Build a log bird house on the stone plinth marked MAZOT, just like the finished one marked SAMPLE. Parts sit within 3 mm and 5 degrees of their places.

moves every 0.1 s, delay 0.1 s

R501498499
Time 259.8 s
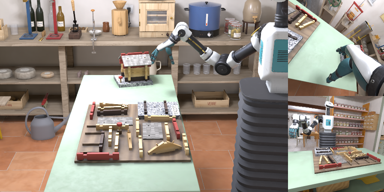C521 R529688867500600500401500513096t515488623i521606624m504606625r487607622l472604602e615684842

R501495499
R501487499e501489501
R501478499e501480501
R501471499e501473500
R501474498e501474500
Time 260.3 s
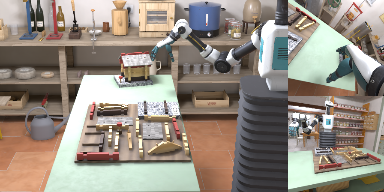C521 R529682867500600500401500513096t515488623i521606624m504606625r487607622l472604602e614680842

R501479498e502477500
R501486499e503484500
R501494499
hold
hold
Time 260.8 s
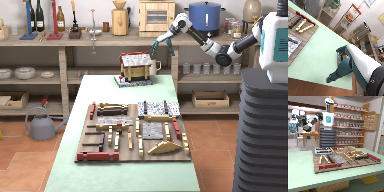C521 R529676867500600500401500513096t515488623i521606624m504606625r487607622l472604602e615671841

hold
hold
hold
Rr500499500
Ri501500500m501500500r500480501l501492504
Ri502500500m502500500r501448487l503463506
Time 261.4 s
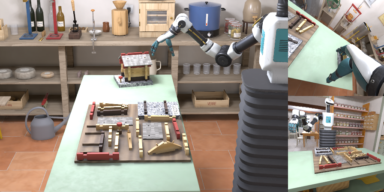C521 R529676867500600500401500513096t515488623i521606624m504606625r487606622l472604602e615671841

Rr502437457l507439486
Ri502500500r502457447l507445457
Rr502485460l504473453
Rr501498486l501496471
Rr500500498l500501493
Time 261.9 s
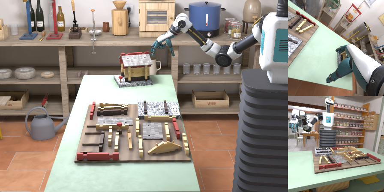C521 R529676867500600500401500513096t515488623i524605624m506606625r490540570l479538565e615671841

R500499498t500505501i500493501m500494500r500500497l500500497
R496504493500501500500t500512501i500485501m500488500l500500498
R491510487500502500500t500512501i500486501m500488500
R485518480500504500500t500513500i500489500m500488500
R480523475501505500500t500512500i500489500m500488500
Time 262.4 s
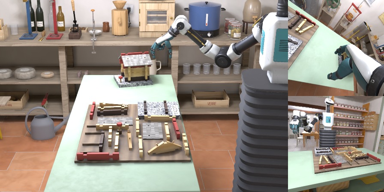C521 R527679864500600500401500515078t515499624i524591626m506595625r490540566l479539560e614672839

R475530469501506500500t500513500i500489500m500488500
R472534465500507501500t500513500i500489500m501488500
R470536464500507501500t500511500i500488500m501488500
R471536464501507500500t500510500i500488500m500488500
R471536464501507500500t500509500i500488500m500488500
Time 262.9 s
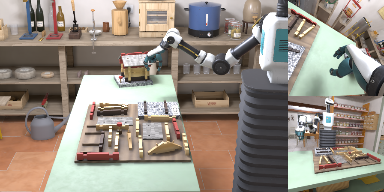C521 R514695850500600499403500525042t515518624i524573626m507576625r490540566l479539560e607676821

R471536464501508500500t500509500i500494500m500495500
R473533467501507501500t500508500i500496500m500495500
R476528471500506501500t500503500m500496500
R482523477500505501500i500498500m500499500
R487515483500504501500t500505499i499496499m500496499r500500499l500500499
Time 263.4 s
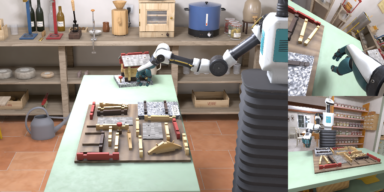C521 R500711835501600500407501536021t515528624i524564626m506565626r490540566l479539560e600674805

R494508490t500502500i500500499m500499500l501500500
Ri500501500
Rl500500501
hold
hold
hold
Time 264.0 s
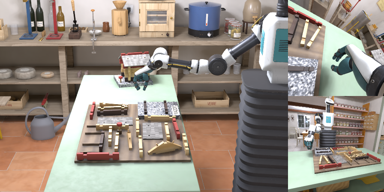C521 R498715831500600500408500538019t515530624i524564626m506564625r490540566l478539560e597672802

hold
R501497499r500500501
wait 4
B503506505
B508515514
R500498496 B513526523
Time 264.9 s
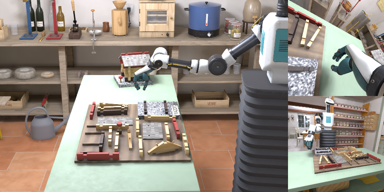C521 R497714830500600500407500538019t515530624i524564626m506564625r490540566l478539560e597671801

B518536532
B522546540
B525553546
B527558550
B528561553
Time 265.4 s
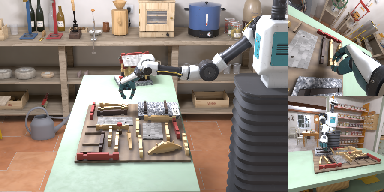C521 R477714790500600500403500526019t515530624i524564626m506564625r490540566l478539560e580672773

B528561553
B527559552
B525556549
B522549543
B520541536
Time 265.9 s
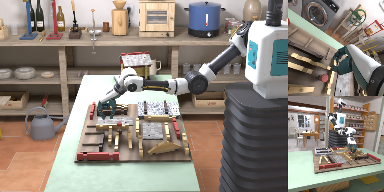C521 R456715726500600500400500507019t515530624i524564626m506564625r490540566l478539560e561672729

B515531528
B510520518
B505509508
hold
hold
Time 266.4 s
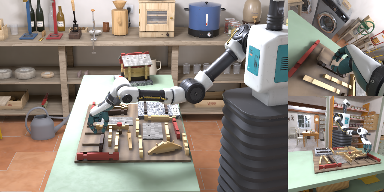C521 R451714694500600500400500499019t515530624i524564626m506564625r490540566l478539560e554672707

hold
hold
hold
hold
hold
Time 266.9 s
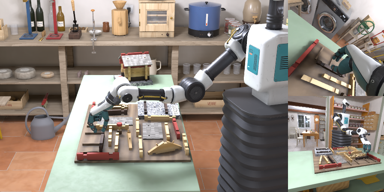C521 R451714695500600500400500499019t515530624i524564626m506564625r490540566l478539560e554672707

hold
R502502500
R502506499
R502514499
R502519500
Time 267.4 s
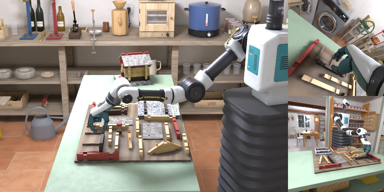C521 R451716695500600500400500499019t515530624i524564626m506564625r490540566l478539560e554672707

R502518500
R502512500
R501505500
hold
hold
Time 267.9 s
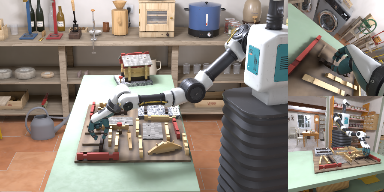C521 R451723696500600500400500499019t515530624i524564626m506564625r490540566l478539560e555672708

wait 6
R502497499
hold
hold
R501499499
hold
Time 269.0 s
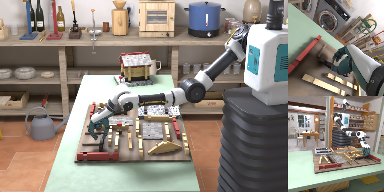C521 R451723696500600500400500499019t515530624i524564626m506564625r490540566l478539560e555672708

R501498499
R503498499
R506499499
R506501500501500500500
R504502500
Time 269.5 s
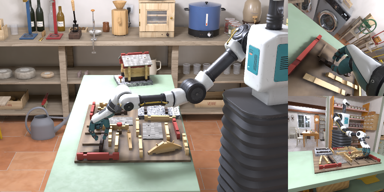C521 R452724695500600500400500499019t515530624i524564626m506564625r490540566l478539560e555673707

R502504500
R502507499
R501509499
R501510499
R501508500
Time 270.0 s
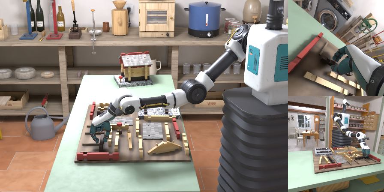C521 R453727695500600501400500499019t515530624i524564626m506564625r490540566l478539560e556674707

R502506500
R502503500
hold
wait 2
Rt500505500i500494500m500495500
hold
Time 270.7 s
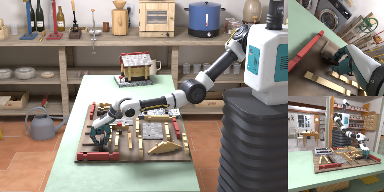C521 R453730696500600501400500499019t515530624i524564626m506564625r490540566l478539560e556673708

Rt500505500i500494500m500494500
Rt500501500m500494500
Rt500504499i499497499m500498499r500500499l500500499
Rt501511497i499495498m499496498r500501498l500500498
Rt502518494i499493497m499495496r500500497l501500497
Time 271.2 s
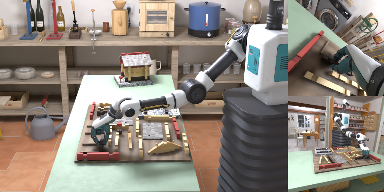C521 R453730695500600501400500499011t515532625i524558626m507558626r490540566l478539560e556673708

Ri499492497m499494496r500500497
R501493499t502517494i498491497m500492496r500500497l501501497
R501484499r500500497
R503475503500501501500m500492497r500500497l501501498
R507469510500504501500t501516495r500500497l500500498
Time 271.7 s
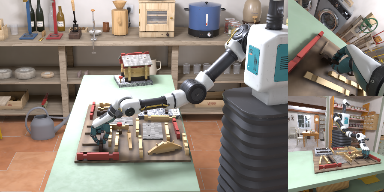C521 R452728695500600501400500499009t515535624i524559626m506559625r490540562l479540556e556674707

R512467522500508501500
R518466534500513502500r500501497l500500498
R523471542500517502500
R525477547501519502500
R526485549501520502500i499491497r499501498l500501498
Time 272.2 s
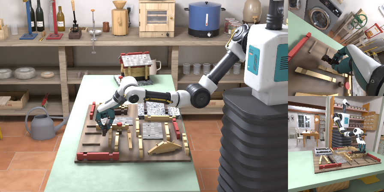C521 R457715705497600500401497511009t515534624i523558626m507559625r490540558l479540553e562681713

R527492551501521503500
R527497552501521503500
R527498552502521503500r500502499l500501499
R527499552502521502500
R528500551503521502500
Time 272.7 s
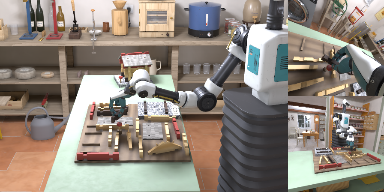C521 R470710732493600503412492546009t515534624i524558626m507559625r490542556l478541551e572690725

R527501551503521502500
R527502550503521502500
R526503551502521502500
R527504551502521502500
R527504551503521502500
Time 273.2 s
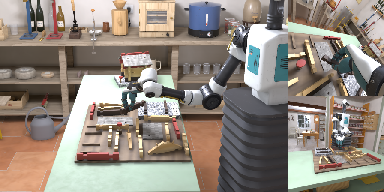C521 R483712757491599510433487573009t515534624i524558626m507559625r490543555l478542550e580693741

R527504550504521501500
R526503550504521501500
R525503550503521501500t503517494
R525503550503521501500
R526504551503521500500
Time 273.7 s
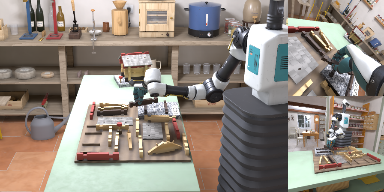C521 R495714782493598517463481591009t515534624i524558626m507559625r490543555l478542550e587690759

R525504548503519500500
R522505543503518500500
R518505535503515500500
R514506526502511500500
R509504517502507500500
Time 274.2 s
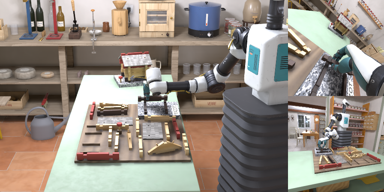C521 R507717804498597523493477597009t515535624i524558626m507559625r490543555l478542550e590684773

hold
R502499501
hold
hold
R500498499
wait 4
R499499499
hold
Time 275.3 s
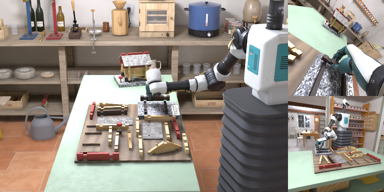C521 R509719809500597524499476597009t515535624i524558626m507559625r490543555l478542550e591683775

hold
hold
R501500499498502500500
R502501499497503500500
R501502499
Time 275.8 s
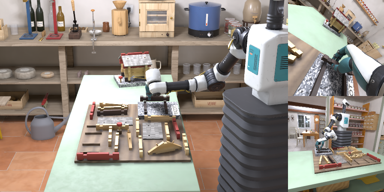C521 R509719809500597523500477597009t515535624i524558626m507559625r490543555l478542550e590683774

R501503499
R501505499
R501505499
R500505498
R500504498
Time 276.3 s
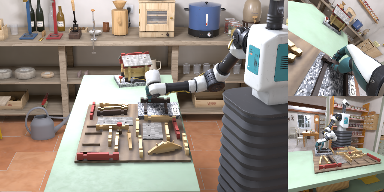C521 R509722809500598522501478598009t515535624i524558626m507559625r490543555l478542550e590683774

R500502498497500500500
R501500499494500500500
R500499501490500500500
R500500502486500499500
R500501503485500499500
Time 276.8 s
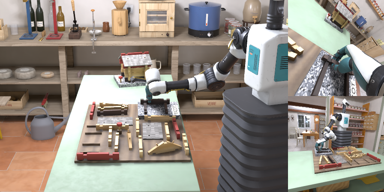C521 R509724809501599513501487599009t515535624i524558626m507559625r490543555l478542550e590682775

R501501503487500500500
R501501502492500500500
hold
hold
hold
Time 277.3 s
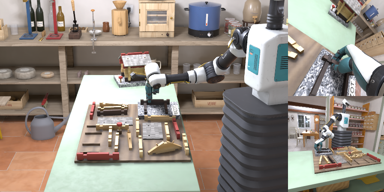C521 R509724810501600498501502600009t515535624i524558626m507559625r490543555l478542550e590676783

hold
Rt501508498i499495499m500496499
Rt500501500i500500501m500499500
Rt500498500i500502500m500502500
Rt500496500i500504500m500504500
Rt500492499i500511499m500509499r500499502l500499501
Ri500508499r500496503l501498505
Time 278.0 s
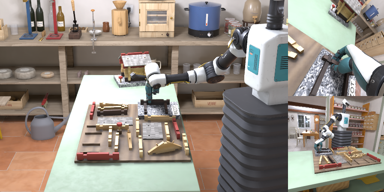C521 R509725810501600498501502600013t515532625i524560626m507561626r490543555l478542550e590676783

Rt500496500m500504500r500499505l500499504
Ri499500500r500499504l501498504
R500493499t500501500r500500507l500499504
R500485499t500501500r500499505l501499504
R494479496500500501500r500500504
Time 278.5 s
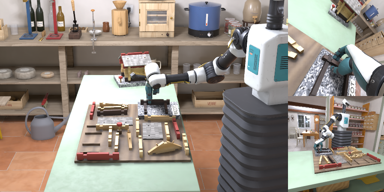C521 R509724810501600498501502600026t515526624i524568626m507567625r490540562l478539556e590676783

R483479491500499504500
R469483484500498507500l500500501
R457488477501497509500
R450495473501496510500
R448502472501496511500
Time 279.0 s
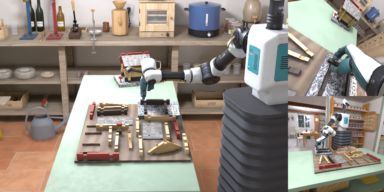C521 R498716805493600498499502600026t515526624i523567626m507567625r490540566l479539559e583677777

R448508473500496512500
R449510474500496512500
R452510475500496512500
R457509477500496511500
R464507481500497509500
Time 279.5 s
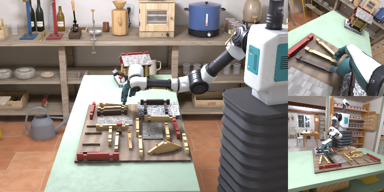C521 R472720792476597497492501600026t515526624i523567626m507567625r490540566l478539559e567680757

R472505485500498507500
R482502490500499505500
hold
hold
R502498500501500501500
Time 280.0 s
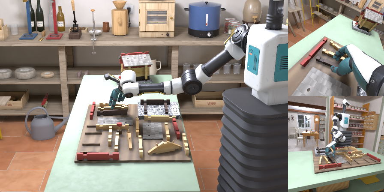C521 R459723786467594495488501599026t515526624i523567626m507567625r490540566l478539559e559677748

hold
hold
hold
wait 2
R502498500
R503498501
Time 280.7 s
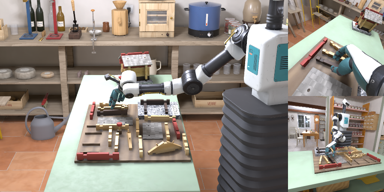C521 R459723786466594496488500599026t515526624i523567626m507567625r490540566l478539559e559677748

hold
R502497500
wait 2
R502499499
R502501500
R502506500
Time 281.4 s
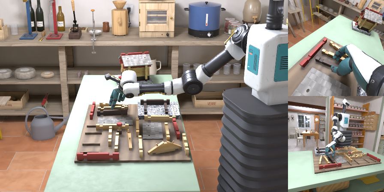C521 R460723786466594496488500599026t515526624i523567626m507567625r490540566l478539559e559677748

R502510499
R502511498
R502510499
R501508500
R501506500
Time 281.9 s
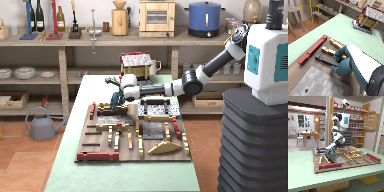C521 R460728786466594496488500599026t515526624i523567626m507567625r490540566l478539559e559677747

Rm499502500
hold
hold
hold
Rt500505500i500494500m500496500
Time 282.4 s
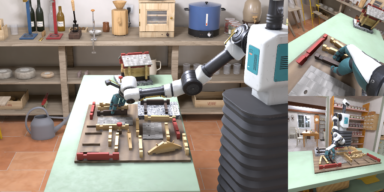C521 R460730787466594496488500599026t515526624i523567626m506567625r490540566l478539559e559677747

hold
R502498499t500505500i500494500m500496500
Rt500504500i500494500m500496500
Rt500504500i500494500m500496500
Rt500504500i500494499m500496500
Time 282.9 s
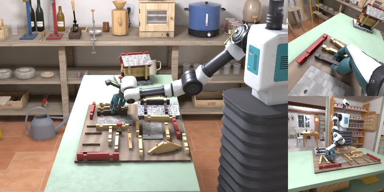C521 R460730787466594496488500599014t515532624i523560626m506563625r490540566l478539559e559677747

Rt500499500i500499499m500496500
Rm500496500
Rt500500499m500495500
Rt500508498i500496499m500500499
Rt501514497i499494499m500499499r500500498l500501498
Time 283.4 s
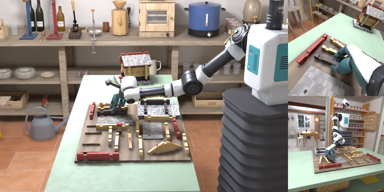C521 R460730787466594496488500599012t515530625i524558625m506557626r490540566l478539559e559677747

Rt501517495i499493498m500497497r500500497l501500497
R501496499t501515496m500494497l501501497
R501490499t501513496i498492497r500500497l501501498
R502481499t502513496r500500497l501501498
R509474499501501500500l500500498
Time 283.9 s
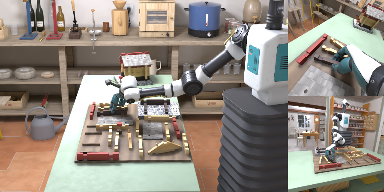C521 R460729786466594496488500599009t515534624i524558626m506559625r490540563l479540556e559677747

R517471498502501500500r500500497l500500498
R533475497504502501500
R546480495505502501500r500501497l500501498
R554485494506503500500
R555487494506503500500
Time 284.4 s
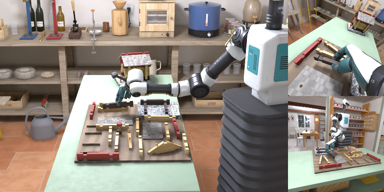C521 R470718786465594501490495599009t515534624i523558626m506559625r490541559l479540553e570684754

R556492493507503500500i499492497r499501498l500501498
R557497493507503500500
R557500494507503500500
R556501494506503500500
R551503494506502500500
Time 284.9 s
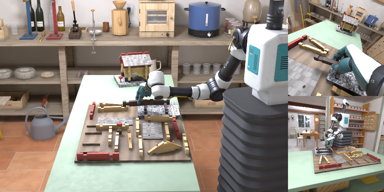C521 R497715783465593513495484599009t515534624i524557625m506559625r490542556l478542551e594691762

R545505494505502500500
R535507495504502500500
R525507497503502500500
R513505498
hold
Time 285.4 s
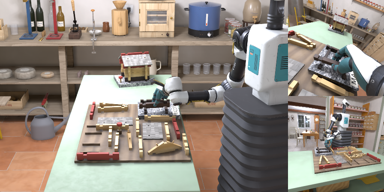C521 R517718781465591521499477597009t515534624i524557625m506559625r490542556l478542551e611693764

R500499499
Rt503513496r500501500
hold
hold
hold
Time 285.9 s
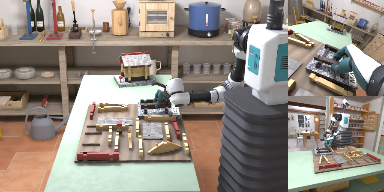C521 R518719782465591522499476597009t515534624i524557625m506559625r490542556l478542551e612693764

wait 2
R498499498
R498500498
hold
R500499498
hold
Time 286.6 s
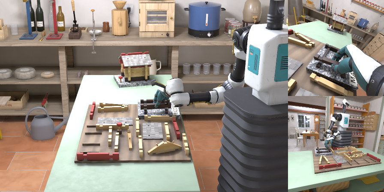C521 R517719781465591522499476597009t515534624i524557625m506559625r490543556l478542551e612694763

hold
R500500500500502500500
R500502501499504500500
R500504501499504499500
R500504500
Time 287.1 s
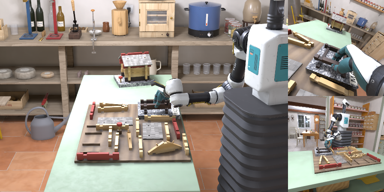C521 R518720782466591522502477597009t515534624i524557625m506559625r490543556l478542551e611694762

R500505499500501500500
R500505499
R500505498
R500504498
R499504498497500500500
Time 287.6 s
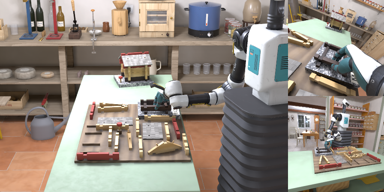C521 R518722782466592522503477597009t515534624i524557625m506558625r490543556l478542551e611694761

R499502499494500500500
R500500500489500500500
R500501502486500500500
R500502503485500499500
R499502504487499499500
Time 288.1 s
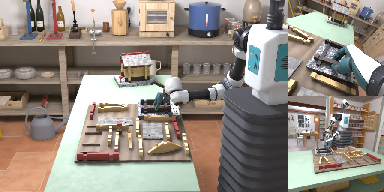C521 R518724782466594509503492600009t515534624i524557625m506559625r490543556l478542551e611691767

R499500502492499500500
R499500500497500500500
hold
hold
hold
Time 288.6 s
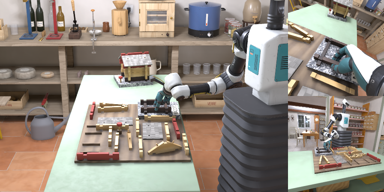C521 R518724782467594499503502600009t515533624i524557625m506558625r490543556l478542551e611686776

Rt502507499i499496499m500497499
Rt501500500i500499500m500499500
Rt500498500i500502500m500502500
Rt500496500i500504500m500504500
Rt500490500i501512500m500511500r500499502l500499501
Rt500487499i500516500m500514500r500497503l501497503
Rt500491499i500512500r500498506l500499504
Rr500499504l500499503
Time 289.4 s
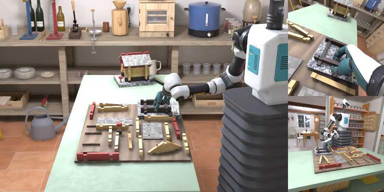C521 R517725783467594500503502600029t515524625i525568626m507568625r490541558l478541552e611686776

Rr500500503l500499506
Rr500500502
R500494499r500500502
R500485499r500500502
R495478493500498499500r500500502
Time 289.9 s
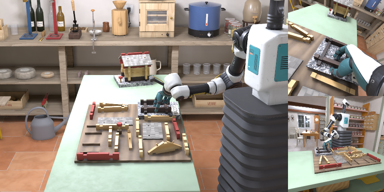C521 R517724782467594500503502600040t515519624i524574625m507574625r490540563l478539559e611686776

R486477483500494497500r500500502
R474482471500489495500r500500502
R464489461501485493500
R458494454502483492500
R456497451502482491500
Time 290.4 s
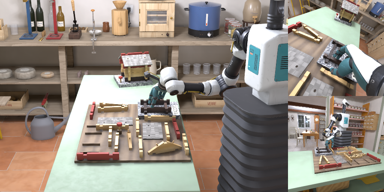C521 R510716774472596496491502600040t515519624i524574625m507574625r490540566l478539559e601691767

R457497451503482491500
R457498452503482492500
R458498452504482493500
R459498452504482493500
R461498454504483493500
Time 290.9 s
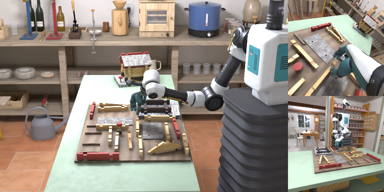C521 R489716751489599494462501593040t515519624i524574625m507574625r490540566l478539559e580694736

R464498458504484494500
R471498465503487496500
R478498473503490497500
R486498483502494498500
R494498491
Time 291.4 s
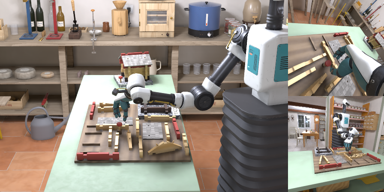C521 R473716732500600499441500581040t515519624i524574625m507574625r490540566l478539559e566686719

hold
R502498500500500501500
hold
hold
R501498499
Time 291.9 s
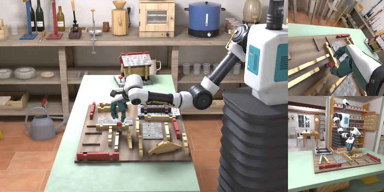C521 R471716730500600500439500579040t515519624i524574625m507574625r490540566l478539559e565684718

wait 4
R502498500
R503498500
hold
hold
hold
R501499500
R502501500
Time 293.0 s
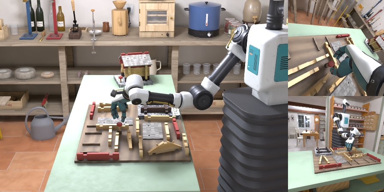C521 R472716730500600500439500579040t515519624i524574625m507574625r490540566l478539559e565685718

R502506500499500500500
R502510499
R501511499
R501510499
R502509499
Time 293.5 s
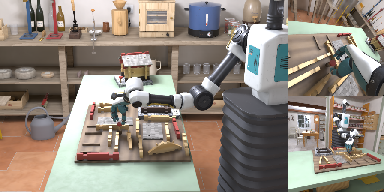C521 R472720730500600499439501579040t515519624i524574625m507574625r490540566l478539559e566685718

R502506499
R501503500
R501500500
hold
hold
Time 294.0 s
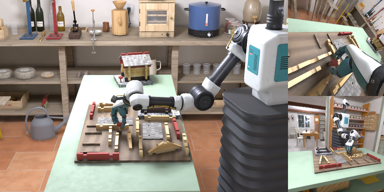C521 R472723731500600499439501579040t515519624i524574625m507574625r490540566l478539559e567686718

Rt500504501i500495500m500496501
hold
Rt500504500i500495500m500495500
Rt500505500i500494500m500494500
Rt500505500i500495500m500494500
Ri500494500m500495500
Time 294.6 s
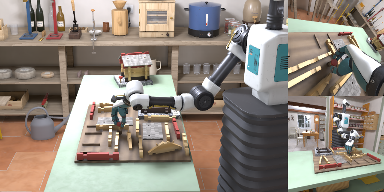C521 R472723731500600499439501579027t515525625i524567626m507567626r490540566l478539559e567686718

Rt500505500i500494500m500494500
Rt500505500i499494500m500494500
Rt500501500i499500500m500494500
Rt500505499i499497499m500499499
Rt501511497i499495498m499497498r500500498l501501499
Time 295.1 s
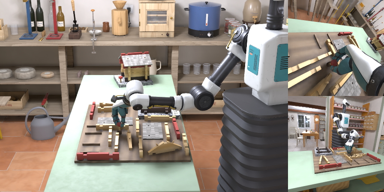C521 R472723731500600499439501579020t515526625i524563626m507561626r490540566l478539559e567686718

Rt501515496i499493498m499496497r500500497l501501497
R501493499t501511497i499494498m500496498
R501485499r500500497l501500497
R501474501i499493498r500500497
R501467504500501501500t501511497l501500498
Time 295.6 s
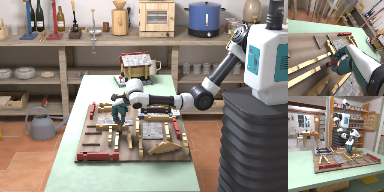C521 R472720730500600499439501579019t515528625i524562626m507561625r490540562l479540556e566685718

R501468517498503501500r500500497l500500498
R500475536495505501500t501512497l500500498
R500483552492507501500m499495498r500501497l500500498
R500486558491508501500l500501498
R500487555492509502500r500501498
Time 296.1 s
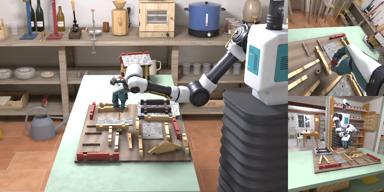C521 R471709745498600492445506583018t515528625i524562626m506561625r490540558l479540553e563684728

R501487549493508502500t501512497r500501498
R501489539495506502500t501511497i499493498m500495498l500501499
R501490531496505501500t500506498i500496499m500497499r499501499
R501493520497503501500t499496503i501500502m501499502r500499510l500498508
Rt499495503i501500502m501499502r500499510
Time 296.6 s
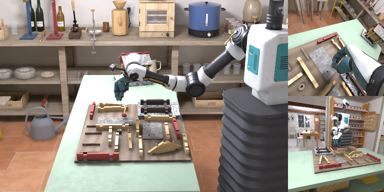C521 R471704765494598482454513588000t516542621i523554624m506555623r490542556l478541551e562680748

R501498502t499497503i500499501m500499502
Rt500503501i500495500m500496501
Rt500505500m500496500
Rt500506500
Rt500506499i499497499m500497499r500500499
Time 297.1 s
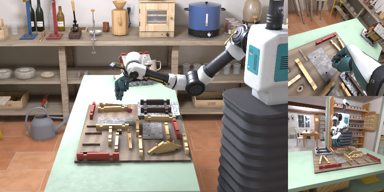C521 R471704767494598481455514588000t515540625i524551626m506552626r490540566l478539560e562679750

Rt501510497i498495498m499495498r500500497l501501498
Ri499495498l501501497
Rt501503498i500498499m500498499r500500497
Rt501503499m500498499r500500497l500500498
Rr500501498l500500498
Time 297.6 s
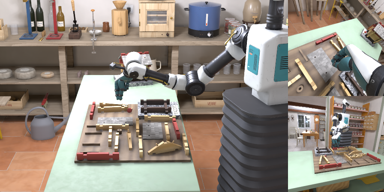C521 R471704767494598482455514588000t515542624i524550625m506551625r490540563l479540557e562679750

R502498498499499500500t500503499i499500500m500500499
R502499495498496498500t500493500i501508501m500509500r500500501l500500501
R502499491497493497500t500482500i502517501m500520501r500499503l500500503
R502500488495490495500t500478500i500521500m500521500r500499505
R504501485493488494500m500515500r500499503
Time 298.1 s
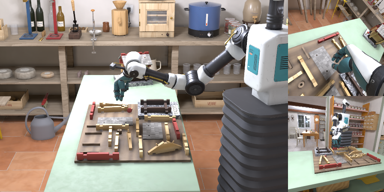C521 R471704765498598478450518585015t515532625i525561626m506564626r490540563l479540557e562679751

R506501483492485493500i499509500r500500502l500500501
R507501482491483493500i499504500l500500501
R508501483491482493500i500502500m500501500
R510502484490482493500
R511502485490482494500l501499501
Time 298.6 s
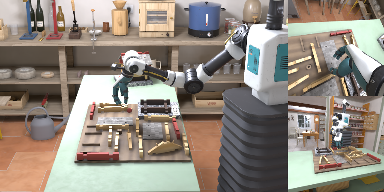C521 R474706756516593467433535565040t515519624i524574626m506574625r490540566l478540559e561677752

R513501487490482495500
R514501489490483496500
R516502491489483496500
R518502493488483497500
R520503496488482497500
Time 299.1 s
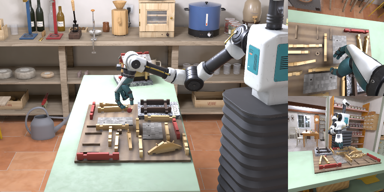C521 R481707751535584459421550536040t515519624i524574626m506574625r490540566l479539560e562676757

R521502500488482498500
R523502504488483499500
R526502509487484501500
R529502515486484502500
R531502522486484504500
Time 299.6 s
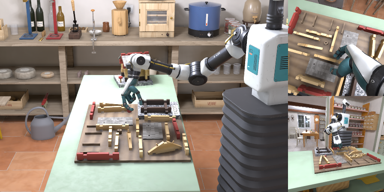C521 R492709752549575455417555502040t515519624i524574626m506574625r490540566l479539560e568673770

R533502530486485506500
R536502539487487507500
R537501546489489509500
R535501551491491511500
R532501554494493512500
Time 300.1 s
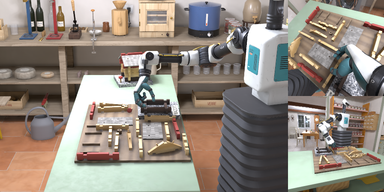C521 R508711769552571452414543471040t515519624i524574626m506574625r490540566l479539560e583659793

R528501556496495512500
R525500556499496512500
R522500556501496513500
R520499557503496513500
R518499558505496514500
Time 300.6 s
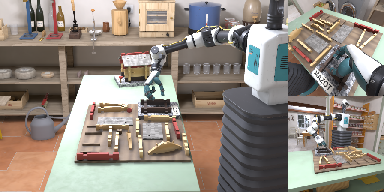C521 R520712796540579453410524462040t515519624i524574626m506574625r490540566l479539560e589635805

R515499555507495514500
R511499549508495513500
R507500539508496511500
R504499528507497508500
R503499517505497505500
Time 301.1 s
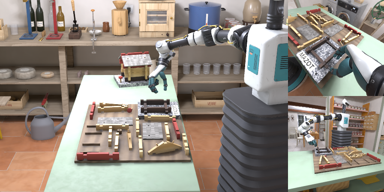C521 R524713822525590465410509458040t515519624i524574626m506574625r490540566l479539560e589633806

R502498507503498503500
hold
hold
hold
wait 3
R502496496
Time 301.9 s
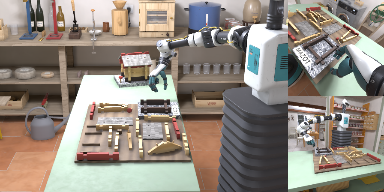C521 R524714825522592468410507456040t515519624i524574626m506574625r490540566l479539560e589636805

hold
R502497496
hold
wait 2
B499499504
B496497511
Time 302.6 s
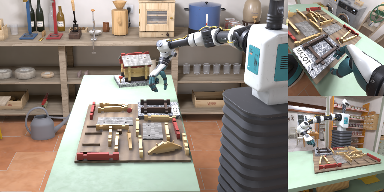C521 R524714825522592468410507456040t515519624i524574626m506574625r490540566l479539560e589635805

R502497497 B493494521
B489491530
B486488540
B483486548
B481484557
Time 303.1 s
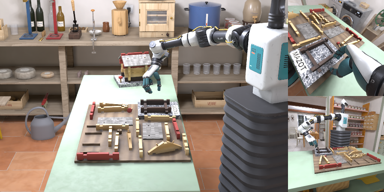C521 R514713819525592471415507447040t515519624i524574626m506574625r490540566l479539560e582635806

B479482563
B477479570
B475477575
B474476577
B473476581
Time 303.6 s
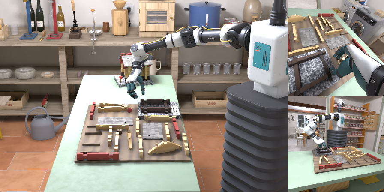C521 R493713801532592478431507428040t515519624i524574626m506574625r490540566l479539560e562635804

B472475585
B472474585
B472475583
B473476581
B473476581
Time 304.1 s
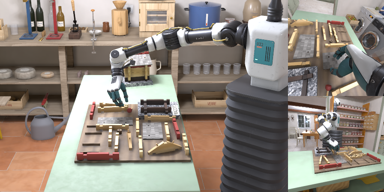C521 R473713772537592488455507411040t515519624i524574626m506574625r490540566l479539560e539635796

B475477576
B476479571
B479481564
B481483557
B483485549
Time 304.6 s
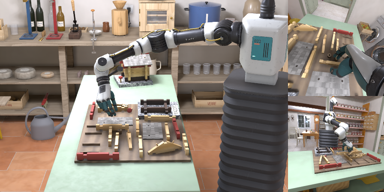C521 R464713743539592498480507402040t515519624i524574626m506574625r490540566l479539560e520635783

B485488542
B489491533
B492493523
B495496514
hold
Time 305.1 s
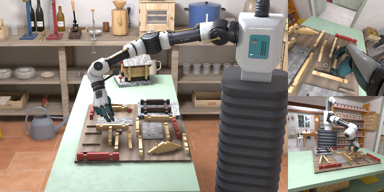C521 R462713729539592503492507401040t515519624i524574626m506574625r490540566l479539560e512635775

hold
hold
hold
hold
R504498509502498500500
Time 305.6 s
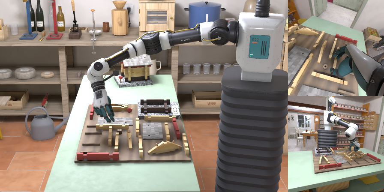C521 R463713728538592504493507401040t515519624i524574626m506574625r490540566l479539560e512635774

R505499518504496500500
R507499530506494499500
R509499538507492499500
R512499547508489498500
R514500553509487498500
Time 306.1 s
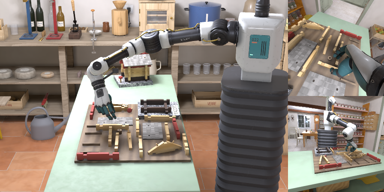C521 R464714741539591514502515401040t515519624i524574626m506574625r490540566l479539560e512633775

R516501555509485497500
R517501555509484496500
R519501552508483494500
R520500548507482494500
R520500544506481494500
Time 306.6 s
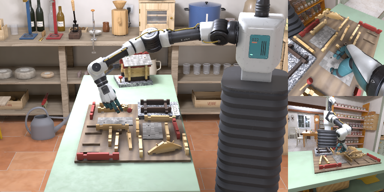C521 R470716767538585536528526408040t515519624i524574626m506574625r490540566l479539560e512632777

R519500540506480494500
R517501533504481493500
R516501529503480493500
R515501524502481493500
R514500521501481494500
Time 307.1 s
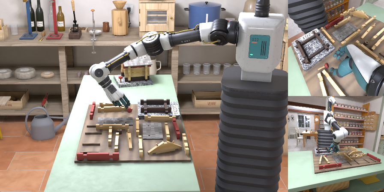C521 R476717786532579553558527423040t515519624i524574626m506574625r490540566l479539560e514637779

R513500516500481493500
R511499514500481493500
R511500510498480493500
R510500508498481494500
R509500505497481494500
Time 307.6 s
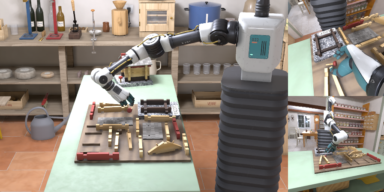C521 R479719794523576560582518446040t515519624i524574626m506574625r490540566l479539560e515640780

R509501503497481494500
R509501501496481493500
R508501499496482493500
R507502496496483494500
R507504496496485495500
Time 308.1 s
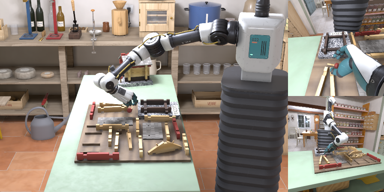C521 R481721795512578561596506473040t515519624i524574626m506574625r490540566l479539560e515640782

R507504496497488496500
R506503497497492497500
hold
R503498498
R503497499
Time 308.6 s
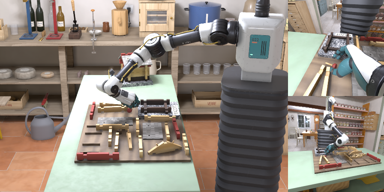C521 R482724793507581559599500488040t515519624i524574626m506574625r490540566l479539560e516641783

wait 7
R502496499
hold
hold
hold
R503498499497505500500
R503499499495509501500
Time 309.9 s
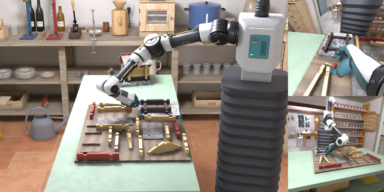C521 R482723793507581559599500488040t515519624i524574626m506574625r490540566l479539560e516641783

R503500500496508501500
R502501500
R503506499
R503510499
R503512499500500500500
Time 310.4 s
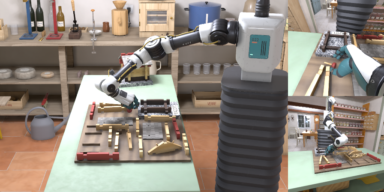C521 R482726793512583554598500479040t515519624i524574626m506574625r490540566l479539560e517644783

R503511499
R504508499
R504506499
R504503499
Rm500503501
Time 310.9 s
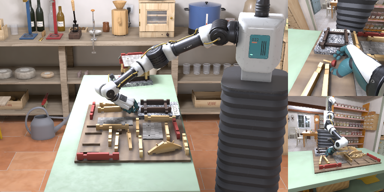C521 R482732793512583554598499479038t515519624i524574626m506571625r490540566l479539560e520654779

Rm500504501
Rm500505501
hold
Rt500505500i500494499m500496500
hold
Ri500494500m500496500
Rt500504500i500496500m500496500
Ri500496500m500496500
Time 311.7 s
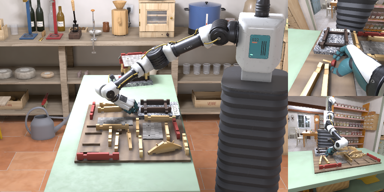C521 R482732793512583554598499479030t515524624i524569625m507568625r490540566l479539560e520655778

Rt500504500i500495500m500496500
Rt500504500i500496500m500496500
Rt500504500i500496500m499496500
Rt500499500i500501500m499496500
Rt500501500i499499500m499500500
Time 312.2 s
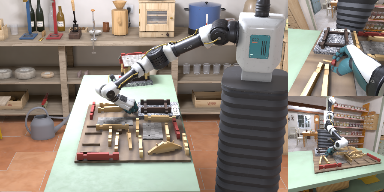C521 R482732793512583554598499479022t515527624i524564626m507564625r490540566l479539560e520655778

Rt501507498i499497499m500498499r500500499l500500499
Rt501513497i499494498m500496498r500500497l500500497
Rt501514496i499493498m500494498
Rt501512497r500500497l501500497
R503494499r500500497l501501497
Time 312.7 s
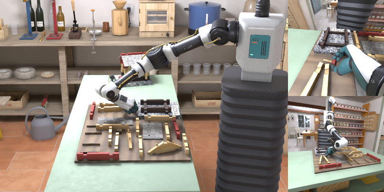C521 R482732793512583554598499479020t515529624i524564625m507564625r491540564l479539558e520655778

R503487499i499493498
R502478500t501510498i499494499m499496499r500500497l500500498
R502469500t500508498i499495499m500497499r499500497l500500498
R500469500503500502500l500500498
R496475499509498504500t500509498m500496499r500501498l500501498
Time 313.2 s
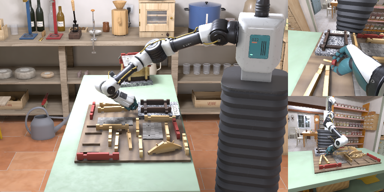C521 R482726793512583554598500479019t515529624i524563626m506564625r491540560l479539554e517645783

R492485498514497507500t500508498r500501498
R489491498516496509500l500501499
R488494497517495512500r500501499l500501499
R489495496516495513500m500496498
R489495493516495514500t500510497i499495498m500495498r500501499l500501499
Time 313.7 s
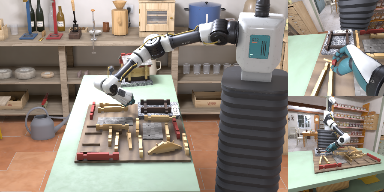C521 R476719794499571571598515486019t515529624i524563625m506564625r490541557l478541552e516642782

R489495492514495515500t500508498m500496498r499501499
R490496489513495516500i500496499r499501499
R491495488512495517500r499502499
R492496486511495518500
R493495485509495519500
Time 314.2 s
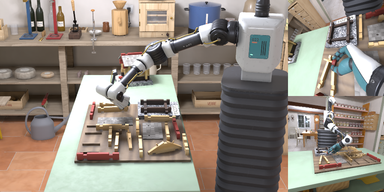C521 R469718790478550584591541500019t515529624i524563625m506564625r490542556l478542551e518650780

R494495483508494519500
R495495482506494520500
R497495480504495520500
R498495479502495520500
R500496477500495521500
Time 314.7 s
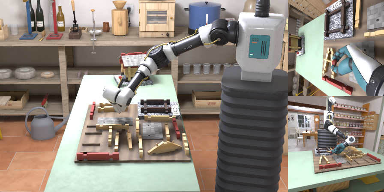C521 R464715782458529586573567513019t515529624i524562625m506564625r489543556l478542551e521655781

R501495477499495521500
R503495475497495521500
R505495474495495520500
R506495474493496519500
R507494473492496519500
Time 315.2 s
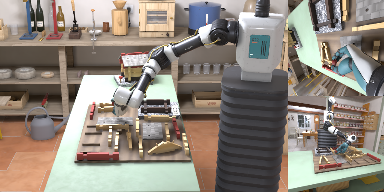C521 R464714770444514582545588515019t515529624i524562625m506564625r489543556l478542551e522657783

R507494478493497514500
R505496488496498508500
hold
hold
hold
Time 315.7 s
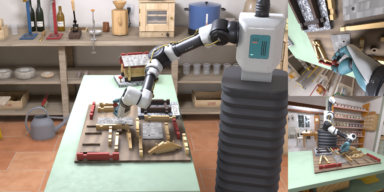C521 R466712762438510578526596509019t515529624i524562625m506564625r489543556l478542551e523657784

R501498499
R503497493497499503500
R507496483493498509500
R511494475489497514500
R514494472486497515500
R515494472485497515500
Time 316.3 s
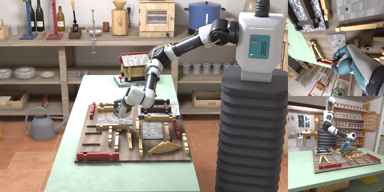C521 R467712757436510576517599501019t515529624i524562625m506564625r489543556l478542551e523656785

R515494472484498514500
R517494472483498512500
R517493471483498511500
R518493471482498511500
R520494472481499510500
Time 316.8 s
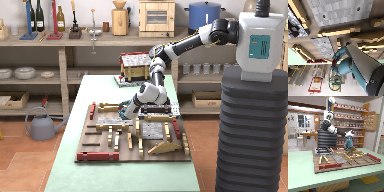C521 R474709743430515570495597475019t515529624i524562625m506564625r489543556l478542551e523656787

R521493472481499509500
R521493472481499508500
R521494472480499507500
R521494473480499506500i498495498
R521494474480499505500
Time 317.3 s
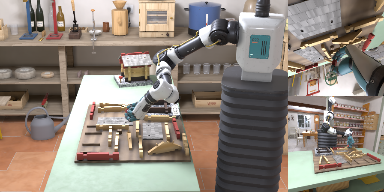C521 R484707729426526562482582445019t515529624i524562625m506564625r489543556l478542551e529663788

R522493474480500505500
R522493475480500505500
R523493476479500504500
R522494477479500503500
R522494478479500502500t500508498i500496499m500497499
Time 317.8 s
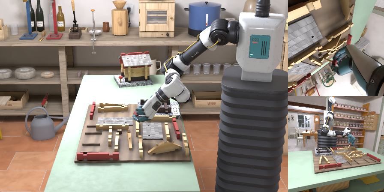C521 R494705717423539551477557421019t515529624i523562625m506563624r489543556l478542551e539675789

R523494478479500502500
R523493479479500502500
R523494480480500501500
R522494481480500501500
R521494483480500500500
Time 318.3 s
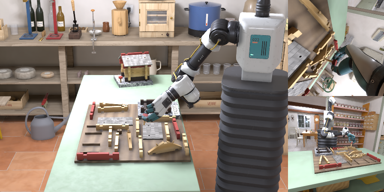C521 R504703707422552535475525406019t515529624i524562625m506564625r489543556l478542551e554685788

R519495485481501500500
R515496488485501500500
R512497491489500500500
R508497494492500500500
hold
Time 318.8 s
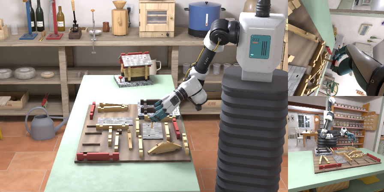C521 R512701700422560520474499403019t515529624i524562625m506564625r489543556l478542551e567691788

hold
hold
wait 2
R500500498
R500501498
R500501498
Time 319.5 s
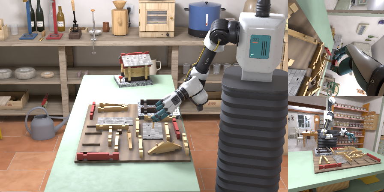C521 R513701699422561517474495403019t515529624i524562625m506564625r489543556l478542551e568691789

hold
hold
hold
B498500497
B492501487
B483501472
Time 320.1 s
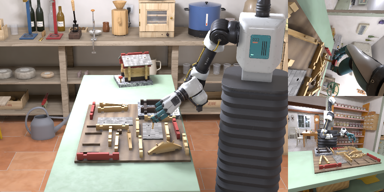C521 R512702699422561518474495404019t515529624i524562625m506564625r489543556l478542551e568691789

B474502457
B467504444
B461505435
B457505429
B455506425
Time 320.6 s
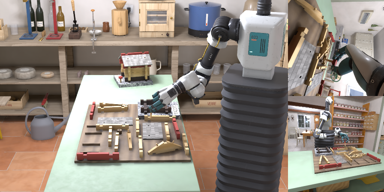C521 R511702734426561530459495409019t515529624i524562625m506564625r489543556l478542551e581691813

B456506425
B457506427
B462505436
B467504445
B474503456
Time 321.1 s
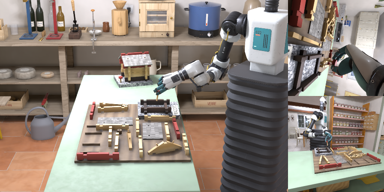C521 R522702787437561548437495423019t515529624i524562625m506564625r489543556l478542551e609692845

B483502471
B491501486
hold
hold
hold
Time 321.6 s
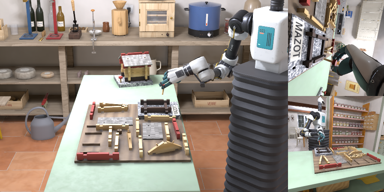C521 R529702805441561554430495429019t515529624i524562625m506564625r489543556l478542551e621692854

hold
hold
hold
hold
hold
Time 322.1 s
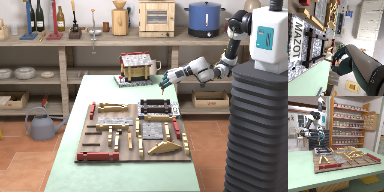C521 R529702805441561554430495429019t515529624i524562625m506564625r489543556l478542551e621691855

R505501501498500501500
R512503504495499502500
R520505509491499504500
R525506512488499505500
R531508515486499506500
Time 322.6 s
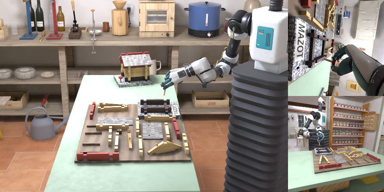C521 R532703806439562550430489429019t515529624i524562625m506564625r489543556l478542551e625688862

R533511516485498506500
R529518514487498505500
R523524510489498504500t500510498i499495499m500496499
R516525505492499503500t500511497m500495498
R511521503495499502500t500512497i498494498
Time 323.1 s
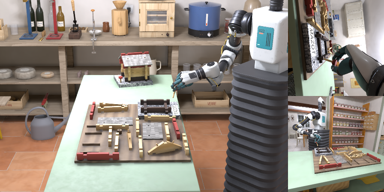C521 R546710813432565534434467432019t515529624i524562625m506564625r489543556l478542551e633670880

R506511501
R502504500499500500500t501509498i499495499m500496499
Rt501507498i500496499
hold
hold
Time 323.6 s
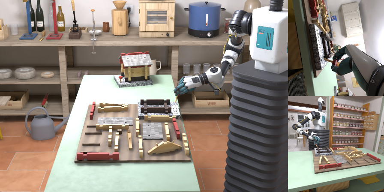C521 R549716814431566530436463433019t514529624i523562625m506564625r489543556l478542551e636669881

Rt500508498
hold
hold
R497499497506501499500
R495500495511503498500
R496501495
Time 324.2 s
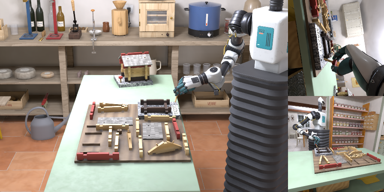C521 R548716814432565534435466432019t514529624i524562625m506563625r489543556l478542551e636670880

R499503496504501499500
R500505498
R500505499
R500504499
R500502499
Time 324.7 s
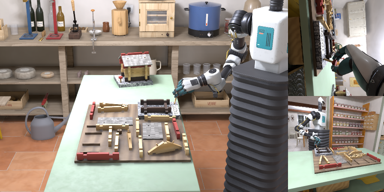C521 R547718814433564538433471432019t514529624i524562625m506563625r489543556l478542551e640675875

R501501499
R502500500
R502500501501500500500
R501499500502500499500
R498498497506500495500
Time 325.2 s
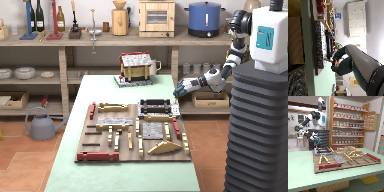C521 R548719814433563539433471431019t514529624i524562625m506563625r489543556l478542551e640675875

R496497494509500491500
R493497491512500488500
R492498490514500487500
R491499488514500487500
R492500489513500487500t501509498
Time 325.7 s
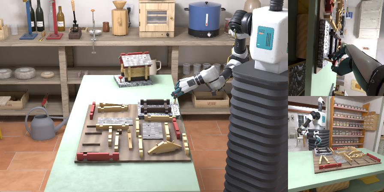C521 R545719812444566550430494429019t514529624i524562625m506564625r489543556l478542551e641683866

R495500492509500491500t501511497i499496499m500495498
Rt502512497m500494498
hold
Rt503510498m500495498
Rt502507498i499497499m500496498
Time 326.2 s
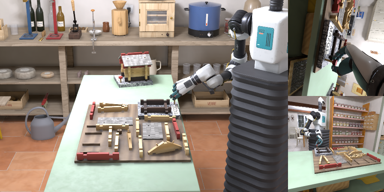C521 R544719810451566557430509429018t514529624i523562625m507564625r489543556l478542551e638690856

hold
hold
R500501498
R500503498
R500505499
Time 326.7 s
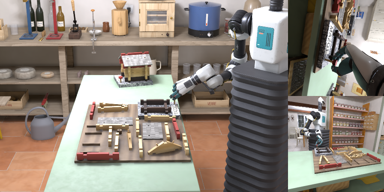C521 R544720810451566557430509429019t514529624i523562625m507564625r489543556l478542551e638690856

R500505499
hold
R500502498
hold
hold
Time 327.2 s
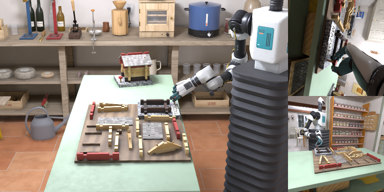C521 R544722810450566557430509429019t514529624i523561625m507564625r489543556l478542551e639690856

hold
Rt502506499i500498499m500497499
Rt501502500i500499500m500499500
Rt500499500i500501500m500501500
Rt500497500i500503500m500503500
Rt500495500i500505500m500505500
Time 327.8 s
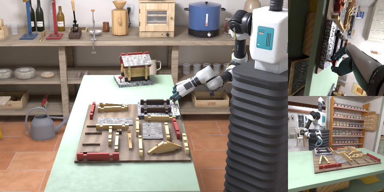C521 R544722810451566556430509429021t514527624i523562625m507565625r489543556l478542551e639690856

Rt500493500i500509500m500507500r500498504l500498504
Rt501496500l500499503
Rr500498507l501498506
R500498499r500500504l501500503
R500492499r500500504l500500503
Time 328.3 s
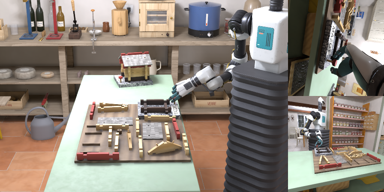C521 R544722810450566556430508429035t515521624i523572625m507572625r490541561l478540556e639690856

R500485498l500500502
R499477495499498499500r500500502
R497475490497496497500r500500502
R494481482493492493500l501500501
R492491475490488490500r500499501
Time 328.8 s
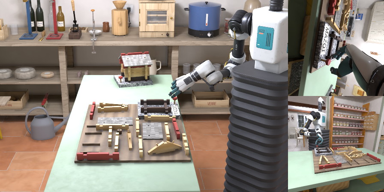C521 R543714808450569553433508426035t515521624i523572625m507572625r490541565l478540558e636689858

R490497471489486488500
R490499470489486487500r500499501l500499501
R490499470490487486500
R490500470490486486500
R489500469490486485500
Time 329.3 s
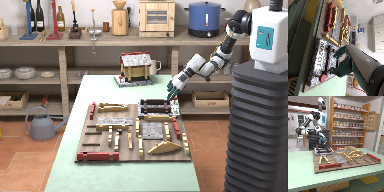C521 R539714795457586529452506412035t515521624i523572625m507572625r490540566l478539560e614683867

R489500469491486485500
R488501468492486484500
R488501468493486484500
R488502468493487484500
R488503469494487484500
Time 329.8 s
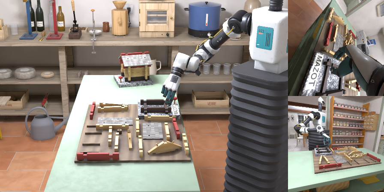C521 R534715780476597509475503403035t515521624i523572625m507572625r490540566l478539560e591673868

R489507471495487485500
R491511474496488487500
R493513479497491490500
R495512484498494492500
R498507491499496495500
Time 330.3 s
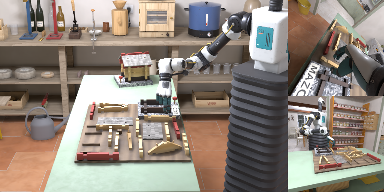C521 R529720768497600500494500400035t515521624i523572625m507572625r490540566l478539560e584681851

hold
hold
hold
hold
hold
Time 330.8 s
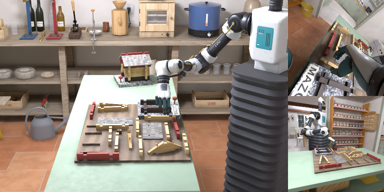C521 R529722766500600500496500400035t515521624i523572625m507572625r490540566l478539560e583683846

hold
hold
hold
R502498501
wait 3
R501506498t500504500i500496500m499496500
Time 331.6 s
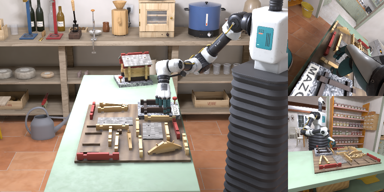C521 R529722767500600500496500400035t515521624i523572625m507572625r490540566l478539560e583682847

R501513498501501500500
R501515498i500496500m500496500
R501512499t500503500i500497500m500497500
R501507499t500501500i501500500m500499500
R501505500t500506499i500498499m500498499r500501498l501501498
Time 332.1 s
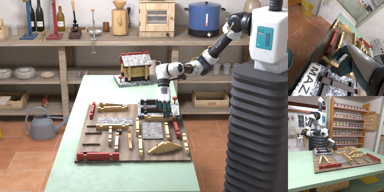C521 R529727766500600500496500400027t515525624i523567625m506567625r490540566l478539560e586685844

R501503499t500500501i500500501m500500501r500500499l501500500
R501503499t500504500i499498500m500498500r500500499l501500499
Rt501508498i499495499m500495499r500500497l500500498
Rt500498500i500499500m500499500r500500501l500500501
Ri501501501m500502501
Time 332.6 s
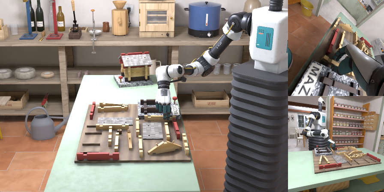C521 R530729766500600500496500400018t515531624i523565625m506565625r490540565l479539558e587686843

Ri501503501m500503501r500500502l500500502
hold
Rt500502501i500494500m500495500
Rt500503501i500494500
Ri500494500m500495500
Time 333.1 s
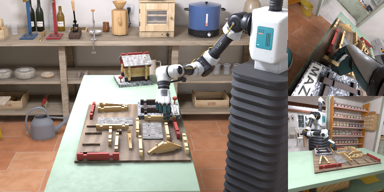C521 R530729766500600500496500400018t515530624i524563626m506564625r490540566l478539560e587686843

Rt500505500i500494500m500495500
Rt500505500i500494500m500495500
Rt499500500i500499500m500495500
Rt500505499i499497499m500498499
Rt501512496i498494497m500497497r500500498l501500498
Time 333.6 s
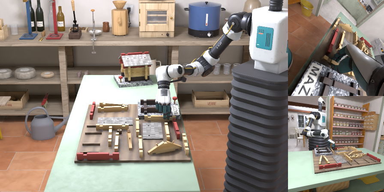C521 R530729766500600500496500400011t515531625i524558626m506558626r490540566l478539560e587686843

Rt502518494i498492497m500495497r500500497
Rt502518494i498492497m499493497l501500497
R501495499i499491497m499492497r500500497l501500497
R501489499i499490497r500500497
R500481499l501500498
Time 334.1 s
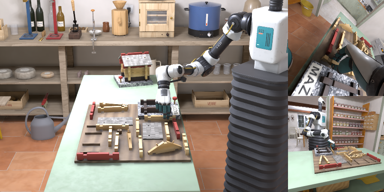C521 R530728766500600500496500400009t515534624i524558626m506558625r490540562l479539556e587686843

R500473500500501501500r500500497l500500498
R497469502501505500500
R493469505502512500500r500501497l500500498
R490472507503518499500
R488476509503520500500
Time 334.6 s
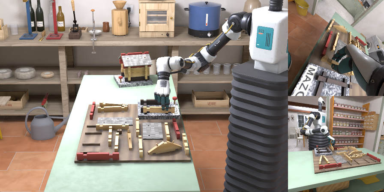C521 R527716768500600502485502401009t515534625i525557626m506558625r490540559l479539553e582681848

R488483509503520499500r500501498l500501499
R488491509503520499500
R488496508503520499500
R488499508503520499500r499501499l500501499
R487499509503520499500
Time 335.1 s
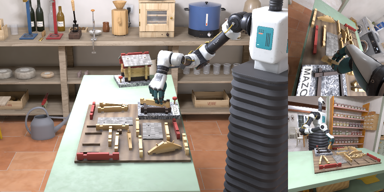C521 R521711772503600506454507412009t515534625i525557626m506558625r490541557l478540552e580678851

R488499509503520498500
R488499509503520498500
R488499509503520498500
R487498509503520498500
R487498509503520498500
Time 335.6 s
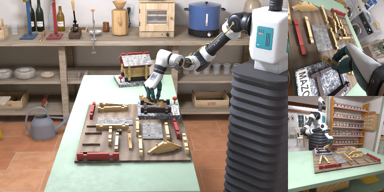C521 R515711777509599508427513432009t515534625i525557626m506558625r490542556l478541551e581680847

R488499509502520498500
R488499509502520498500
R488499510502520497500
R488499509502520497500
R487499510502520497500
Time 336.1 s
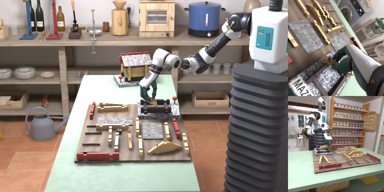C521 R509711782517598507410518461009t515534625i525557626m506558625r490542556l478541551e579682842

R487500510501520497500
R488501510501519497500
R490504508501517498500
R492506507501514498500
R494506505501511499500
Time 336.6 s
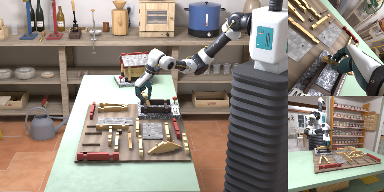C521 R503713787523597502403523491009t515534625i525557626m506558625r490542556l478541551e577682837

R496504503500507499500
R499502501
R501499500500501500500
hold
hold
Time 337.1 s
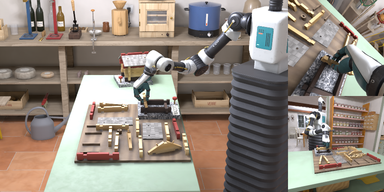C521 R502715788525597500403525499009t515534625i525557626m506558625r490542556l478541551e577682835

hold
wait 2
R501500500501502501500
R501501499502504502500
R501502499
R501503499501502501500
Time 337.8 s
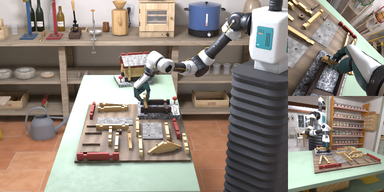C521 R502715788523597501403523502009t515534625i525557626m506558625r490542556l478541551e577683834

R501505500
R501506500
R501505500
R500503500500500501500
R500501500500500503500
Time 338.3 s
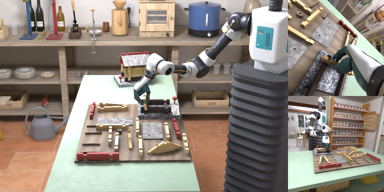C521 R502718788523597501403523503009t515534625i525557626m506558625r490542556l478541551e579684832

R501500500500500506500t503516494i497490496r500501500l500501500
R503500499500500511500
R505500500500500514500
R506501500500500515500
R507502500500500513500
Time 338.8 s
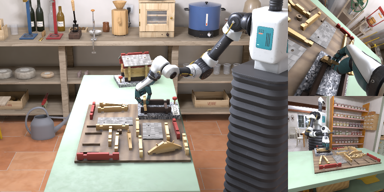C521 R502719788508600501400508503009t515533624i523557626m506558625r490543556l478542551e583687835

R506501499500500508500
hold
R501499499
hold
hold
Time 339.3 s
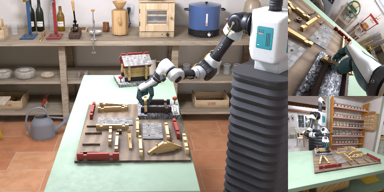C521 R503720788498600501400498503009t515533624i523557626m506558625r490543556l478542551e589690837

hold
Rt502509498i499496499m500496499
Rt500499500i500499500m500499500
Rt500498500i500502500m500502500
Rt500496500i500504500m500504500
Rt500492500i500512500m500510500r500499502l500499501
Rt500492500i500510500m500509500r500499504l501498505
Rt500497500l501499503
Rm500502500r500499506l501499505
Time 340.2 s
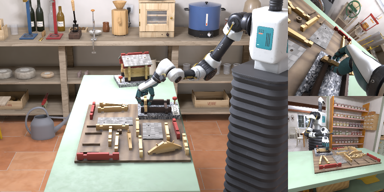C521 R503720788499600501400499503026t515525625i523567626m506566626r490542558l478541553e589690837

Rl501499504
Ri500499500r500499505
R501494500l500499502
R501486500
R499481494l500500501
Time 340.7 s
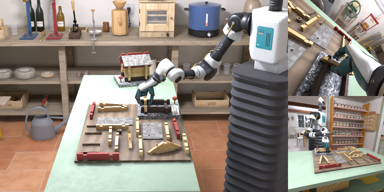C521 R503720788499600501400499503028t515525625i523568626m506568626r490540565l479539559e589690837

R497480482500499501500
R494486469500499500500
R492492456500499500500
R491499448500498499500
R491506446
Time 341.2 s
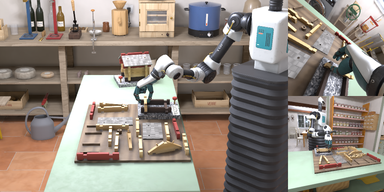C521 R501713778499600501400499502028t515525625i523568626m506568626r490540566l478539559e586691824

R490512447500498500500
R491514448
R492513451499498500500
R493511456
R494509463
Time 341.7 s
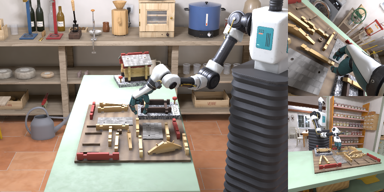C521 R496719753500600501400500499027t515525625i523568626m506568626r490540566l478539559e586688796

R495507472
R497504482
R500501491
R501499498
hold
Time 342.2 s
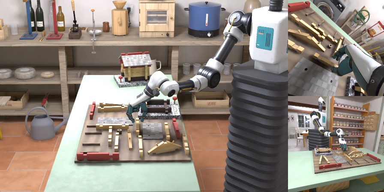C521 R493723740500600500400500499027t515525625i523568626m506568626r490540566l478539559e584683785

R501498501500499500500
hold
hold
hold
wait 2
R502497501
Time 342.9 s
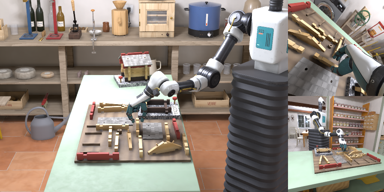C521 R493722740500600500400500498027t515525625i523568626m506568626r490540566l478539559e584683785

hold
hold
hold
R501505500
R501511500500501501500
R501514500
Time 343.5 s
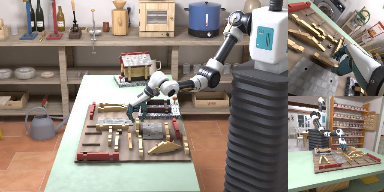C521 R493723741500600500400500498027t515525625i523568626m506568626r490540566l478539559e584683785

R502513501
R502509500
R502507500
hold
R501500500
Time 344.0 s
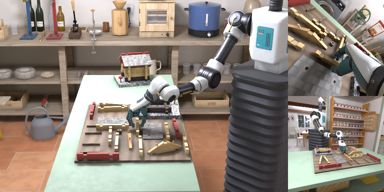C521 R493729741499600500400499499027t515525625i523568626m506568626r490540566l478539559e585684785

hold
hold
Rt500506500i500494500m500494500
hold
Ri500494500m500494500
Rt500505500i500493500m500494500
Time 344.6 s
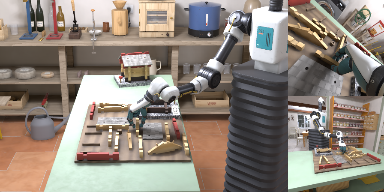C521 R493730741499600500400499499018t515530625i523563626m506563626r490540566l478539559e585684785

Rt500505500i500494500m500494500
Rt500505500i500493500m500494500
Rt500502499i500497499m500498499
Rt501507498i499495498m500497498l501500499
Rt501513496i499494497m500496497r500500497l501500497
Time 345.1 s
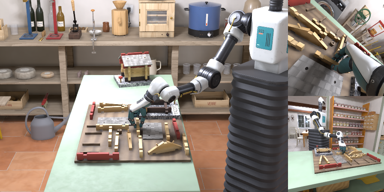C521 R493729741499600500400499499011t515532625i524557626m506558626r490540566l478539559e585684785

Rt502516495i499493497m500494497
R502494500t502515495r500500497
R502485500i498492497m499493497r500500497l501500497
R503475503
R506467507500500501500r500500497
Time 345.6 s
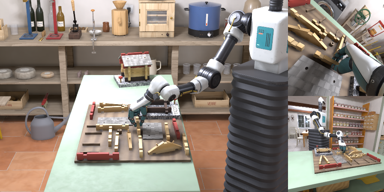C521 R493727741499600500400499499009t515533624i524557626m506558625r490540562l479539555e585684786

R513464517500500502500r500501497l500500498
R520463527500500503500
R526466537500500504500
R530472540500500505500r500501498l500501499
R532481544500500505500
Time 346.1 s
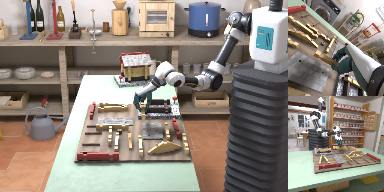C521 R501711752495600500400495499009t515533624i524557626m506558625r490541558l479539553e589689794

R533493545500500505500
R534502547500500506500r500501499l500501499
R535506547500500506500
R534506547500500506500
R534507547500500505500
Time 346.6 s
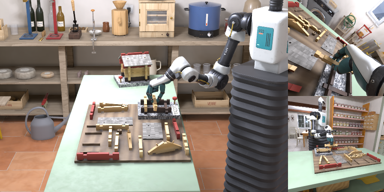C521 R516710774484599499401484499009t515533624i524557626m506558625r490542557l478541551e602698820

R533508545501500505500
R529507540500500505500
R524507532500500504500
R518507523500500503500
R512506514
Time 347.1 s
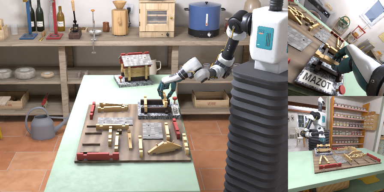C521 R529713794476597499403476499009t515533624i524557626m506558625r490542557l478541551e615692852

hold
hold
hold
hold
hold
hold
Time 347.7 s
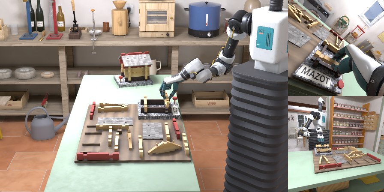C521 R531715796476597499403476499009t515533624i524557626m506558625r490542557l478541551e617689859

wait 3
R500499498
R499500497
hold
R500499498
hold
hold
R500499498500502500500
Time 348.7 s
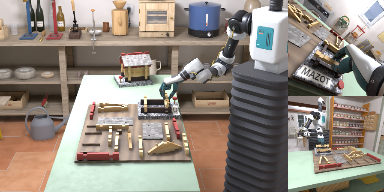C521 R531715796476597499403476499009t515533624i524557626m506558625r490542557l478541551e617689858

R499500498500503500500
R499502498
R500504498
R500506499
R500506499
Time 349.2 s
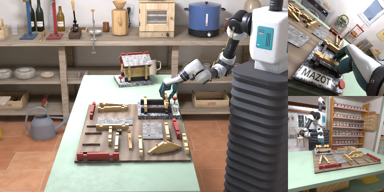C521 R531716796476597500403476501009t515533624i524557626m506558625r490542557l478541551e618691856

R501505499
R502504498500500499500
R502503499500500497500
R501502499500500494500
R498500499500500490500
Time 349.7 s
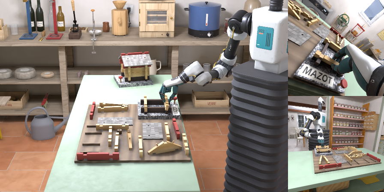C521 R531719796477597500403477501009t515533624i524557626m506558625r490542557l478541551e619691855

R497500498500500486500
R495501498501500485500
R495502498501500486500
hold
R499499499
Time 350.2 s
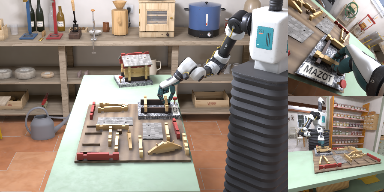C521 R530720796497600500400497501009t515533624i524557626m506558625r490542557l478541551e607688857

R500499499500500499500
hold
hold
hold
Rt501507498i499496499m500497499
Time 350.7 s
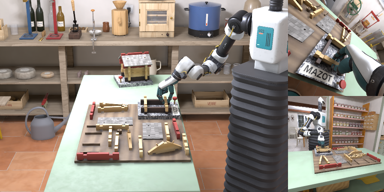C521 R530720796501600500400501501009t515533624i524557626m506558625r490542557l478541551e604687858

Rt500501500i500500501m500499500
Rt500498500i500502500m500502500
Rt500496500i500504500m500504500
Rt500492500i501513500m500510500r500499502l500499502
Ri500509500r500499504l501498503
Rt500497500m500505500l500499505
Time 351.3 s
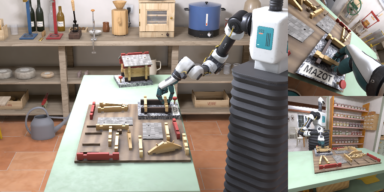C521 R530720796501600500400501501019t515529624i524562626m506562625r490542557l478541552e604687858

Rr500497504
Rr500498504l500500502
Rl500500502
R501494499r500500502
R501486499r500500502
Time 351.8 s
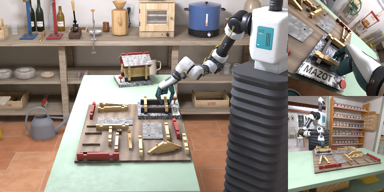C521 R530720796501600500400501501027t515526624i524568626m506568626r490539563l478539557e604687858

R499481498501498500500l501500502
R496481497502494498500r500501501
R492485497504490495500r500501501
R489490498505486493500
R487494498506484492500
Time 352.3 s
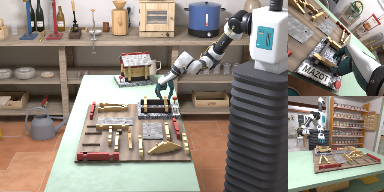C521 R529714796503600503400503495027t515526624i524568626m506568626r490540565l479539559e596681862

R486496499505483492500
R485496499505482492500
R484496501504482493500
R482496501503482493500
R480496502501482494500
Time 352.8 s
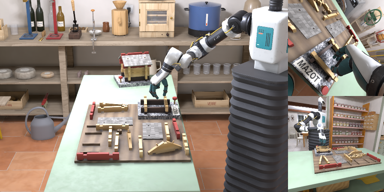C521 R522712797514598514407518468027t515526624i524568626m506568626r490540566l479539559e581667867

R479497503500481494500
R477497504499481495500
R475497505498481496500
R473497506496481497500
R470498507494481499500
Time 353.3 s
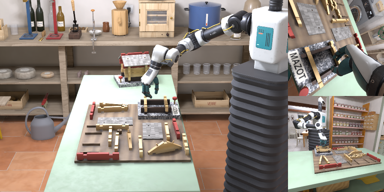C521 R512711799518596519424526441027t515526624i524568626m506568626r490540566l479539559e572656867

R468500507492482501500
R466505508491483503500
R466512509490485505500
R467516509490487507500
R470517508491489508500
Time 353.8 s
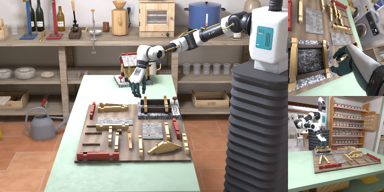C521 R496713803512599512444516419027t515526624i524568626m506568626r490540566l479539559e569656862

R475513507492492508500
R481510505494495507500
R488506504496497505500
hold
hold
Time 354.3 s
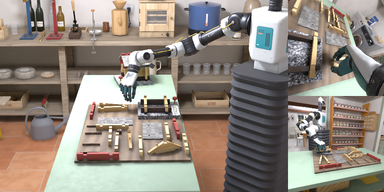C521 R483720806501600500454500411027t515526624i524568626m506568626r490540566l479539559e567661855

hold
hold
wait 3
R502498500
hold
R502497500
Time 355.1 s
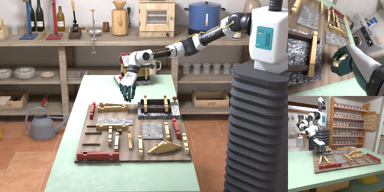C521 R483720806500600500454500411027t515526624i524568626m506568626r490540566l479539559e567661855

hold
hold
hold
B498497502
B496492506
B493487510
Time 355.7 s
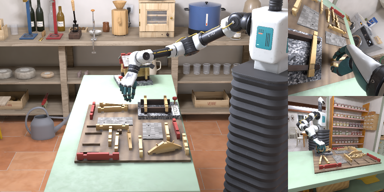C521 R483720806500600500454500411027t515526624i524568626m506568626r490540566l479539559e567661856

B491482513
B488477517
B486472521
B484469524
B483466526
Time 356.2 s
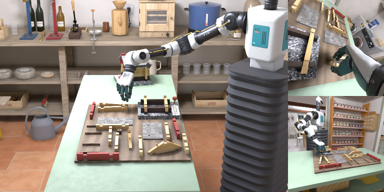C521 R478720808500600500459500409027t515526624i524568626m506568626r490540566l479539559e559661861

B482465526
B482463527
B482462528
B482463527
B483466526
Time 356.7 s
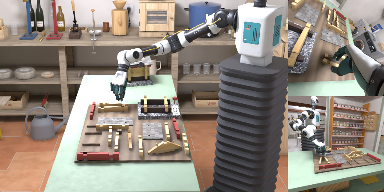C521 R470720809500600500468500405027t515526624i524568626m506568626r490540566l479539559e545661871

R502498499 B484468524
B485471522
B487476518
B490480515
B493485511
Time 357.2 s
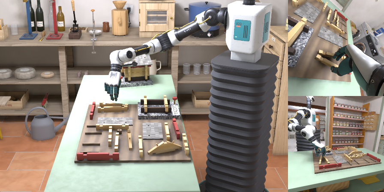C521 R462720810500600500476500403027t515526624i524568626m506568626r490540566l479539559e532661878

B495491507
hold
hold
hold
hold
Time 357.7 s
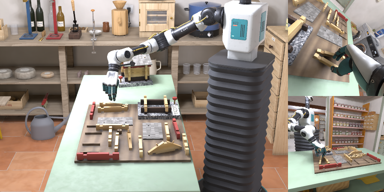C521 R460720810500600500479500402027t515526624i524568626m506568626r490540566l479539559e528661880

hold
hold
hold
hold
hold
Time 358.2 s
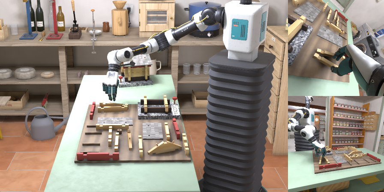C521 R460720810500600500478500402027t515526624i524568626m506568626r490540566l479539559e528661880

R502500499
R501502499
R501504498
R501503498
hold
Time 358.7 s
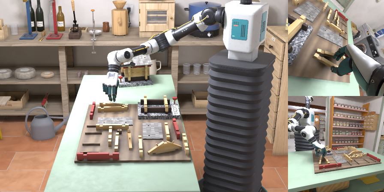C521 R460721810500600500478500402027t515526624i524568626m506568626r490540566l479539559e529662879

R501499500
hold
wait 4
R501499500
R501501501501499501500
R501506501
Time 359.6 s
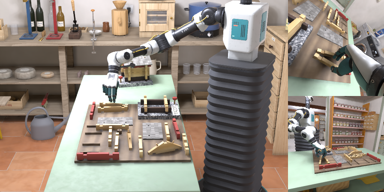C521 R460722810500600500479500402027t515526624i524568626m506568626r490540566l479539559e529662878

R501511500
R502513499
R502512499
R502509500
R501507500
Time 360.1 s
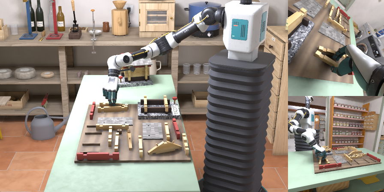C521 R460728810500600501479500402027t515526624i524568626m506568626r490540566l479539559e530665875

hold
R501500500
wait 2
R502498500t500506500i500493500m500495500
hold
Ri500493499m500494500
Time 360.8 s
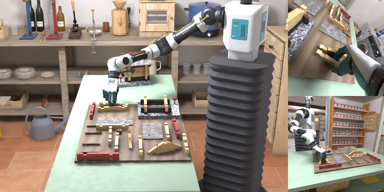C521 R460730810500600501479500402025t515527625i524567626m506567626r490540566l479539559e531667874

Rt500505500i500492499m500494500
Rt500504500m500494500
Rt500505500i500495500m500494500
Rt500502499i500499499m500499499
Rt501507498i499497499m500498498r500500499
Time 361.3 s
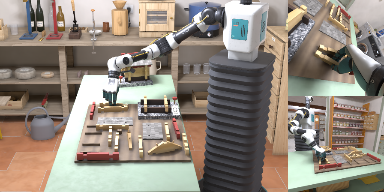C521 R460730810500600501479500402011t515532625i524558626m506558626r490540566l479539559e531666874

Rt501512496i499495498m500496497r500500497l500500497
Rt502515495i498493498m500494497
R502493500r500500497
R502484500i498492497m499493497r500500497l501501498
R505474498499500500500t501512496l501501498
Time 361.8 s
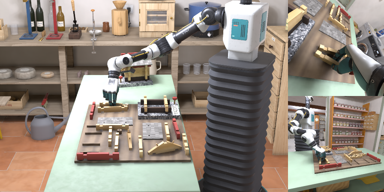C521 R460730810500600501479500402009t515534624i524558626m507559625r491540563l479539557e531666874

R512467495498499500500r500500497l501501498
R524465490497497501500r499500497l500500498
R537465484496496501500
R547467479495495501500t502513496i499493498m500494498r500501498l500500498
R552471477494495500500
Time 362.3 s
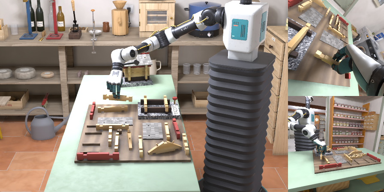C521 R467716806498600497482497402009t515533624i523557625m506558625r490540559l479540554e528656886

R555478476493494500500
R556489475493493500500r499501499l500501499
R558496474493493500500
R558500473492494500500
R555502475493494500500t501513496r500501499l500501499
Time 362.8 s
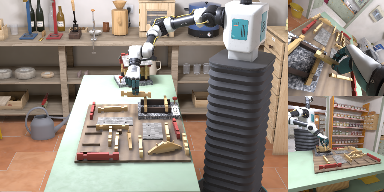C521 R493708794498599487492486401009t515533624i524557626m506558626r490541557l478541552e527642895

R549503477494494500500
R540504481495495500500
R530507485496497500500
R520507490497498499500
hold
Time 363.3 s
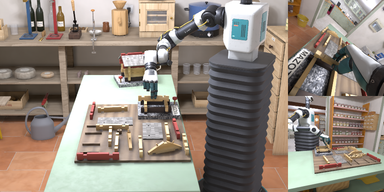C521 R515710784499597477500477403009t515533624i524557626m506558626r490542556l478542551e539665894

hold
hold
hold
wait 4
R501499499
R501500498
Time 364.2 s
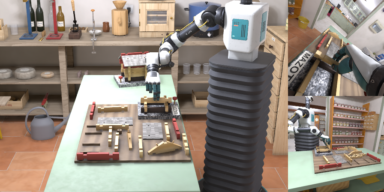C521 R517711783501597476501475403009t515533624i524557626m506558626r490542556l478542551e541669894

hold
hold
hold
R501500499500502500500
R500502498499503500500
R501504498
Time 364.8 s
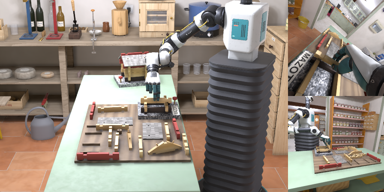C521 R517711783500597475501475403009t515533624i524557626m506558626r490542556l478542551e542670893

R501505499
R501505499
R500506499
R500505499
R501504500501501500500
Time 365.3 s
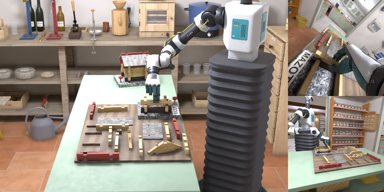C521 R517714782500597475499475403009t515533624i524557626m506558626r490542556l478542551e545673892

R501502501503501501500
R501501500506500501500
R501500498510500500500
R501501495514500500500
R501502494515500500500
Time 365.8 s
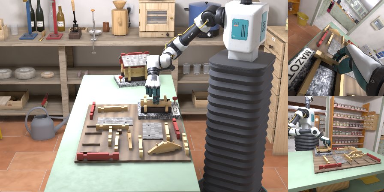C521 R517716783499598481498481402009t514533624i524557626m506558626r490542556l478542551e547677889

R501502493514499501500
hold
R501499498504500500500
R501499500501500500500
hold
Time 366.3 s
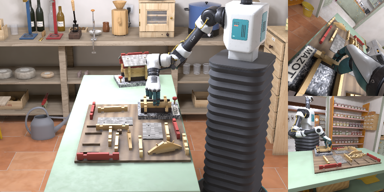C521 R517717782499600499499499400009t514533624i524557626m506558626r490542556l478542551e551685876

hold
Rt501509498i499494498m500495498r500501500
Rt500503499i500498499m500498499
Rt500499500i500501500m500501500r500499500
Rt500497500i500504500m500504500r500499500
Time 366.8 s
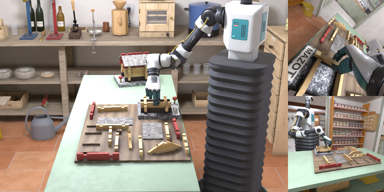C521 R517717782499600499499499400010t514533624i524557626m506558626r490543556l478542551e551685875

Rt500496500i500505500m500505500
Rt501491500i500511500m500510500r500499504l501498502
Rt501495500i500508500m500508500l500499503
Rm500505500r500499507l500499504
Rl500499503
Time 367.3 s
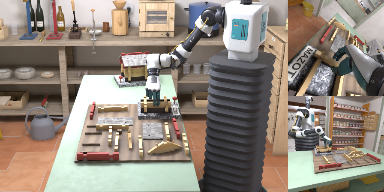C521 R517717782499600499499499400027t515525624i524567626m506568626r490541559l479541553e551686875

Rr500500504l501497504
R501498499r500500502l501498503
R501491499r500500502l500499504
R499483500l500500502
R489478503500499500500
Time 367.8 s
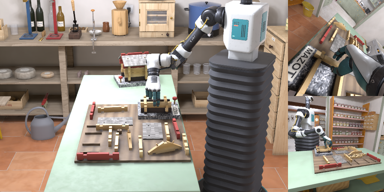C521 R517716782499600499499499400028t515525624i524568626m506569626r490540565l479538558e551685875

R477480507
R463486510500498500500l500501500
R453491513500497500500
R447496514500496500500
R447501515501496500500
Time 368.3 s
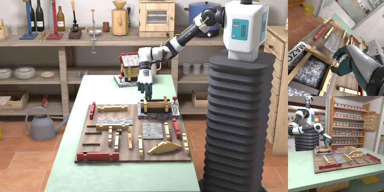C521 R504709785499600499502499400028t515525624i524568626m506569626r490540566l478539559e537672880

R448509514500497500500
R449516514500497500500
R449520514500497500500
R451520514501496500500
R455518512
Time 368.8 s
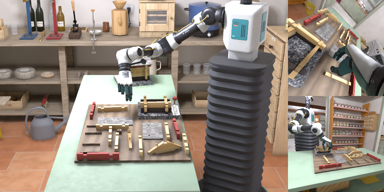C521 R478714792500600499507499400028t515525624i524568626m506569626r490540566l478539559e531667872

R461515510501497501500
R470512509
R479508507500498501500
R490504504
hold
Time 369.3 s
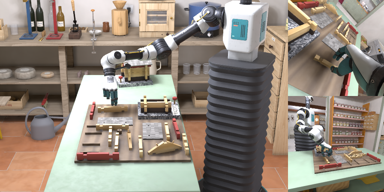C521 R460722797500600500512500401028t515525624i524568626m506569626r490540566l478539559e527664853

hold
hold
hold
hold
hold
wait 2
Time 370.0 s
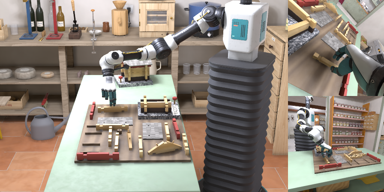C521 R459723798500600500512500401028t515525624i524568626m506569626r490540566l478539559e526663851

R503497502
R503496502
hold
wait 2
R503504501
R503510501501500500500
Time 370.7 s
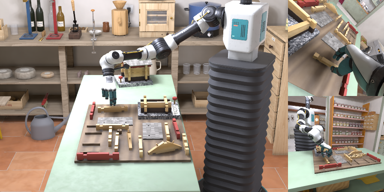C521 R459722798500600500512500401028t515525624i524568626m506569626r490540566l478539559e526663852

R503514501
R502512500500500500500
R502509500
R502506500
hold
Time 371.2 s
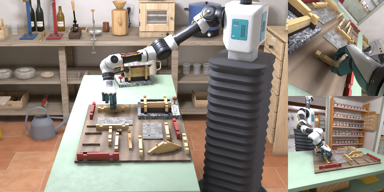C521 R459729798500600500512500401028t515525624i524568626m506569626r490540566l478539559e526663848

R503499501
R503498501
hold
hold
Rt500505500i500494500m500494500
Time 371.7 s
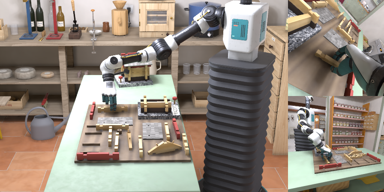C521 R459730798500600500512500401028t515525624i524568626m506569626r490540566l478539559e526663847

hold
Rt500505500i500494500m500494500
Rt500504500i500494500m500494500
Rt500504500i500494500m500494500
Rt500504500i500494500m500494500
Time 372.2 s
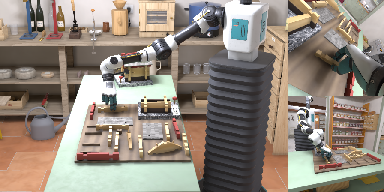C521 R459730798500600500512500401014t515531624i524560626m506561626r490540566l478539559e526663847

Rt499500500i500493500m500494500
Rt500504499i499497499m500498499
Rt501510497i499496498m500497497r500500498l501500498
Rt502516495i499496497m500496496r500500497
R502493501l501500497
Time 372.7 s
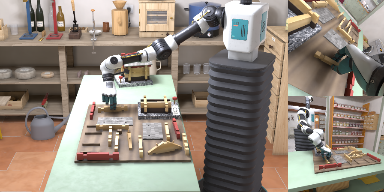C521 R459730798500600500512500401010t515532624i524557626m507558625r490540565l479539558e526663847

R502485501i498493498m499493498r500500497
R502476503501500500500r500500497l500500498
R502470508502499500500m499492497l500500498
R501467518504497501500i499492497r500500497l500501498
R500466530507495501500
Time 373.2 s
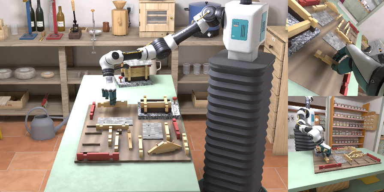C521 R459721800500600502513502401009t515533624i523558626m506557626r490540561l479540555e526663852

R499468537509494501500t501513496m500494497r500501497l500501498
R499472538510495501500
R500477532508495502500
R500482524506496501500r499501498l500501498
R501487516504497501500
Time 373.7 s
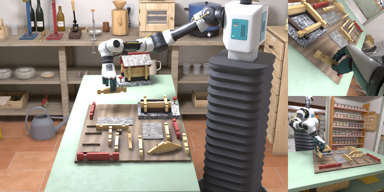C521 R458709816496599515521516404009t515533624i524557626m507557626r490541557l479541552e523658865

R501493507502499500500
Rr500502499
R502498500
hold
hold
B501505498
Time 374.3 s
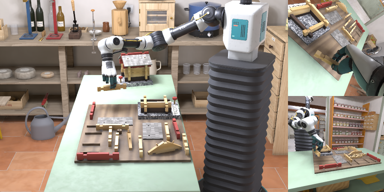C521 R457707819496598518523518404009t515533624i524557626m507557626r490543555l478542551e523656867

B503515493
B506527488
B509537483
B511546480
B512554477
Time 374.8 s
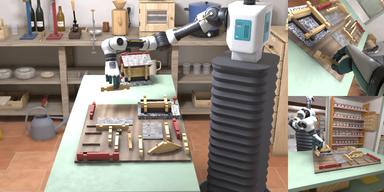C521 R464707818497598518520518404009t515533624i524557626m507557626r490543555l478542551e531656865

B514560474
B516565470
B516566470
B516568470
B516565471
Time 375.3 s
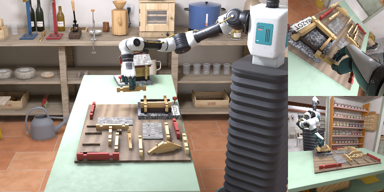C521 R487707813499598518510518402009t515533624i524557626m507557626r490543555l478542551e558656852

B515562472
B513557474
B511550477
B510542481
B508532486
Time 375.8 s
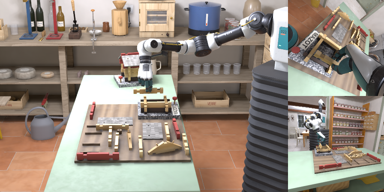C521 R509707805500598518500518402009t515533624i524557626m507557626r490543555l478542551e583656837

B505522490
B502511495
hold
hold
hold
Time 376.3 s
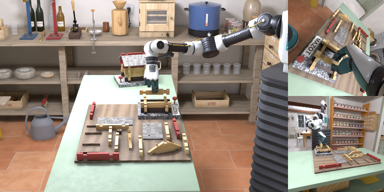C521 R515707802501598518497518402009t515533624i524557626m507557626r490543555l478542551e590656831

hold
hold
hold
hold
hold
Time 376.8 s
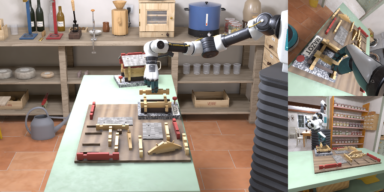C521 R515707802501598518497518402009t515533624i524557626m507557626r490543555l478542551e591656832

R502500503501499500500
R503503506502499500500
R505507512503498500500
R506509516504498500500
R505508515504498500500
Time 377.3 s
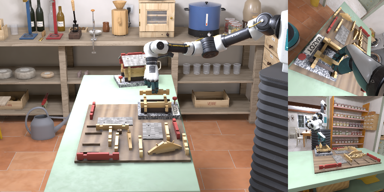C521 R516708804501598520499520402009t515533624i524557626m507557626r490543555l478542551e591656832

R504505510503498500500
R503502505
hold
hold
hold
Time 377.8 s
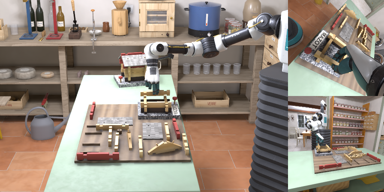C521 R517711809500597524501524403009t515533624i524557626m507557626r490543555l478542551e591656833

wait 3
R502499498500501501500
R502500498499502501500t502513497m499493497
R503502498
R502503499
R502505499
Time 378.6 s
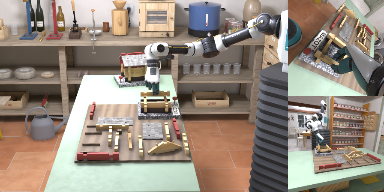C521 R517712808500597523500523403009t516533625i524557626m506557626r490543555l478542551e592657834

R502505500
R502504499500500501500
R502503499
R502502499497500500500
R502500500494500500500
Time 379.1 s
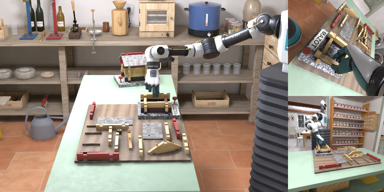C521 R517715808500597523499523403009t516533625i524557626m506557626r490543555l478542551e592658833

R502499501490500500500
R502499503487500500500
R502500505485500500500
R501501505486500500500
R502500504491500500500
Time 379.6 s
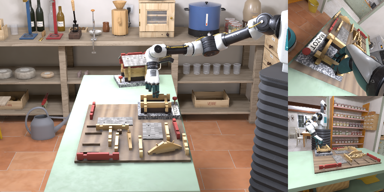C521 R517716809500600504500504400009t515533625i524557626m506557626r490543555l478542551e592655836

hold
hold
hold
hold
Rt501507498i499497499m500497499
Rt500499500i500499500m500499500
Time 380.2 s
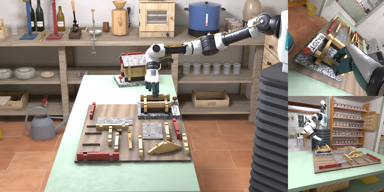C521 R517717809500600499500499400009t516533625i524557626m506557626r490543555l478542551e592654836

Rt500498500i500502500m500502500
Rt500496500i500504500m500504500
Rt500493499i500510499m500510499r500499502l500499501
R502498499t500494500r500496503l501497503
Rt500498500i500506500m500505500r500499505l501498505
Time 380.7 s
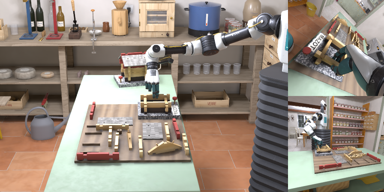C521 R517717809500600499500499400022t515527624i524564625m506564625r490543556l478541551e592654836

Ri500501500r500499504
R503494499r500500507l500500502
R503487499r500499505l500501503
R502481497500502500500
R503479491500505501500r500500502l500500503
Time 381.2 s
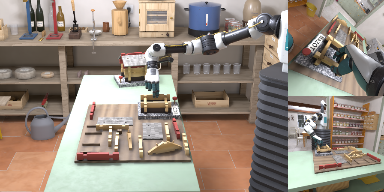C521 R517715809500600499500499400025t515526625i524567625m506567626r490540565l478540557e592654837

R505482481501511500500
R507487470501516500500
R508492462500520500500
R508495458499522500500
R508496458499522500500
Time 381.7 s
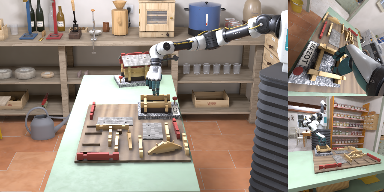C521 R518709797500600500477500403025t515526625i524567625m506567626r490540566l478539559e596650847

R508498458500522500500
R508499458500522500500
R507498458500522500500
R507500458500522500500
R507505459500522500500
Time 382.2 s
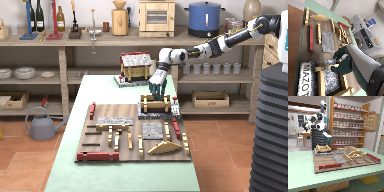C521 R522708777500600500444500417025t515526625i524567625m506567626r490540566l478539559e600660844

R507509459500523501500
R506510459500523501500
R506511459501522500500
R507511459501522500500
R507511458501522500500
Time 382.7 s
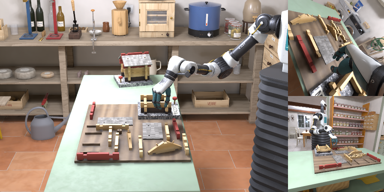C521 R524713758500600499418500443025t515526625i524567625m506567626r490540566l478539559e607681820

R507511459501522500500
R507511460501522500500
R508511460501522500500
R507511462501521500500
R506509465501519500500
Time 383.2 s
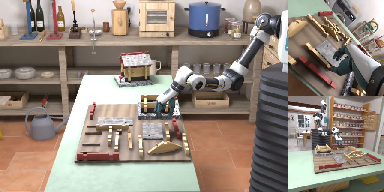C521 R527719738501600500403501477025t515526625i524567625m506567626r490540566l478539559e616688789

R506507471500515501500
R505505477500512501500
R504503486500508501500
hold
R502499499
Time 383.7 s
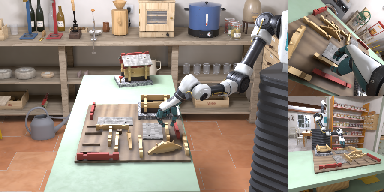C521 R529722727500600500400500498025t515526625i524567625m506567626r490540566l478539559e619685772

hold
hold
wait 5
R501499500
R500499500
hold
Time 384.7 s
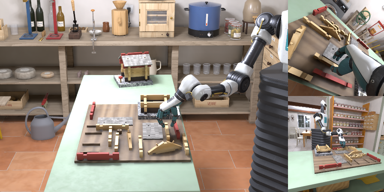C521 R529722726500600500400500498025t515526625i524567625m506567626r490540566l478539559e619685772

hold
hold
R501499501
R500501502501500500500
R500506502
R501510500
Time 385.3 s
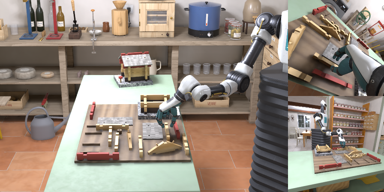C521 R528723727500600500400500498025t515526625i524567625m506567626r490540566l478539559e619685772

R502512500
R502511500
R502508500
R501506500
hold
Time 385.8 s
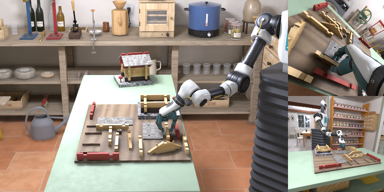C521 R528729727500600501400500498025t515526625i524567625m506567626r490540566l478539559e619685772

hold
hold
Rt500506500i500496501m500494500
R502498500
Rt500506500i500495500m500494500
Rt500505500i500493500m500494500
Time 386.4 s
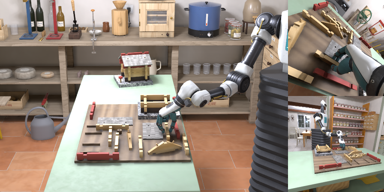C521 R528730727500600501400500498016t515531625i524563626m506562626r490540566l478539559e619685772

Rt500505500i500493500m500494500
Rt500501500i499494500m500499500
Rt500504499i499497499m500498499
Rt500510497i499496498m499496498r500500499l501500499
Rt501515495i499494497m499493497r500500497l501500497
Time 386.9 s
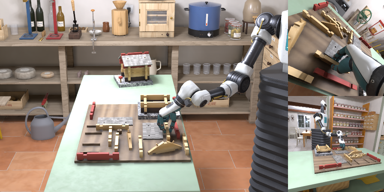C521 R528730727500600501400500498011t515532625i524558626m507559626r490540566l478539559e619685772

Rt501516495
R501497500i498493497r500500497
R501489500m500493497r500500497l500500498
R501479501r500500497l501501498
R498470508
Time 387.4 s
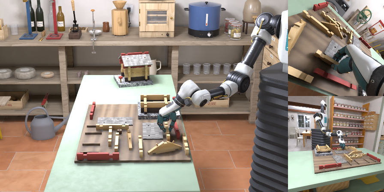C521 R528728727500600501400500498009t515534625i523558625m506558626r490540562l479540555e619685772

R495468517500500502500i499493498r500500497l500501498
R490468532500500503500
R487470545500500504500
R484469552500500505500r500501498l500501498
R483471553500500505500
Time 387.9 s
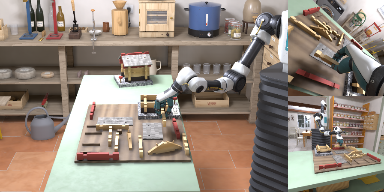C521 R523714740496600500400496498009t515534625i524558626m506558626r490540559l479541553e616686781

R483472552500500505500
R483475553500500506500r499501499
R483483554500500506500
R482492557500500506500
R482498557500501506500r500501499
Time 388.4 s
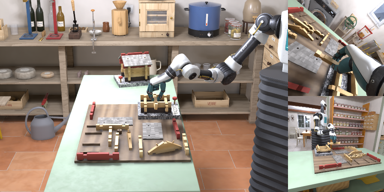C521 R514704766487599500401487498009t515534625i524558626m506558626r490541557l478542551e609685806

R482500557500501506500
R484502552499500505500
R486504545500500505500
R489505535500500504500
R492506525500500503500
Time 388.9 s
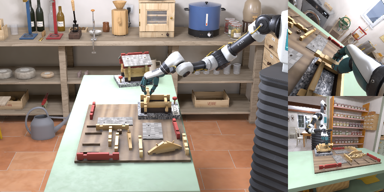C521 R506705791478598500402478499009t515534625i524558626m506558626r490542556l478542551e607675835

R496503514
hold
hold
R501499499
hold
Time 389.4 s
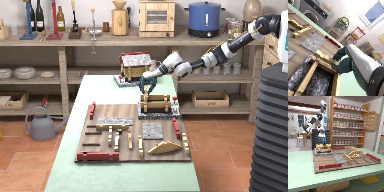C521 R504707796476597500403476499009t515534625i524558626m506558626r490542556l478542551e607671841

hold
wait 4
R501498498
hold
hold
hold
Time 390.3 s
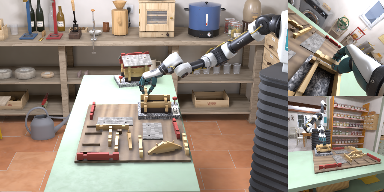C521 R504707796476597500403476499009t515534625i524558626m506558626r490542556l478542551e607671840

R501500500500500501500
R501501500
R501503500500501501500
R500504499
R501505499t502514495m499492496r500501499
R501505499
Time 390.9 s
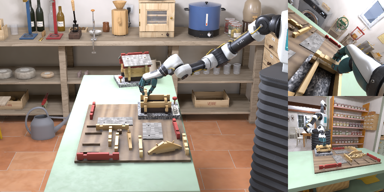C521 R503709796475597500403475500009t515534625i524558626m506558626r490542556l478542551e608672840

R502504499
R502503500
R502501500500500497500
R501501500500500494500
R499499499500500490500
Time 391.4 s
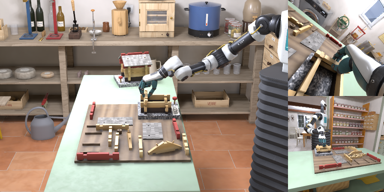C521 R504711796478597500403478500009t515534624i524558626m506558625r490543556l478542551e608674839

R498500499501500487500
R496501499501500486500
R495502499500499487500
R497501499500499491500
hold
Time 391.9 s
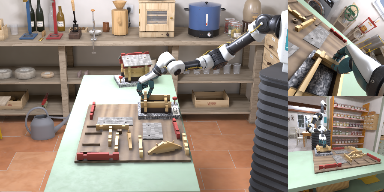C521 R503713796498600500400498499009t515534624i524558626m506558625r490543556l478542551e602672831

hold
R502498500
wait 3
Rt501507498i500497499m500497499
Rt500501500i500500501m500499500
Rt500498500i500502500m500502500
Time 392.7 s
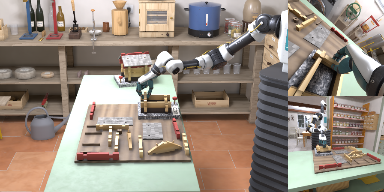C521 R503713796499600500400499499010t515533624i524558626m506558625r490543556l478542551e601672830

Rt500496500i500504500m500504500
Rt500491499i500512499m500510499r500499502l500499501
Ri500509500r500497503l500498504
Rt500496500m500506500r500498506l500499503
Rr500499504l501499505
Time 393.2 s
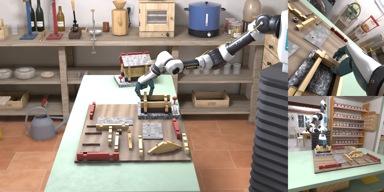C521 R503713796499600500400499499028t515525624i524569626m506568625r490541558l478540553e601672830

R501493499l500500503
R501484499r500500502l500500503
R504478493501500500500r500500502l500500502
R510478481502500500500r500500502
R518484466504500500500r500500502
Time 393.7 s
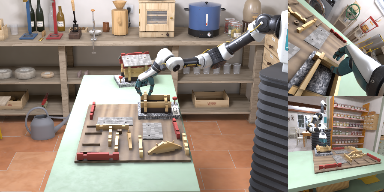C521 R503708794499600501400500499029t515525624i524569626m506569625r490540563l478540558e600671830

R524489453505500500500r500500502l501500501
R527495445506500500500r500500502
R527502443506500500500r500500502
R528508443506500500500l500499501
R528511444506500500500
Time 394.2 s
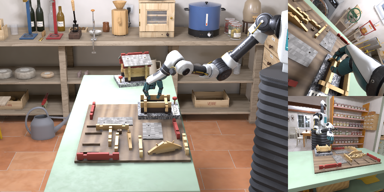C521 R514706771499600509400499499029t515525624i524569626m506569625r490540566l479540559e604681810

R528512444506500500500
R528512444506500500500
R528512445506500500500
R528512445506500500500
R527512445506500500500
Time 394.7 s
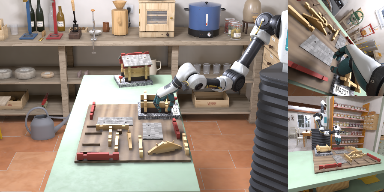C521 R527712745499598519400500499029t515525624i524569626m506569625r490540566l479539560e615686781

R528512445506500500500
R528512445506500500500
R528512445506500500500
R526511448505500500500
R524510452504500501500
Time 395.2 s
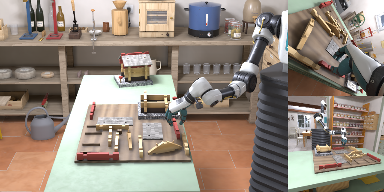C521 R540719719500596529400500499029t515525624i524569626m506569625r490540566l479539560e624680759

R520508461504500501500
R517506469503500500500
R511503481
R506500491
R503499498500500500500
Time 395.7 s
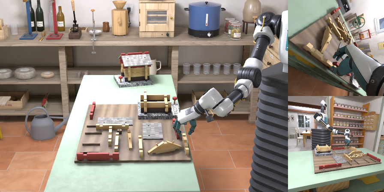C521 R547722703500594534400500499029t515525624i524569626m506569625r490540566l479539560e626670746

hold
hold
R501498500
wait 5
R501498501
hold
hold
hold
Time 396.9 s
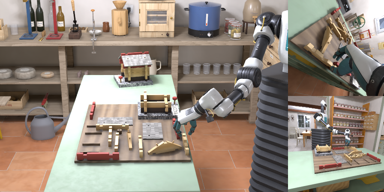C521 R547722703500594534400500499029t515525624i524569626m506569625r490540566l479539560e626670746

R502504501
R502511501
R502514501
R502513500
R501509500
R501507500
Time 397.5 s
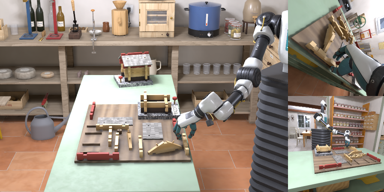C521 R547727703500594535400500499029t515525624i524569626m506569625r490540566l479539560e626670746

hold
hold
R502498500
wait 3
Rt500505500i500493500m500495500
hold
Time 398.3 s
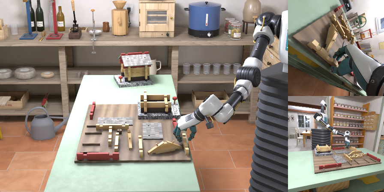C521 R547730703500594534400500499029t515525624i524569626m506569625r490540566l479539560e625669746

Rt500505500i500493499m500495500
Rt500504500i500493499m500495500
Rt500504500i500494500m500495500
Rt500504500i500495500m500495500
Rt499500500i499500500m500495500
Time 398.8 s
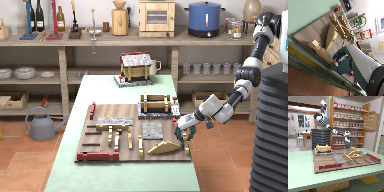C521 R547730703500594534400500499013t515531625i524559626m506561625r490540566l479539560e625669746

Rm500495500
Rt500504499i500497499m500499499
Rt501512497i500493498m500497498r500500498l500501498
Rt502518495i499491498m500495497r500500497l501500497
Rt502518494i498491497m500493496
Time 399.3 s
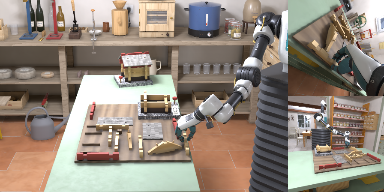C521 R547730703500594534400500499010t515532625i524557625m506558625r490540566l479539560e625669746

R501497500i498491497r500500497l501501497
R501489500r500500497l501500497
R501479502
R500472510500500501500r500500497l500500498
R498471521500501502500
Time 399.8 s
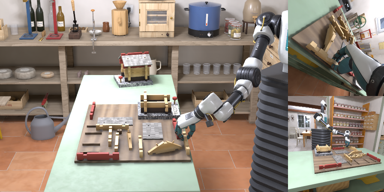C521 R547726703500594534400500499009t515533624i524557626m507558625r490540561l480539555e626670746

R495474538500501503500i498490497r500500497l500500498
R493479551500500504500
R492482560501500504500t503516495r499501498l500501498
R492483561501500504500
R492482560501500504500
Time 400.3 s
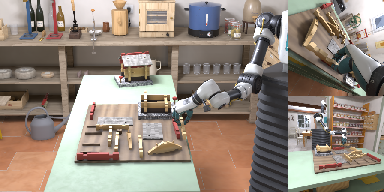C521 R544716722495594534400495500009t515533624i524557626m507558625r490540558l479540552e630683758

R492483559500500504500m499493497r500501499l500501499
R492482560500500505500
R492483561500500505500
R492483560501500504500t503517495i497490496r500502499
R492484560501500504500
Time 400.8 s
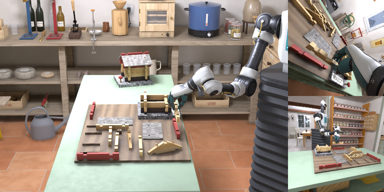C521 R540708751488593534401488499009t515533624i524557626m506558625r490541556l478541551e629693780

R491488561501501504500
R491493561500501504500
R491497562500501504500
R492499560500500505500
R493502555500500504500
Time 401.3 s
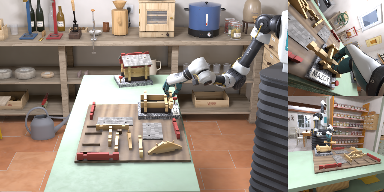C521 R535704781482592534402481500009t515533625i523557626m506557625r490543556l478541551e623693814

R494504548500500504500
R496505536
R497506525500500502500
R498504513
hold
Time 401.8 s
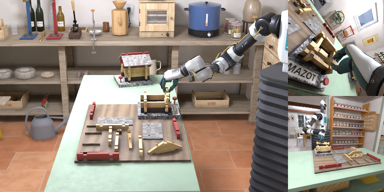C521 R531707802477591534403476500009t515533625i523557626m506557625r490543556l478541551e619677846

Rm500494498
hold
hold
hold
hold
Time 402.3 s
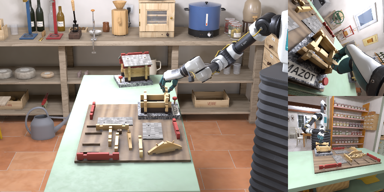C521 R531707804477591534403476500009t515533625i523557626m506558625r490543556l478541551e619675848

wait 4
R500499498499500501500
R499500498497500502500
R500503499
R500504500
R501505499
R501505499
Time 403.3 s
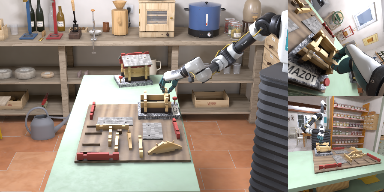C521 R531709803475592531403474501009t515533625i523557626m506558625r490543556l478541551e620675849

R501505498
R501504499
R501502499500499497500
R501501499500499494500
R500500499500500490500
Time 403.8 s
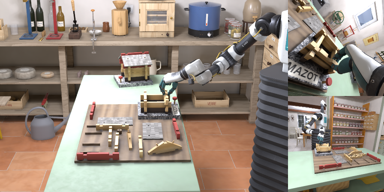C521 R531711803476592531403475500009t515533625i523557626m506558625r490543556l478541551e621677848

R498500499500500487500
R495500499500500485500t504517494i498489495
R494501498500499487500
R496501498500500492500
hold
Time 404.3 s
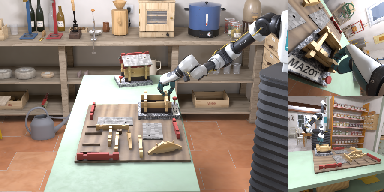C521 R530713803495595531400495500009t515533625i523557626m506558625r490543556l478541551e615674845

R501499499500500499500
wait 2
Rt503512496i499491497m500496498
Rt501504499i500497499m500498499
Rt500499500i500501500m500501500
Rt500497500i500503500m500503500
Rt500495500i500505500m500505500
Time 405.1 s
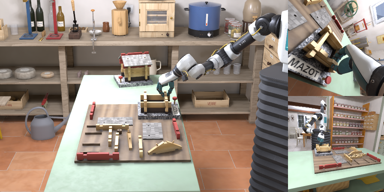C521 R530713803498595531400498499011t515531625i524558626m507558625r490543556l478541551e614674844

Rt500491500i500511500m500511500r500498504l500500503
Rt500495500i499509500m500508500r500499504l500499503
Rr500498507l501498506
Rt500501500i500501500r500500504l500499503
Rr500500504
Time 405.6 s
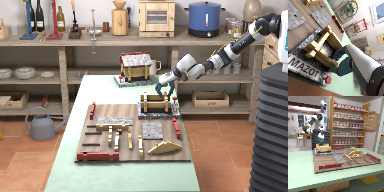C521 R530713803498595531400498499029t515525625i523569626m507568625r490541561l479540555e614674844

R501497500r500500502l500500502
R501492500r500500502
R499485498
R493479492498502500500r500499501l500500502
R487475485495504500500r500499501
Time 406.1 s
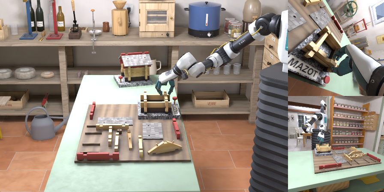C521 R529710803498595531400498499028t515525625i524568626m507568625r490541565l478540558e613673845

R485480483494505500500
R487488485495503500500r500500501
R492495491
R497497496499501500500l501499500
R501498499
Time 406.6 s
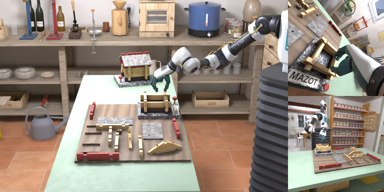C521 R523704797500597524400498505028t515525625i524568626m507568625r490540566l478540560e608674837

R502498500
hold
B502501502
B509502509
B520504519
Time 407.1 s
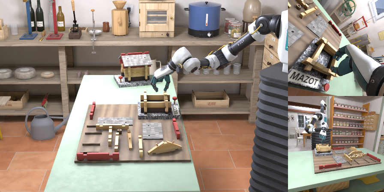C521 R523703796500597524400498505028t515525625i524568626m507568625r490540566l479539560e608675836

B530507529
B537509536
B543511541
B545512543
B545512544
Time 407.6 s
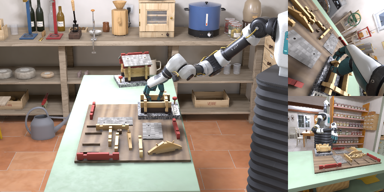C521 R513704759497597524400499493028t515525625i524568626m507568625r490540566l479539560e594675811

B542511542
B536509536
B529507528
B519504519
B509502509
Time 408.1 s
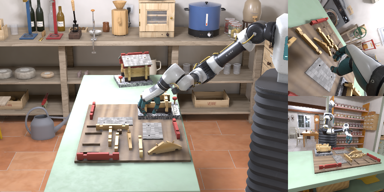C521 R507704718494597523402499480028t515525625i524568626m507568625r490540566l479539560e579674780

hold
hold
hold
hold
hold
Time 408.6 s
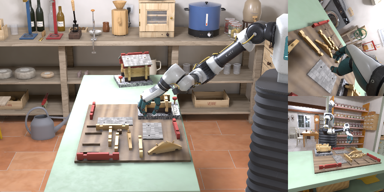C521 R507703717494597523402498479028t515525625i524568626m507568625r490540566l479539560e578674776

hold
hold
hold
hold
R499502494498501500500
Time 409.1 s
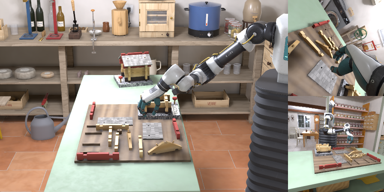C521 R507703716494597523402499479028t515525625i524568626m507568625r490540566l479539560e578675776

R496507487497502499500
R492514479495504499500
R490518473493505499500
R488523467491507498500
R487525464490507498500
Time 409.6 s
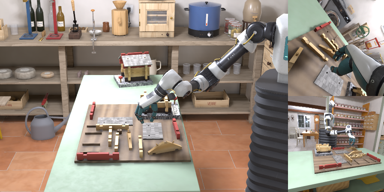C521 R503710708497599516401499485028t515525625i524568626m507568625r490540566l479539560e580680766

R487524465490507499500
R489522470491506500500
R491517476493505500500
R494512483495503500500
R498505491497502501500
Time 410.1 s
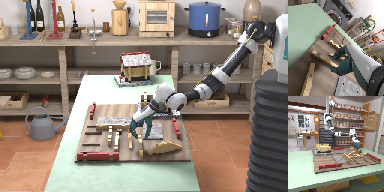C521 R497721692501600502400501495028t515525625i524568626m507568625r490540566l479539560e583682746

R500501497
hold
hold
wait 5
R502497501
hold
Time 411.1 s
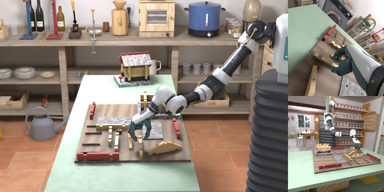C521 R497722691500600500400500496028t515525625i524568626m507568625r490540566l479539560e584682744

hold
hold
R501504500
R501510500
R501514500
R501513501
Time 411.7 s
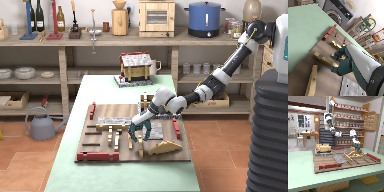C521 R497724691500600500400500496028t515525625i524568626m507568625r490540566l479539560e584682744

R501510500
R501507500
hold
hold
hold
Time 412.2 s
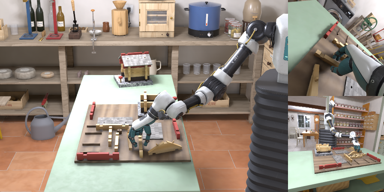C521 R497730691500600500400500496028t515525625i524568626m507568625r490540566l479539560e585683743

Rt500506500i500494500m500495500
hold
Rt500506500i500494500m500495500
Rt500505500i500494500m500495500
Rt500505500i500494500m500495500
Rt500505500i500494500m500495500
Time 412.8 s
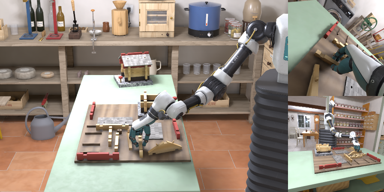C521 R497729691500600500400500496014t515532625i524561626m507562625r490540566l479539560e585683743

Rt500500499i500499500m500495500
Rt500505498i499496498m500498499
Rt501510497i499494498m499497498r500500498l500501499
Rt501516495i498493497m499496497r500500497l501500497
R502497500t502516495m499495497
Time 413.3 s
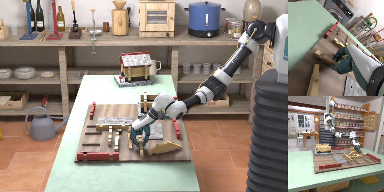C521 R497729691500600500400500496010t515533625i524558626m507559625r490540566l479539559e585683743

R502490501i498493497r500500497l501500497
R502482501t502514496r500500497l500500497
R501473505500502500500i499492498m500494498
R502470510500505501500r500500497l500500498
R503471520500509502500l500501498
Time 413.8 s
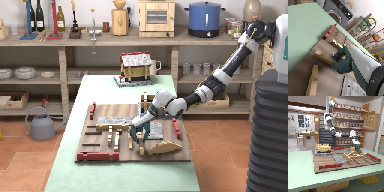C521 R497724691500600500400500497009t515534624i524558626m506559625r491540561l479539555e584682744

R505475528500513504500r500500497l500501498
R505477533500516505500
R505477534501517505500
R505478534501517504500r499501499l500501499
R505477534502517504500
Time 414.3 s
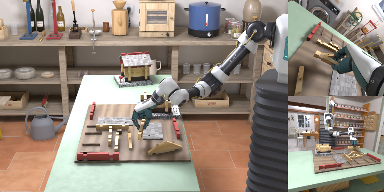C521 R498713704493600501402493518009t515534624i524558626m506559625r491540558l479540552e583682755

R505478534502517505500
R505478533502516505500r500501499l500501499
R505480531502515504500
R504481527502513503500
R504485521502511502500r500502499
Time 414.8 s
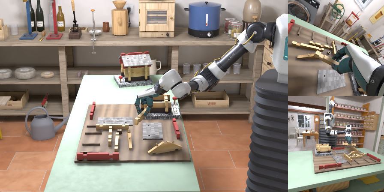C521 R500703720486599506411485543009t515534624i524558626m506559625r490541557l478542551e580679767

R503489515502508502500
R502493508
hold
hold
hold
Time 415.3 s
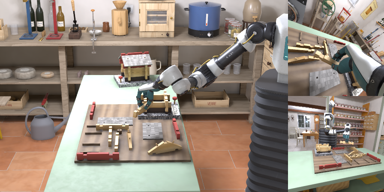C521 R500699727485598510417482553009t515534624i524558626m506559625r490543556l478542551e578676771

hold
hold
R501499499
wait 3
B502500497
B506502490
B512503479
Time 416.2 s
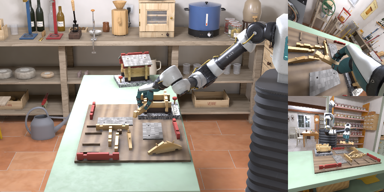C521 R500699727485598510417482553009t515534624i524558626m506559625r490543556l478542551e578677770

B519504466
B525505455
B531507445
B536508438
B540508429
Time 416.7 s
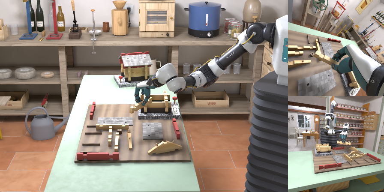C521 R497699740486598511425482563009t515534624i524558626m506559625r490543556l478542551e580677772

B543508424
B545508421
B546509420
B547509418
B545508420
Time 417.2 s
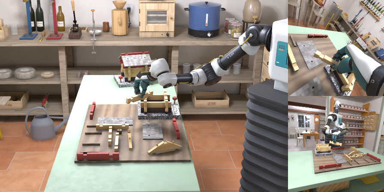C521 R496699768490598515445482581009t515534624i524558626m506559625r490543556l478542551e585677776

B543508424
B540508429
B536507436
B530506446
B525506455
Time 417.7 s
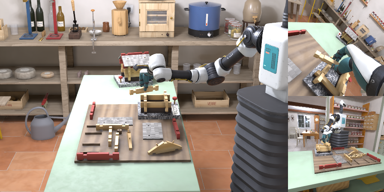C521 R502699793494598517468482593009t515534624i524558626m506559625r490543556l478542551e590676779

B519504466
B513503477
B506502489
hold
hold
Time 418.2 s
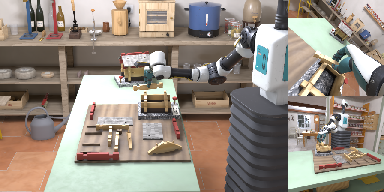C521 R507699804496598518479482596009t515534624i524558626m506559625r490543556l478542551e593676780

hold
hold
hold
R504500501501503500500
R509501503502506500500
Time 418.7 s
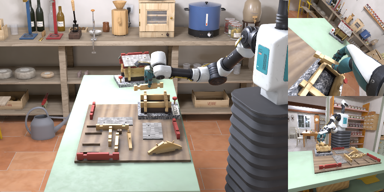C521 R508699804496598518479482596009t515534624i524558626m506559625r490543556l478542551e593677779

R517505508504510500500
R521507510504513501500
R520508510504513500500
R514507507503510500500
R507504502
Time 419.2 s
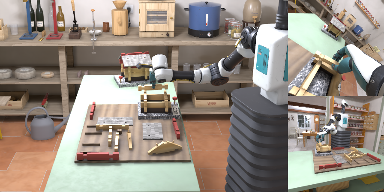C521 R515702808498597523495477597009t515534624i524558626m506559625r490543556l478542551e596677780

R503501500t503513496i498491497m500493497
hold
hold
hold
hold
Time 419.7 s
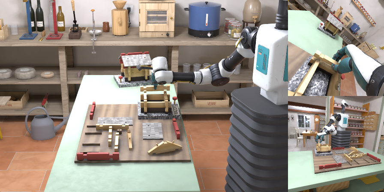C521 R516704809500597524499476597009t515534625i524558626m507559625r490543556l478542551e596678779

hold
R501499498501502501500
R502500498501503502500
R502502498501503501500
R501503499
R500505499
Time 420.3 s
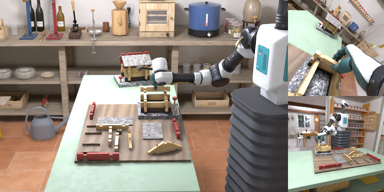C521 R517704809499597525502475597009t515534625i524558626m507558625r490543556l478542551e596679778

R500505499
R501505498
R501504498
R501502498497500501500
R500500499494500501500
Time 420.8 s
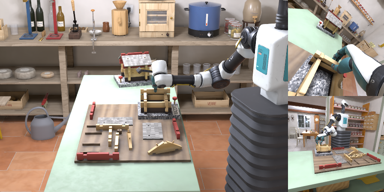C521 R517707808500597525502475597009t515534625i524558626m507558625r490543556l478542551e596680777

R500499501490500500500
R501500502487500499500
R501500504486499500500
R501501505487499500500
R500500504491499500500
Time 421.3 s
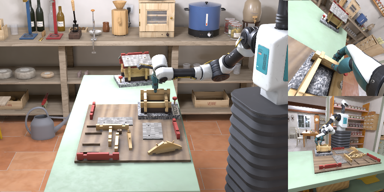C521 R517709809499600507501493600009t515534625i524558626m507559625r490543556l478542551e597674785

R500499501
hold
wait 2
Rt501507499i499496499m499497499
Rt501500500i500499500m500499500
Rt500498500i500502500m500502500
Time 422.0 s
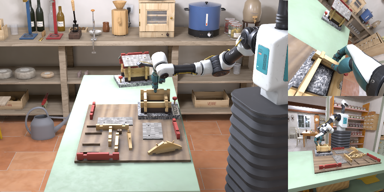C521 R517709810499600501501499600010t515533625i524558626m506558625r490543556l478542551e598669789

Rt500496500i500504500m501504500
Rt500492499i500511499m500509499r500499502l500499501
Ri500509499m500508500r500496504l501497503
Rt500497499i500505499m499505500r500499505l501498505
Rr500499503
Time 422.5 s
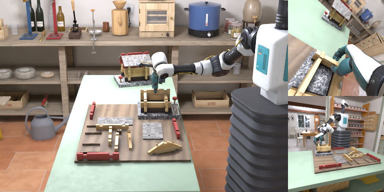C521 R517709810499600501501499600027t515525624i524568625m507567625r490541558l478540553e598669789

R501493499t500501500i500499500r500501505l500500502
R501485499l500500503
R497480494
R489480483500500502500r500500502l500500503
R480487470500500504500
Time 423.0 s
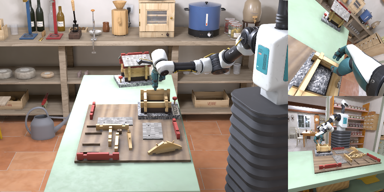C521 R516704809499600501501499600026t515526624i524567625m506568625r490541564l478539558e598667791

R472494459500500506500r500499501
R468500453500500506500r500499501
R466504450500499506500
R466507450500499507500
R468511452500499507500
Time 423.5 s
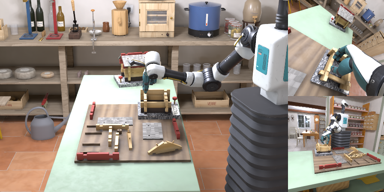C521 R502703789490599501501499600026t515526624i524567625m506568625r490540566l478539559e585680768

R468513453500500507500
R469516454500500507500
R469517454500500507500
R470519454500499507500
R470518454500499507500
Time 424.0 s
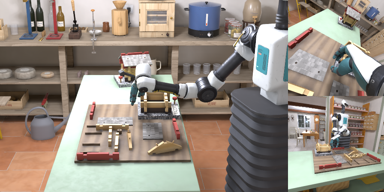C521 R485711767479598501500499600026t515526624i524567625m506568625r490540566l478539559e575684742

R470518454500499507500
R471517456499500507500
R474516460499500507500
R479512467500500506500
R484509475500499504500
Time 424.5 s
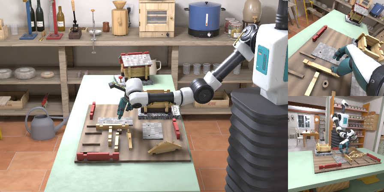C521 R471720746469595500500500600026t515526624i524567625m506568625r490540566l478539559e567679724

R490505484500499503500
R496502492
hold
hold
hold
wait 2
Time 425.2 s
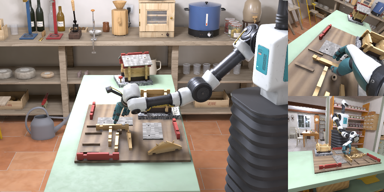C521 R467723741466594500499500600026t515526624i524567625m506568625r490540566l478539559e564675719

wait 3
R502497500
hold
R502497500
R502498500
hold
hold
R501499500
R502501501500501500500
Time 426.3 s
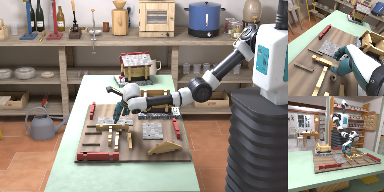C521 R467722741466594500499500600026t515526624i524567625m506568625r490540566l478539559e564676719

R502506501
R502510500
R501512500
R501511499
R501508499
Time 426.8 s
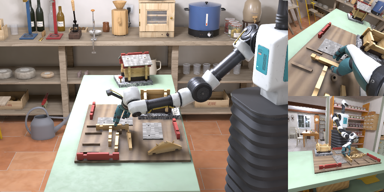C521 R467727741466594500500500600026t515526624i524567625m506568625r490540566l478539559e564675719

R502506499
hold
hold
hold
Rt500504500i500496500m500495500
hold
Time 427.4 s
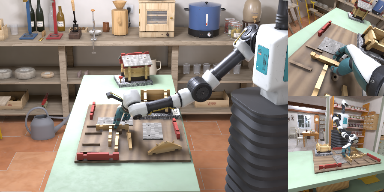C521 R467730741466594500500500600026t515526624i524567625m506568625r490540566l478539559e564675719

Ri500496500m500495500
Rt500504500i500496500m500495500
Ri500496500m500495500
Rt499503500i500496500m500495500
Rt499504500i500496500m500495500
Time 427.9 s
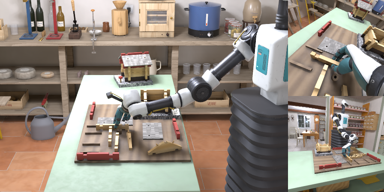C521 R467730741466594500500500600013t516532624i524560625m506559625r490540566l478539559e564675719

Rt500499500i500496500m500500499
Ri500495500m500501500
Rt500505499i500499500m500497499
Rt501512497i499498498m500494498r500500498l501500499
Rt501516495i499496497m500492497r500500497l501500497
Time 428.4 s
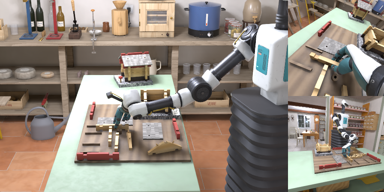C521 R467730741466594500500500600011t515531625i524557626m506558625r490540566l478539559e564675719

R501497499t501514496
R501490499i499494498r500500497
R502481500r500500497l501500498
R507473504l501501498
R514470509502500500500r500500497l500501498
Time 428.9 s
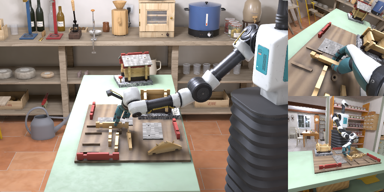C521 R467726742466594500500500600009t515533624i524558625m507557625r490540561l479539555e564675719

R526471518504500500500l500500498
R537474525505500500500r500500497l500500498
R544477530505500500500
R544477530505500500500
R544477530506500500500r499501499l500501499
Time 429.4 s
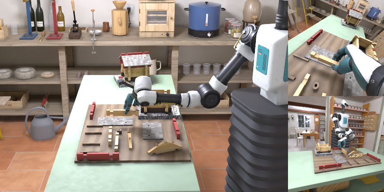C521 R482714752466594506499494600009t515533624i524558625m507557625r491540558l479540552e576686727

R544477531506500500500
R544478531506500500500
R544478531506500500500r500501499l500501499
R544481531506501500500
R543485530506501500500
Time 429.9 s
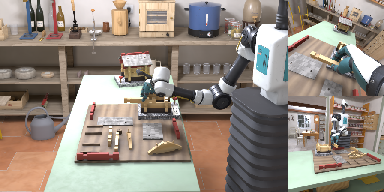C521 R503703768465593514499484599009t515533624i524558625m507557625r490541557l478541551e592694742

R541493528506501500500r500502499
R536500524505500500500
R529505519
R521506514502500500500
R511504507502500499500
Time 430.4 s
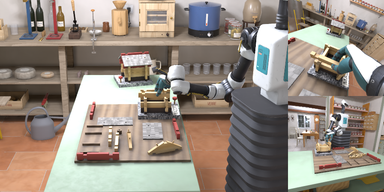C521 R520702780465591521500477597009t515533624i524558625m507557625r490543556l478542551e609693762

hold
hold
hold
hold
hold
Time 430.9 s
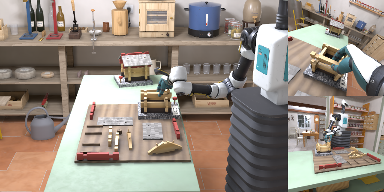C521 R522704781466591523499476597009t515533624i524558625m507557625r490543556l478542551e612692765

hold
hold
hold
R499499498
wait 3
R500500499
R499502500
R499503500
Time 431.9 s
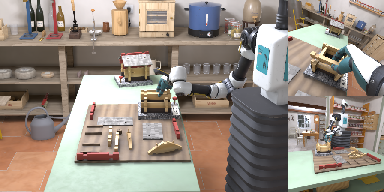C521 R521704781466591523499476597009t515533624i524558625m507557625r490543556l478542551e612692765

R500504499
R500505498
R500506498
R500505498
R500505498500500499500
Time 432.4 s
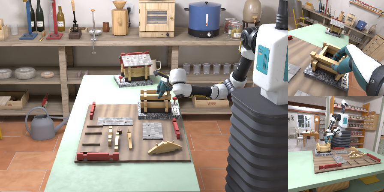C521 R521706781466591523499476597009t515533624i524557625m507557625r490543556l478542551e612693764

R500505499497500499500i499496499m499492497
R499503499494500500500
R500500500490500500500
R500501502487500500500
R500501504486500499500
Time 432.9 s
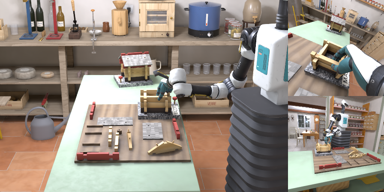C521 R521709781466593516499483598009t515533624i524558625m507557626r490543556l478542551e612691767

R501501505487499499500
R501501503491499499500
hold
hold
hold
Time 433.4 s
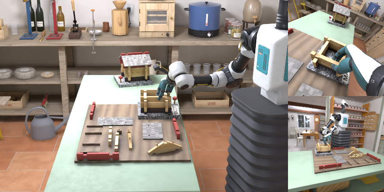C521 R521709783467594500498500600009t516533624i524558625m506557625r490543556l478542551e613681782

hold
Rt500506498i500497499m500496498
Rt501500500i500499500m500499500
Rt500498500i500502500m500502500
Rt500496500i500505500m500505500
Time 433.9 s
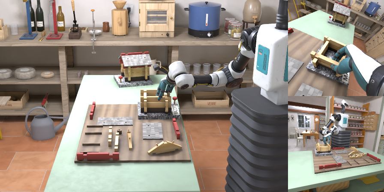C521 R521709783467594500498500600011t516532624i524558625m507557626r490543556l478542551e613681782

Rt499493500i500509500m500511500r500499502l500499501
Rm500509500r500497503l501497503
Rt499498500m500505500r500498506l501498505
Rr500499504l500499503
R500495499r500500503l500500502
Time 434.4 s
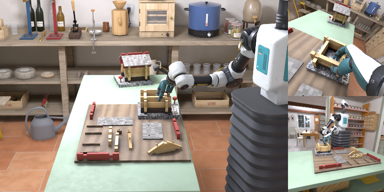C521 R521710783467594500498500600027t515525624i524567625m507567626r490540560l479539555e613681782

R500489499r500500502l500500502
R498482497500499500500r500500502
R494479493500496500500r500500502
R487479487500491500500r500500502l500500502
R479484480500485500500r500500502
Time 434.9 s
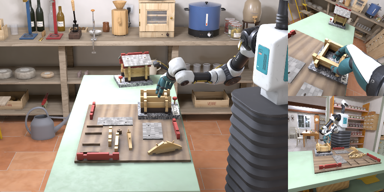C521 R520704781467594499495500600026t515526624i524567625m507567626r490541563l478539557e611679784

R474491475500481501500r500500502
R472498473500479501500l501500501
R473504474500479501500
R473508474500479500500
R473510474500479500500
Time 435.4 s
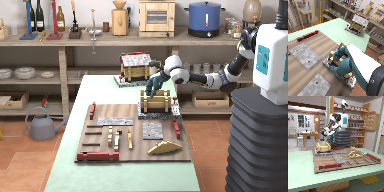C521 R508702770469594488464500593026t515526624i524567625m507567626r490541566l479539559e605684775

R473510474500479501500
R473511474500479501500
R473511474500480501500
R472511474500480501500
R472511474500479501500
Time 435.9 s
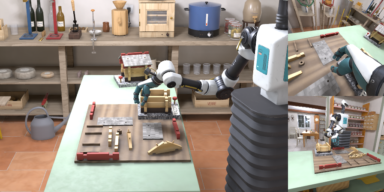C521 R495708758475594478435500576026t515526624i524567625m507567626r490541566l479539559e599689764

R473511474500479501500
R473510474500479500500
R473510474500480500500
R473510474500480501500
R473511474499480501500
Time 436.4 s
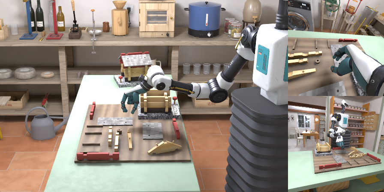C521 R481714745484594471413500549026t515526624i524567625m507567626r490541566l479539559e590690754

R473511474499479501500
R473510474500480500500
R474510474500480500500
R475510475500481500500
R477509478500482501500
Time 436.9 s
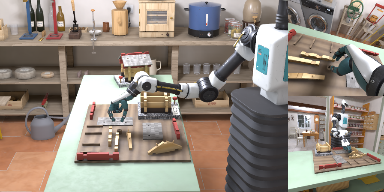C521 R468720733495594466401500517026t515526624i524567625m507567626r490541566l479539559e577685745

R481507481500485501500
R486504486500489501500
R491502490500493500500
hold
R501498498500499500500
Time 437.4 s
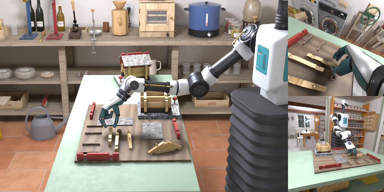C521 R460723725501594466400500497026t515526624i524567625m507567626r490541566l479539559e565676738

hold
hold
R501498499
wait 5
R502498500
R503497500
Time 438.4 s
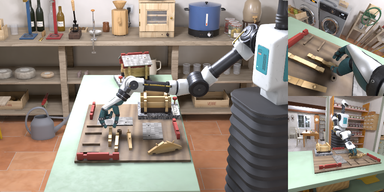C521 R460723725501594466400500496026t515526624i524567625m507567626r490541566l479539559e564676738

hold
hold
hold
R501505500
R501510500
R501513500
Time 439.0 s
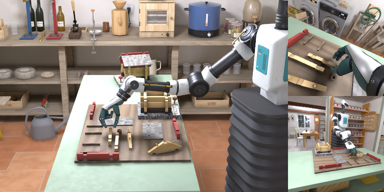C521 R461723725501594466400500496026t515526624i524567625m507567626r490541566l479539559e565676738

R501511499
R501509499
R501506499
R501503500
hold
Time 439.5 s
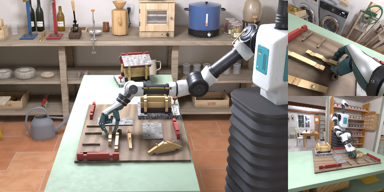C521 R461730726502594466400500496026t515526624i524567625m507567626r490541566l479539559e564675737

hold
hold
Rt500505500i500495500m500494500
hold
Rt500505500i500495500m500494500
Rt500505500i500494500m500494500
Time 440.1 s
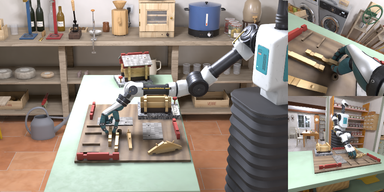C521 R461730726501594466400500496017t515530624i524563625m507562626r490541566l479539559e564675737

Rt500504500i500495500m500494500
Rt500505500i500494500m500494500
Rt500502499i499499499m499498499
Rt501508498i499497499m499496498r500500499
Rt501514495i498495497m499494496r500500497l500500498
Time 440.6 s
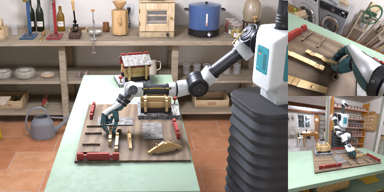C521 R461730726501594466400500496011t515532625i524558626m506558626r490541566l479539559e564675737

Rt502518494i499492497m500492496
R502494499r500500497l501500497
R502488499t501516495r500500497
R502479500501499501500l501501498
R502472500502499501500r500500497l500500498
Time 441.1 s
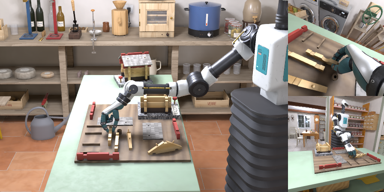C521 R461728726501594466400500496009t515534624i524558625m507558625r490540561l480539556e564676737

R503467501506499500500
R506465501513500500500r500500497l500500498
R508466501518499501500
R510469501521499501500
R509473502521498501500r499501498l500501498
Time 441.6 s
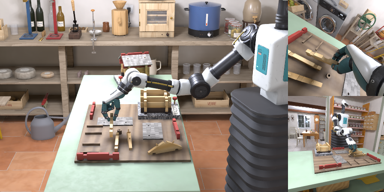C521 R463713727500599483400500495009t515534624i524558625m507558625r491540558l479540553e566677736

R509476503521498501500
R509479503521498501500
R509481503521499501500
R509483503521499501500r500502499l500501499
R509484503521499502500
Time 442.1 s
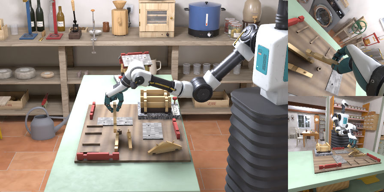C521 R466704730499598518400500493009t515534624i524558625m507558625r490541556l479541551e567679728

R510485503521499502500
R510486503521499502500
R510488503521499502500
R509492503521499502500
R510496503521499502500
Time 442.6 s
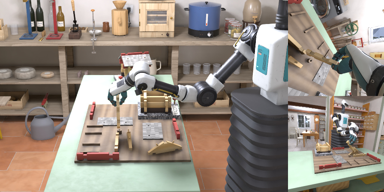C521 R470697734495587550400500491009t515534624i524558625m507558625r490543556l478542551e570681720

R509497504521498502500
R510499504521498502500
R509499504521499502500
R510501504521499502500
R509503504521499503500
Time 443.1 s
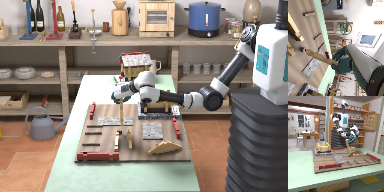C521 R474696737491564576401500488009t515534624i524558625m507558625r490543556l478542551e576685715

R509509504520499503500
R508515504518499502500
R507518504515499502500
R506515503512499502500
R504509501508499501500
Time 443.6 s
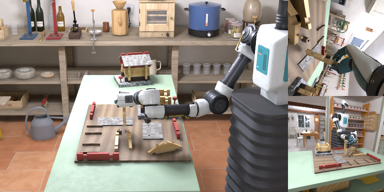C521 R477701739488539591401500487009t515534624i524558625m507558625r490543556l478542551e583689715

R503504500
hold
hold
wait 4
R500498500500501500500
R500499500500503500500
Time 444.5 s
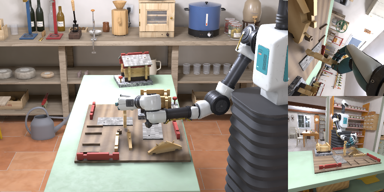C521 R478703740487534593401501486009t515534624i524558625m507558625r490543556l478542551e584690716

R500503500
R501506499
R501506499
R501504499
R501503499
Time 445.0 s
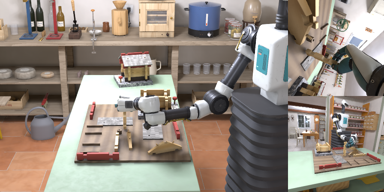C521 R477706740490534593401501489009t515534624i524558625m507558625r490543556l478542551e583689715

R501501499
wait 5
Rt500509497i499497499m499496498
Rt499500500i500499500m500499500
Rt500498500i500502500m500502500
Rt500496500i500504500m500504500
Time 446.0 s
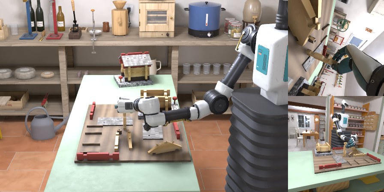C521 R477707740490534593401501489010t515533624i524558625m507558626r490543556l478542551e583689715

Rt500491500i501511500m500512500r500499502l500499501
Rt500490499i500510500m500512499r500497503l501498505
Rt500494500m500508500r500498506l500499504
Rr500499504l501498504
Rr500500503l500499504
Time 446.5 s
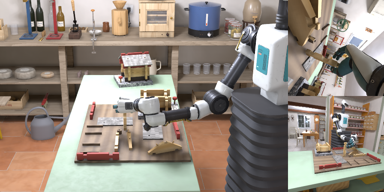C521 R477707740490534593401501489032t515523624i524569625m507571625r490540559l478540554e583689715

Rr500500502l501499504
R501497500498500499500r500500502l500501503
R501494500494500499500r500500502l501500502
R501491501488500499500m499499500r500500502l500500501
R501490502483500498500r500500502
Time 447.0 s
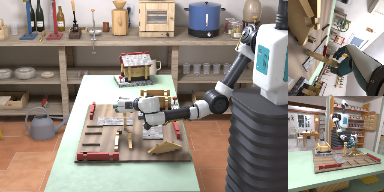C521 R477707740490537592401501489032t515523625i524570625m507571626r490540563l479539559e583689715

R501489503480500498500r500500502
R501489503479500498500
R501490503478500498500
R501491502478500497500
R501492502479500497500
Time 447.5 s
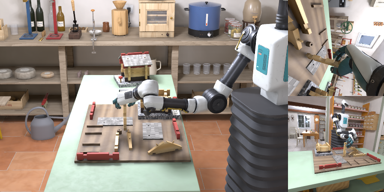C521 R477704741491565576401501488032t515523625i524570625m506570626r490540566l478539559e581689719

R501493503479500497500
R501493504479500498500
R501493504478500498500
R501495503478500497500
R501495504478500497500
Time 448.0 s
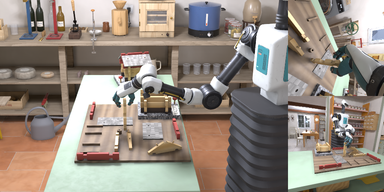C521 R477702742494587549401500488032t515523625i524570625m506570626r490540566l478539559e577687728

R501496504479500497500
R501496504479500498500
R501497504478500498500
R501498504478500498500
R501499505478500497500
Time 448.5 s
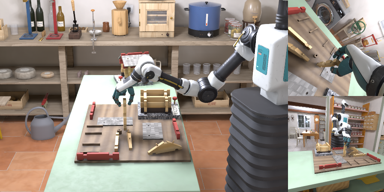C521 R477702743498599515401500487032t515523625i524570625m506570626r490540566l478539559e575684743

R501500504478500497500
R501500504478500497500
R501501504478500498500
R500501504478500498500
R501503504478500498500
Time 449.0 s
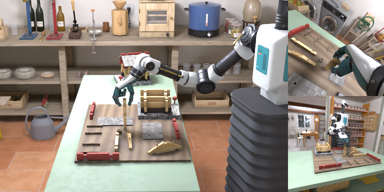C521 R477702744503598479401500487032t515523625i524570625m506570626r490540566l478539559e576679760

R501503504479500498500
R501504504479500497500
R500504504479500497500
R500504504478500497500
R501505504478501498500
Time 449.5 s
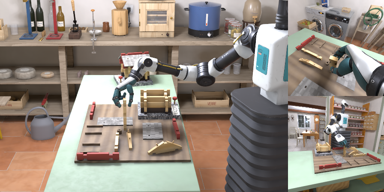C521 R477704744508584447401501487032t515523625i524570625m506570626r490540566l478539559e578674770

R501506503478501498500
R501507502480500498500
R501507501484500498500
R501505500490500499500
R502502499495500499500
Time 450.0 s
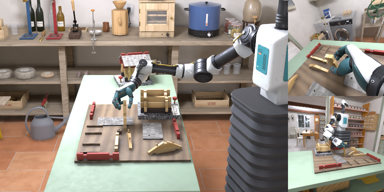C521 R477707745510561422401500487032t515523625i524570625m506570626r490540566l478539559e575670772

hold
hold
hold
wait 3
R502498499500502500500
R503498498500503500500
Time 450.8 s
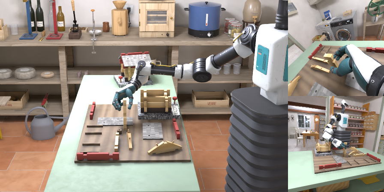C521 R477708745511558419401500487032t515523625i524570625m506570626r490540566l478539559e574669771

hold
hold
R502498499
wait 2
Rt500506500i500496500m500494500
hold
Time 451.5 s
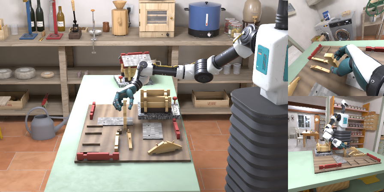C521 R477708745508557419401500490032t515523625i524570625m506570626r490540566l478539559e576670772

Ri500496500m500494500
Rt500505500i500496500m500494500
Rt500505500i500496500m500494500
Ri500496500m500494500
Rt500505499i499495500m500494499
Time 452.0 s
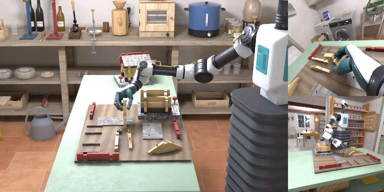C521 R477708745508557419401500490016t515531625i524564625m506561626r490540566l478539559e576670772

Rt500500499i500495500m500499499
Ri500495500
Ri500495500
Rt501506499i499499499m500496499
Rt501513497i499497498m500493498r500500497l501501498
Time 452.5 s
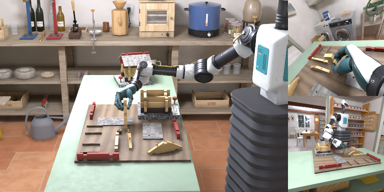C521 R477708745508557419401500490012t515531624i524558626m506559625r490540566l478539559e576670772

Rt502518495i498496498m500492497
Ri499494498r500500497l501500497
R501495499t501515495m500492496r500500497l500500498
R501488499i499493497r500500497l500500498
R503483501503500500500r500500497l500500498
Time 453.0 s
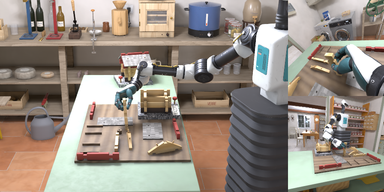C521 R477708745508557419401500490009t516534624i524558625m507557625r490540562l479539557e576670772

R506482505508499500500
R509483509513497500500r500501497l501501498
R510484511517496500500
R510485512519495500500i499494498l500501498
R511487512520495500500r499501498l500500498
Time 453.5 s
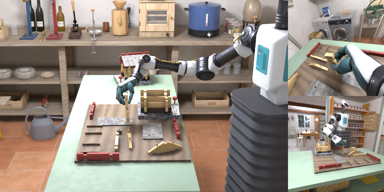C521 R480701749511569428401502487009t515534624i524558625m507557625r490541558l479540553e579669777

R511488513520495501500
R511489513520495501500m499491496l500501499
R511489513519496501500
R511489512520496500500r500502499l500501499
R512490512520495500500
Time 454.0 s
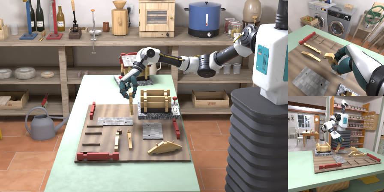C521 R484697756514588455402506481009t516534624i524558625m507557625r490542557l478541551e581667781

R511490511520495501500
R511490512520495501500
R511490512520496501500
R512491512520496501500
R512491512520495501500
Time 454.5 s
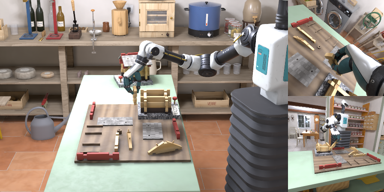C521 R489694764515598488403512477009t516534624i524558625m507557625r490543556l478542551e582667782

R512493512520495501500
R512495512520495502500
R512501511520495502500
R512505512520495502500
R511507512520496502500
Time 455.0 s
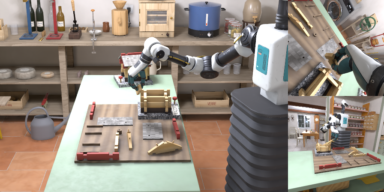C521 R495692771512597521405518474009t516534624i524558625m507557625r490543556l478542551e585669781

R511507512520496502500
R511507511519496502500
R510506510517496502500
R509505509515497502500
R507504506512497501500
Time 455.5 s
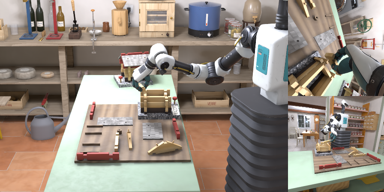C521 R499695779507586551406522474009t516534624i524558625m507557625r490543556l478542551e590676778

R505502503508498501500
hold
R501499500
hold
Rm499490495
hold
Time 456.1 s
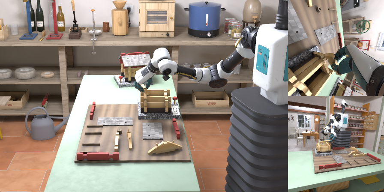C521 R501697781504579561406524474009t516534624i524558625m507557625r490543556l478542551e593679776

hold
hold
R500499498
hold
hold
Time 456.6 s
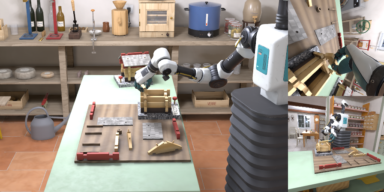C521 R501697781504579561406524474009t516534624i524558625m507557625r490543556l478542551e593679776

R500498499i499495498
hold
B500501499
B501507489
B503518473
B506531455
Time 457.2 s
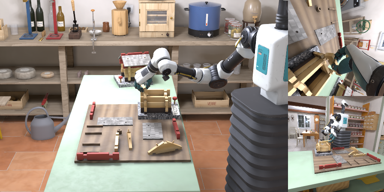C521 R502697782504579561406524475009t516534624i524559625m507557625r490543556l478542551e594679775

B508540442
B509542438
B509540441
B507533452
B504521469
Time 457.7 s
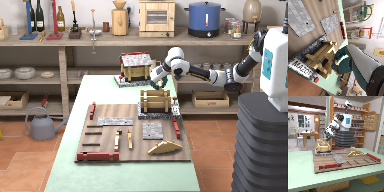C521 R524696785516579559403524494009t516534624i524559625m507557625r490543556l478542551e612680762

hold
hold
hold
hold
hold
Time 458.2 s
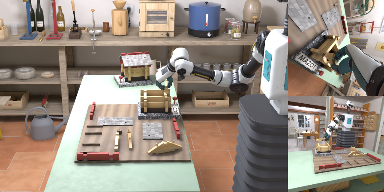C521 R530698789519580557403524499009t516534624i524559625m507557625r490543556l478542551e618679759

hold
hold
Ri500495499m498489494
hold
hold
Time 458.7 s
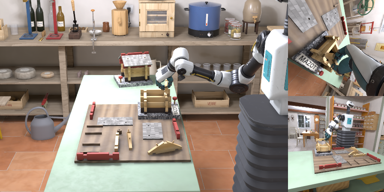C521 R530697787519579558403524499009t516534624i524559625m507557625r490543556l478542551e617679759

Rm500491496
R500499498
R500503498
R500507498
R500509498
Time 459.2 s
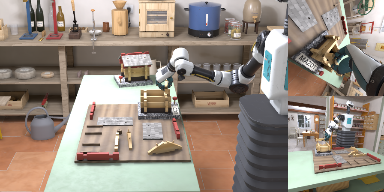C521 R530697787519579558403524499009t516534624i525559625m506557625r490543556l478542551e617680758

R500508499
hold
R501501499
hold
hold
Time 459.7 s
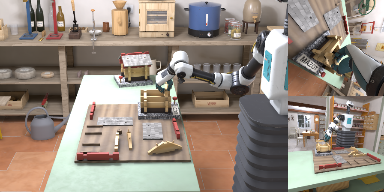C521 R530701787519579558403524499009t516534624i525559625m506557625r490543556l478542551e618681757

hold
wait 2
R499499499500497497500
R499500499500493496500t500514496m499490495
R499502499500493496500
R500503499
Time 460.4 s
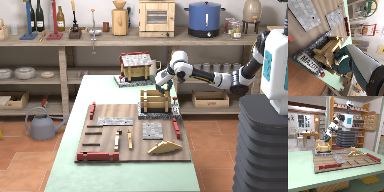C521 R529702787519579559404527494009t516534624i525559625m505557625r490543556l478542551e617681757

R500504499
R500505499
R500505499
R500504499501500501500
R499502499501500503500
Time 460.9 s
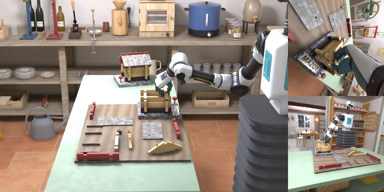C521 R529704788519579559404528493009t516533624i525559625m505557625r490543556l478542551e618681757

R499501499500500506500
R501500499500500511500
R504500499500500514500
R506501499500500515500
R506501499500499513500
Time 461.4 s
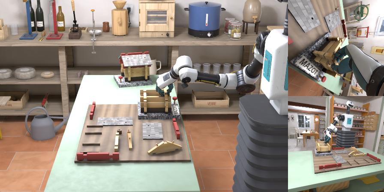C521 R529706788507580559401514493009t516533624i525558625m505556625r490543556l478542551e625680760

R504501499500499508500t499515495m501492496
hold
R500499499
hold
hold
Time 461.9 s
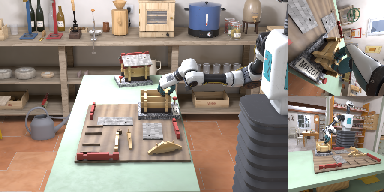C521 R530706788498581559400504492009t516533624i525558625m507557625r490543556l478542551e633676765

Rt499508498i499498499m499495498
Rt500501500i499500500m500499500
Rt500498500i500502500m500502500
Rt500496500i501504500m500504500
Rt500492500i501509500m500510500r500499502l500499501
Ri500510500m500510500r500496504l501497503
Rt500496500i499509500m500507500r500499505l501498505
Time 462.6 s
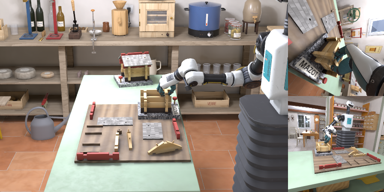C521 R530706788499581559400504492022t516527625i525565625m507564625r490543557l478541551e633676765

Rt499500500i499506500m500502500r500499503
Ri499501500r500501505l500500502
Ri500498500l500500503
R500494499i500497500
R500485499r500500502l500500503
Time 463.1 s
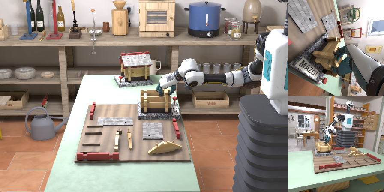C521 R530706788499581559400504492028t515526625i524570625m507568625r490541564l478539557e633676765

R496479494499500500500i500499500
R490478484497500500500i500499500r500499501
R481483472494500500500r500499501
R473489461492501500500
R468497453491501500500
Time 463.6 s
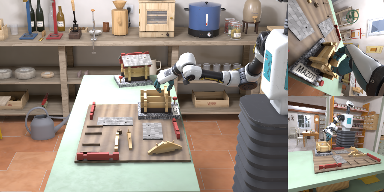C521 R526699781498584555400504492027t515526625i524568625m507568625r490540566l478539559e628678763

R466504450490501500500
R467509451490501500500
R467511452490502500500
R468512452491502500500
R468511451490501500500
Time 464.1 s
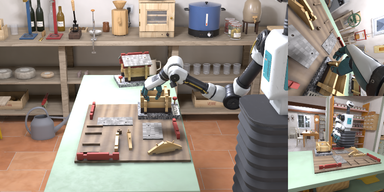C521 R510702758500592540400503494027t515526625i524568625m507568625r490540566l478539559e606691734

R468511452490501500500
R468511452490501501500
R469511453491501501500
R469511453491501501500
R469511452490501501500
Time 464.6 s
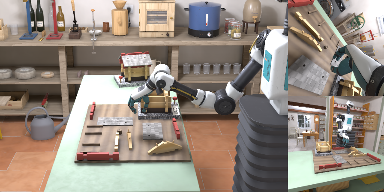C521 R494709734501597525400502495027t515526625i524568625m507568625r490540566l478539559e592689713

R469512452490501501500
R469511452490501501500
R468511452490501501500
R470512455491502501500
R474514461492501501500
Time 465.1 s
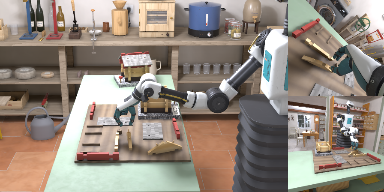C521 R478716711501600509400501497027t515526625i524568625m507568625r490540566l478539559e581681700

R480515468493501501500
R485513476495501501500
R492509485497501501500
R497504493
hold
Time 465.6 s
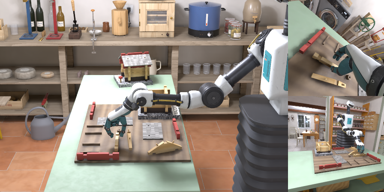C521 R470722699500600500400500499027t515526625i524568625m507568625r490540566l478539559e573673694

R501498499
hold
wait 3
R502505499
R502511500
R502515500500500499500
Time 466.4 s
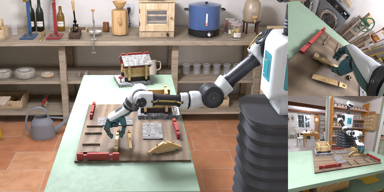C521 R470724698500600500400500499027t515526625i524568625m507568625r490540566l478539559e573673694

R501512500
R501509499
R501507499
hold
hold
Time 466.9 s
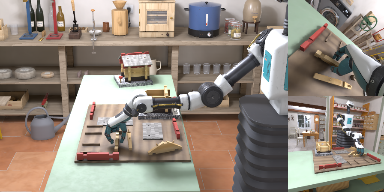C521 R470730699501600500400501499027t515526625i524568625m507568625r490540566l478539559e573672695

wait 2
Rt500506500i500496500m500495500
hold
Rt500506500i500496500m500495500
Rt500506500i500496500m500495500
Rt500505500i500496500m500495500
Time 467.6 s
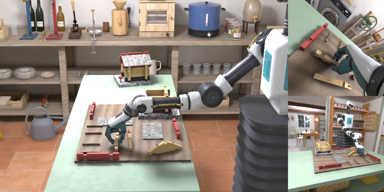C521 R470730699501600500400501499017t515531625i524564625m507563625r490540566l478539559e573672695

Rt500506500i500496500m500495500
Rt500501499i500495500m500500499
Ri500495500m499500499
Rt500507498i500499500m499497499
Rt501513497i499498499m499494499r500500498l501500499
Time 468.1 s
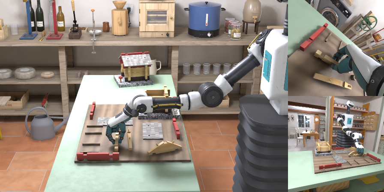C521 R470730699501600500400501499012t515533625i524559626m507561625r490540566l478539559e573672695

Rt502517495i499496498m500492498r500500497l501500497
Rt502516495m500492497
R501497499i499494497r500500497
R501490499r500500497l501501498
R502481500l501501498
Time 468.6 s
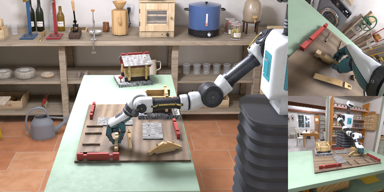C521 R470730699501600500400501499009t515536625i524560625m507560626r490540563l479539556e573672695

R504473506500500501500i499494498r500500497l500501498
R507471515
R512473531500500502500t501514495m499491496r500501497l500500498
R516476543500500503500
R520479551500500504500r500501498l500501498
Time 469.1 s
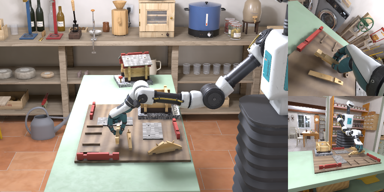C521 R472719704499600500400499499009t515536625i524560625m506560626r490540559l479540554e575676697

R519479551500500504500
R519480551500500504500t501514496r499501499
R519480552500500503500
R520481551499500503500
R520480551500500503500r500501499l500500499
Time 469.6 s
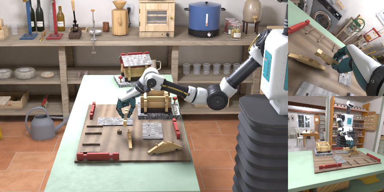C521 R480710729492600500400492499009t515535625i524560625m506559626r490542557l478541552e584683715

R520481551500500504500
R519481552500500504500
R519481552500500504500
R520481552500500504500
R520483551500500504500
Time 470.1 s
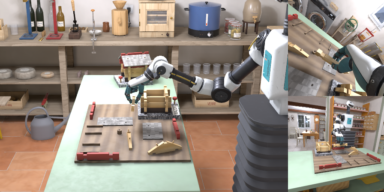C521 R489702755486599500401486499009t515535625i524560625m506559626r490543556l478541551e594682739

R520486553500500504500
R520492553499500504500
R520497553499500504500
R519501548500501503500
R517503543500501503500
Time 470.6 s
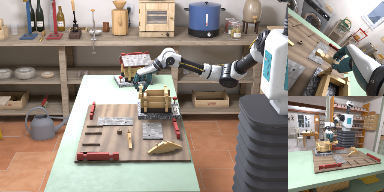C521 R498697781480598499402480499009t515535625i524560625m506559626r490543556l478541551e607672763

R513506532500500502500
R509506524500500502500
R505504511
R502500504
R501499499501500500500
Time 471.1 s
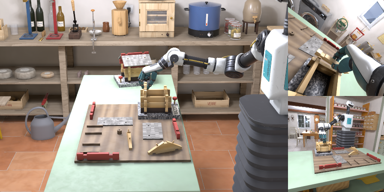C521 R504700796476597499403476499009t515535625i524560625m506559626r490543556l478541551e614665771

hold
R501498498
hold
hold
Rt500514495m500491495r500501500
hold
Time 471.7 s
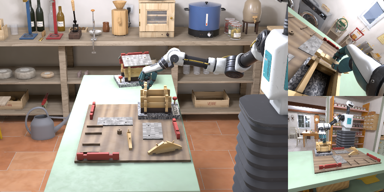C521 R504700796476597500403476499009t515535625i524560625m506559626r490543556l478541551e614665771

hold
hold
hold
R501498498
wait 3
R501499498500498500500
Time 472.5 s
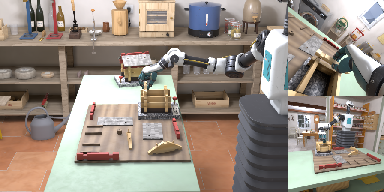C521 R504700796476597500403476499009t515535625i524560625m506559625r490543556l478541551e614665771

R501500497501497499500
R501502498501497499500
R501504498
R500505499
R500505498
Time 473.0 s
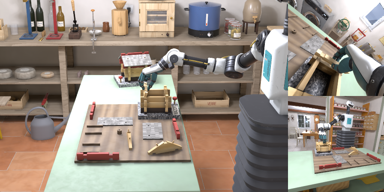C521 R504702796477597500403477496009t515535625i524560625m506559625r490543556l478541551e613665770

R501504498
R502503499500500499500
R502502499500500497500
R501500499500500494500
R499499499500500490500
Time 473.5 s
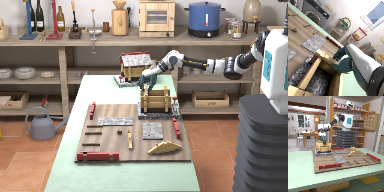C521 R504704795480598499402480496009t515535625i524560625m506559625r490543556l478541551e613666769

R497500499501500487500
R496501498501500485500
R496502497501499486500
R497500498
R499499498500500497500
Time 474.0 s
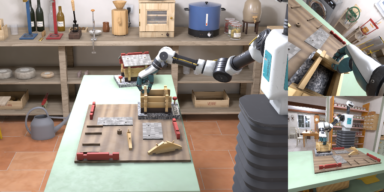C521 R503706795500600500400500495009t515535625i524560625m506559625r490543556l478541551e599666763

R501498499
R502498499
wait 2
Rt499507498i499498499m500496498
Rt501500500i500500501m500499500
Rt500498500i500502500m500502500
Rt500496500i500504500m500504500
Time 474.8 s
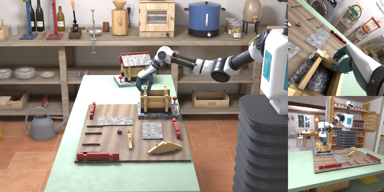C521 R503706795501600500400501495010t515534625i524560625m507559625r490543556l478541551e597666762

Rt500490500i500510500m500509500r500499502l500499501
Rt500491499i500508500m500509500r500498505l501498505
Rt500495499i500504500m500505500r500499504l500499504
Rr500497504l501498504
R501493498r500498504l501499504
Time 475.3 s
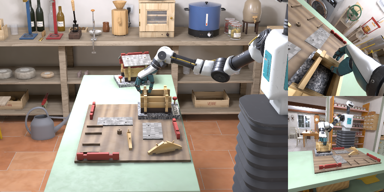C521 R503706795501600500400501495029t515525624i524569625m507569625r490542560l478540554e597666762

R501485499
R505479494l500501503
R511478484r500500502l500500501
R520483471l500500501
R527488460
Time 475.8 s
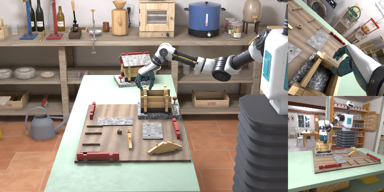C521 R504700793501600500400501496028t515525624i524568625m507568625r490540564l479539559e600666764

R531497453r500501501
R531509451500499500500
R530519452
R528524454
R528525455
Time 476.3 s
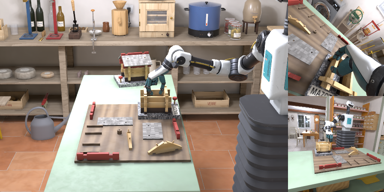C521 R518701773501600501400501495028t515525624i524568625m507568625r490540566l479539559e620669769

R528525455
R529525455
R529525455
R527523457
R524521460
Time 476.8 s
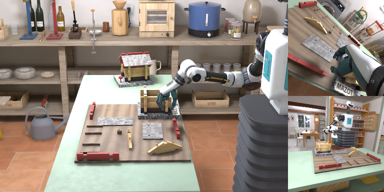C521 R531713752501600500400501495028t515525624i524568625m507568625r490540566l479539559e633680761

R519517467500499500500
R515514475
R510508484
R505504492500500500500
hold
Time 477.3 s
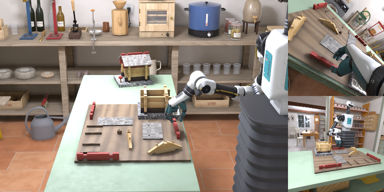C521 R540722737501600500400501494028t515525624i524568625m507568625r490540566l479539559e642691745

R499499499
hold
hold
hold
hold
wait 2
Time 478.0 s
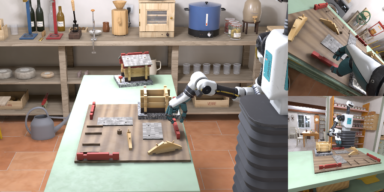C521 R541722737500600500400500494028t515525624i524568625m507568625r490540566l479539559e642692744

R499500499
hold
hold
R499499499
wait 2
R499500499
R498502498500501500500
R498506498
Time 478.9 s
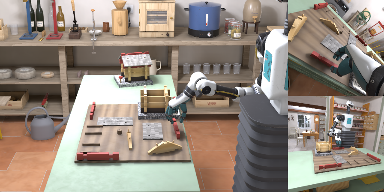C521 R540722737500600500400500494028t515525624i524568625m507568625r490540566l479539559e642692743

R499511498
R500513499
R500512499
R500509499
R500507499
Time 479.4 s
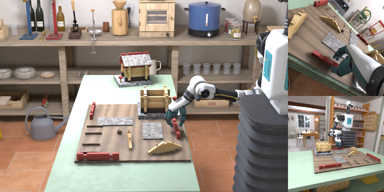C521 R540727737500600500400500495028t515525624i524568625m507568625r490540566l479539559e642694740

R500504499
hold
hold
hold
Rt500504500i500496500m500496500
hold
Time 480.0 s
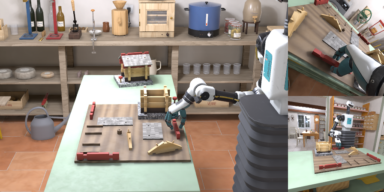C521 R540730737500600500400500495028t515525624i524568625m507568625r490540566l479539559e643694739

Ri500496500
Rt500503500i500496500m500496500
Rt500503500i500496500
Ri500496500m500496500
Rt499503500i500496500m500496500
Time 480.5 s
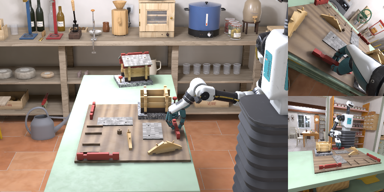C521 R540730737500600500400500495016t516530624i524562625m507562625r490540566l479539559e643694739

Rt499503500i500496500m500496500
Rt500503500i500496500m500496500
Rt500499500i499500500m500501500
Rt501505499i499498499m499499499r500500499
Rt501510497i499496498m499497498r500500497l500501498
Rt501513496i499494498m499494498l501500497
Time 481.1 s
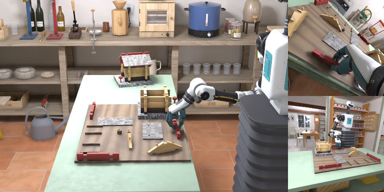C521 R540730737500600500400500495012t515532624i523559625m506559625r490540566l479539559e643694739

Rr500500497l501501497
R499495499i499494498r500500497l501501498
R499488499r500500497l501500498
R499479500r500500497l500500498
R499472502500502501500r500500497l500500498
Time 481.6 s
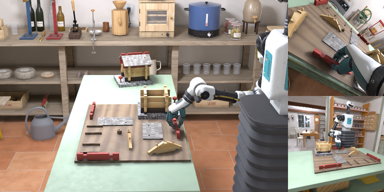C521 R540728737500600500400500495009t515534624i523558625m506559625r490540561l479540556e642694739

R497468510500506501500
R493467520500513502500r500501497l500501498
R490467528500519503500
R489467532500521503500
R489467532501522503500t500510497r499501499l500501499
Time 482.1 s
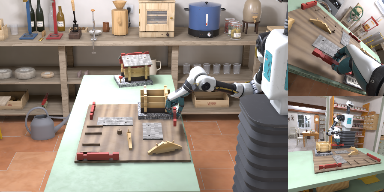C521 R538714744498600500401498510009t515534624i523558625m506558625r490541557l479541552e640688751

R489467532501522503500
R489468531502521503500
R490467532502521503500r500502499
R489470531502521503500
R489476532502522503500
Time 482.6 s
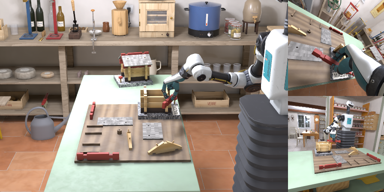C521 R532699760493600503410492544009t515534624i523558625m506559625r490542556l478542551e633679762

R489485531502522502500
R489492530503521502500
R489496531503521502500
R489499531503521502500
R490499531503521502500
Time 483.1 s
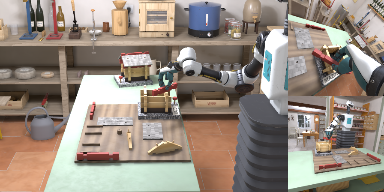C521 R527693776491599509432487572009t515534624i523558625m506559625r490543556l478542551e622680759

R489499531503521501500
R489499531504521501500
R489499531504522501500
R489500531504522501500
R489500531504521501500
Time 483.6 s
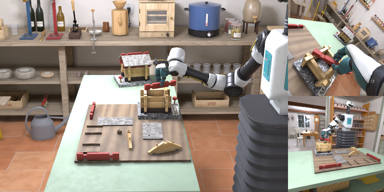C521 R522693792493598516461482591009t515534624i523558625m506559625r490543556l478542551e609682752

R489502530504520501500
R491504527504518501500
R493506522503515500500
R495506517502512500500
R497504510502508500500t500510497m500494497
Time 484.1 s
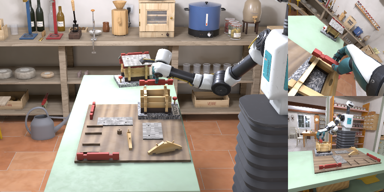C521 R517695806498597523492477597009t515534624i523558625m506559625r490543556l478542551e594677747

hold
hold
R501498499
hold
hold
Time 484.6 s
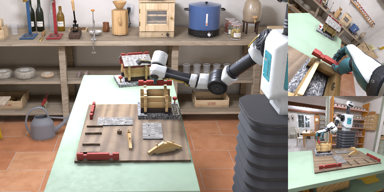C521 R516696809500597524499476597009t515534624i523558625m506558625r490543556l478542551e590676745

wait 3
R502497499
R503497499
R503497499
hold
hold
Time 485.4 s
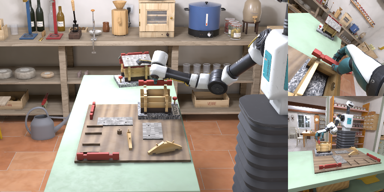C521 R517696809500597524499476597009t515534624i523558625m506558625r490543556l478542551e590676746

R502498498500500501500
hold
R502501498
R501503498
R501505498
R501505499
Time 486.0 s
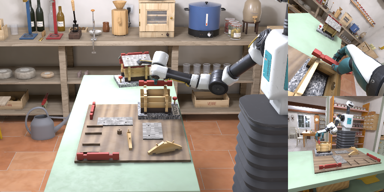C521 R517697809499597524499476597009t515534624i523558625m506558625r490543556l478542551e591676746

R501504499
R501503498
R501502497497500500500
R501500498494500500500
R501499500490500500500
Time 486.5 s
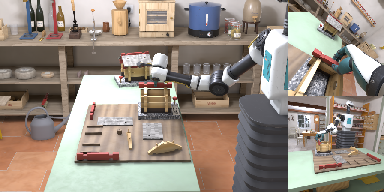C521 R517700808499597523499477597009t515534624i523558625m506558625r490543556l478542551e591677745

R501499502487500500500
R502500504485500500500
R501501505486500500500
hold
hold
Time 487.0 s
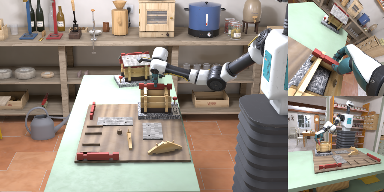C521 R517701809499600503499497600009t515534624i523558625m506558625r490543556l478542551e589672750

R501497499500500500500
hold
hold
hold
Rt500508498i500496499m500496498
Rt500503499i500499499m500499499
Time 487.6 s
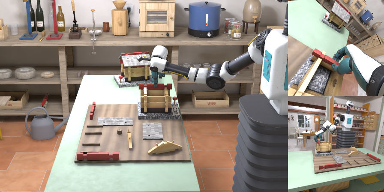C521 R517701810500600500499500600009t515534624i523558625m506558625r490543556l478542551e589671750

Rt500499500i500501500m500501500
Rt500497500i500503500m500503500
Rt500495500i500505500m500505500
Rt500492500i500509500m500509500r500498504l500499501
Rt500495500r500499503l501498505
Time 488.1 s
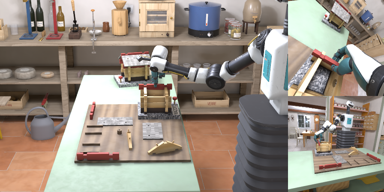C521 R517701810500600500499500600018t514529624i524562625m506562625r490543556l478542551e589671750

Rr500498507l500499504
Rr500499504l500499503
R502492499r500500504l500500502
R502486499r500500502
R501480501500498500500r500500502l500500502
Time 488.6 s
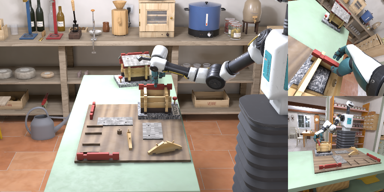C521 R517700810500600500499500600028t514525624i523568625m506569625r490541563l478540556e589671750

R501479503500495500500r500500502
R501482506500490500500r500500502l500500502
R501487508500488500500r500499501l501500501
R501492508500488500500r500499501l501500501
R501493506500491500500
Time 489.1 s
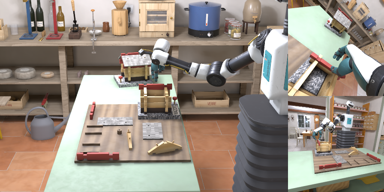C521 R517693813500600500487500599028t514525624i523568625m506569625r490541566l478540559e590669754

R501496503500494500500l500499501
hold
R501498499
hold
hold
B500499501
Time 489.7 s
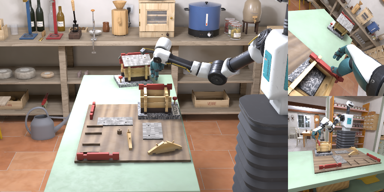C521 R517692814500600500480500598028t514525624i523568625m506569625r490540566l478539560e592668757

B499497504
B497493508
B495489513
B494484518
B492480522
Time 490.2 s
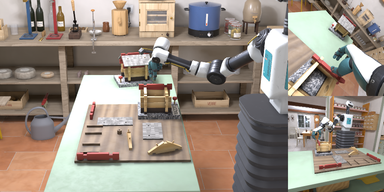C521 R513692814500600500477500597028t514525624i523568625m506569625r490540566l478539560e591668758

B491477526
B490474530
B489471533
B487467537
B487465540
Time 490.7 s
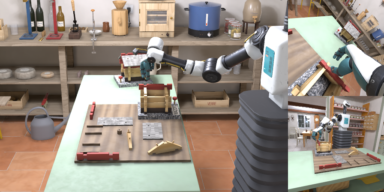C521 R502692813500600500467500594028t514525624i523568625m506569625r490540566l478539560e586668766

B486462542
B485460544
B485459547
B485458548
B484457549
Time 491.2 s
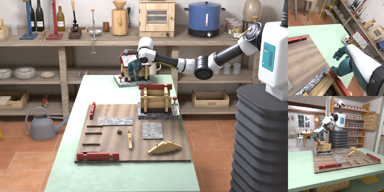C521 R486692811500600500452500588028t514525624i523568625m506569625r490540566l478539560e576668777

B484456549
B484455550
B484456549
B484457549
B485458548
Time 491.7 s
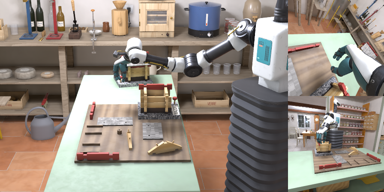C521 R469692805500600500437500578028t514525624i523568625m506569625r490540566l478539560e563668787

B485459546
B485461544
B486464541
B487466539
B488469536
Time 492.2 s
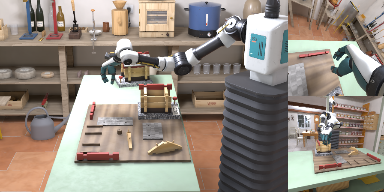C521 R454692796500600500425500567028t514525624i523568625m506569625r490540566l478539560e550668794

B489471532
B491475528
B492479525
B493482521
B494486516
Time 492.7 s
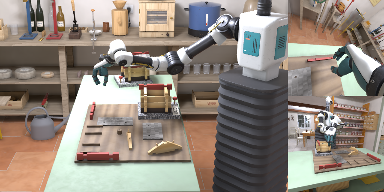C521 R445692789500600500419500558028t514525624i523568625m506569625r490540566l478539560e540668798

B496490511
B498494507
hold
hold
hold
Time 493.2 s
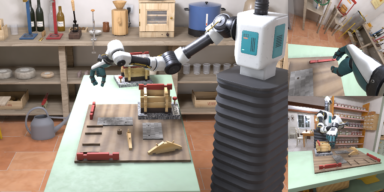C521 R443692787500600500417500556028t514525624i523568625m506569625r490540566l478539560e537668799

hold
hold
R500504502500497500500
R498510503500493500500
R496517504500489500500
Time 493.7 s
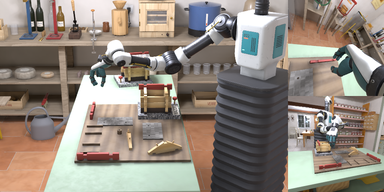C521 R442694787500600500416500554028t514525624i523568625m506569625r490540566l478539560e537668799

R493522506500486501500
R492528507500483501500
R490532508500481500500
R490533508500480500500
R490534508499479501500
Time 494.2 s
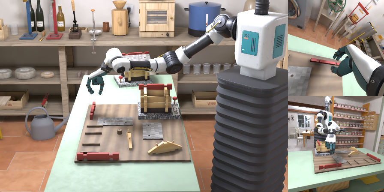C521 R438707790501600500405501530028t514525624i523568625m506569625r490540566l478539560e539669805

R491531507499481501500
R492526506500483501500
R494520504500487501500
R496515503500490501500
R498507502
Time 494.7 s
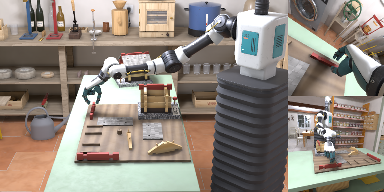C521 R433721793500600500400500502028t514525624i523568625m506569625r490540566l478539560e538668805

R500501501500498501500
hold
hold
hold
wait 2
R502504499
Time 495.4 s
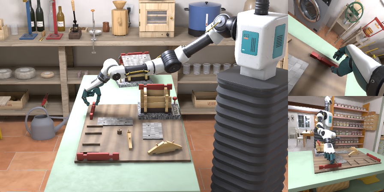C521 R432722794500600500400500499028t514525624i523568625m506569625r490540566l478539560e537667804

R503510498500499499500
R503514498
R502512499
R502509500
R502506500
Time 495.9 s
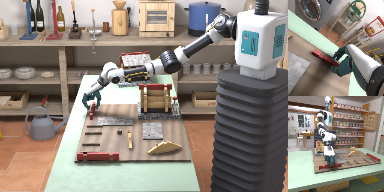C521 R433728794501600500400501498028t514525624i523568625m506569625r490540566l478539560e537667800

hold
hold
hold
Rt501504500i500496500m500496500
hold
Ri500496500
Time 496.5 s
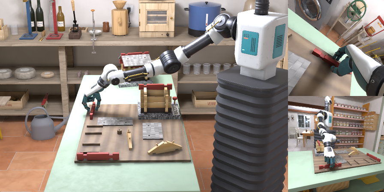C521 R432730793501600500400501498025t515527624i523567625m506567625r490540566l478539560e536667799

Rt500503500i500496500m500496500
Rt500503500i500496500
Ri500496500m500496500
Rt500503500i500496500m500496500
Rt500503500i500496500m500496500
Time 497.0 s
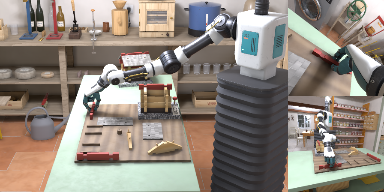C521 R432730793501600500400501498014t515531624i524561625m506561625r490540566l478539560e536667799

Rt500503500i500495500m500496500
Rt500499500i500501500m500498500
Rt500504499i500498499l501500499
Rt501510497i499497498m500498498r500500497l501501498
Rt501514496i499494498m500496498l501500497
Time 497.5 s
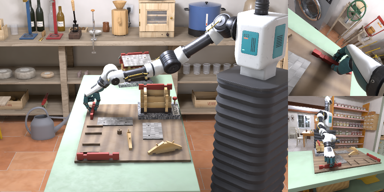C521 R432730793501600500400501498011t515532624i524559625m506559625r490540566l479539559e536667799

R503491500t501512496r500500497l501500497
R503484500i499494498m500494498r500500497l500500497
R503474500500499501500i499493498r500500497
R505470498500497501500t501510497r500500497l500500498
R511468493500491501500r500500497l500501498
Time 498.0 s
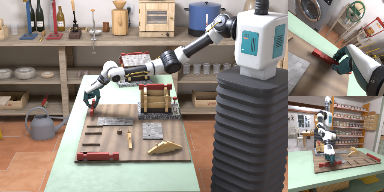C521 R433724793500600500400500498009t515534624i524558625m507559625r490540561l479539555e537668802

R519469486500485502500
R523470483499480503500t501511497i499494498r500501497l500501498
R524471482499479503500
R522474484499481502500
R519477485499483501500r499501499l500501499
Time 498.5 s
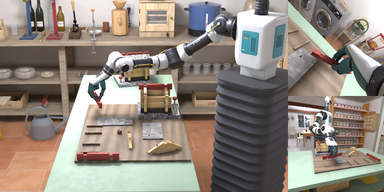C521 R441710787496600499404496471009t515534624i524558625m507558625r490541557l478540552e542668819

R515481488499486501500
R511485491499490501500
R507491495499494500500r500502499
hold
hold
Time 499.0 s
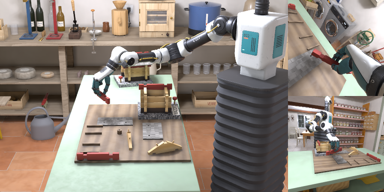C521 R446704782495600497411494455009t515534624i524558625m507558625r490542556l478541551e544663828

hold
hold
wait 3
B499503495
B495513482
B491527464
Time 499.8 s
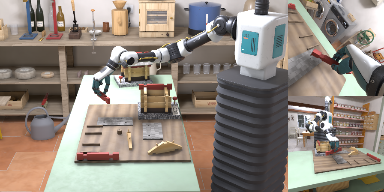C521 R447705784495600497410495456009t515534624i524558625m507558625r490543556l478541551e544663829

Rt502511496 B488539448
B486544441
R505495498 B486544441
B488538449
B491527463
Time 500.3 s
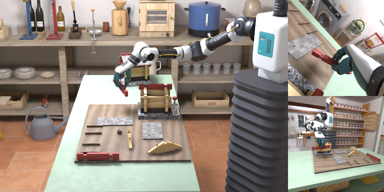C521 R475703808494600499404494473009t516534624i524558625m507558625r490543556l478541551e575663835

B496512482
hold
hold
hold
hold
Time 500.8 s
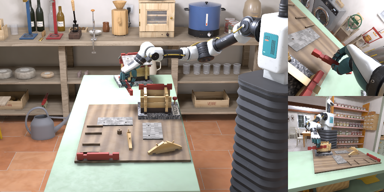C521 R479705815495600498403495478009t516534624i524558625m507558625r490543556l478541551e586663834

hold
hold
hold
hold
hold
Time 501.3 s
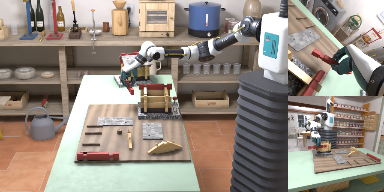C521 R481704814495600499403494478009t516534624i524558625m507558625r490543556l478541551e586663835

hold
R504494497500497499500
R507489494501494499500
R510483492501489498500
R513480490501486497500
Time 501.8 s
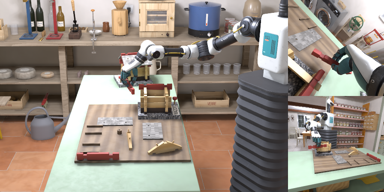C521 R482702813496600499404496473009t516534624i524558625m507558625r490543556l478541551e586662836

R515476488500483497500
R516474485500482497500
R518474484499480497500
R519478484499479497500
R519485484499479498500t502511497m499494497
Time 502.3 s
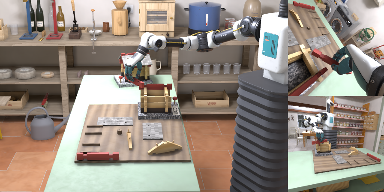C521 R489692807501600499416500446009t516534624i524558625m507558625r490543556l478541551e585652842

R519492483498480499500
R519497483497480500500
R519499483497479500500
R519500483497479500500
R520501483496480501500
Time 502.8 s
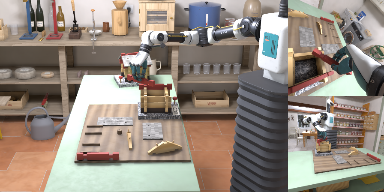C521 R497690799503600496439499421009t516533624i524558625m506558625r490543556l478541551e586646846

R520502483496480502500
R521502483495480502500
R521502483495480502500
R521502484494481503500
R521502484493481503500
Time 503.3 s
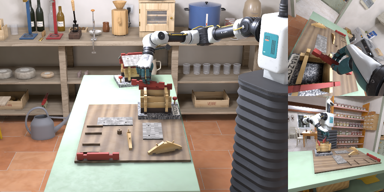C521 R507691791502599490468491406009t516533624i524558625m506558625r490543556l478541551e586645847

R521503484493481503500
R519504485493483503500
R517506487494486503500
R514507489495489503500
R511507492496492502500
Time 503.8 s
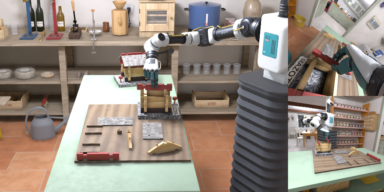C521 R515694784501598479496479402009t516533624i524558625m506558625r490543556l478541551e587646847

R506504495498495501500
R503501498499498500500
hold
hold
hold
hold
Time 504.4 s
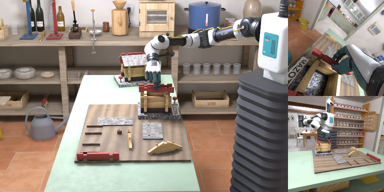C521 R517696782501597476502476403009t516533624i524558625m506558625r490543556l478541551e587648846

hold
R500500499500499499500
R499501499499498498500t500511497m500495498
R499503499
R500504499
R501505499
R502505499
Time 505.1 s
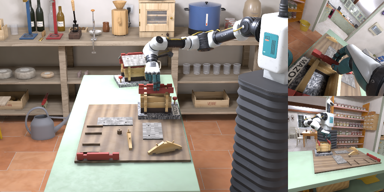C521 R517698782503597475503475403009t515533624i524558625m506558625r490543556l478541551e586652843

R502505500
R501504500
R501502500503500500500
R501501500506500500500
R501500498511500500500
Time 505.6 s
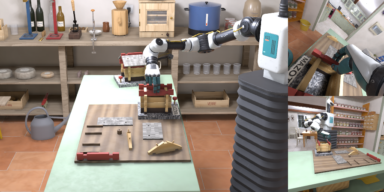C521 R517700783503597476503476403009t515533624i524558625m506558625r490543556l478541551e587654842

R501500496514500501500
R501501494515500501500
R501502495513500501500
R501501496508500500500
hold
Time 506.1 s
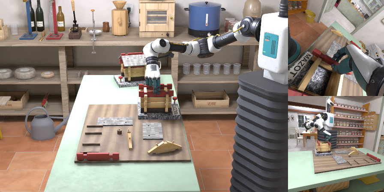C521 R517702782502600496503496400009t515533624i524558625m506558625r490543556l478541551e585660837

hold
hold
hold
Rt501506499i499497499m500497499
Rt500501500i500499500m500499500
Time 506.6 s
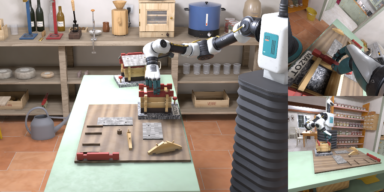C521 R517702782502600499503499400009t515533624i524558625m506558625r490543556l478541551e585661836

Rt500498500i500502500m500502500
Rt500496500i500504500m500505500
Rt500492500i500510500m500510500r500499502l500499502
Rt500492500r500497503l500499504
Rt500496500i500506500r500499505l500499503
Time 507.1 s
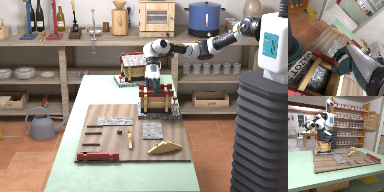C521 R517702782502600499503499400023t515527624i524565625m507565625r490542557l478541552e585661836

Rr500499503l501498503
Rt500501500r500500502l501498503
Rr500500502l501499503
R501494499r500500502
R501485499r500500502l501500502
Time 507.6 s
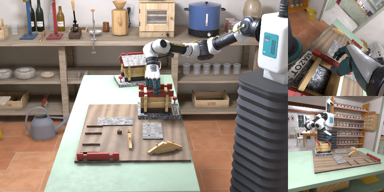C521 R517702782503600499503499400028t515525624i524568625m507569625r490541562l479539557e585661836

R501479493r500500502l500500502
R503479480500498500500r500500502
R505488465500497500500r500500502
R506498451500495501500
R507508444500495501500
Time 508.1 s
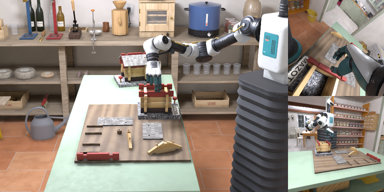C521 R518695773502600499506499400028t515525624i524568625m507569625r490541565l478539559e583663832

R507512441501494501500
R507514442501494500500
R508514443500494500500
R508515443500495501500
R508514443500495501500
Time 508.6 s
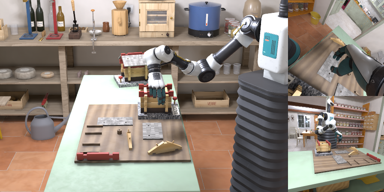C521 R521702746502600500516499401028t515525624i524568625m507569625r490541565l478539560e581679801

R508514442500495501500
R508514443500494501500
R508514443500494501500
R508514443500494501500
R508514443500495501500
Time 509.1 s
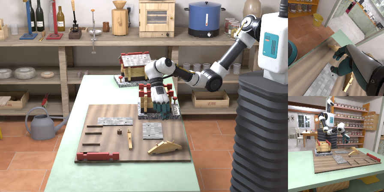C521 R524710718501600500525500403028t515525624i524568625m507569625r490541565l478539560e584682771

R508514443500495501500
R507513446500495502500
R507511450500495502500
R506510461500496501500
R505509470500497501500
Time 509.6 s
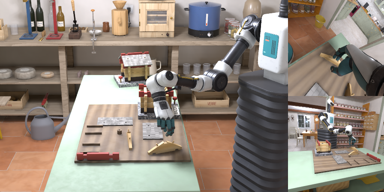C521 R527717693500600501533500406028t515525624i524568625m507569625r490541565l478539560e586675749

R504506482
R502502491
hold
hold
R502498500
hold
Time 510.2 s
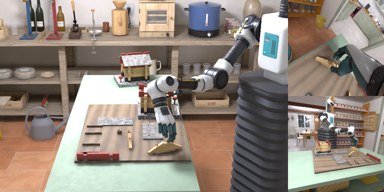C521 R527720686500600500535500406028t515525624i524568625m507569625r490541565l478539560e586670743

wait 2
R502505500
R502512501499500500500
R502515501
R501513500
R501510500500500500500
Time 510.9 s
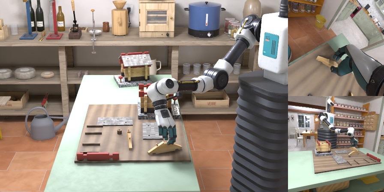C521 R528724686500600500535500406028t515525624i524568625m507569625r490541565l478539560e586671744

R501507500
R501503500
hold
hold
hold
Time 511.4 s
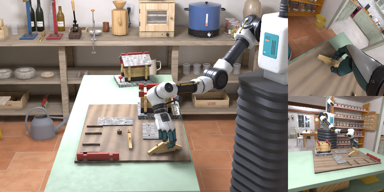C521 R527727686500600500535500406028t515525624i524568625m507569625r490541565l478539560e585671744

Rt500505500i500495500m500495500
hold
Rt500505500i500495500m500495500
Rt500504500i500495500m500495500
Rt500504500i500495500m500495500
Rt500504500i500495500m500495500
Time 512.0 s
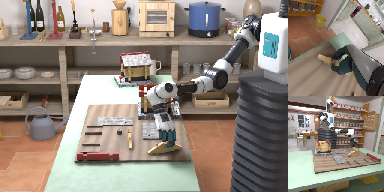C521 R527727686500600500535500406015t516531624i524562625m507562625r490541565l478539560e585671744

Rt499504500i500495500m500495500
Rt500501500i499499500m500499500
Rt500506498i499498499m499498499l501500499
Rt501512496i499496498m499496497r500500497l501500497
Rt501514496i499494498m499494497
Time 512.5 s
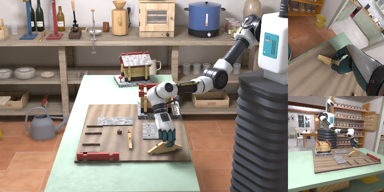C521 R527727686500600500535500406011t515533624i524559626m506559626r490541565l479539559e585671744

Rt501512496i499494498r500500497
R502493500t501512496i499493497m500493497r500500497l501501497
R502484500
R501476503500502500500i499493498r500500497
R499471509501505500500r500500497l500500498
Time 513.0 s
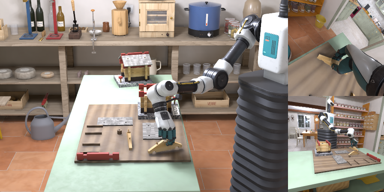C521 R527724686500600499535500406009t515534624i524558625m506558625r490541560l479540555e586671744

R497473519502510500500
R494476529502515500500
R492480537502519500500r500501498l500501498
R491481539503521500500
R491481540503521500500
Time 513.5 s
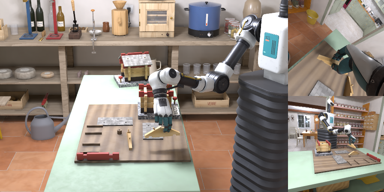C521 R524713699500600502513502401009t515534624i524558625m506558625r490541557l479540552e589678751

R491481539503521500500r499501499l500501499
R491481539503520500500
R491481538503520500500
R491481539503521499500
R491481540503521499500
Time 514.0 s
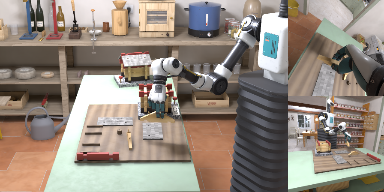C521 R520704718501600506479506402009t515534624i524558625m506558625r490542556l478541551e589684763

R491481540503521499500
R491481539503521499500
R491481539503521499500
R491481539503520499500
R491481539502520498500
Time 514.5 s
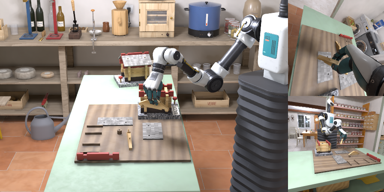C521 R515696737506599509446511416009t515534624i524558625m506558625r490542556l478541551e587685777

R491480539502521498500
R491481539502521498500
R491482540503521498500
R491485540502521498500
R491490540502521498500
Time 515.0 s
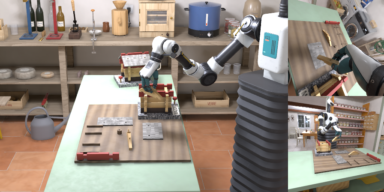C521 R510688757513599509422516440009t515534624i524558625m506558625r490542556l478541551e582682793

R491495541502521498500
R491498541502521498500
R490499541501522497500
R490500542501522497500
R491501539501520498500
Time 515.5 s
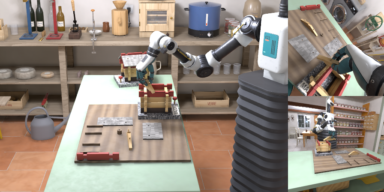C521 R505687776520598506406521472009t515534624i524558625m506558625r490542556l478541551e580676809

R492502535501518498500
R494504529501515499500
R495506522501512499500
R498506514500508499500
hold
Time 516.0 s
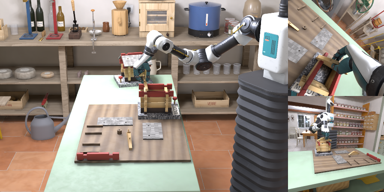C521 R501689791524597501403524497009t515534624i524558625m506558625r490542556l478541551e581670821

hold
hold
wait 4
R501500499
R501501499501501500500
R501503499
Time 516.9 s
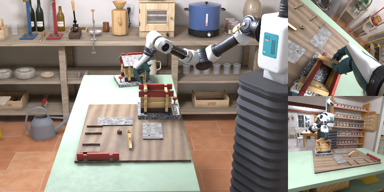C521 R501690792524597500403524499009t515534624i524558625m506558625r490542556l478541551e581670822

R501504499
R501505499
R502505499
R501505499
R501504499500500501500
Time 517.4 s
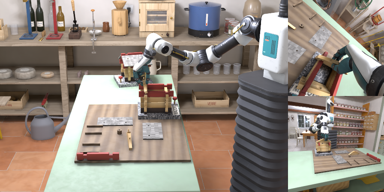C521 R501693792524597501403524500009t515534624i524558625m506558625r490542556l478541551e582671821

R500502499500500503500
R501500500500500506500
R503499500500500511500
R506499500500500514500
R508500500500500515500
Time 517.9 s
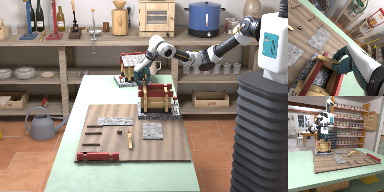C521 R501695792514599501401514500009t515534624i524558625m506558625r490542556l478541551e585672824

R508501499500500513500
R506501499500500508500
hold
hold
hold
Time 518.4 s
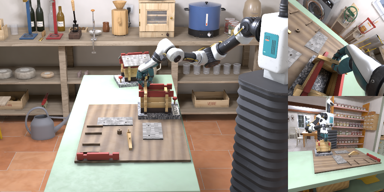C521 R503695792500600501400500500009t515534624i524558625m506558625r490542556l478541551e593671834

hold
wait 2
R500499498
R500500498
hold
Rt502512496i498493497m500495498r500501500
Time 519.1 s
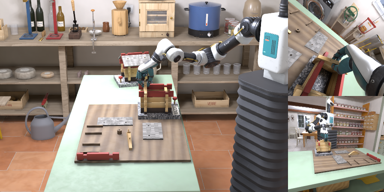C521 R503696792500600501400500500009t515534624i524558625m506558625r490542556l478541551e593671833

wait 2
Rt501506498i500497499m500497499
Rt500500501i501500500m499500500r500499500
Rt500498500i500502500m500502500
Rt500496500i500504500m500505500
Rt500492499i500510500m500510500r500499502l500499501
Rt500492500l500499503
Rt500496500m500505500r500499506l501497504
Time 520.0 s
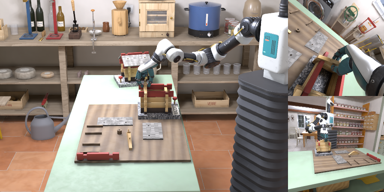C521 R503696792500600501400500500023t515527624i524565625m507566625r490541557l478541551e593671833

Rr500499504l501499506
R501493499l500500504
R501484499r500500502l500500502
R499476493500499501500r500500502l500500502
R497474484r500500502
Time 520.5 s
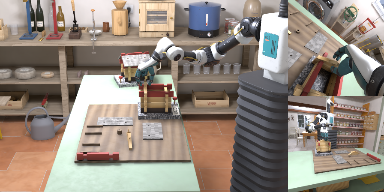C521 R503693792500600501400500500028t515525624i524569625m507568625r490540562l478539557e592670834

R494483471500499500500r500500502
R491497458500499500500r500500502l501500501
R489511449500498499500r500500502
R488519445500498500500
R488522444500498500500
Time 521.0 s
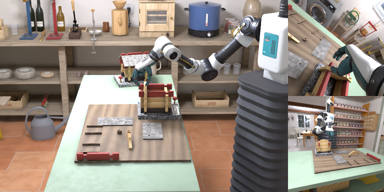C521 R499689778500600500400500498028t515525624i524569625m507568625r490540565l479539559e586681810

R488523445500498501500
R488523445500498500500
R489524445500498500500
R489524445500498501500
R489524445500498501500
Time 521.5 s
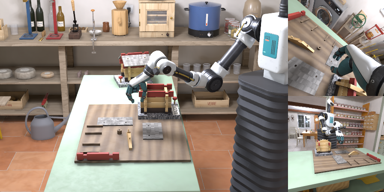C521 R492702748501600500400501494028t515525624i524569625m507568625r490540566l479539559e586685776

R488524445500498501500
R488523445500498501500
R489523447500498501500
R490520453499498501500
R491517461
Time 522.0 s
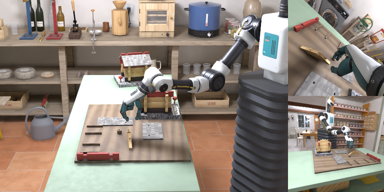C521 R486714722500600501400501490028t515525624i524569625m507568625r490540566l479539559e584677755

R494513471499499501500
R497510480
R499505491
hold
hold
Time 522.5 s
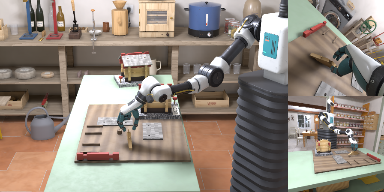C521 R483720711500600500401500489028t515525624i524569625m507568625r490540566l479539559e581668747

hold
hold
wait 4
R502497501
hold
hold
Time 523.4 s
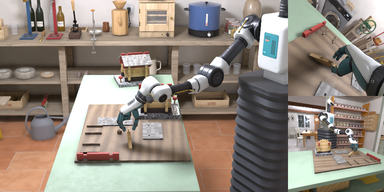C521 R483720711500600499401500489028t515525624i524569625m507568625r490540566l479539559e581669747

R501498500
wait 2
R501504500501501500500
R501511500
R502514500
R502512500
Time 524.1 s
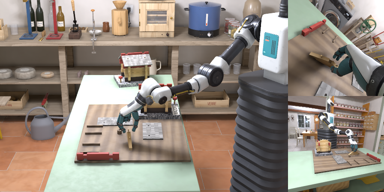C521 R483723712500600500401500490028t515525624i524569625m507568625r490540566l479539559e580668747

R502509500
R501507500
hold
hold
hold
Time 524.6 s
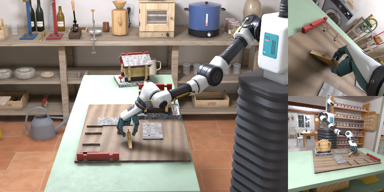C521 R483727712500600500401500490028t515525624i524569625m507568625r490540566l479539559e580667747

Rt500504500i500496500m500495500
hold
Rt500504500i500496500
Rt500504500i500496500m500495500
Ri500496500m500495500
Rt500503500i500496500m500495500
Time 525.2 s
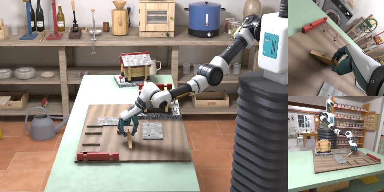C521 R483727712500600500401500490017t515530624i524563625m507562625r490540566l479539559e580667747

Rt500503500i500495500m500495500
Rt500504500i500495500m500495500
Rt500499500i500495500m499500500
Rt500501500i499499500m500498499
Rt500507498i499498499m500497498r500500499
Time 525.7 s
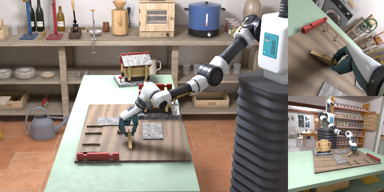C521 R483727712500600500401500490012t515531625i524558626m506558626r490540566l479539559e580667747

Rt501513497i499497499m500494498r500500497l500500498
R502497500t501515496i499495498m499493497
R502490500t501513496r500500497l501500497
R502482500t501513496i499493498m499492497r500500497
R505472504l501501497
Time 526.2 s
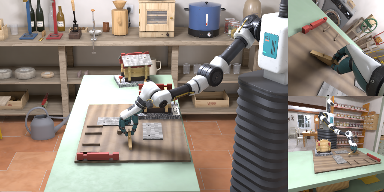C521 R483725712500600500401500490009t515533624i524558625m506557625r490540562l479539557e580668747

R509467509500499502500r500500497
R516467517499498503500
R521470525499497505500r500501497l500500498
R525470531499496505500
R528469534500495506500
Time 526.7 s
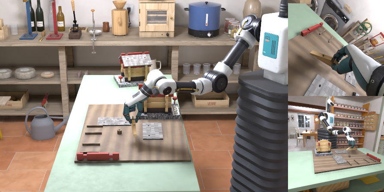C521 R489712719495600499401495487009t515533624i524558626m506557626r490540559l479540553e587677752

R529467535499495506500r499501498l500501498
R530467535499495506500
R529466535499495506500
R529467535499495506500r500502499l500501499
R527469533499496506500
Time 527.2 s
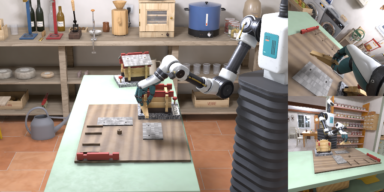C521 R502696736484599496404484479009t515533624i524558626m506557626r490541556l479541551e598690765

R525472530499496505500
R521476525499497504500
R516482519499497503500
R511488512
hold
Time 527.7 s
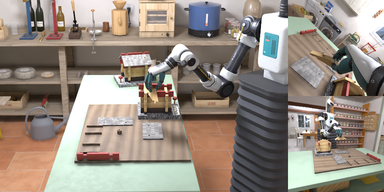C521 R512685748477597494406476474009t515533624i524558626m506557626r490543556l478542551e602694782

R502497500
hold
hold
hold
hold
B497499494
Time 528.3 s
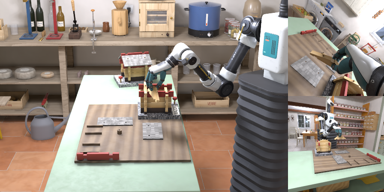C521 R512685749477597493406476474009t515533624i524558626m506557626r490543556l478542551e602694784

B490497480
B481495462
B474494448
B470493440
B470492439
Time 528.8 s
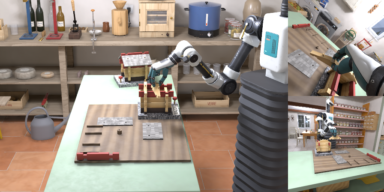C521 R518685768477597496404476483009t515533624i524558626m506557626r490543556l478542551e611694795

B473493445
B480495460
B490497478
hold
hold
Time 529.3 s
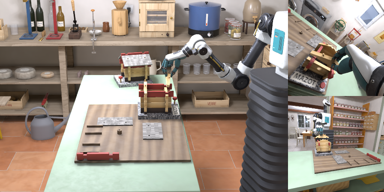C521 R534684801476597499403476499009t515533624i524557626m506557626r490543556l478542551e628694810

hold
hold
hold
hold
hold
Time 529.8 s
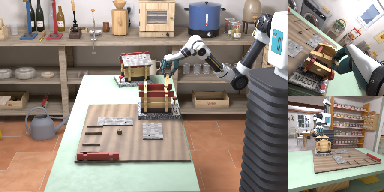C521 R532685800476597500403476499009t515533624i524558626m506557626r490543556l478542551e627694811

hold
R499504498
R499509498
R500512499
R500510499
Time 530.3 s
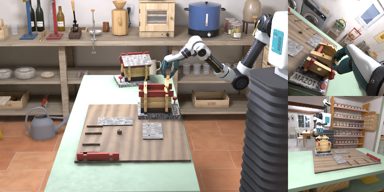C521 R532687800476597500403476499009t515533624i524558626m506557626r490543556l478542551e628695810

R500506499
hold
R501499498
hold
hold
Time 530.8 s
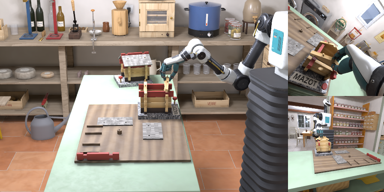C521 R532690800476597500403476499009t515533624i524558626m506557626r490543556l478542551e630695810

hold
hold
R501499500501498503500
R500500500501497505500
R501502500501497504500
R501503499
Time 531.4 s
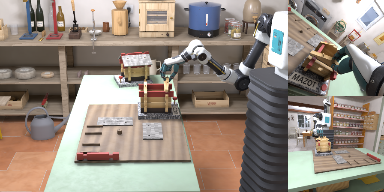C521 R531690800473596500404473497009t515533624i524558626m506557626r490543556l478542551e632696811

R501504499
R501505498
R501505499
R502504499
R501502499500500498500
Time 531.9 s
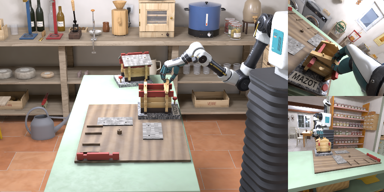C521 R531693800472596500404472496009t515533624i524558626m506557626r490543556l478542551e634697812

R501501499500500494500
R498500499500500490500
R496500499500500486500
R494500499500500486500
R494501499500499487500
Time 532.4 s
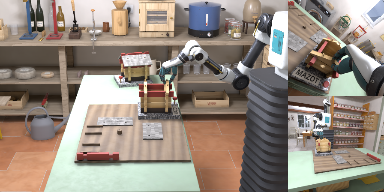C521 R531695800486599500401486496009t515533624i524558626m506557626r490543556l478542551e629695811

R496501499500499492500
hold
R501498499500500499500
hold
hold
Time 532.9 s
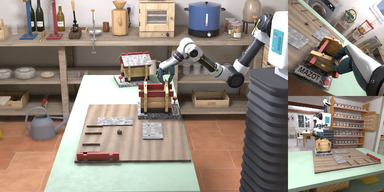C521 R530695800496600499400496495009t515533624i524557626m506557626r490543556l478542551e622692811

hold
hold
R501499498
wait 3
Rt500506498i499496498m500496498
Rt499500500i500499500m500499500
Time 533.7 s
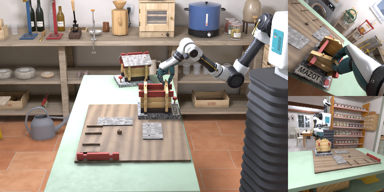C521 R530695800496600500400496495009t515533624i524557626m506557626r490543556l478542551e622691810

Rt500498500i500502500m500502500
R501499499t500496500i500505500m500505500
Rt500491500i500512500m500513500r500499502l500499501
Rt500479499i499520499m500522499r500497503l501498505
Rt500471500i499527501m500527500r500499505l500499504
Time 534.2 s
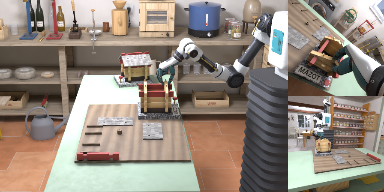C521 R530695800496600499400496495019t515528625i524563626m506562626r490543556l478542551e622692810

Rt501468499i500535499m500530501r500499503l501498504
Ri500528498m500527499r500501505l500499504
Rt500486498m500518499r500499505l501499504
Ri500505499r500499505
hold
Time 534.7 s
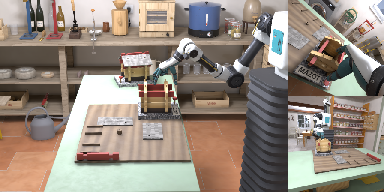C521 R530695800496600499400496495096t516490624i524605624m506604625r490541563l479539558e622692810

Rl500500501
hold
hold
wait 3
R501493499
R501484499
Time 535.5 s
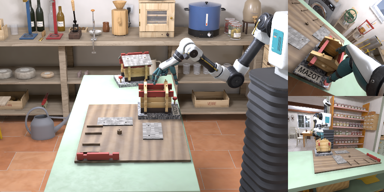C521 R530695800496600499400496495096t515487623i524606624m506606625r490540566l479539560e622692810

R501476504501498500500
R501473513501494500500
R501478526500489500500
R501484538500484499500
R502490544500482499500
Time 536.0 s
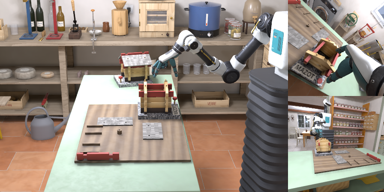C521 R529686806496600500401496486096t515487623i524606624m506606625r490540566l479539560e617688819

R502492543500482499500
R502493536500484499500
R502494527500487499500
R501495517499491500500
R501497508
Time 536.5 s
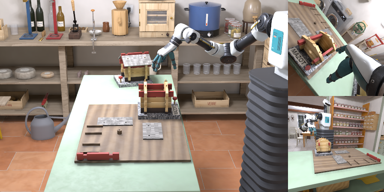C521 R530683824498600500408498460096t515488623i524606624m506606625r490540566l479539560e621671854

hold
hold
hold
B500498503
B502493513
B504484529
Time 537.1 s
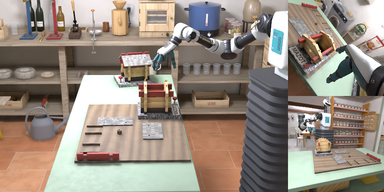C521 R530683825498600499409497458096t515488623i524606624m506606625r490540566l479539560e623667859

B506475546
B508468558
B510464566
B511462571
B511462571
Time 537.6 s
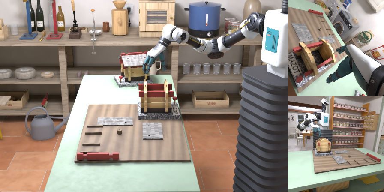C521 R514683812498600498417497444096t515488623i524606624m506606625r490540566l479539560e599666861

B510465566
B508470557
R502497497 B506476545
B504484529
B502493513
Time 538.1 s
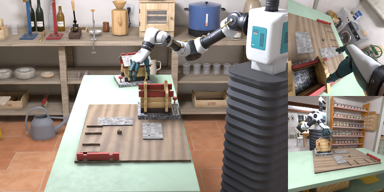C521 R496683789499600498432498427096t515488623i524606624m506606625r490540566l479539560e569667855

hold
B500500501
B500498504
B501497506
B501496507
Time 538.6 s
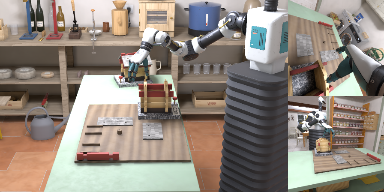C521 R495683785498600498434497425096t515488623i524606624m506606625r490540566l479539560e565667854

B501495509
B501494511
B502493512
B502492513
B502492515
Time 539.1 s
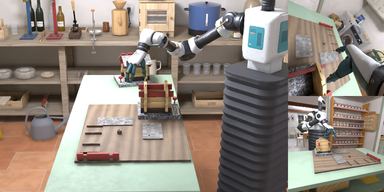C521 R492683782499600498437498423096t515488623i524606624m506606625r490540566l479539560e561667853

B502492516
B502491516
B502491517
B502490518
B502490518
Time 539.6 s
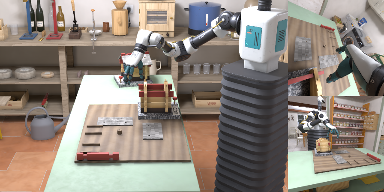C521 R489683775499600498441498419096t515488623i524606624m506606625r490540566l479539560e553667850

B502490518
B502491518
B502490518
B503490518
B503491517
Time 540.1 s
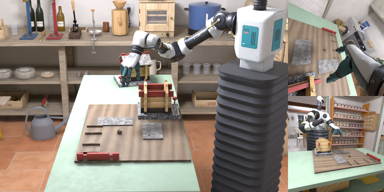C521 R486683767499600498447498415096t515488623i524606624m506606625r490540566l479539560e545667847

B502491516
B502491516
B502492515
B501493514
B501494512
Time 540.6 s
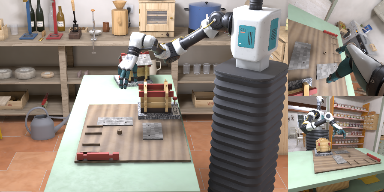C521 R483683760499600498452498412096t515488623i524606624m506606625r490540566l479539560e537667843

B501494511
B501495509
B501496508
B501496506
B501497504
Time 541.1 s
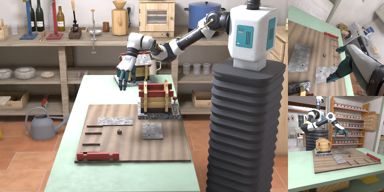C521 R482683756499600498455497411096t515488623i524606624m506606625r490540566l479539560e533667840

B501499502
hold
B500500501
B500499502
B500498503
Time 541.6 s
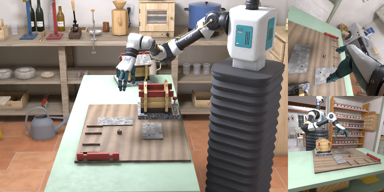C521 R482683754499600498456498410096t515488623i524606624m506606625r490540566l479539560e532667839

B500497504
B500497505
B501497506
B501496507
B501496508
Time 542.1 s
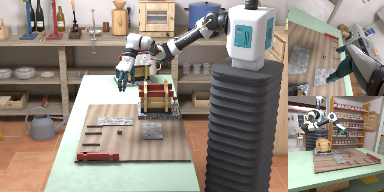C521 R481683753499600498458497409096t515488623i524606624m506606625r490540566l479539560e530667838

B501496509
B501495509
B501495509
B501495508
B501495508
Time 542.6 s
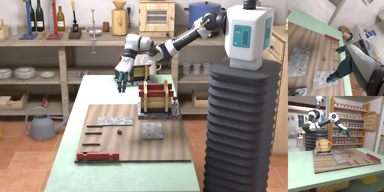C521 R480683749499600498460498408096t515488623i524606624m506606625r490540566l479539560e526667836

B501495509
B501496509
B501496508
B501496507
B501497506
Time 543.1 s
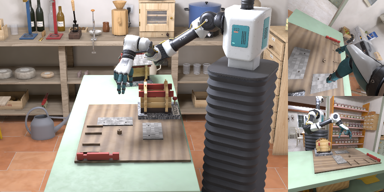C521 R480683745499600498463498407096t515488623i524606624m506606625r490540566l479539560e523667834

B501497505
B500498504
B500498503
hold
hold
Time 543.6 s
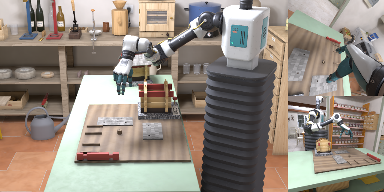C521 R479683743499600498465498406096t515488623i524606624m506606625r490540566l479539560e521667832

hold
R499505503500498500500
R497512506500497500500
R493521511501495500500
R491526514500493500500
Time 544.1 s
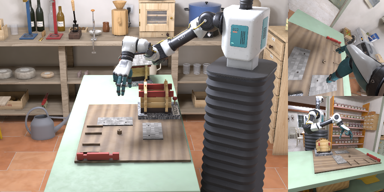C521 R479685744499600498467498406096t515488623i524606624m506606625r490540566l479539560e521666834

R489534517500491500500
R488538519500489500500
R487540520501489500500
R486541521501489500500
R486541520501489500500
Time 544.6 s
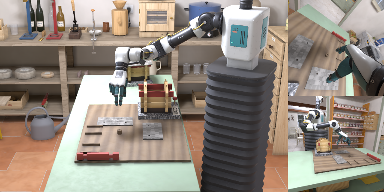C521 R473702752500600499481499402096t515488623i524606624m506606625r490540566l479539560e521663842

R486541520500489500500
R488536518500490500500
R490531516501492501500
R493525512501493501500
R495518509501495501500
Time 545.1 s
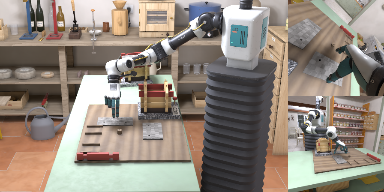C521 R466721761500600499498499400096t515488623i524606624m506606625r490540566l479539560e523666840

R497509505500497500500
hold
hold
hold
hold
hold
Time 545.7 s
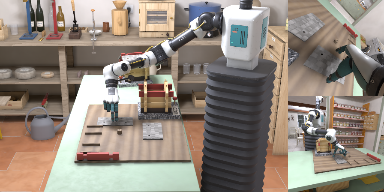C521 R464726764500600500503500400096t515488623i524606624m506606625r490540566l479539560e523668837

hold
R501505501
R501511501501500501500
R501515500
R501513499
R501510500
R501506500
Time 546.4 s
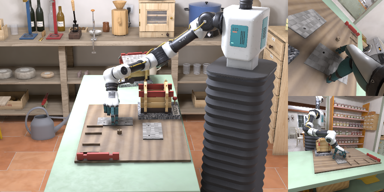C521 R464732764500600501503501400096t515488623i524606624m506606625r490540566l479539560e524671834

R502503500
R502501500
hold
hold
Rt500510501i500495501m500495500
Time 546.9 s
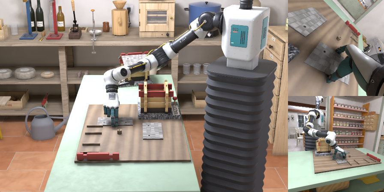C521 R464733764499600500503500400096t515488623i524606624m506606625r490540566l479539560e525671834

hold
Ri500494501m500494500
Rt500501500i500499500m500493500
Rm500493501
Rm500493501
Rt500505501i500497501m500497501
Rt500510501i500495501m500495501r500500498l500500498
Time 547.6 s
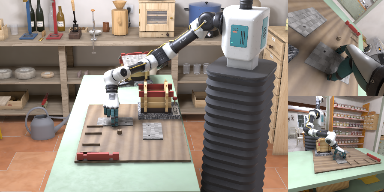C521 R464733764499600500503500400092t515494624i524602625m506602624r490540566l479539560e525671834

R501500502r500500497l501500497
R501500506501497500500t500509501
R502500511501493500500r500500497l501501497
R502500518501489500500t500507501r500500497
R503500523501486499500
R503500527501483500500r500501498l500501498
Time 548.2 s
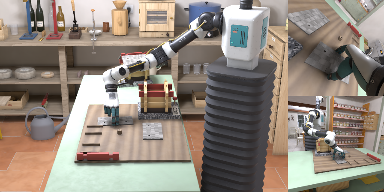C521 R464733767499600500511500401090t515497624i524602625m506603625r490540562l479540555e524670835

R503500527501482500500
R503500527501482500500
R503500527501483499500r499501499
R503500527501483499500
R503500527501483500500
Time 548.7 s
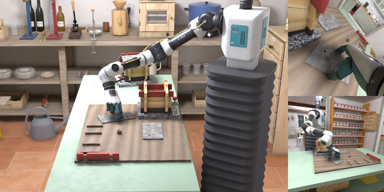C521 R465733779499600499538500407091t515496624i524602625m506603625r490541560l479541554e521665837

R503500527501483500500
R503500526501483500500
R503500527501483500500
R503500527501482500500
R503500527502482500500
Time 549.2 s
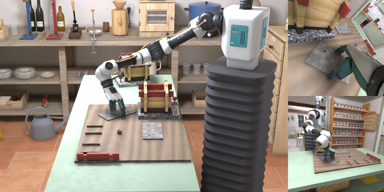C521 R465733791500600499562499421091t515496624i524602625m506603625r490541559l479541554e519663835

R504500527502482500500
R504500527501483500500
R504500527501483500500
R504500527501483501500
R504500526501482501500
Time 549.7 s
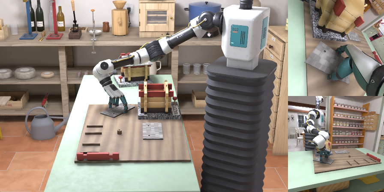C521 R465733803500600499581499442091t514496624i524602625m506602625r490541559l479541554e517661831

R504500527502482501500
R504500526502483500500
R504500527502483500500
R504500526501482500500i499494502m502495501
R505500527501482501500
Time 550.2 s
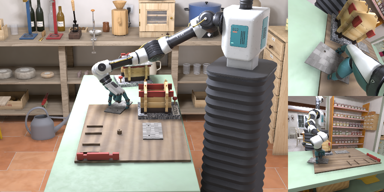C521 R466733815500600499594499466091t514496624i524602625m505602625r490541559l479541554e516660828

R505500527501482501500
R505500528501483501500
R504501525501484501500
R504501520501487501500
R503501512501491501500
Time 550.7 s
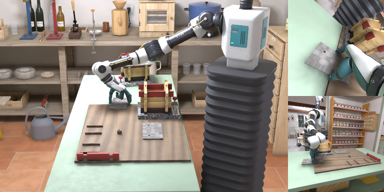C521 R467733827501600499600499494090t514496624i523601625m506602625r490541559l479541554e516660829

R503501506t502508502i500496501m501496501
hold
R503500501
hold
hold
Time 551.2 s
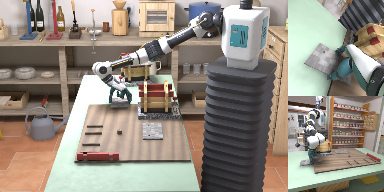C521 R467734830500600499600500501090t514496624i523601626m507602625r490541559l479541554e517661831

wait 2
Rt501504500i500498500m500498500
Rt500499500i500499500m500499500
Rt500498500i500502500m500502500
Rt500496500i500503500m500504500
Rt501494499i500504499m500505500r500500502l500500501
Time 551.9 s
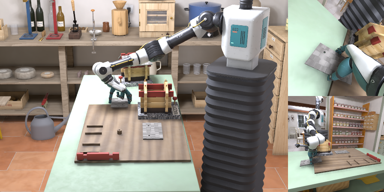C521 R467734830500600499600500501094t514493624i523603625m507603625r490541559l479541554e517661830

Ri500502499m500503500r500500503l500500503
Rr500500503
Rr500500503
R504497500497500500500l500500502
R504499500492499500500r500500502
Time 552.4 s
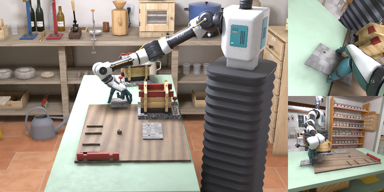C521 R467734830500600499600500501096t515488623i523602625m507607625r490541563l478541556e517661830

R504501501490499500500r500500502
R504503500l500499501
R504502499r500499501
Ri501505498r500499501
R504498499i501505498l501500501
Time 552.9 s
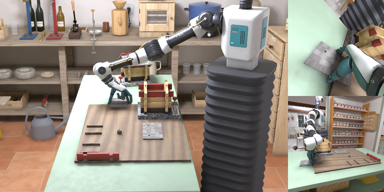C521 R467736830501599490600500502096t515487623i523602625m507607625r490541565l478540559e516660830

Ri501506498l501500501
hold
Ri500497500m500494500
Ri500495501l500499500
Ri500493501m500494500
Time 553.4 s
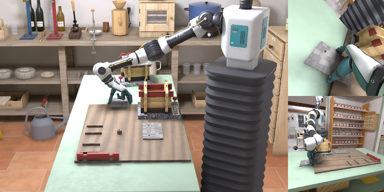C521 R467736830501599490600500502096t515487623i524604625m507605625r490540566l479540559e516660829

Ri500493500m500494500
Rm500494500
Ri500493500m500494500
Ri500492501m500494501
Ri500491501m500499501
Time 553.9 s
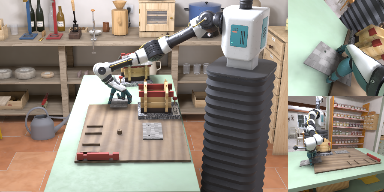C521 R467736830501599490600499502095t515487623i524598624m507597625r490540566l478539559e516660829

Rt500504501i500495501m500499500
Rt500510503i500495501m500497500r500500498l501500499
Rt500515504i500494501m500495500r500500497l501500497
Ri500492501m500494500
R503497500r500500497l501501497
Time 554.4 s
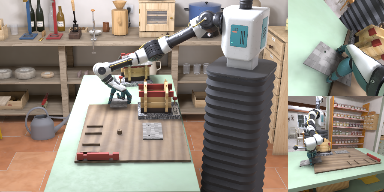C521 R467736830501599490600499502092t515488623i524596625m507596625r490540564l479539558e516660829

R503489500r500500497l501501497
R503480499
R502470495500502501500r500500497l500500498
R500466488499506501500
R496465476498511501500t501512503i499491501r500501497l500500498
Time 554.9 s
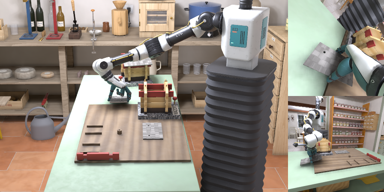C521 R466729829500600490600500501091t515489623i524596625m507595625r490540560l479540554e517658839

R493467467497515500500
R491468460496518500500
R492468458496519499500r500501498l500501499
R493468459496518497500
R495468459496517495500
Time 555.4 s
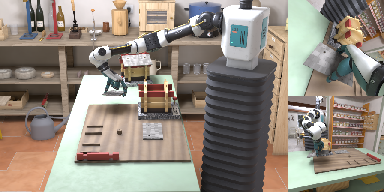C521 R462715812497599486597500475091t515489623i524596625m507595625r490541557l479540552e514651841

R497470459496517494500r499502499l500501499
R499470458496517493500
R502469458496516491500
R504469459496515490500
R506470461497513489500
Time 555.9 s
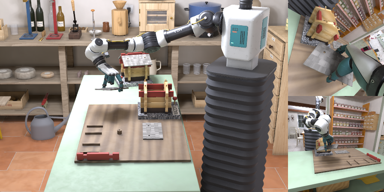C521 R460701792504598480585486450091t515489623i524596625m507595625r490543556l478542551e511649833

R508470462497512488500
R510472466497510487500
R511475472498508488500
R511481479499506490500
R510485485499504493500
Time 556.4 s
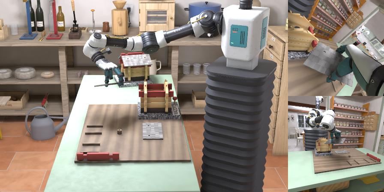C521 R464688775520595475571468437091t515489623i524596625m507595625r490543556l478542551e510648826

R507491492499502496500
R504495497
hold
hold
hold
hold
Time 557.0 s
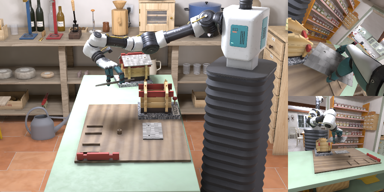C521 R465686772524593473567464435091t515489623i524596625m507595625r490543556l478542551e510648824

hold
R504497501
hold
hold
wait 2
B498505492
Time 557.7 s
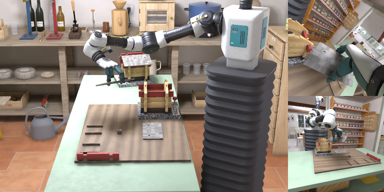C521 R466686772524593473567464435091t515489623i524596625m507595625r490543556l478542551e510648825

B496515479
B494526464
B491536451
B489545439
R508496501 B489550432
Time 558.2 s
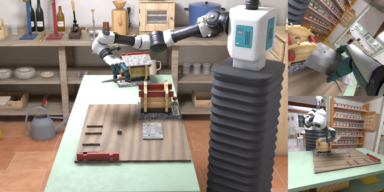C521 R475686788521593471559464428091t515489623i524596625m507595625r490543556l478542551e523648835

B489554426
B488555424
B488554425
B489550430
B491544440
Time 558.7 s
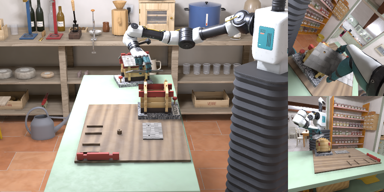C521 R505685819512593466538464415091t515489623i524596625m507595625r490543556l478542551e562648851

B492536451
R498500499 B493526464
B496514479
R498500501500500499500
hold
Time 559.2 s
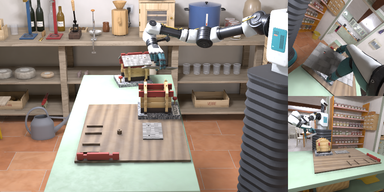C521 R524685831507593465526464410091t515489623i524596625m507595625r490543556l478542551e586648854

hold
hold
hold
hold
hold
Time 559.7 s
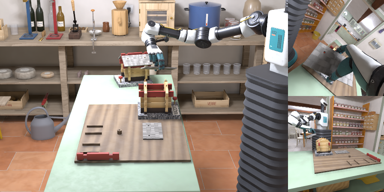C521 R522686831508593465526464410091t515489623i524596625m507595625r490543556l478542551e587648855

hold
hold
hold
hold
R501500492499503500500
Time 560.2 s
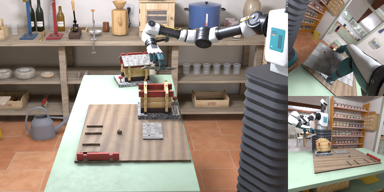C521 R522686831508593465526464410091t515489623i524596625m507595625r490543556l478542551e587648855

R499503485498506499500
R496507477496509498500
R494509471495511498500
R493510468494513498500
R493510468494513498500
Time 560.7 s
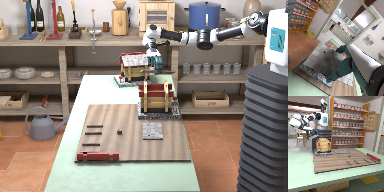C521 R520689822506591459514459410091t515489623i524596625m507595625r490543556l478542551e589651855

R495508472495511499500
R496506479496508500500
R499503488498505500500
R500500495
hold
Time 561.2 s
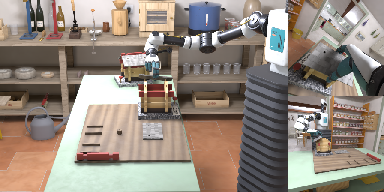C521 R517693812501588453500453412091t515489623i524596625m507595625r490543556l478542551e592656856

hold
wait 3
R501499498500499497500
R501500495499498495500
R501501493499498495500
R501502494
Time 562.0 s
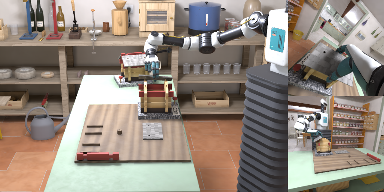C521 R517693811504588453500453412091t515489623i524596625m507595625r490543556l478542551e590656853

R502502496
R502502498
R502502498
R502502497
R502502497
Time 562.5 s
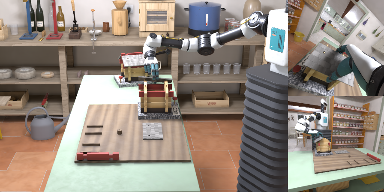C521 R516695809507588452499452412091t515489623i524595625m507594625r490543556l478542551e589657850

R502502497t502511503i498491501
R502502498
R502501498
hold
Rt499512503
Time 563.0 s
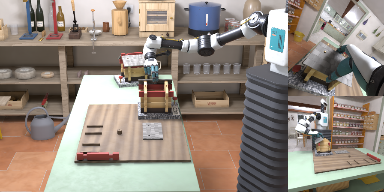C521 R516697808507588452499452412091t516488623i523595625m507594625r490543556l478542551e589658850

hold
R502499499
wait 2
R502495501
R502491503
R502488504
R502489504
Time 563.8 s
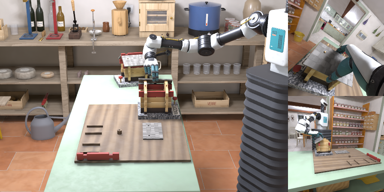C521 R517696809507588452499452412091t515488623i523595625m506594625r490543556l478542551e589658850

R502492502500499501500
R502495500500498502500
hold
R502497499t499512503i500492501
hold
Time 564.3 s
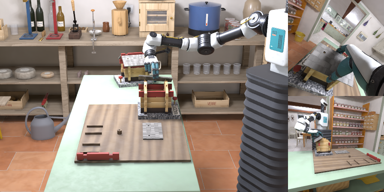C521 R517694810506588452502452412091t515488623i523595625m506594625r490543556l478542551e589657851

hold
hold
hold
hold
R501498499502499495500
R501497499504498491500
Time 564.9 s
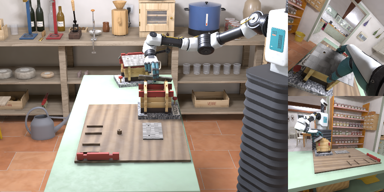C521 R517693810506588453502452412091t514488623i523595625m507594625r490543556l478542551e589657851

R501497498503498492500
R502499498502499496500
R502501498
R503502497t502512503
R503502497
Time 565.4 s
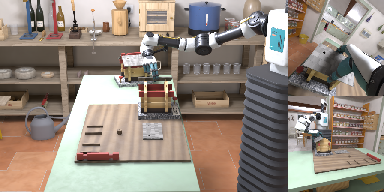C521 R516694810515588456499456410091t514488623i523595625m507594625r490543556l478542551e585655845

R503503497
R502502497
R502502497
R502502497
R502502497
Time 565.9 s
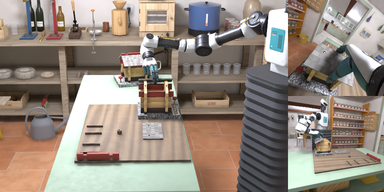C521 R517696808515588456499455410091t515489623i523595625m507594625r490543556l478542551e585656844

R503502498
hold
R503500499
R502499499
Rt499511503i500491501
hold
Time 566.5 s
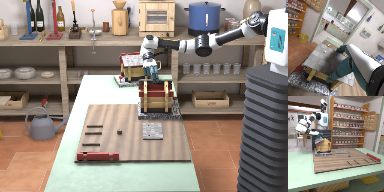C521 R517697808515588456499455410090t515489623i523596625m507593625r490543556l478542551e585657844

hold
R502495501
R502492503
R502489504
R502489504
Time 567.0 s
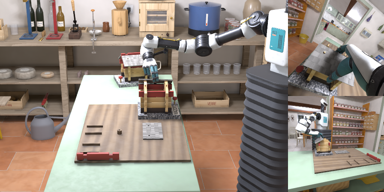C521 R517696809515589456499456410091t514488623i524595625m507593625r490543556l478542551e585656844

R502491503498500500500t502512503m500497500
R502494501496499500500
hold
hold
hold
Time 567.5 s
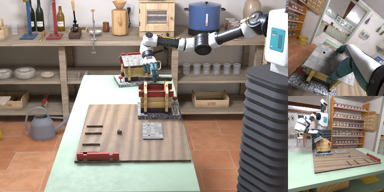C521 R516694810516587453500452412090t515489623i524595625m507593625r490543556l478542551e584655844

hold
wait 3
R503499499499500499500
R504500499499499497500
R504501498
R503501496
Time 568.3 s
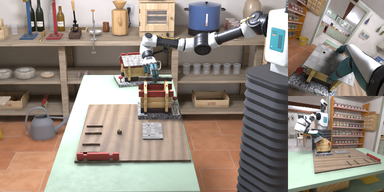C521 R517694810517586452500452412090t515489623i524595625m507593625r490543556l478542551e583654843

R503502496500500500500
R503502497
R503502497
R503502497
R503502497
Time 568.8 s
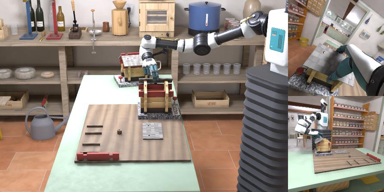C521 R517696809519586452499451413090t515489623i524595625m507593625r490543556l478542551e582654841

R503501497
R503501497
R503502497
hold
hold
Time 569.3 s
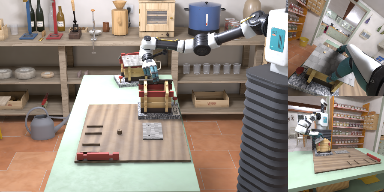C521 R517697808518586452499452413090t515489623i524595625m507593625r490543556l478542551e582655841

hold
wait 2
R502501499501500500500
R502501499502500500500
hold
R502501498
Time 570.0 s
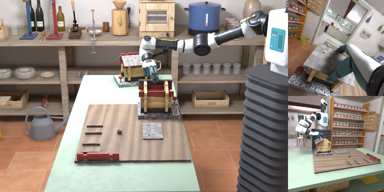C521 R517698808518587454499453412090t516489623i524596625m507593625r490543556l478542551e582655840

hold
Rt499511503
hold
hold
hold
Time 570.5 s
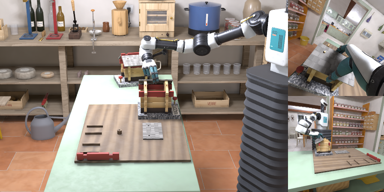C521 R517698808518587454499454411091t516488623i524596625m507593625r490543556l478542551e582654840

Rt498509502i499493501m500498500
Rt499503501i500498500m500499500
Rt500499500i500501500m500501500
Rt500498499i500503500m500503500
Ri500505500m500505500
Rt500501500i500510499m500513500r500498504l500499504
Ri500507499m500511500r500499504l500499503
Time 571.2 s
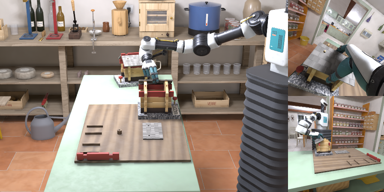C521 R516698808519587454499453412096t516486622i524600625m507596625r490543556l478542551e582655840

Rt499501501r500498507l501498506
Rm499501500l501500503
Rr500500504l500500503
Rr500500502l500500502
Rr500500502
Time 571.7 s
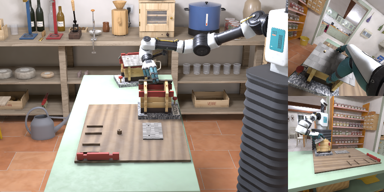C521 R516698808519587454499453412096t515487623i524606624m506606625r490541564l478540557e582655840

Rt500502501i499499501
Rr500500502l501500501
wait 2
Rl500499501
R503498501
R503498502
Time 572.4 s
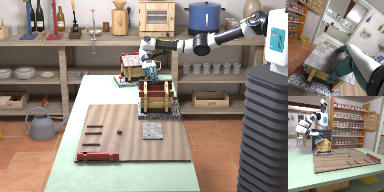C521 R516698808519587454499453412096t515488623i523606624m506606625r490541566l479539559e582655840

R503495504t499501500
R503492504
R503487505t500499500
R503485506
R502483506501501501500
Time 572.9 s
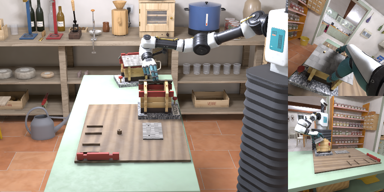C521 R516696810519587454499453412096t515488623i523605624m506606625r490541566l478539560e582654841

R502483504501504501500
R502482504502508501500
R502480506504512501500
R501477508505516501500
R501475508505518501500
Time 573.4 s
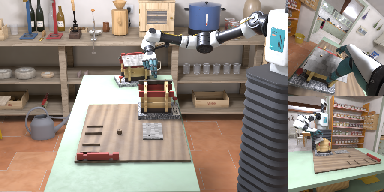C521 R516688813512589456490457410096t515488623i523605624m506606625r490541566l478539560e588654851

R501476507505517501500
R501478506504515501500
R501483504503512501500
R501487503502509500500
R501492501502505500500
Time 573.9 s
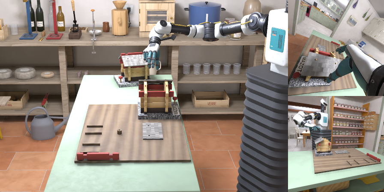C521 R515679817501592461468464413096t515488623i523605624m506606625r490541566l478539560e598644870

hold
hold
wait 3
R501499499
R500499499
hold
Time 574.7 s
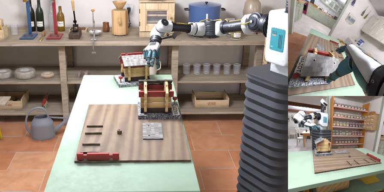C521 R515678817500593463465465413096t515488623i523605624m506606625r490541566l478539560e599641872

hold
hold
hold
B503504500
B507512500
R501498497500500500500 B512521500
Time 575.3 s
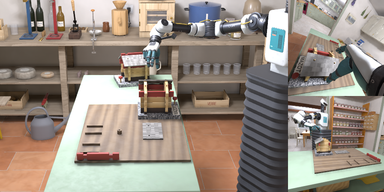C521 R515678817500593463465465413096t515488623i523605624m506606625r490541566l478539560e599641871

B517530500
B523538500
B527544500
B531550500
B533555500
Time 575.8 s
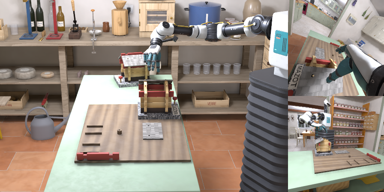C521 R515678797499593462465464413096t515488623i523605624m506606625r490541566l478539560e599641852

B534558500
B536561500
B537561500
B536560500
B535558500
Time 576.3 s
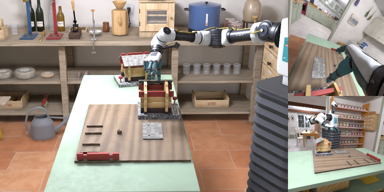C521 R515678762500593462465464413096t515488623i523605624m506606625r490541566l478539560e599641817

B533555500
B531551500
B527545500
B523539500
B518531500
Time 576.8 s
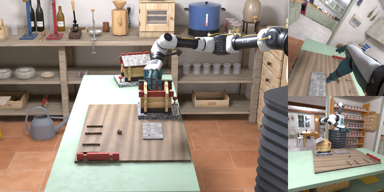C521 R515678729500593462465465413096t515488623i523605624m506606625r490541566l478539560e599641784

B514523500
B509514500
hold
hold
hold
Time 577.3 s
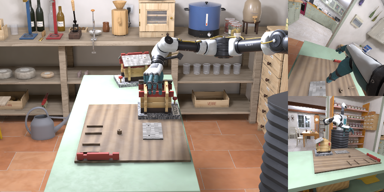C521 R515678716500593462465465413096t515488623i523605624m506606625r490541566l478539560e599641772

hold
hold
hold
hold
hold
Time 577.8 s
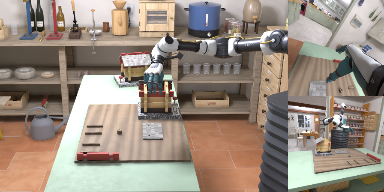C521 R515678717500593462465465413096t515488623i523605624m506606625r490541566l478539560e599641772

hold
R501502501502502498500
R500507502504504496500
R500512504506507494500
R499516507507510493500
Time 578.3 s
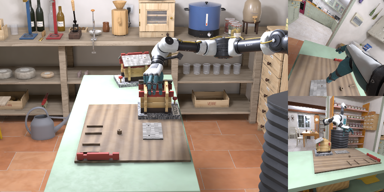C521 R515679718501593464462467413096t515488623i523605624m506606625r490541566l478539560e599642772

R498520509509513492500
R498523511510515491500
R498525511510516491500
R498525511510517492500
R498525511510518493500
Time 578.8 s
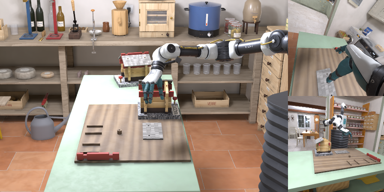C521 R514690723508597477441486420096t515488623i523605624m506606625r490541566l478539560e600646771

R499525511510519494500
R499525511510519495500
R499525511509519496500
R499525510508519498500
R499525510508520499500
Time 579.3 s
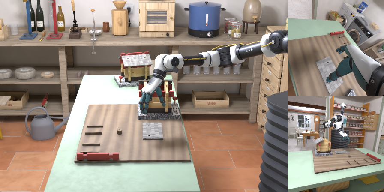C521 R513703729513598489419504442096t515488623i523605624m506606625r490541566l478539560e603653769

R500525509508521500500
R500525508507521502500
R500526507506520504500
R500525507505520505500
R501523505504518505500
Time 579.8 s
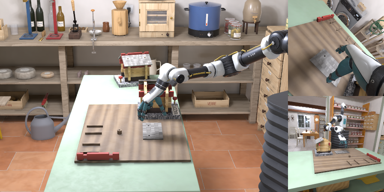C521 R512716734510599496404508473096t515488623i523605624m506606625r490541566l478539560e608664766

R501520503504516506500
R501516502503512505500
R501511501502509504500
R501505500501505503500
hold
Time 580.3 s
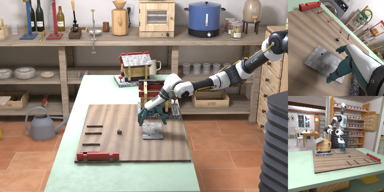C521 R511725736501600499400501497096t515488623i523605624m506606625r490541566l478539560e613674760

hold
hold
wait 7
R499500499
R498502499501500500500
R499507499
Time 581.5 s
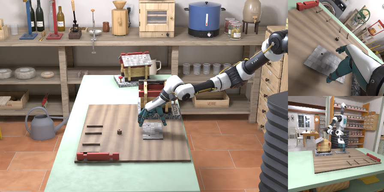C521 R511726736500600500400500499096t515488623i523605624m506606625r490541566l478539560e614675760

R501511499
R501513499
R501511499
R501509499
R501506500
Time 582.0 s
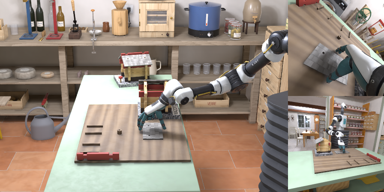C521 R511731736500600500400500499096t515488623i523605624m506606625r490541566l478539560e614678756

R501503500
R501501499
hold
hold
Rt500506501i500493501m500495500
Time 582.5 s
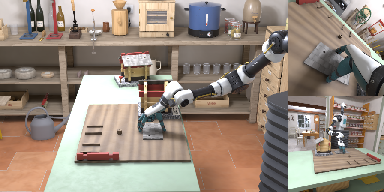C521 R511733736499600501400499499096t515488623i523605624m506606625r490541566l478539560e614679755

hold
Rt500507501i500493500m500495500
Rt500501501i500495500m500494501
Rt500500501i501500500m500494501
Rm500494501
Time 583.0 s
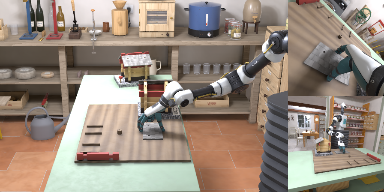C521 R511733736499600501400499499094t515491624i523598625m506603625r490541566l478539560e614679755

hold
Rm500495500
Rm500495500
Rt500502500i499498500m500499500
Rt500506502i499496501m500498501r500500498l501500499
Rt500507502r500500497l501500497
R501500496t500507502i500494501m500496501
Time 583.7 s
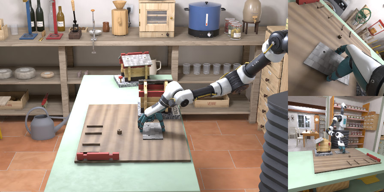C521 R511733736499600501400499499093t515492624i524599625m506600625r490541566l479539560e614679755

R502500490r500500497l501500497
R502500481r500500497l500500497
R503500472m501497500
R503500466r500501497l500501498
R503500464
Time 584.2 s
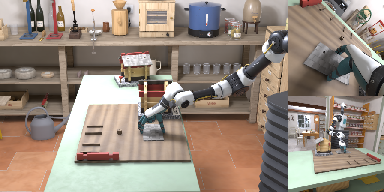C521 R511733731499600501400499499091t514492624i524598625m505599625r490540561l479539555e614681751

R502500465500500499500
R502500465
R502500465
R503500464
R503500464
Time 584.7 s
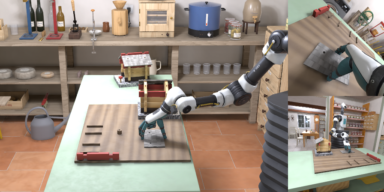C521 R512733715500600501400500499091t514492624i524598625m506598625r490541560l479540554e614688737

R503500465
R503500465t502507502i500496501r500501499l500501500
R503500465
R503500465
R503500465
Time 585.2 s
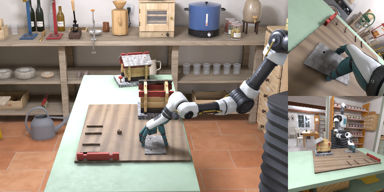C521 R513733698500600501400500499091t515492624i524598625m506598625r490542559l478541554e614692722

R503500465
R503500465
R503500465
R503500465
R503500465
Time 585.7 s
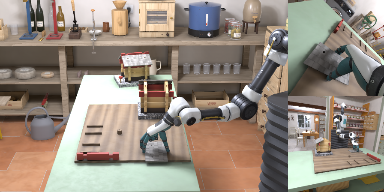C521 R513733682500600501400500499091t516492624i524598625m506599625r490542559l478541554e614693708

R503500465
R503500465
R503500466
R503500470
R502501479
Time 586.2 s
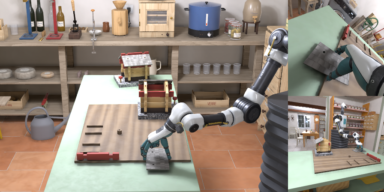C521 R514733666500600501400500499091t516492624i524598625m506599625r490542559l478541554e614691694

R502501489t499506501
hold
hold
hold
hold
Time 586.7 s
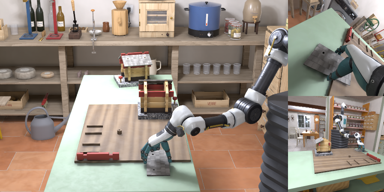C521 R514734661500600501400500499090t515493624i524597626m506599625r490542559l478541554e613689690

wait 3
Rt500503501i500498500m500499500
Rt501500500i500499500m500499500
Rt500498500i500502500m500502500
Rt500496499i500501501m500504500
Rt500496499i500504500m500508500r500499502l500500501
Ri499505499r500500503l500500502
Ri500506498m500504500r500501503l500500503
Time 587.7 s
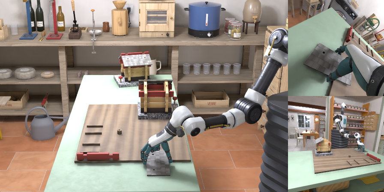C521 R515734661500600501400500499096t515489623i524600626m506603625r490542559l478541554e613690690

Ri500504499r500500503l500500502
R501499499503499500500l500500502
R502500498508497500500m500499500r500500502
R503502497510497500500r500500502
R502503498l500499501
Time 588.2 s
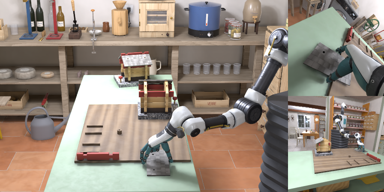C521 R515734661501600505400501497096t515488623i524606624m506607625r490542564l478541557e613689689

R502503499r500499501
Rr500499501
Rl501500501
R501499500r500499501l501500501
hold
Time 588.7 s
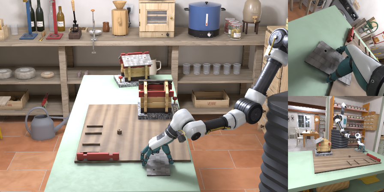C521 R515736661500599510400501496096t515488623i524606624m506606625r490541566l478540558e613688687

Rt500505501i500495501m500494500l500499501
hold
Ri500494501m500494500
Ri500499500m500494500
hold
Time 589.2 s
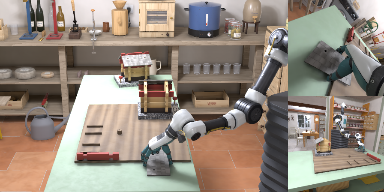C521 R515736661500599510400501496094t515491624i524602625m506601625r490540566l478539560e613688687

Rt500505501i500498500m500499500
Rt500510502i500496501m500498500r500500499l501500499
Rt500515503i500494502m500496501r500500497l501500497
R501496500t500515503i500494502m500493501
R501489500t500513502i499492501r500500497l501500497
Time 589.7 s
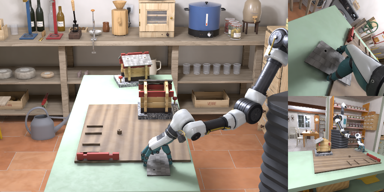C521 R515736661500599510400501496092t515493624i524601625m506600625r490540565l479539559e613688687

R501481501r500500497l501501497
R502474507500502501500r500500497
R502471515500506502500
R503475529500511503500r500500497l500500498
R502479540499515504500
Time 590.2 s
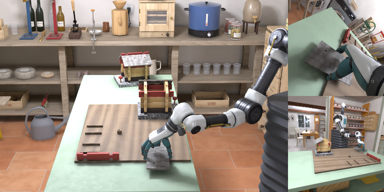C521 R515728663499599510400499499090t515494624i524600625m506599626r490540561l479540555e614689689

R503483548499518505500
R502482550500519506500i500493502r499501498l500501498
R503483549501519506500
R503483548501519506500
R503483548501519506500r500501499l500501499
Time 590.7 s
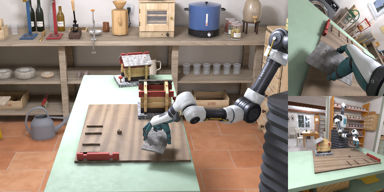C521 R515720685494599510404491527090t515494624i524600625m506599626r490540558l479541552e615693701

R503483549502519506500
R502483548502519506500
R502483548503519505500r500502499
R502482548503519505500
R503483548503518505500
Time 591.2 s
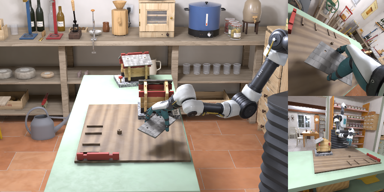C521 R516712709488598515419481555090t515494624i524600625m506599626r490542556l478542551e614693715

R502483548504519505500
R502483548504519505500
R502483547504519504500
R502483547505518504500
R502483547505519504500
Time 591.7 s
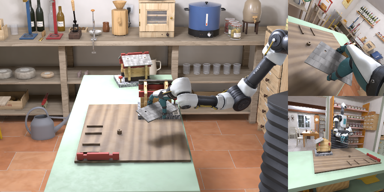C521 R516705732486596524441472576090t515494624i524600625m506599626r490543556l478542551e610689728

R502483547505519504500
R502483547505519504500
R501483547505518503500
R501483547506519503500
R501483547506519502500
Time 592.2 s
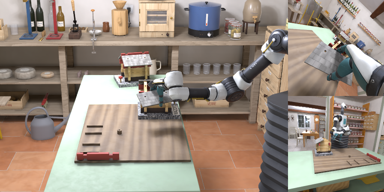C521 R517698756489593536469463588090t515494624i524600625m506599626r490543556l478542551e605682739

R501487543506517502500
R501491538505515501500
R501495530504512501500
R502497522503509501500
R502498512502505501500
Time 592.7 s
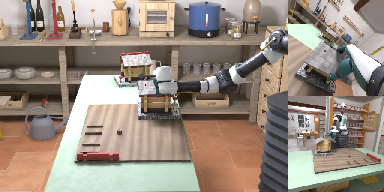C521 R517693776498589545495455589090t515494624i524600625m506598626r490543556l478542551e599674743

hold
R501498500
hold
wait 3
R501499500500497503500
R501499500499495505500
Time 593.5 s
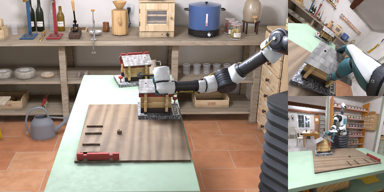C521 R517693780499588547499453588090t515494624i524600625m506598626r490543556l478542551e598673743

R502501502499496505500
R502501502
R502503502
R501503502
R501503502
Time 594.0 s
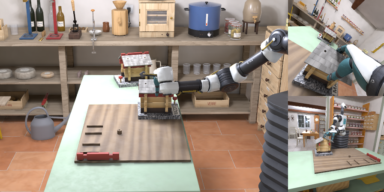C521 R517694781492589545498454589090t515494624i524600625m506598626r490543556l478542551e601674747

R501502502
R501502501
R501502501
R501502500
R501501500
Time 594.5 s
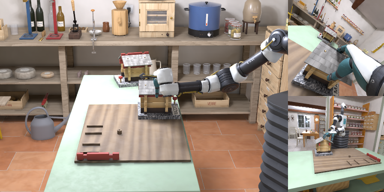C521 R517697782493589545497454589090t515494624i524600625m506598626r490543556l478542551e601674747

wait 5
Rt500506501i499496501m500497500
Rt500499500i500499500m500499500
Rt500498500i500502500m500502500
Rt500497499i500504499m500505500
Rt500496499i500505499m500508500r500499502l500499501
Rm500506500r500497503l501497503
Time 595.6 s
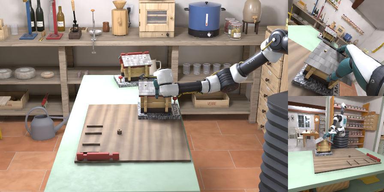C521 R517697782493589545497454589096t515490624i524603625m506600626r490543556l478542551e601674747

Rr500498506l500498505
Rr500499504
Rt500501500r500500503l500500502
Rr500500502l501500502
R501497499r500500502
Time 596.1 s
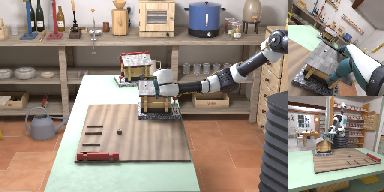C521 R517697782493589545497454589096t515487623i524606624m506606626r490540562l478539556e601674747

R501494497r500500502
R501489495r500500502l500500502
R501486493r500500502
R502487493r500500502l500500502
hold
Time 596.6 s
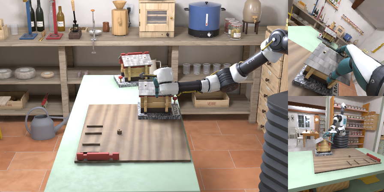C521 R517695781493589545498454589096t515488623i524606624m506606626r490540565l479539558e601674747

R501496498
hold
hold
R502493500499500500500t500509502i500495502m500494500
R503486502498502500500t500515502i500488502m500488500
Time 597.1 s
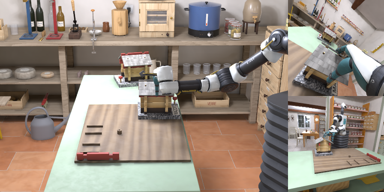C521 R517693780493589545497454589096t515488623i524606624m506606626r490540566l479539559e600674747

R506479507495506499500i500489501
R508477510492510499500i500489499m500489499
R508480510492510499500i500491499m500489500
R506486507494507500500i500489500m500488500
R504492504497504500500t500501498i500487500m500488500
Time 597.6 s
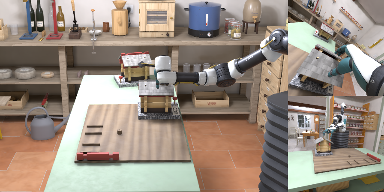C521 R519686783498593538506462592070t515504627i524590625m506590625r490540566l479539559e597668751

Rt500507499i500488500m500488500
Rt500509500i500488500m500488500
Rt500510500i500493500m500490500
Rt500511500i500495500m500495500
Rt500510500i500496500m500497500
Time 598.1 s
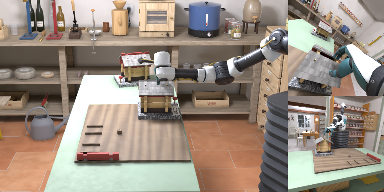C521 R520684784499594535510465593045t515512625i524572625m506571626r490540566l479539559e597666752

Ri500499500m500499500
Rt500503499i500496499m500497499r500500499
Rt500504500i500499500m500499500r499500500 B503500504
Rt500504499i500498500m500498499 B509500513
Rt500501500i500501500m500501500r500500501 B518500525
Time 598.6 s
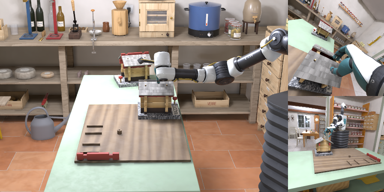C521 R520684783499594535509465593030t515522624i524568625m506568625r490540566l479539559e596666751

Rt500501500 B527500536
Ri500501500 B535501547
B540502555
Rt500501500 B544502562
R502497498500500500500 B547502565
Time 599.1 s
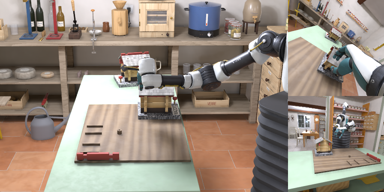C521 R493684752494594535496465594029t515525624i524569625m506568625r490540566l479539560e574667730

B549502567
B548502566
R502498500 B546502564
B541502557
B537502551
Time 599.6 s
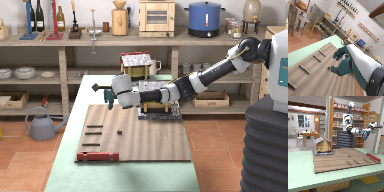C521 R460684691486594532474465590028t515525624i524569625m506568625r490540566l479539560e543667690

B530501542
B521500530
B513500518
hold
hold
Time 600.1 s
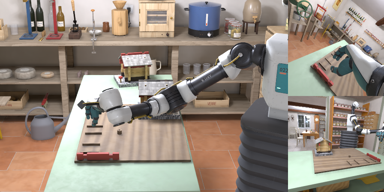C521 R448684653482594530462465586028t515525624i524569625m506568625r490540566l479539560e531666665

hold
hold
hold
hold
hold
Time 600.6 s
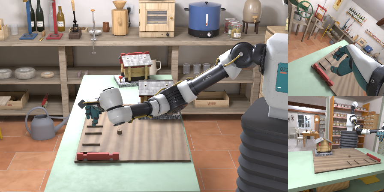C521 R448684654482594530462465586028t515525624i524569625m506568625r490540566l479539560e531666664

hold
hold
R502504503498502499500
R502512506497505498500
R503522510494508497500
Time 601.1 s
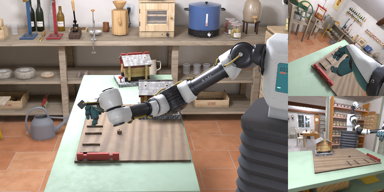C521 R448685654482594529462466586028t515525624i524569625m506568625r490540566l479539560e531666664

R503529512492510496500
R503534516491512496500
R504538518490513496500
R505541519489514496500
R505541519488514496500
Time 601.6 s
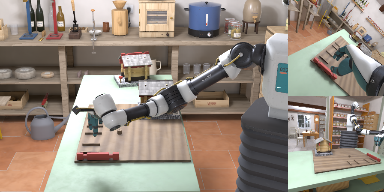C521 R449700660493598519476479595028t515525624i524569625m506568625r490540566l479539560e531666665

R504538517489513497500
R504533515490511498500
R504526512492509499500
R504518509494507499500
R503509505
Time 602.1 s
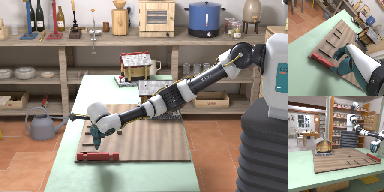C521 R451718667500600503495497600028t515525624i524569625m506568625r490540566l479539560e530666666

hold
hold
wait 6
R503498500
hold
hold
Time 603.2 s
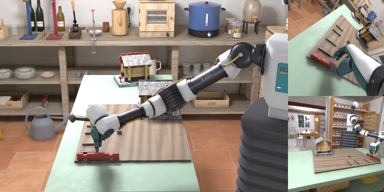C521 R451721668500600500499500600028t515525624i524569625m506568625r490540566l479539560e530666666

hold
R502504500500501500500
R503510500
R503514499
R502512499500500501500
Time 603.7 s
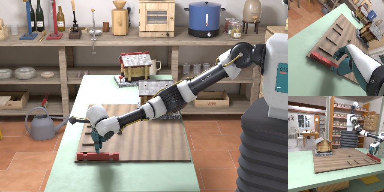C521 R452724668501600500499500600028t515525624i524569625m506568625r490540566l479539560e531666664

R502508500
R502506500
hold
R502500500
hold
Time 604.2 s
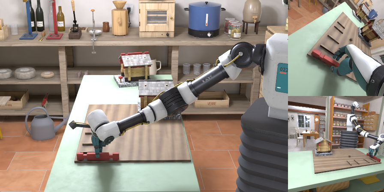C521 R451728668500600500499500600028t515525624i524569625m506568625r490540566l479539560e531667661

hold
Rt500505500i500496500m500496500
hold
Ri500496500m500496500
Rt500504500i500496500m500496500
Rt500504500i500496500m500496500
Ri500495500m500496500
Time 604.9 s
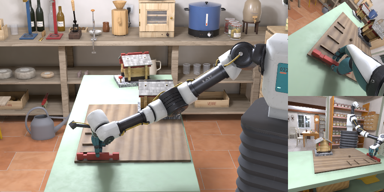C521 R451728668500600500499500600018t515530624i524564625m506564625r490540566l479539560e531667661

Rt500504500i500495500m500496500
Rt500504500i500495500m500496500
Rt500501500i500499500m501500500
Rt500506498i499498499m500499499r500500499l500500499
Rt501511496i499496498m500496498r500500497l500500497
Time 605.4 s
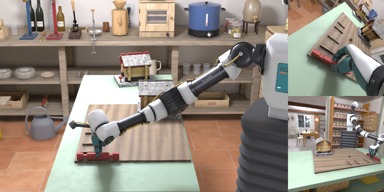C521 R451728668500600500500500600011t515533625i524559626m506559626r490540566l479539560e531667661

Rt501513495i498494497m499494497l501500497
R503494500t501511496r500500497
R503488500t501511497i499493498m499493498r500500497l501501498
R502479500m500494498l501501498
R501472501r500500497l500500498
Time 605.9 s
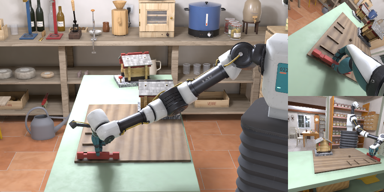C521 R452727668500600500499500600009t515535624i523559625m506559625r490540562l479539556e531667663

R495466504501496500500t501512496r500500497l500500498
R487460508503491500500
R480457512504487500500r500501497l500501498
R477455513505485501500
R476455514505485501500
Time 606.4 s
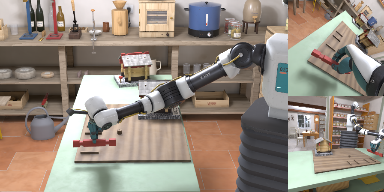C521 R447711671500600503490497599009t515534624i524559625m507559625r490540559l479540553e528662669

R476455514505485501500r499501499l500501499
R477455514505485502500
R478456514505485502500
R479457513505485503500t502512496r500501499
R481461512504487502500
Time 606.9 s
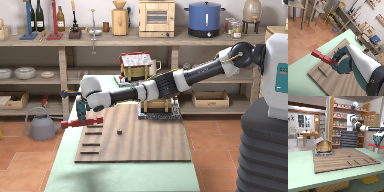C521 R434691678496599511466489593009t515534624i524559625m507559625r490542557l478541552e524653671

R485468510503489502500
R489475508502492502500
R494483505502494502500
R498491502
hold
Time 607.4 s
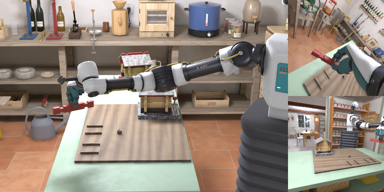C521 R426677683491599515451483585009t516534624i524559625m507559625r490542556l478541551e522647673

hold
R503498500
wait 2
R504498500
hold
R504498500
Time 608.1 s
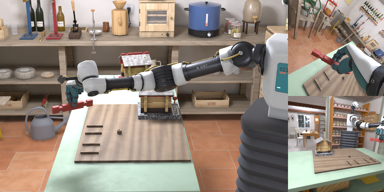C521 R426677683491598515450482585009t516534624i524559625m507559625r490542556l478541551e522647674

hold
hold
hold
B496502493
B490506480
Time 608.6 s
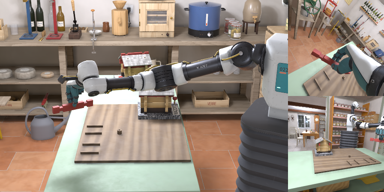C521 R426677683491598515450482585009t516534624i524559625m507559625r490542556l478541551e522647674

B483510464
B477514451
B472517441
R507497502499500500500 B467520432
B465522426
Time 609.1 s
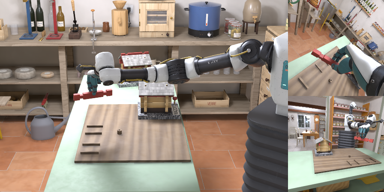C521 R447677723494598516465482592009t516534624i524559625m507559625r490542556l478541551e538646696

B465522425
B465522424
B468520431
B471519437
B476515448
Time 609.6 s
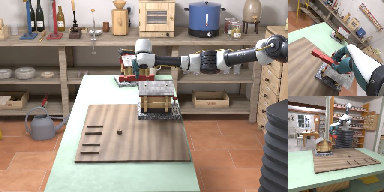C521 R497677779498599517490483598009t516534624i524559625m507559625r490542556l478541551e577646729

B481511461
B488507475
hold
hold
Rm499494497r500501499l500500499
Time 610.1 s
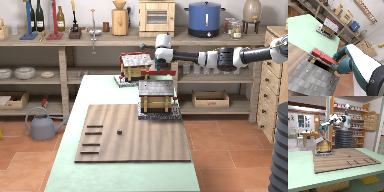C521 R520676796499599517500483599009t516534624i524559625m507559625r490542556l478541551e597647740

hold
hold
hold
hold
hold
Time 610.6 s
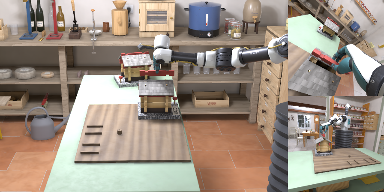C521 R518677796500599517500483599009t516534624i524559625m506559625r490543556l478541550e597647740

hold
hold
R501503498
R499508497
R498511496500499500500
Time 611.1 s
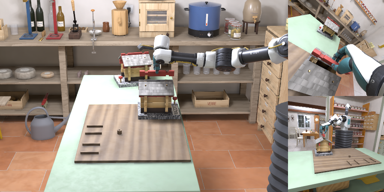C521 R518678796500599517500483599009t516534624i524559625m506559625r490543556l478541550e597647740

R498511495
R500507497
hold
hold
hold
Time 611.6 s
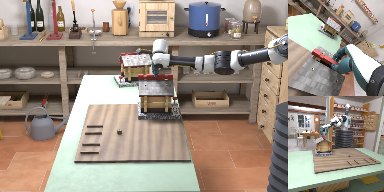C521 R517682795500599517499483599009t516534624i524559625m506559625r490543556l478541550e595649736

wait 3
R503498498501499500500
R504500497
R504502498501499500500
R504504499
R503504499
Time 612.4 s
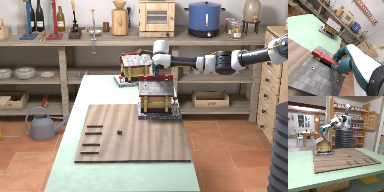C521 R517683795500598518498482598009t516534624i524559625m506559625r490543556l478541550e596650737

R502505499
R502505499
R502504498
R503502497
R503500497498500500500t500512497
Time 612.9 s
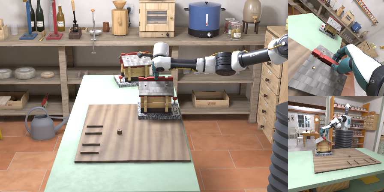C521 R517686795500598518498482598009t516534624i524559625m506559625r490543556l478541550e596651737

R503500499494500500500
R502500502490500500500
R502500504488500500500
R502501504489500500500
hold
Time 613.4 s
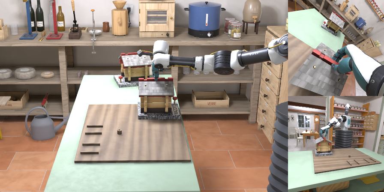C521 R517687795500600507498493600009t515534625i524559625m506559625r490543556l478541550e594648735

R503499500498500500500
hold
hold
hold
hold
R502499498500501500500
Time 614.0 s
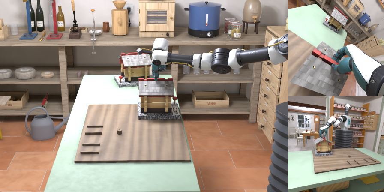C521 R517688796500600501498499600009t515534625i524558625m506559625r490543556l478541550e591646734

hold
hold
hold
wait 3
R502499497
R502498497500501500500
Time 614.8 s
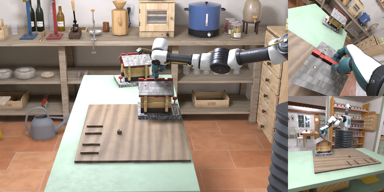C521 R517688796500600501498499600009t515534625i524558625m506559625r490543556l478541550e590645732

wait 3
Rt502513496m500495498
hold
hold
Rt501506498i499497499m500497499
Rt499500500i500499500m499500500
Rt500498500i500502500m500502500
Rt500496500i500504500m500504500
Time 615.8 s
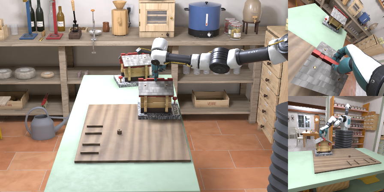C521 R516688796500600501499499600011t514533625i524559625m506560625r490543556l478541550e589645731

Rt500493500i500507500m500507500r500499502l500499501
Ri500506500r500496504l501498505
Rt500497500m500503500r500499505l501499504
R504498498r500499503l501498504
R504495498r500501505l500499504
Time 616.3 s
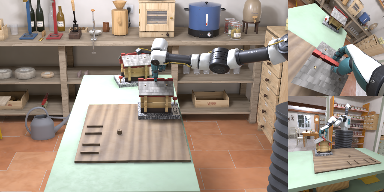C521 R516688796500600501499499600024t514527625i524566625m506566625r490541560l478540554e589645731

R504488498
R503479498l500501503
R503472498r500500502l501500502
R504465498
R504460498
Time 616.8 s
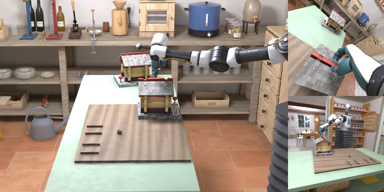C521 R516680796500600501499499600024t514527625i524566625m506566625r490541565l479539559e589643732

R504458498r500499501
R503460498
R503468497
R503475497
R503484498
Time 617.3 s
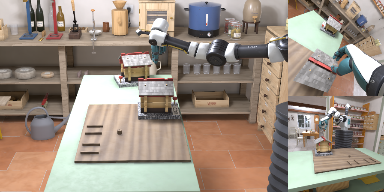C521 R516663796500600501499499600024t514527625i524566625m506566625r490540566l479539560e586636731

R503491499
R503496498
R504498498
hold
hold
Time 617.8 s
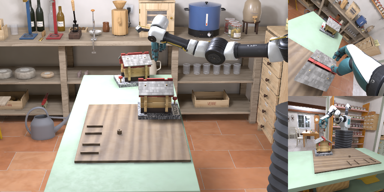C521 R516660796500600501499499600024t514527625i524566625m506566625r490540566l479539560e584633730

hold
hold
hold
hold
R504499498
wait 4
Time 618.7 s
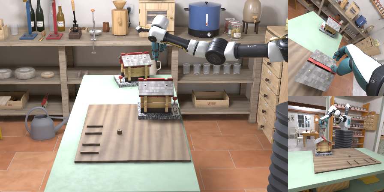C521 R516661796500600501499499600024t514527625i524566625m506566625r490540566l479539560e585634730

hold
hold
hold
hold
hold
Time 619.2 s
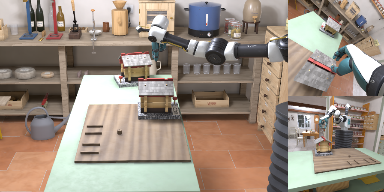C521 R516660796500600501499499600024t514527625i524566625m506566625r490540566l479539560e585634730

done
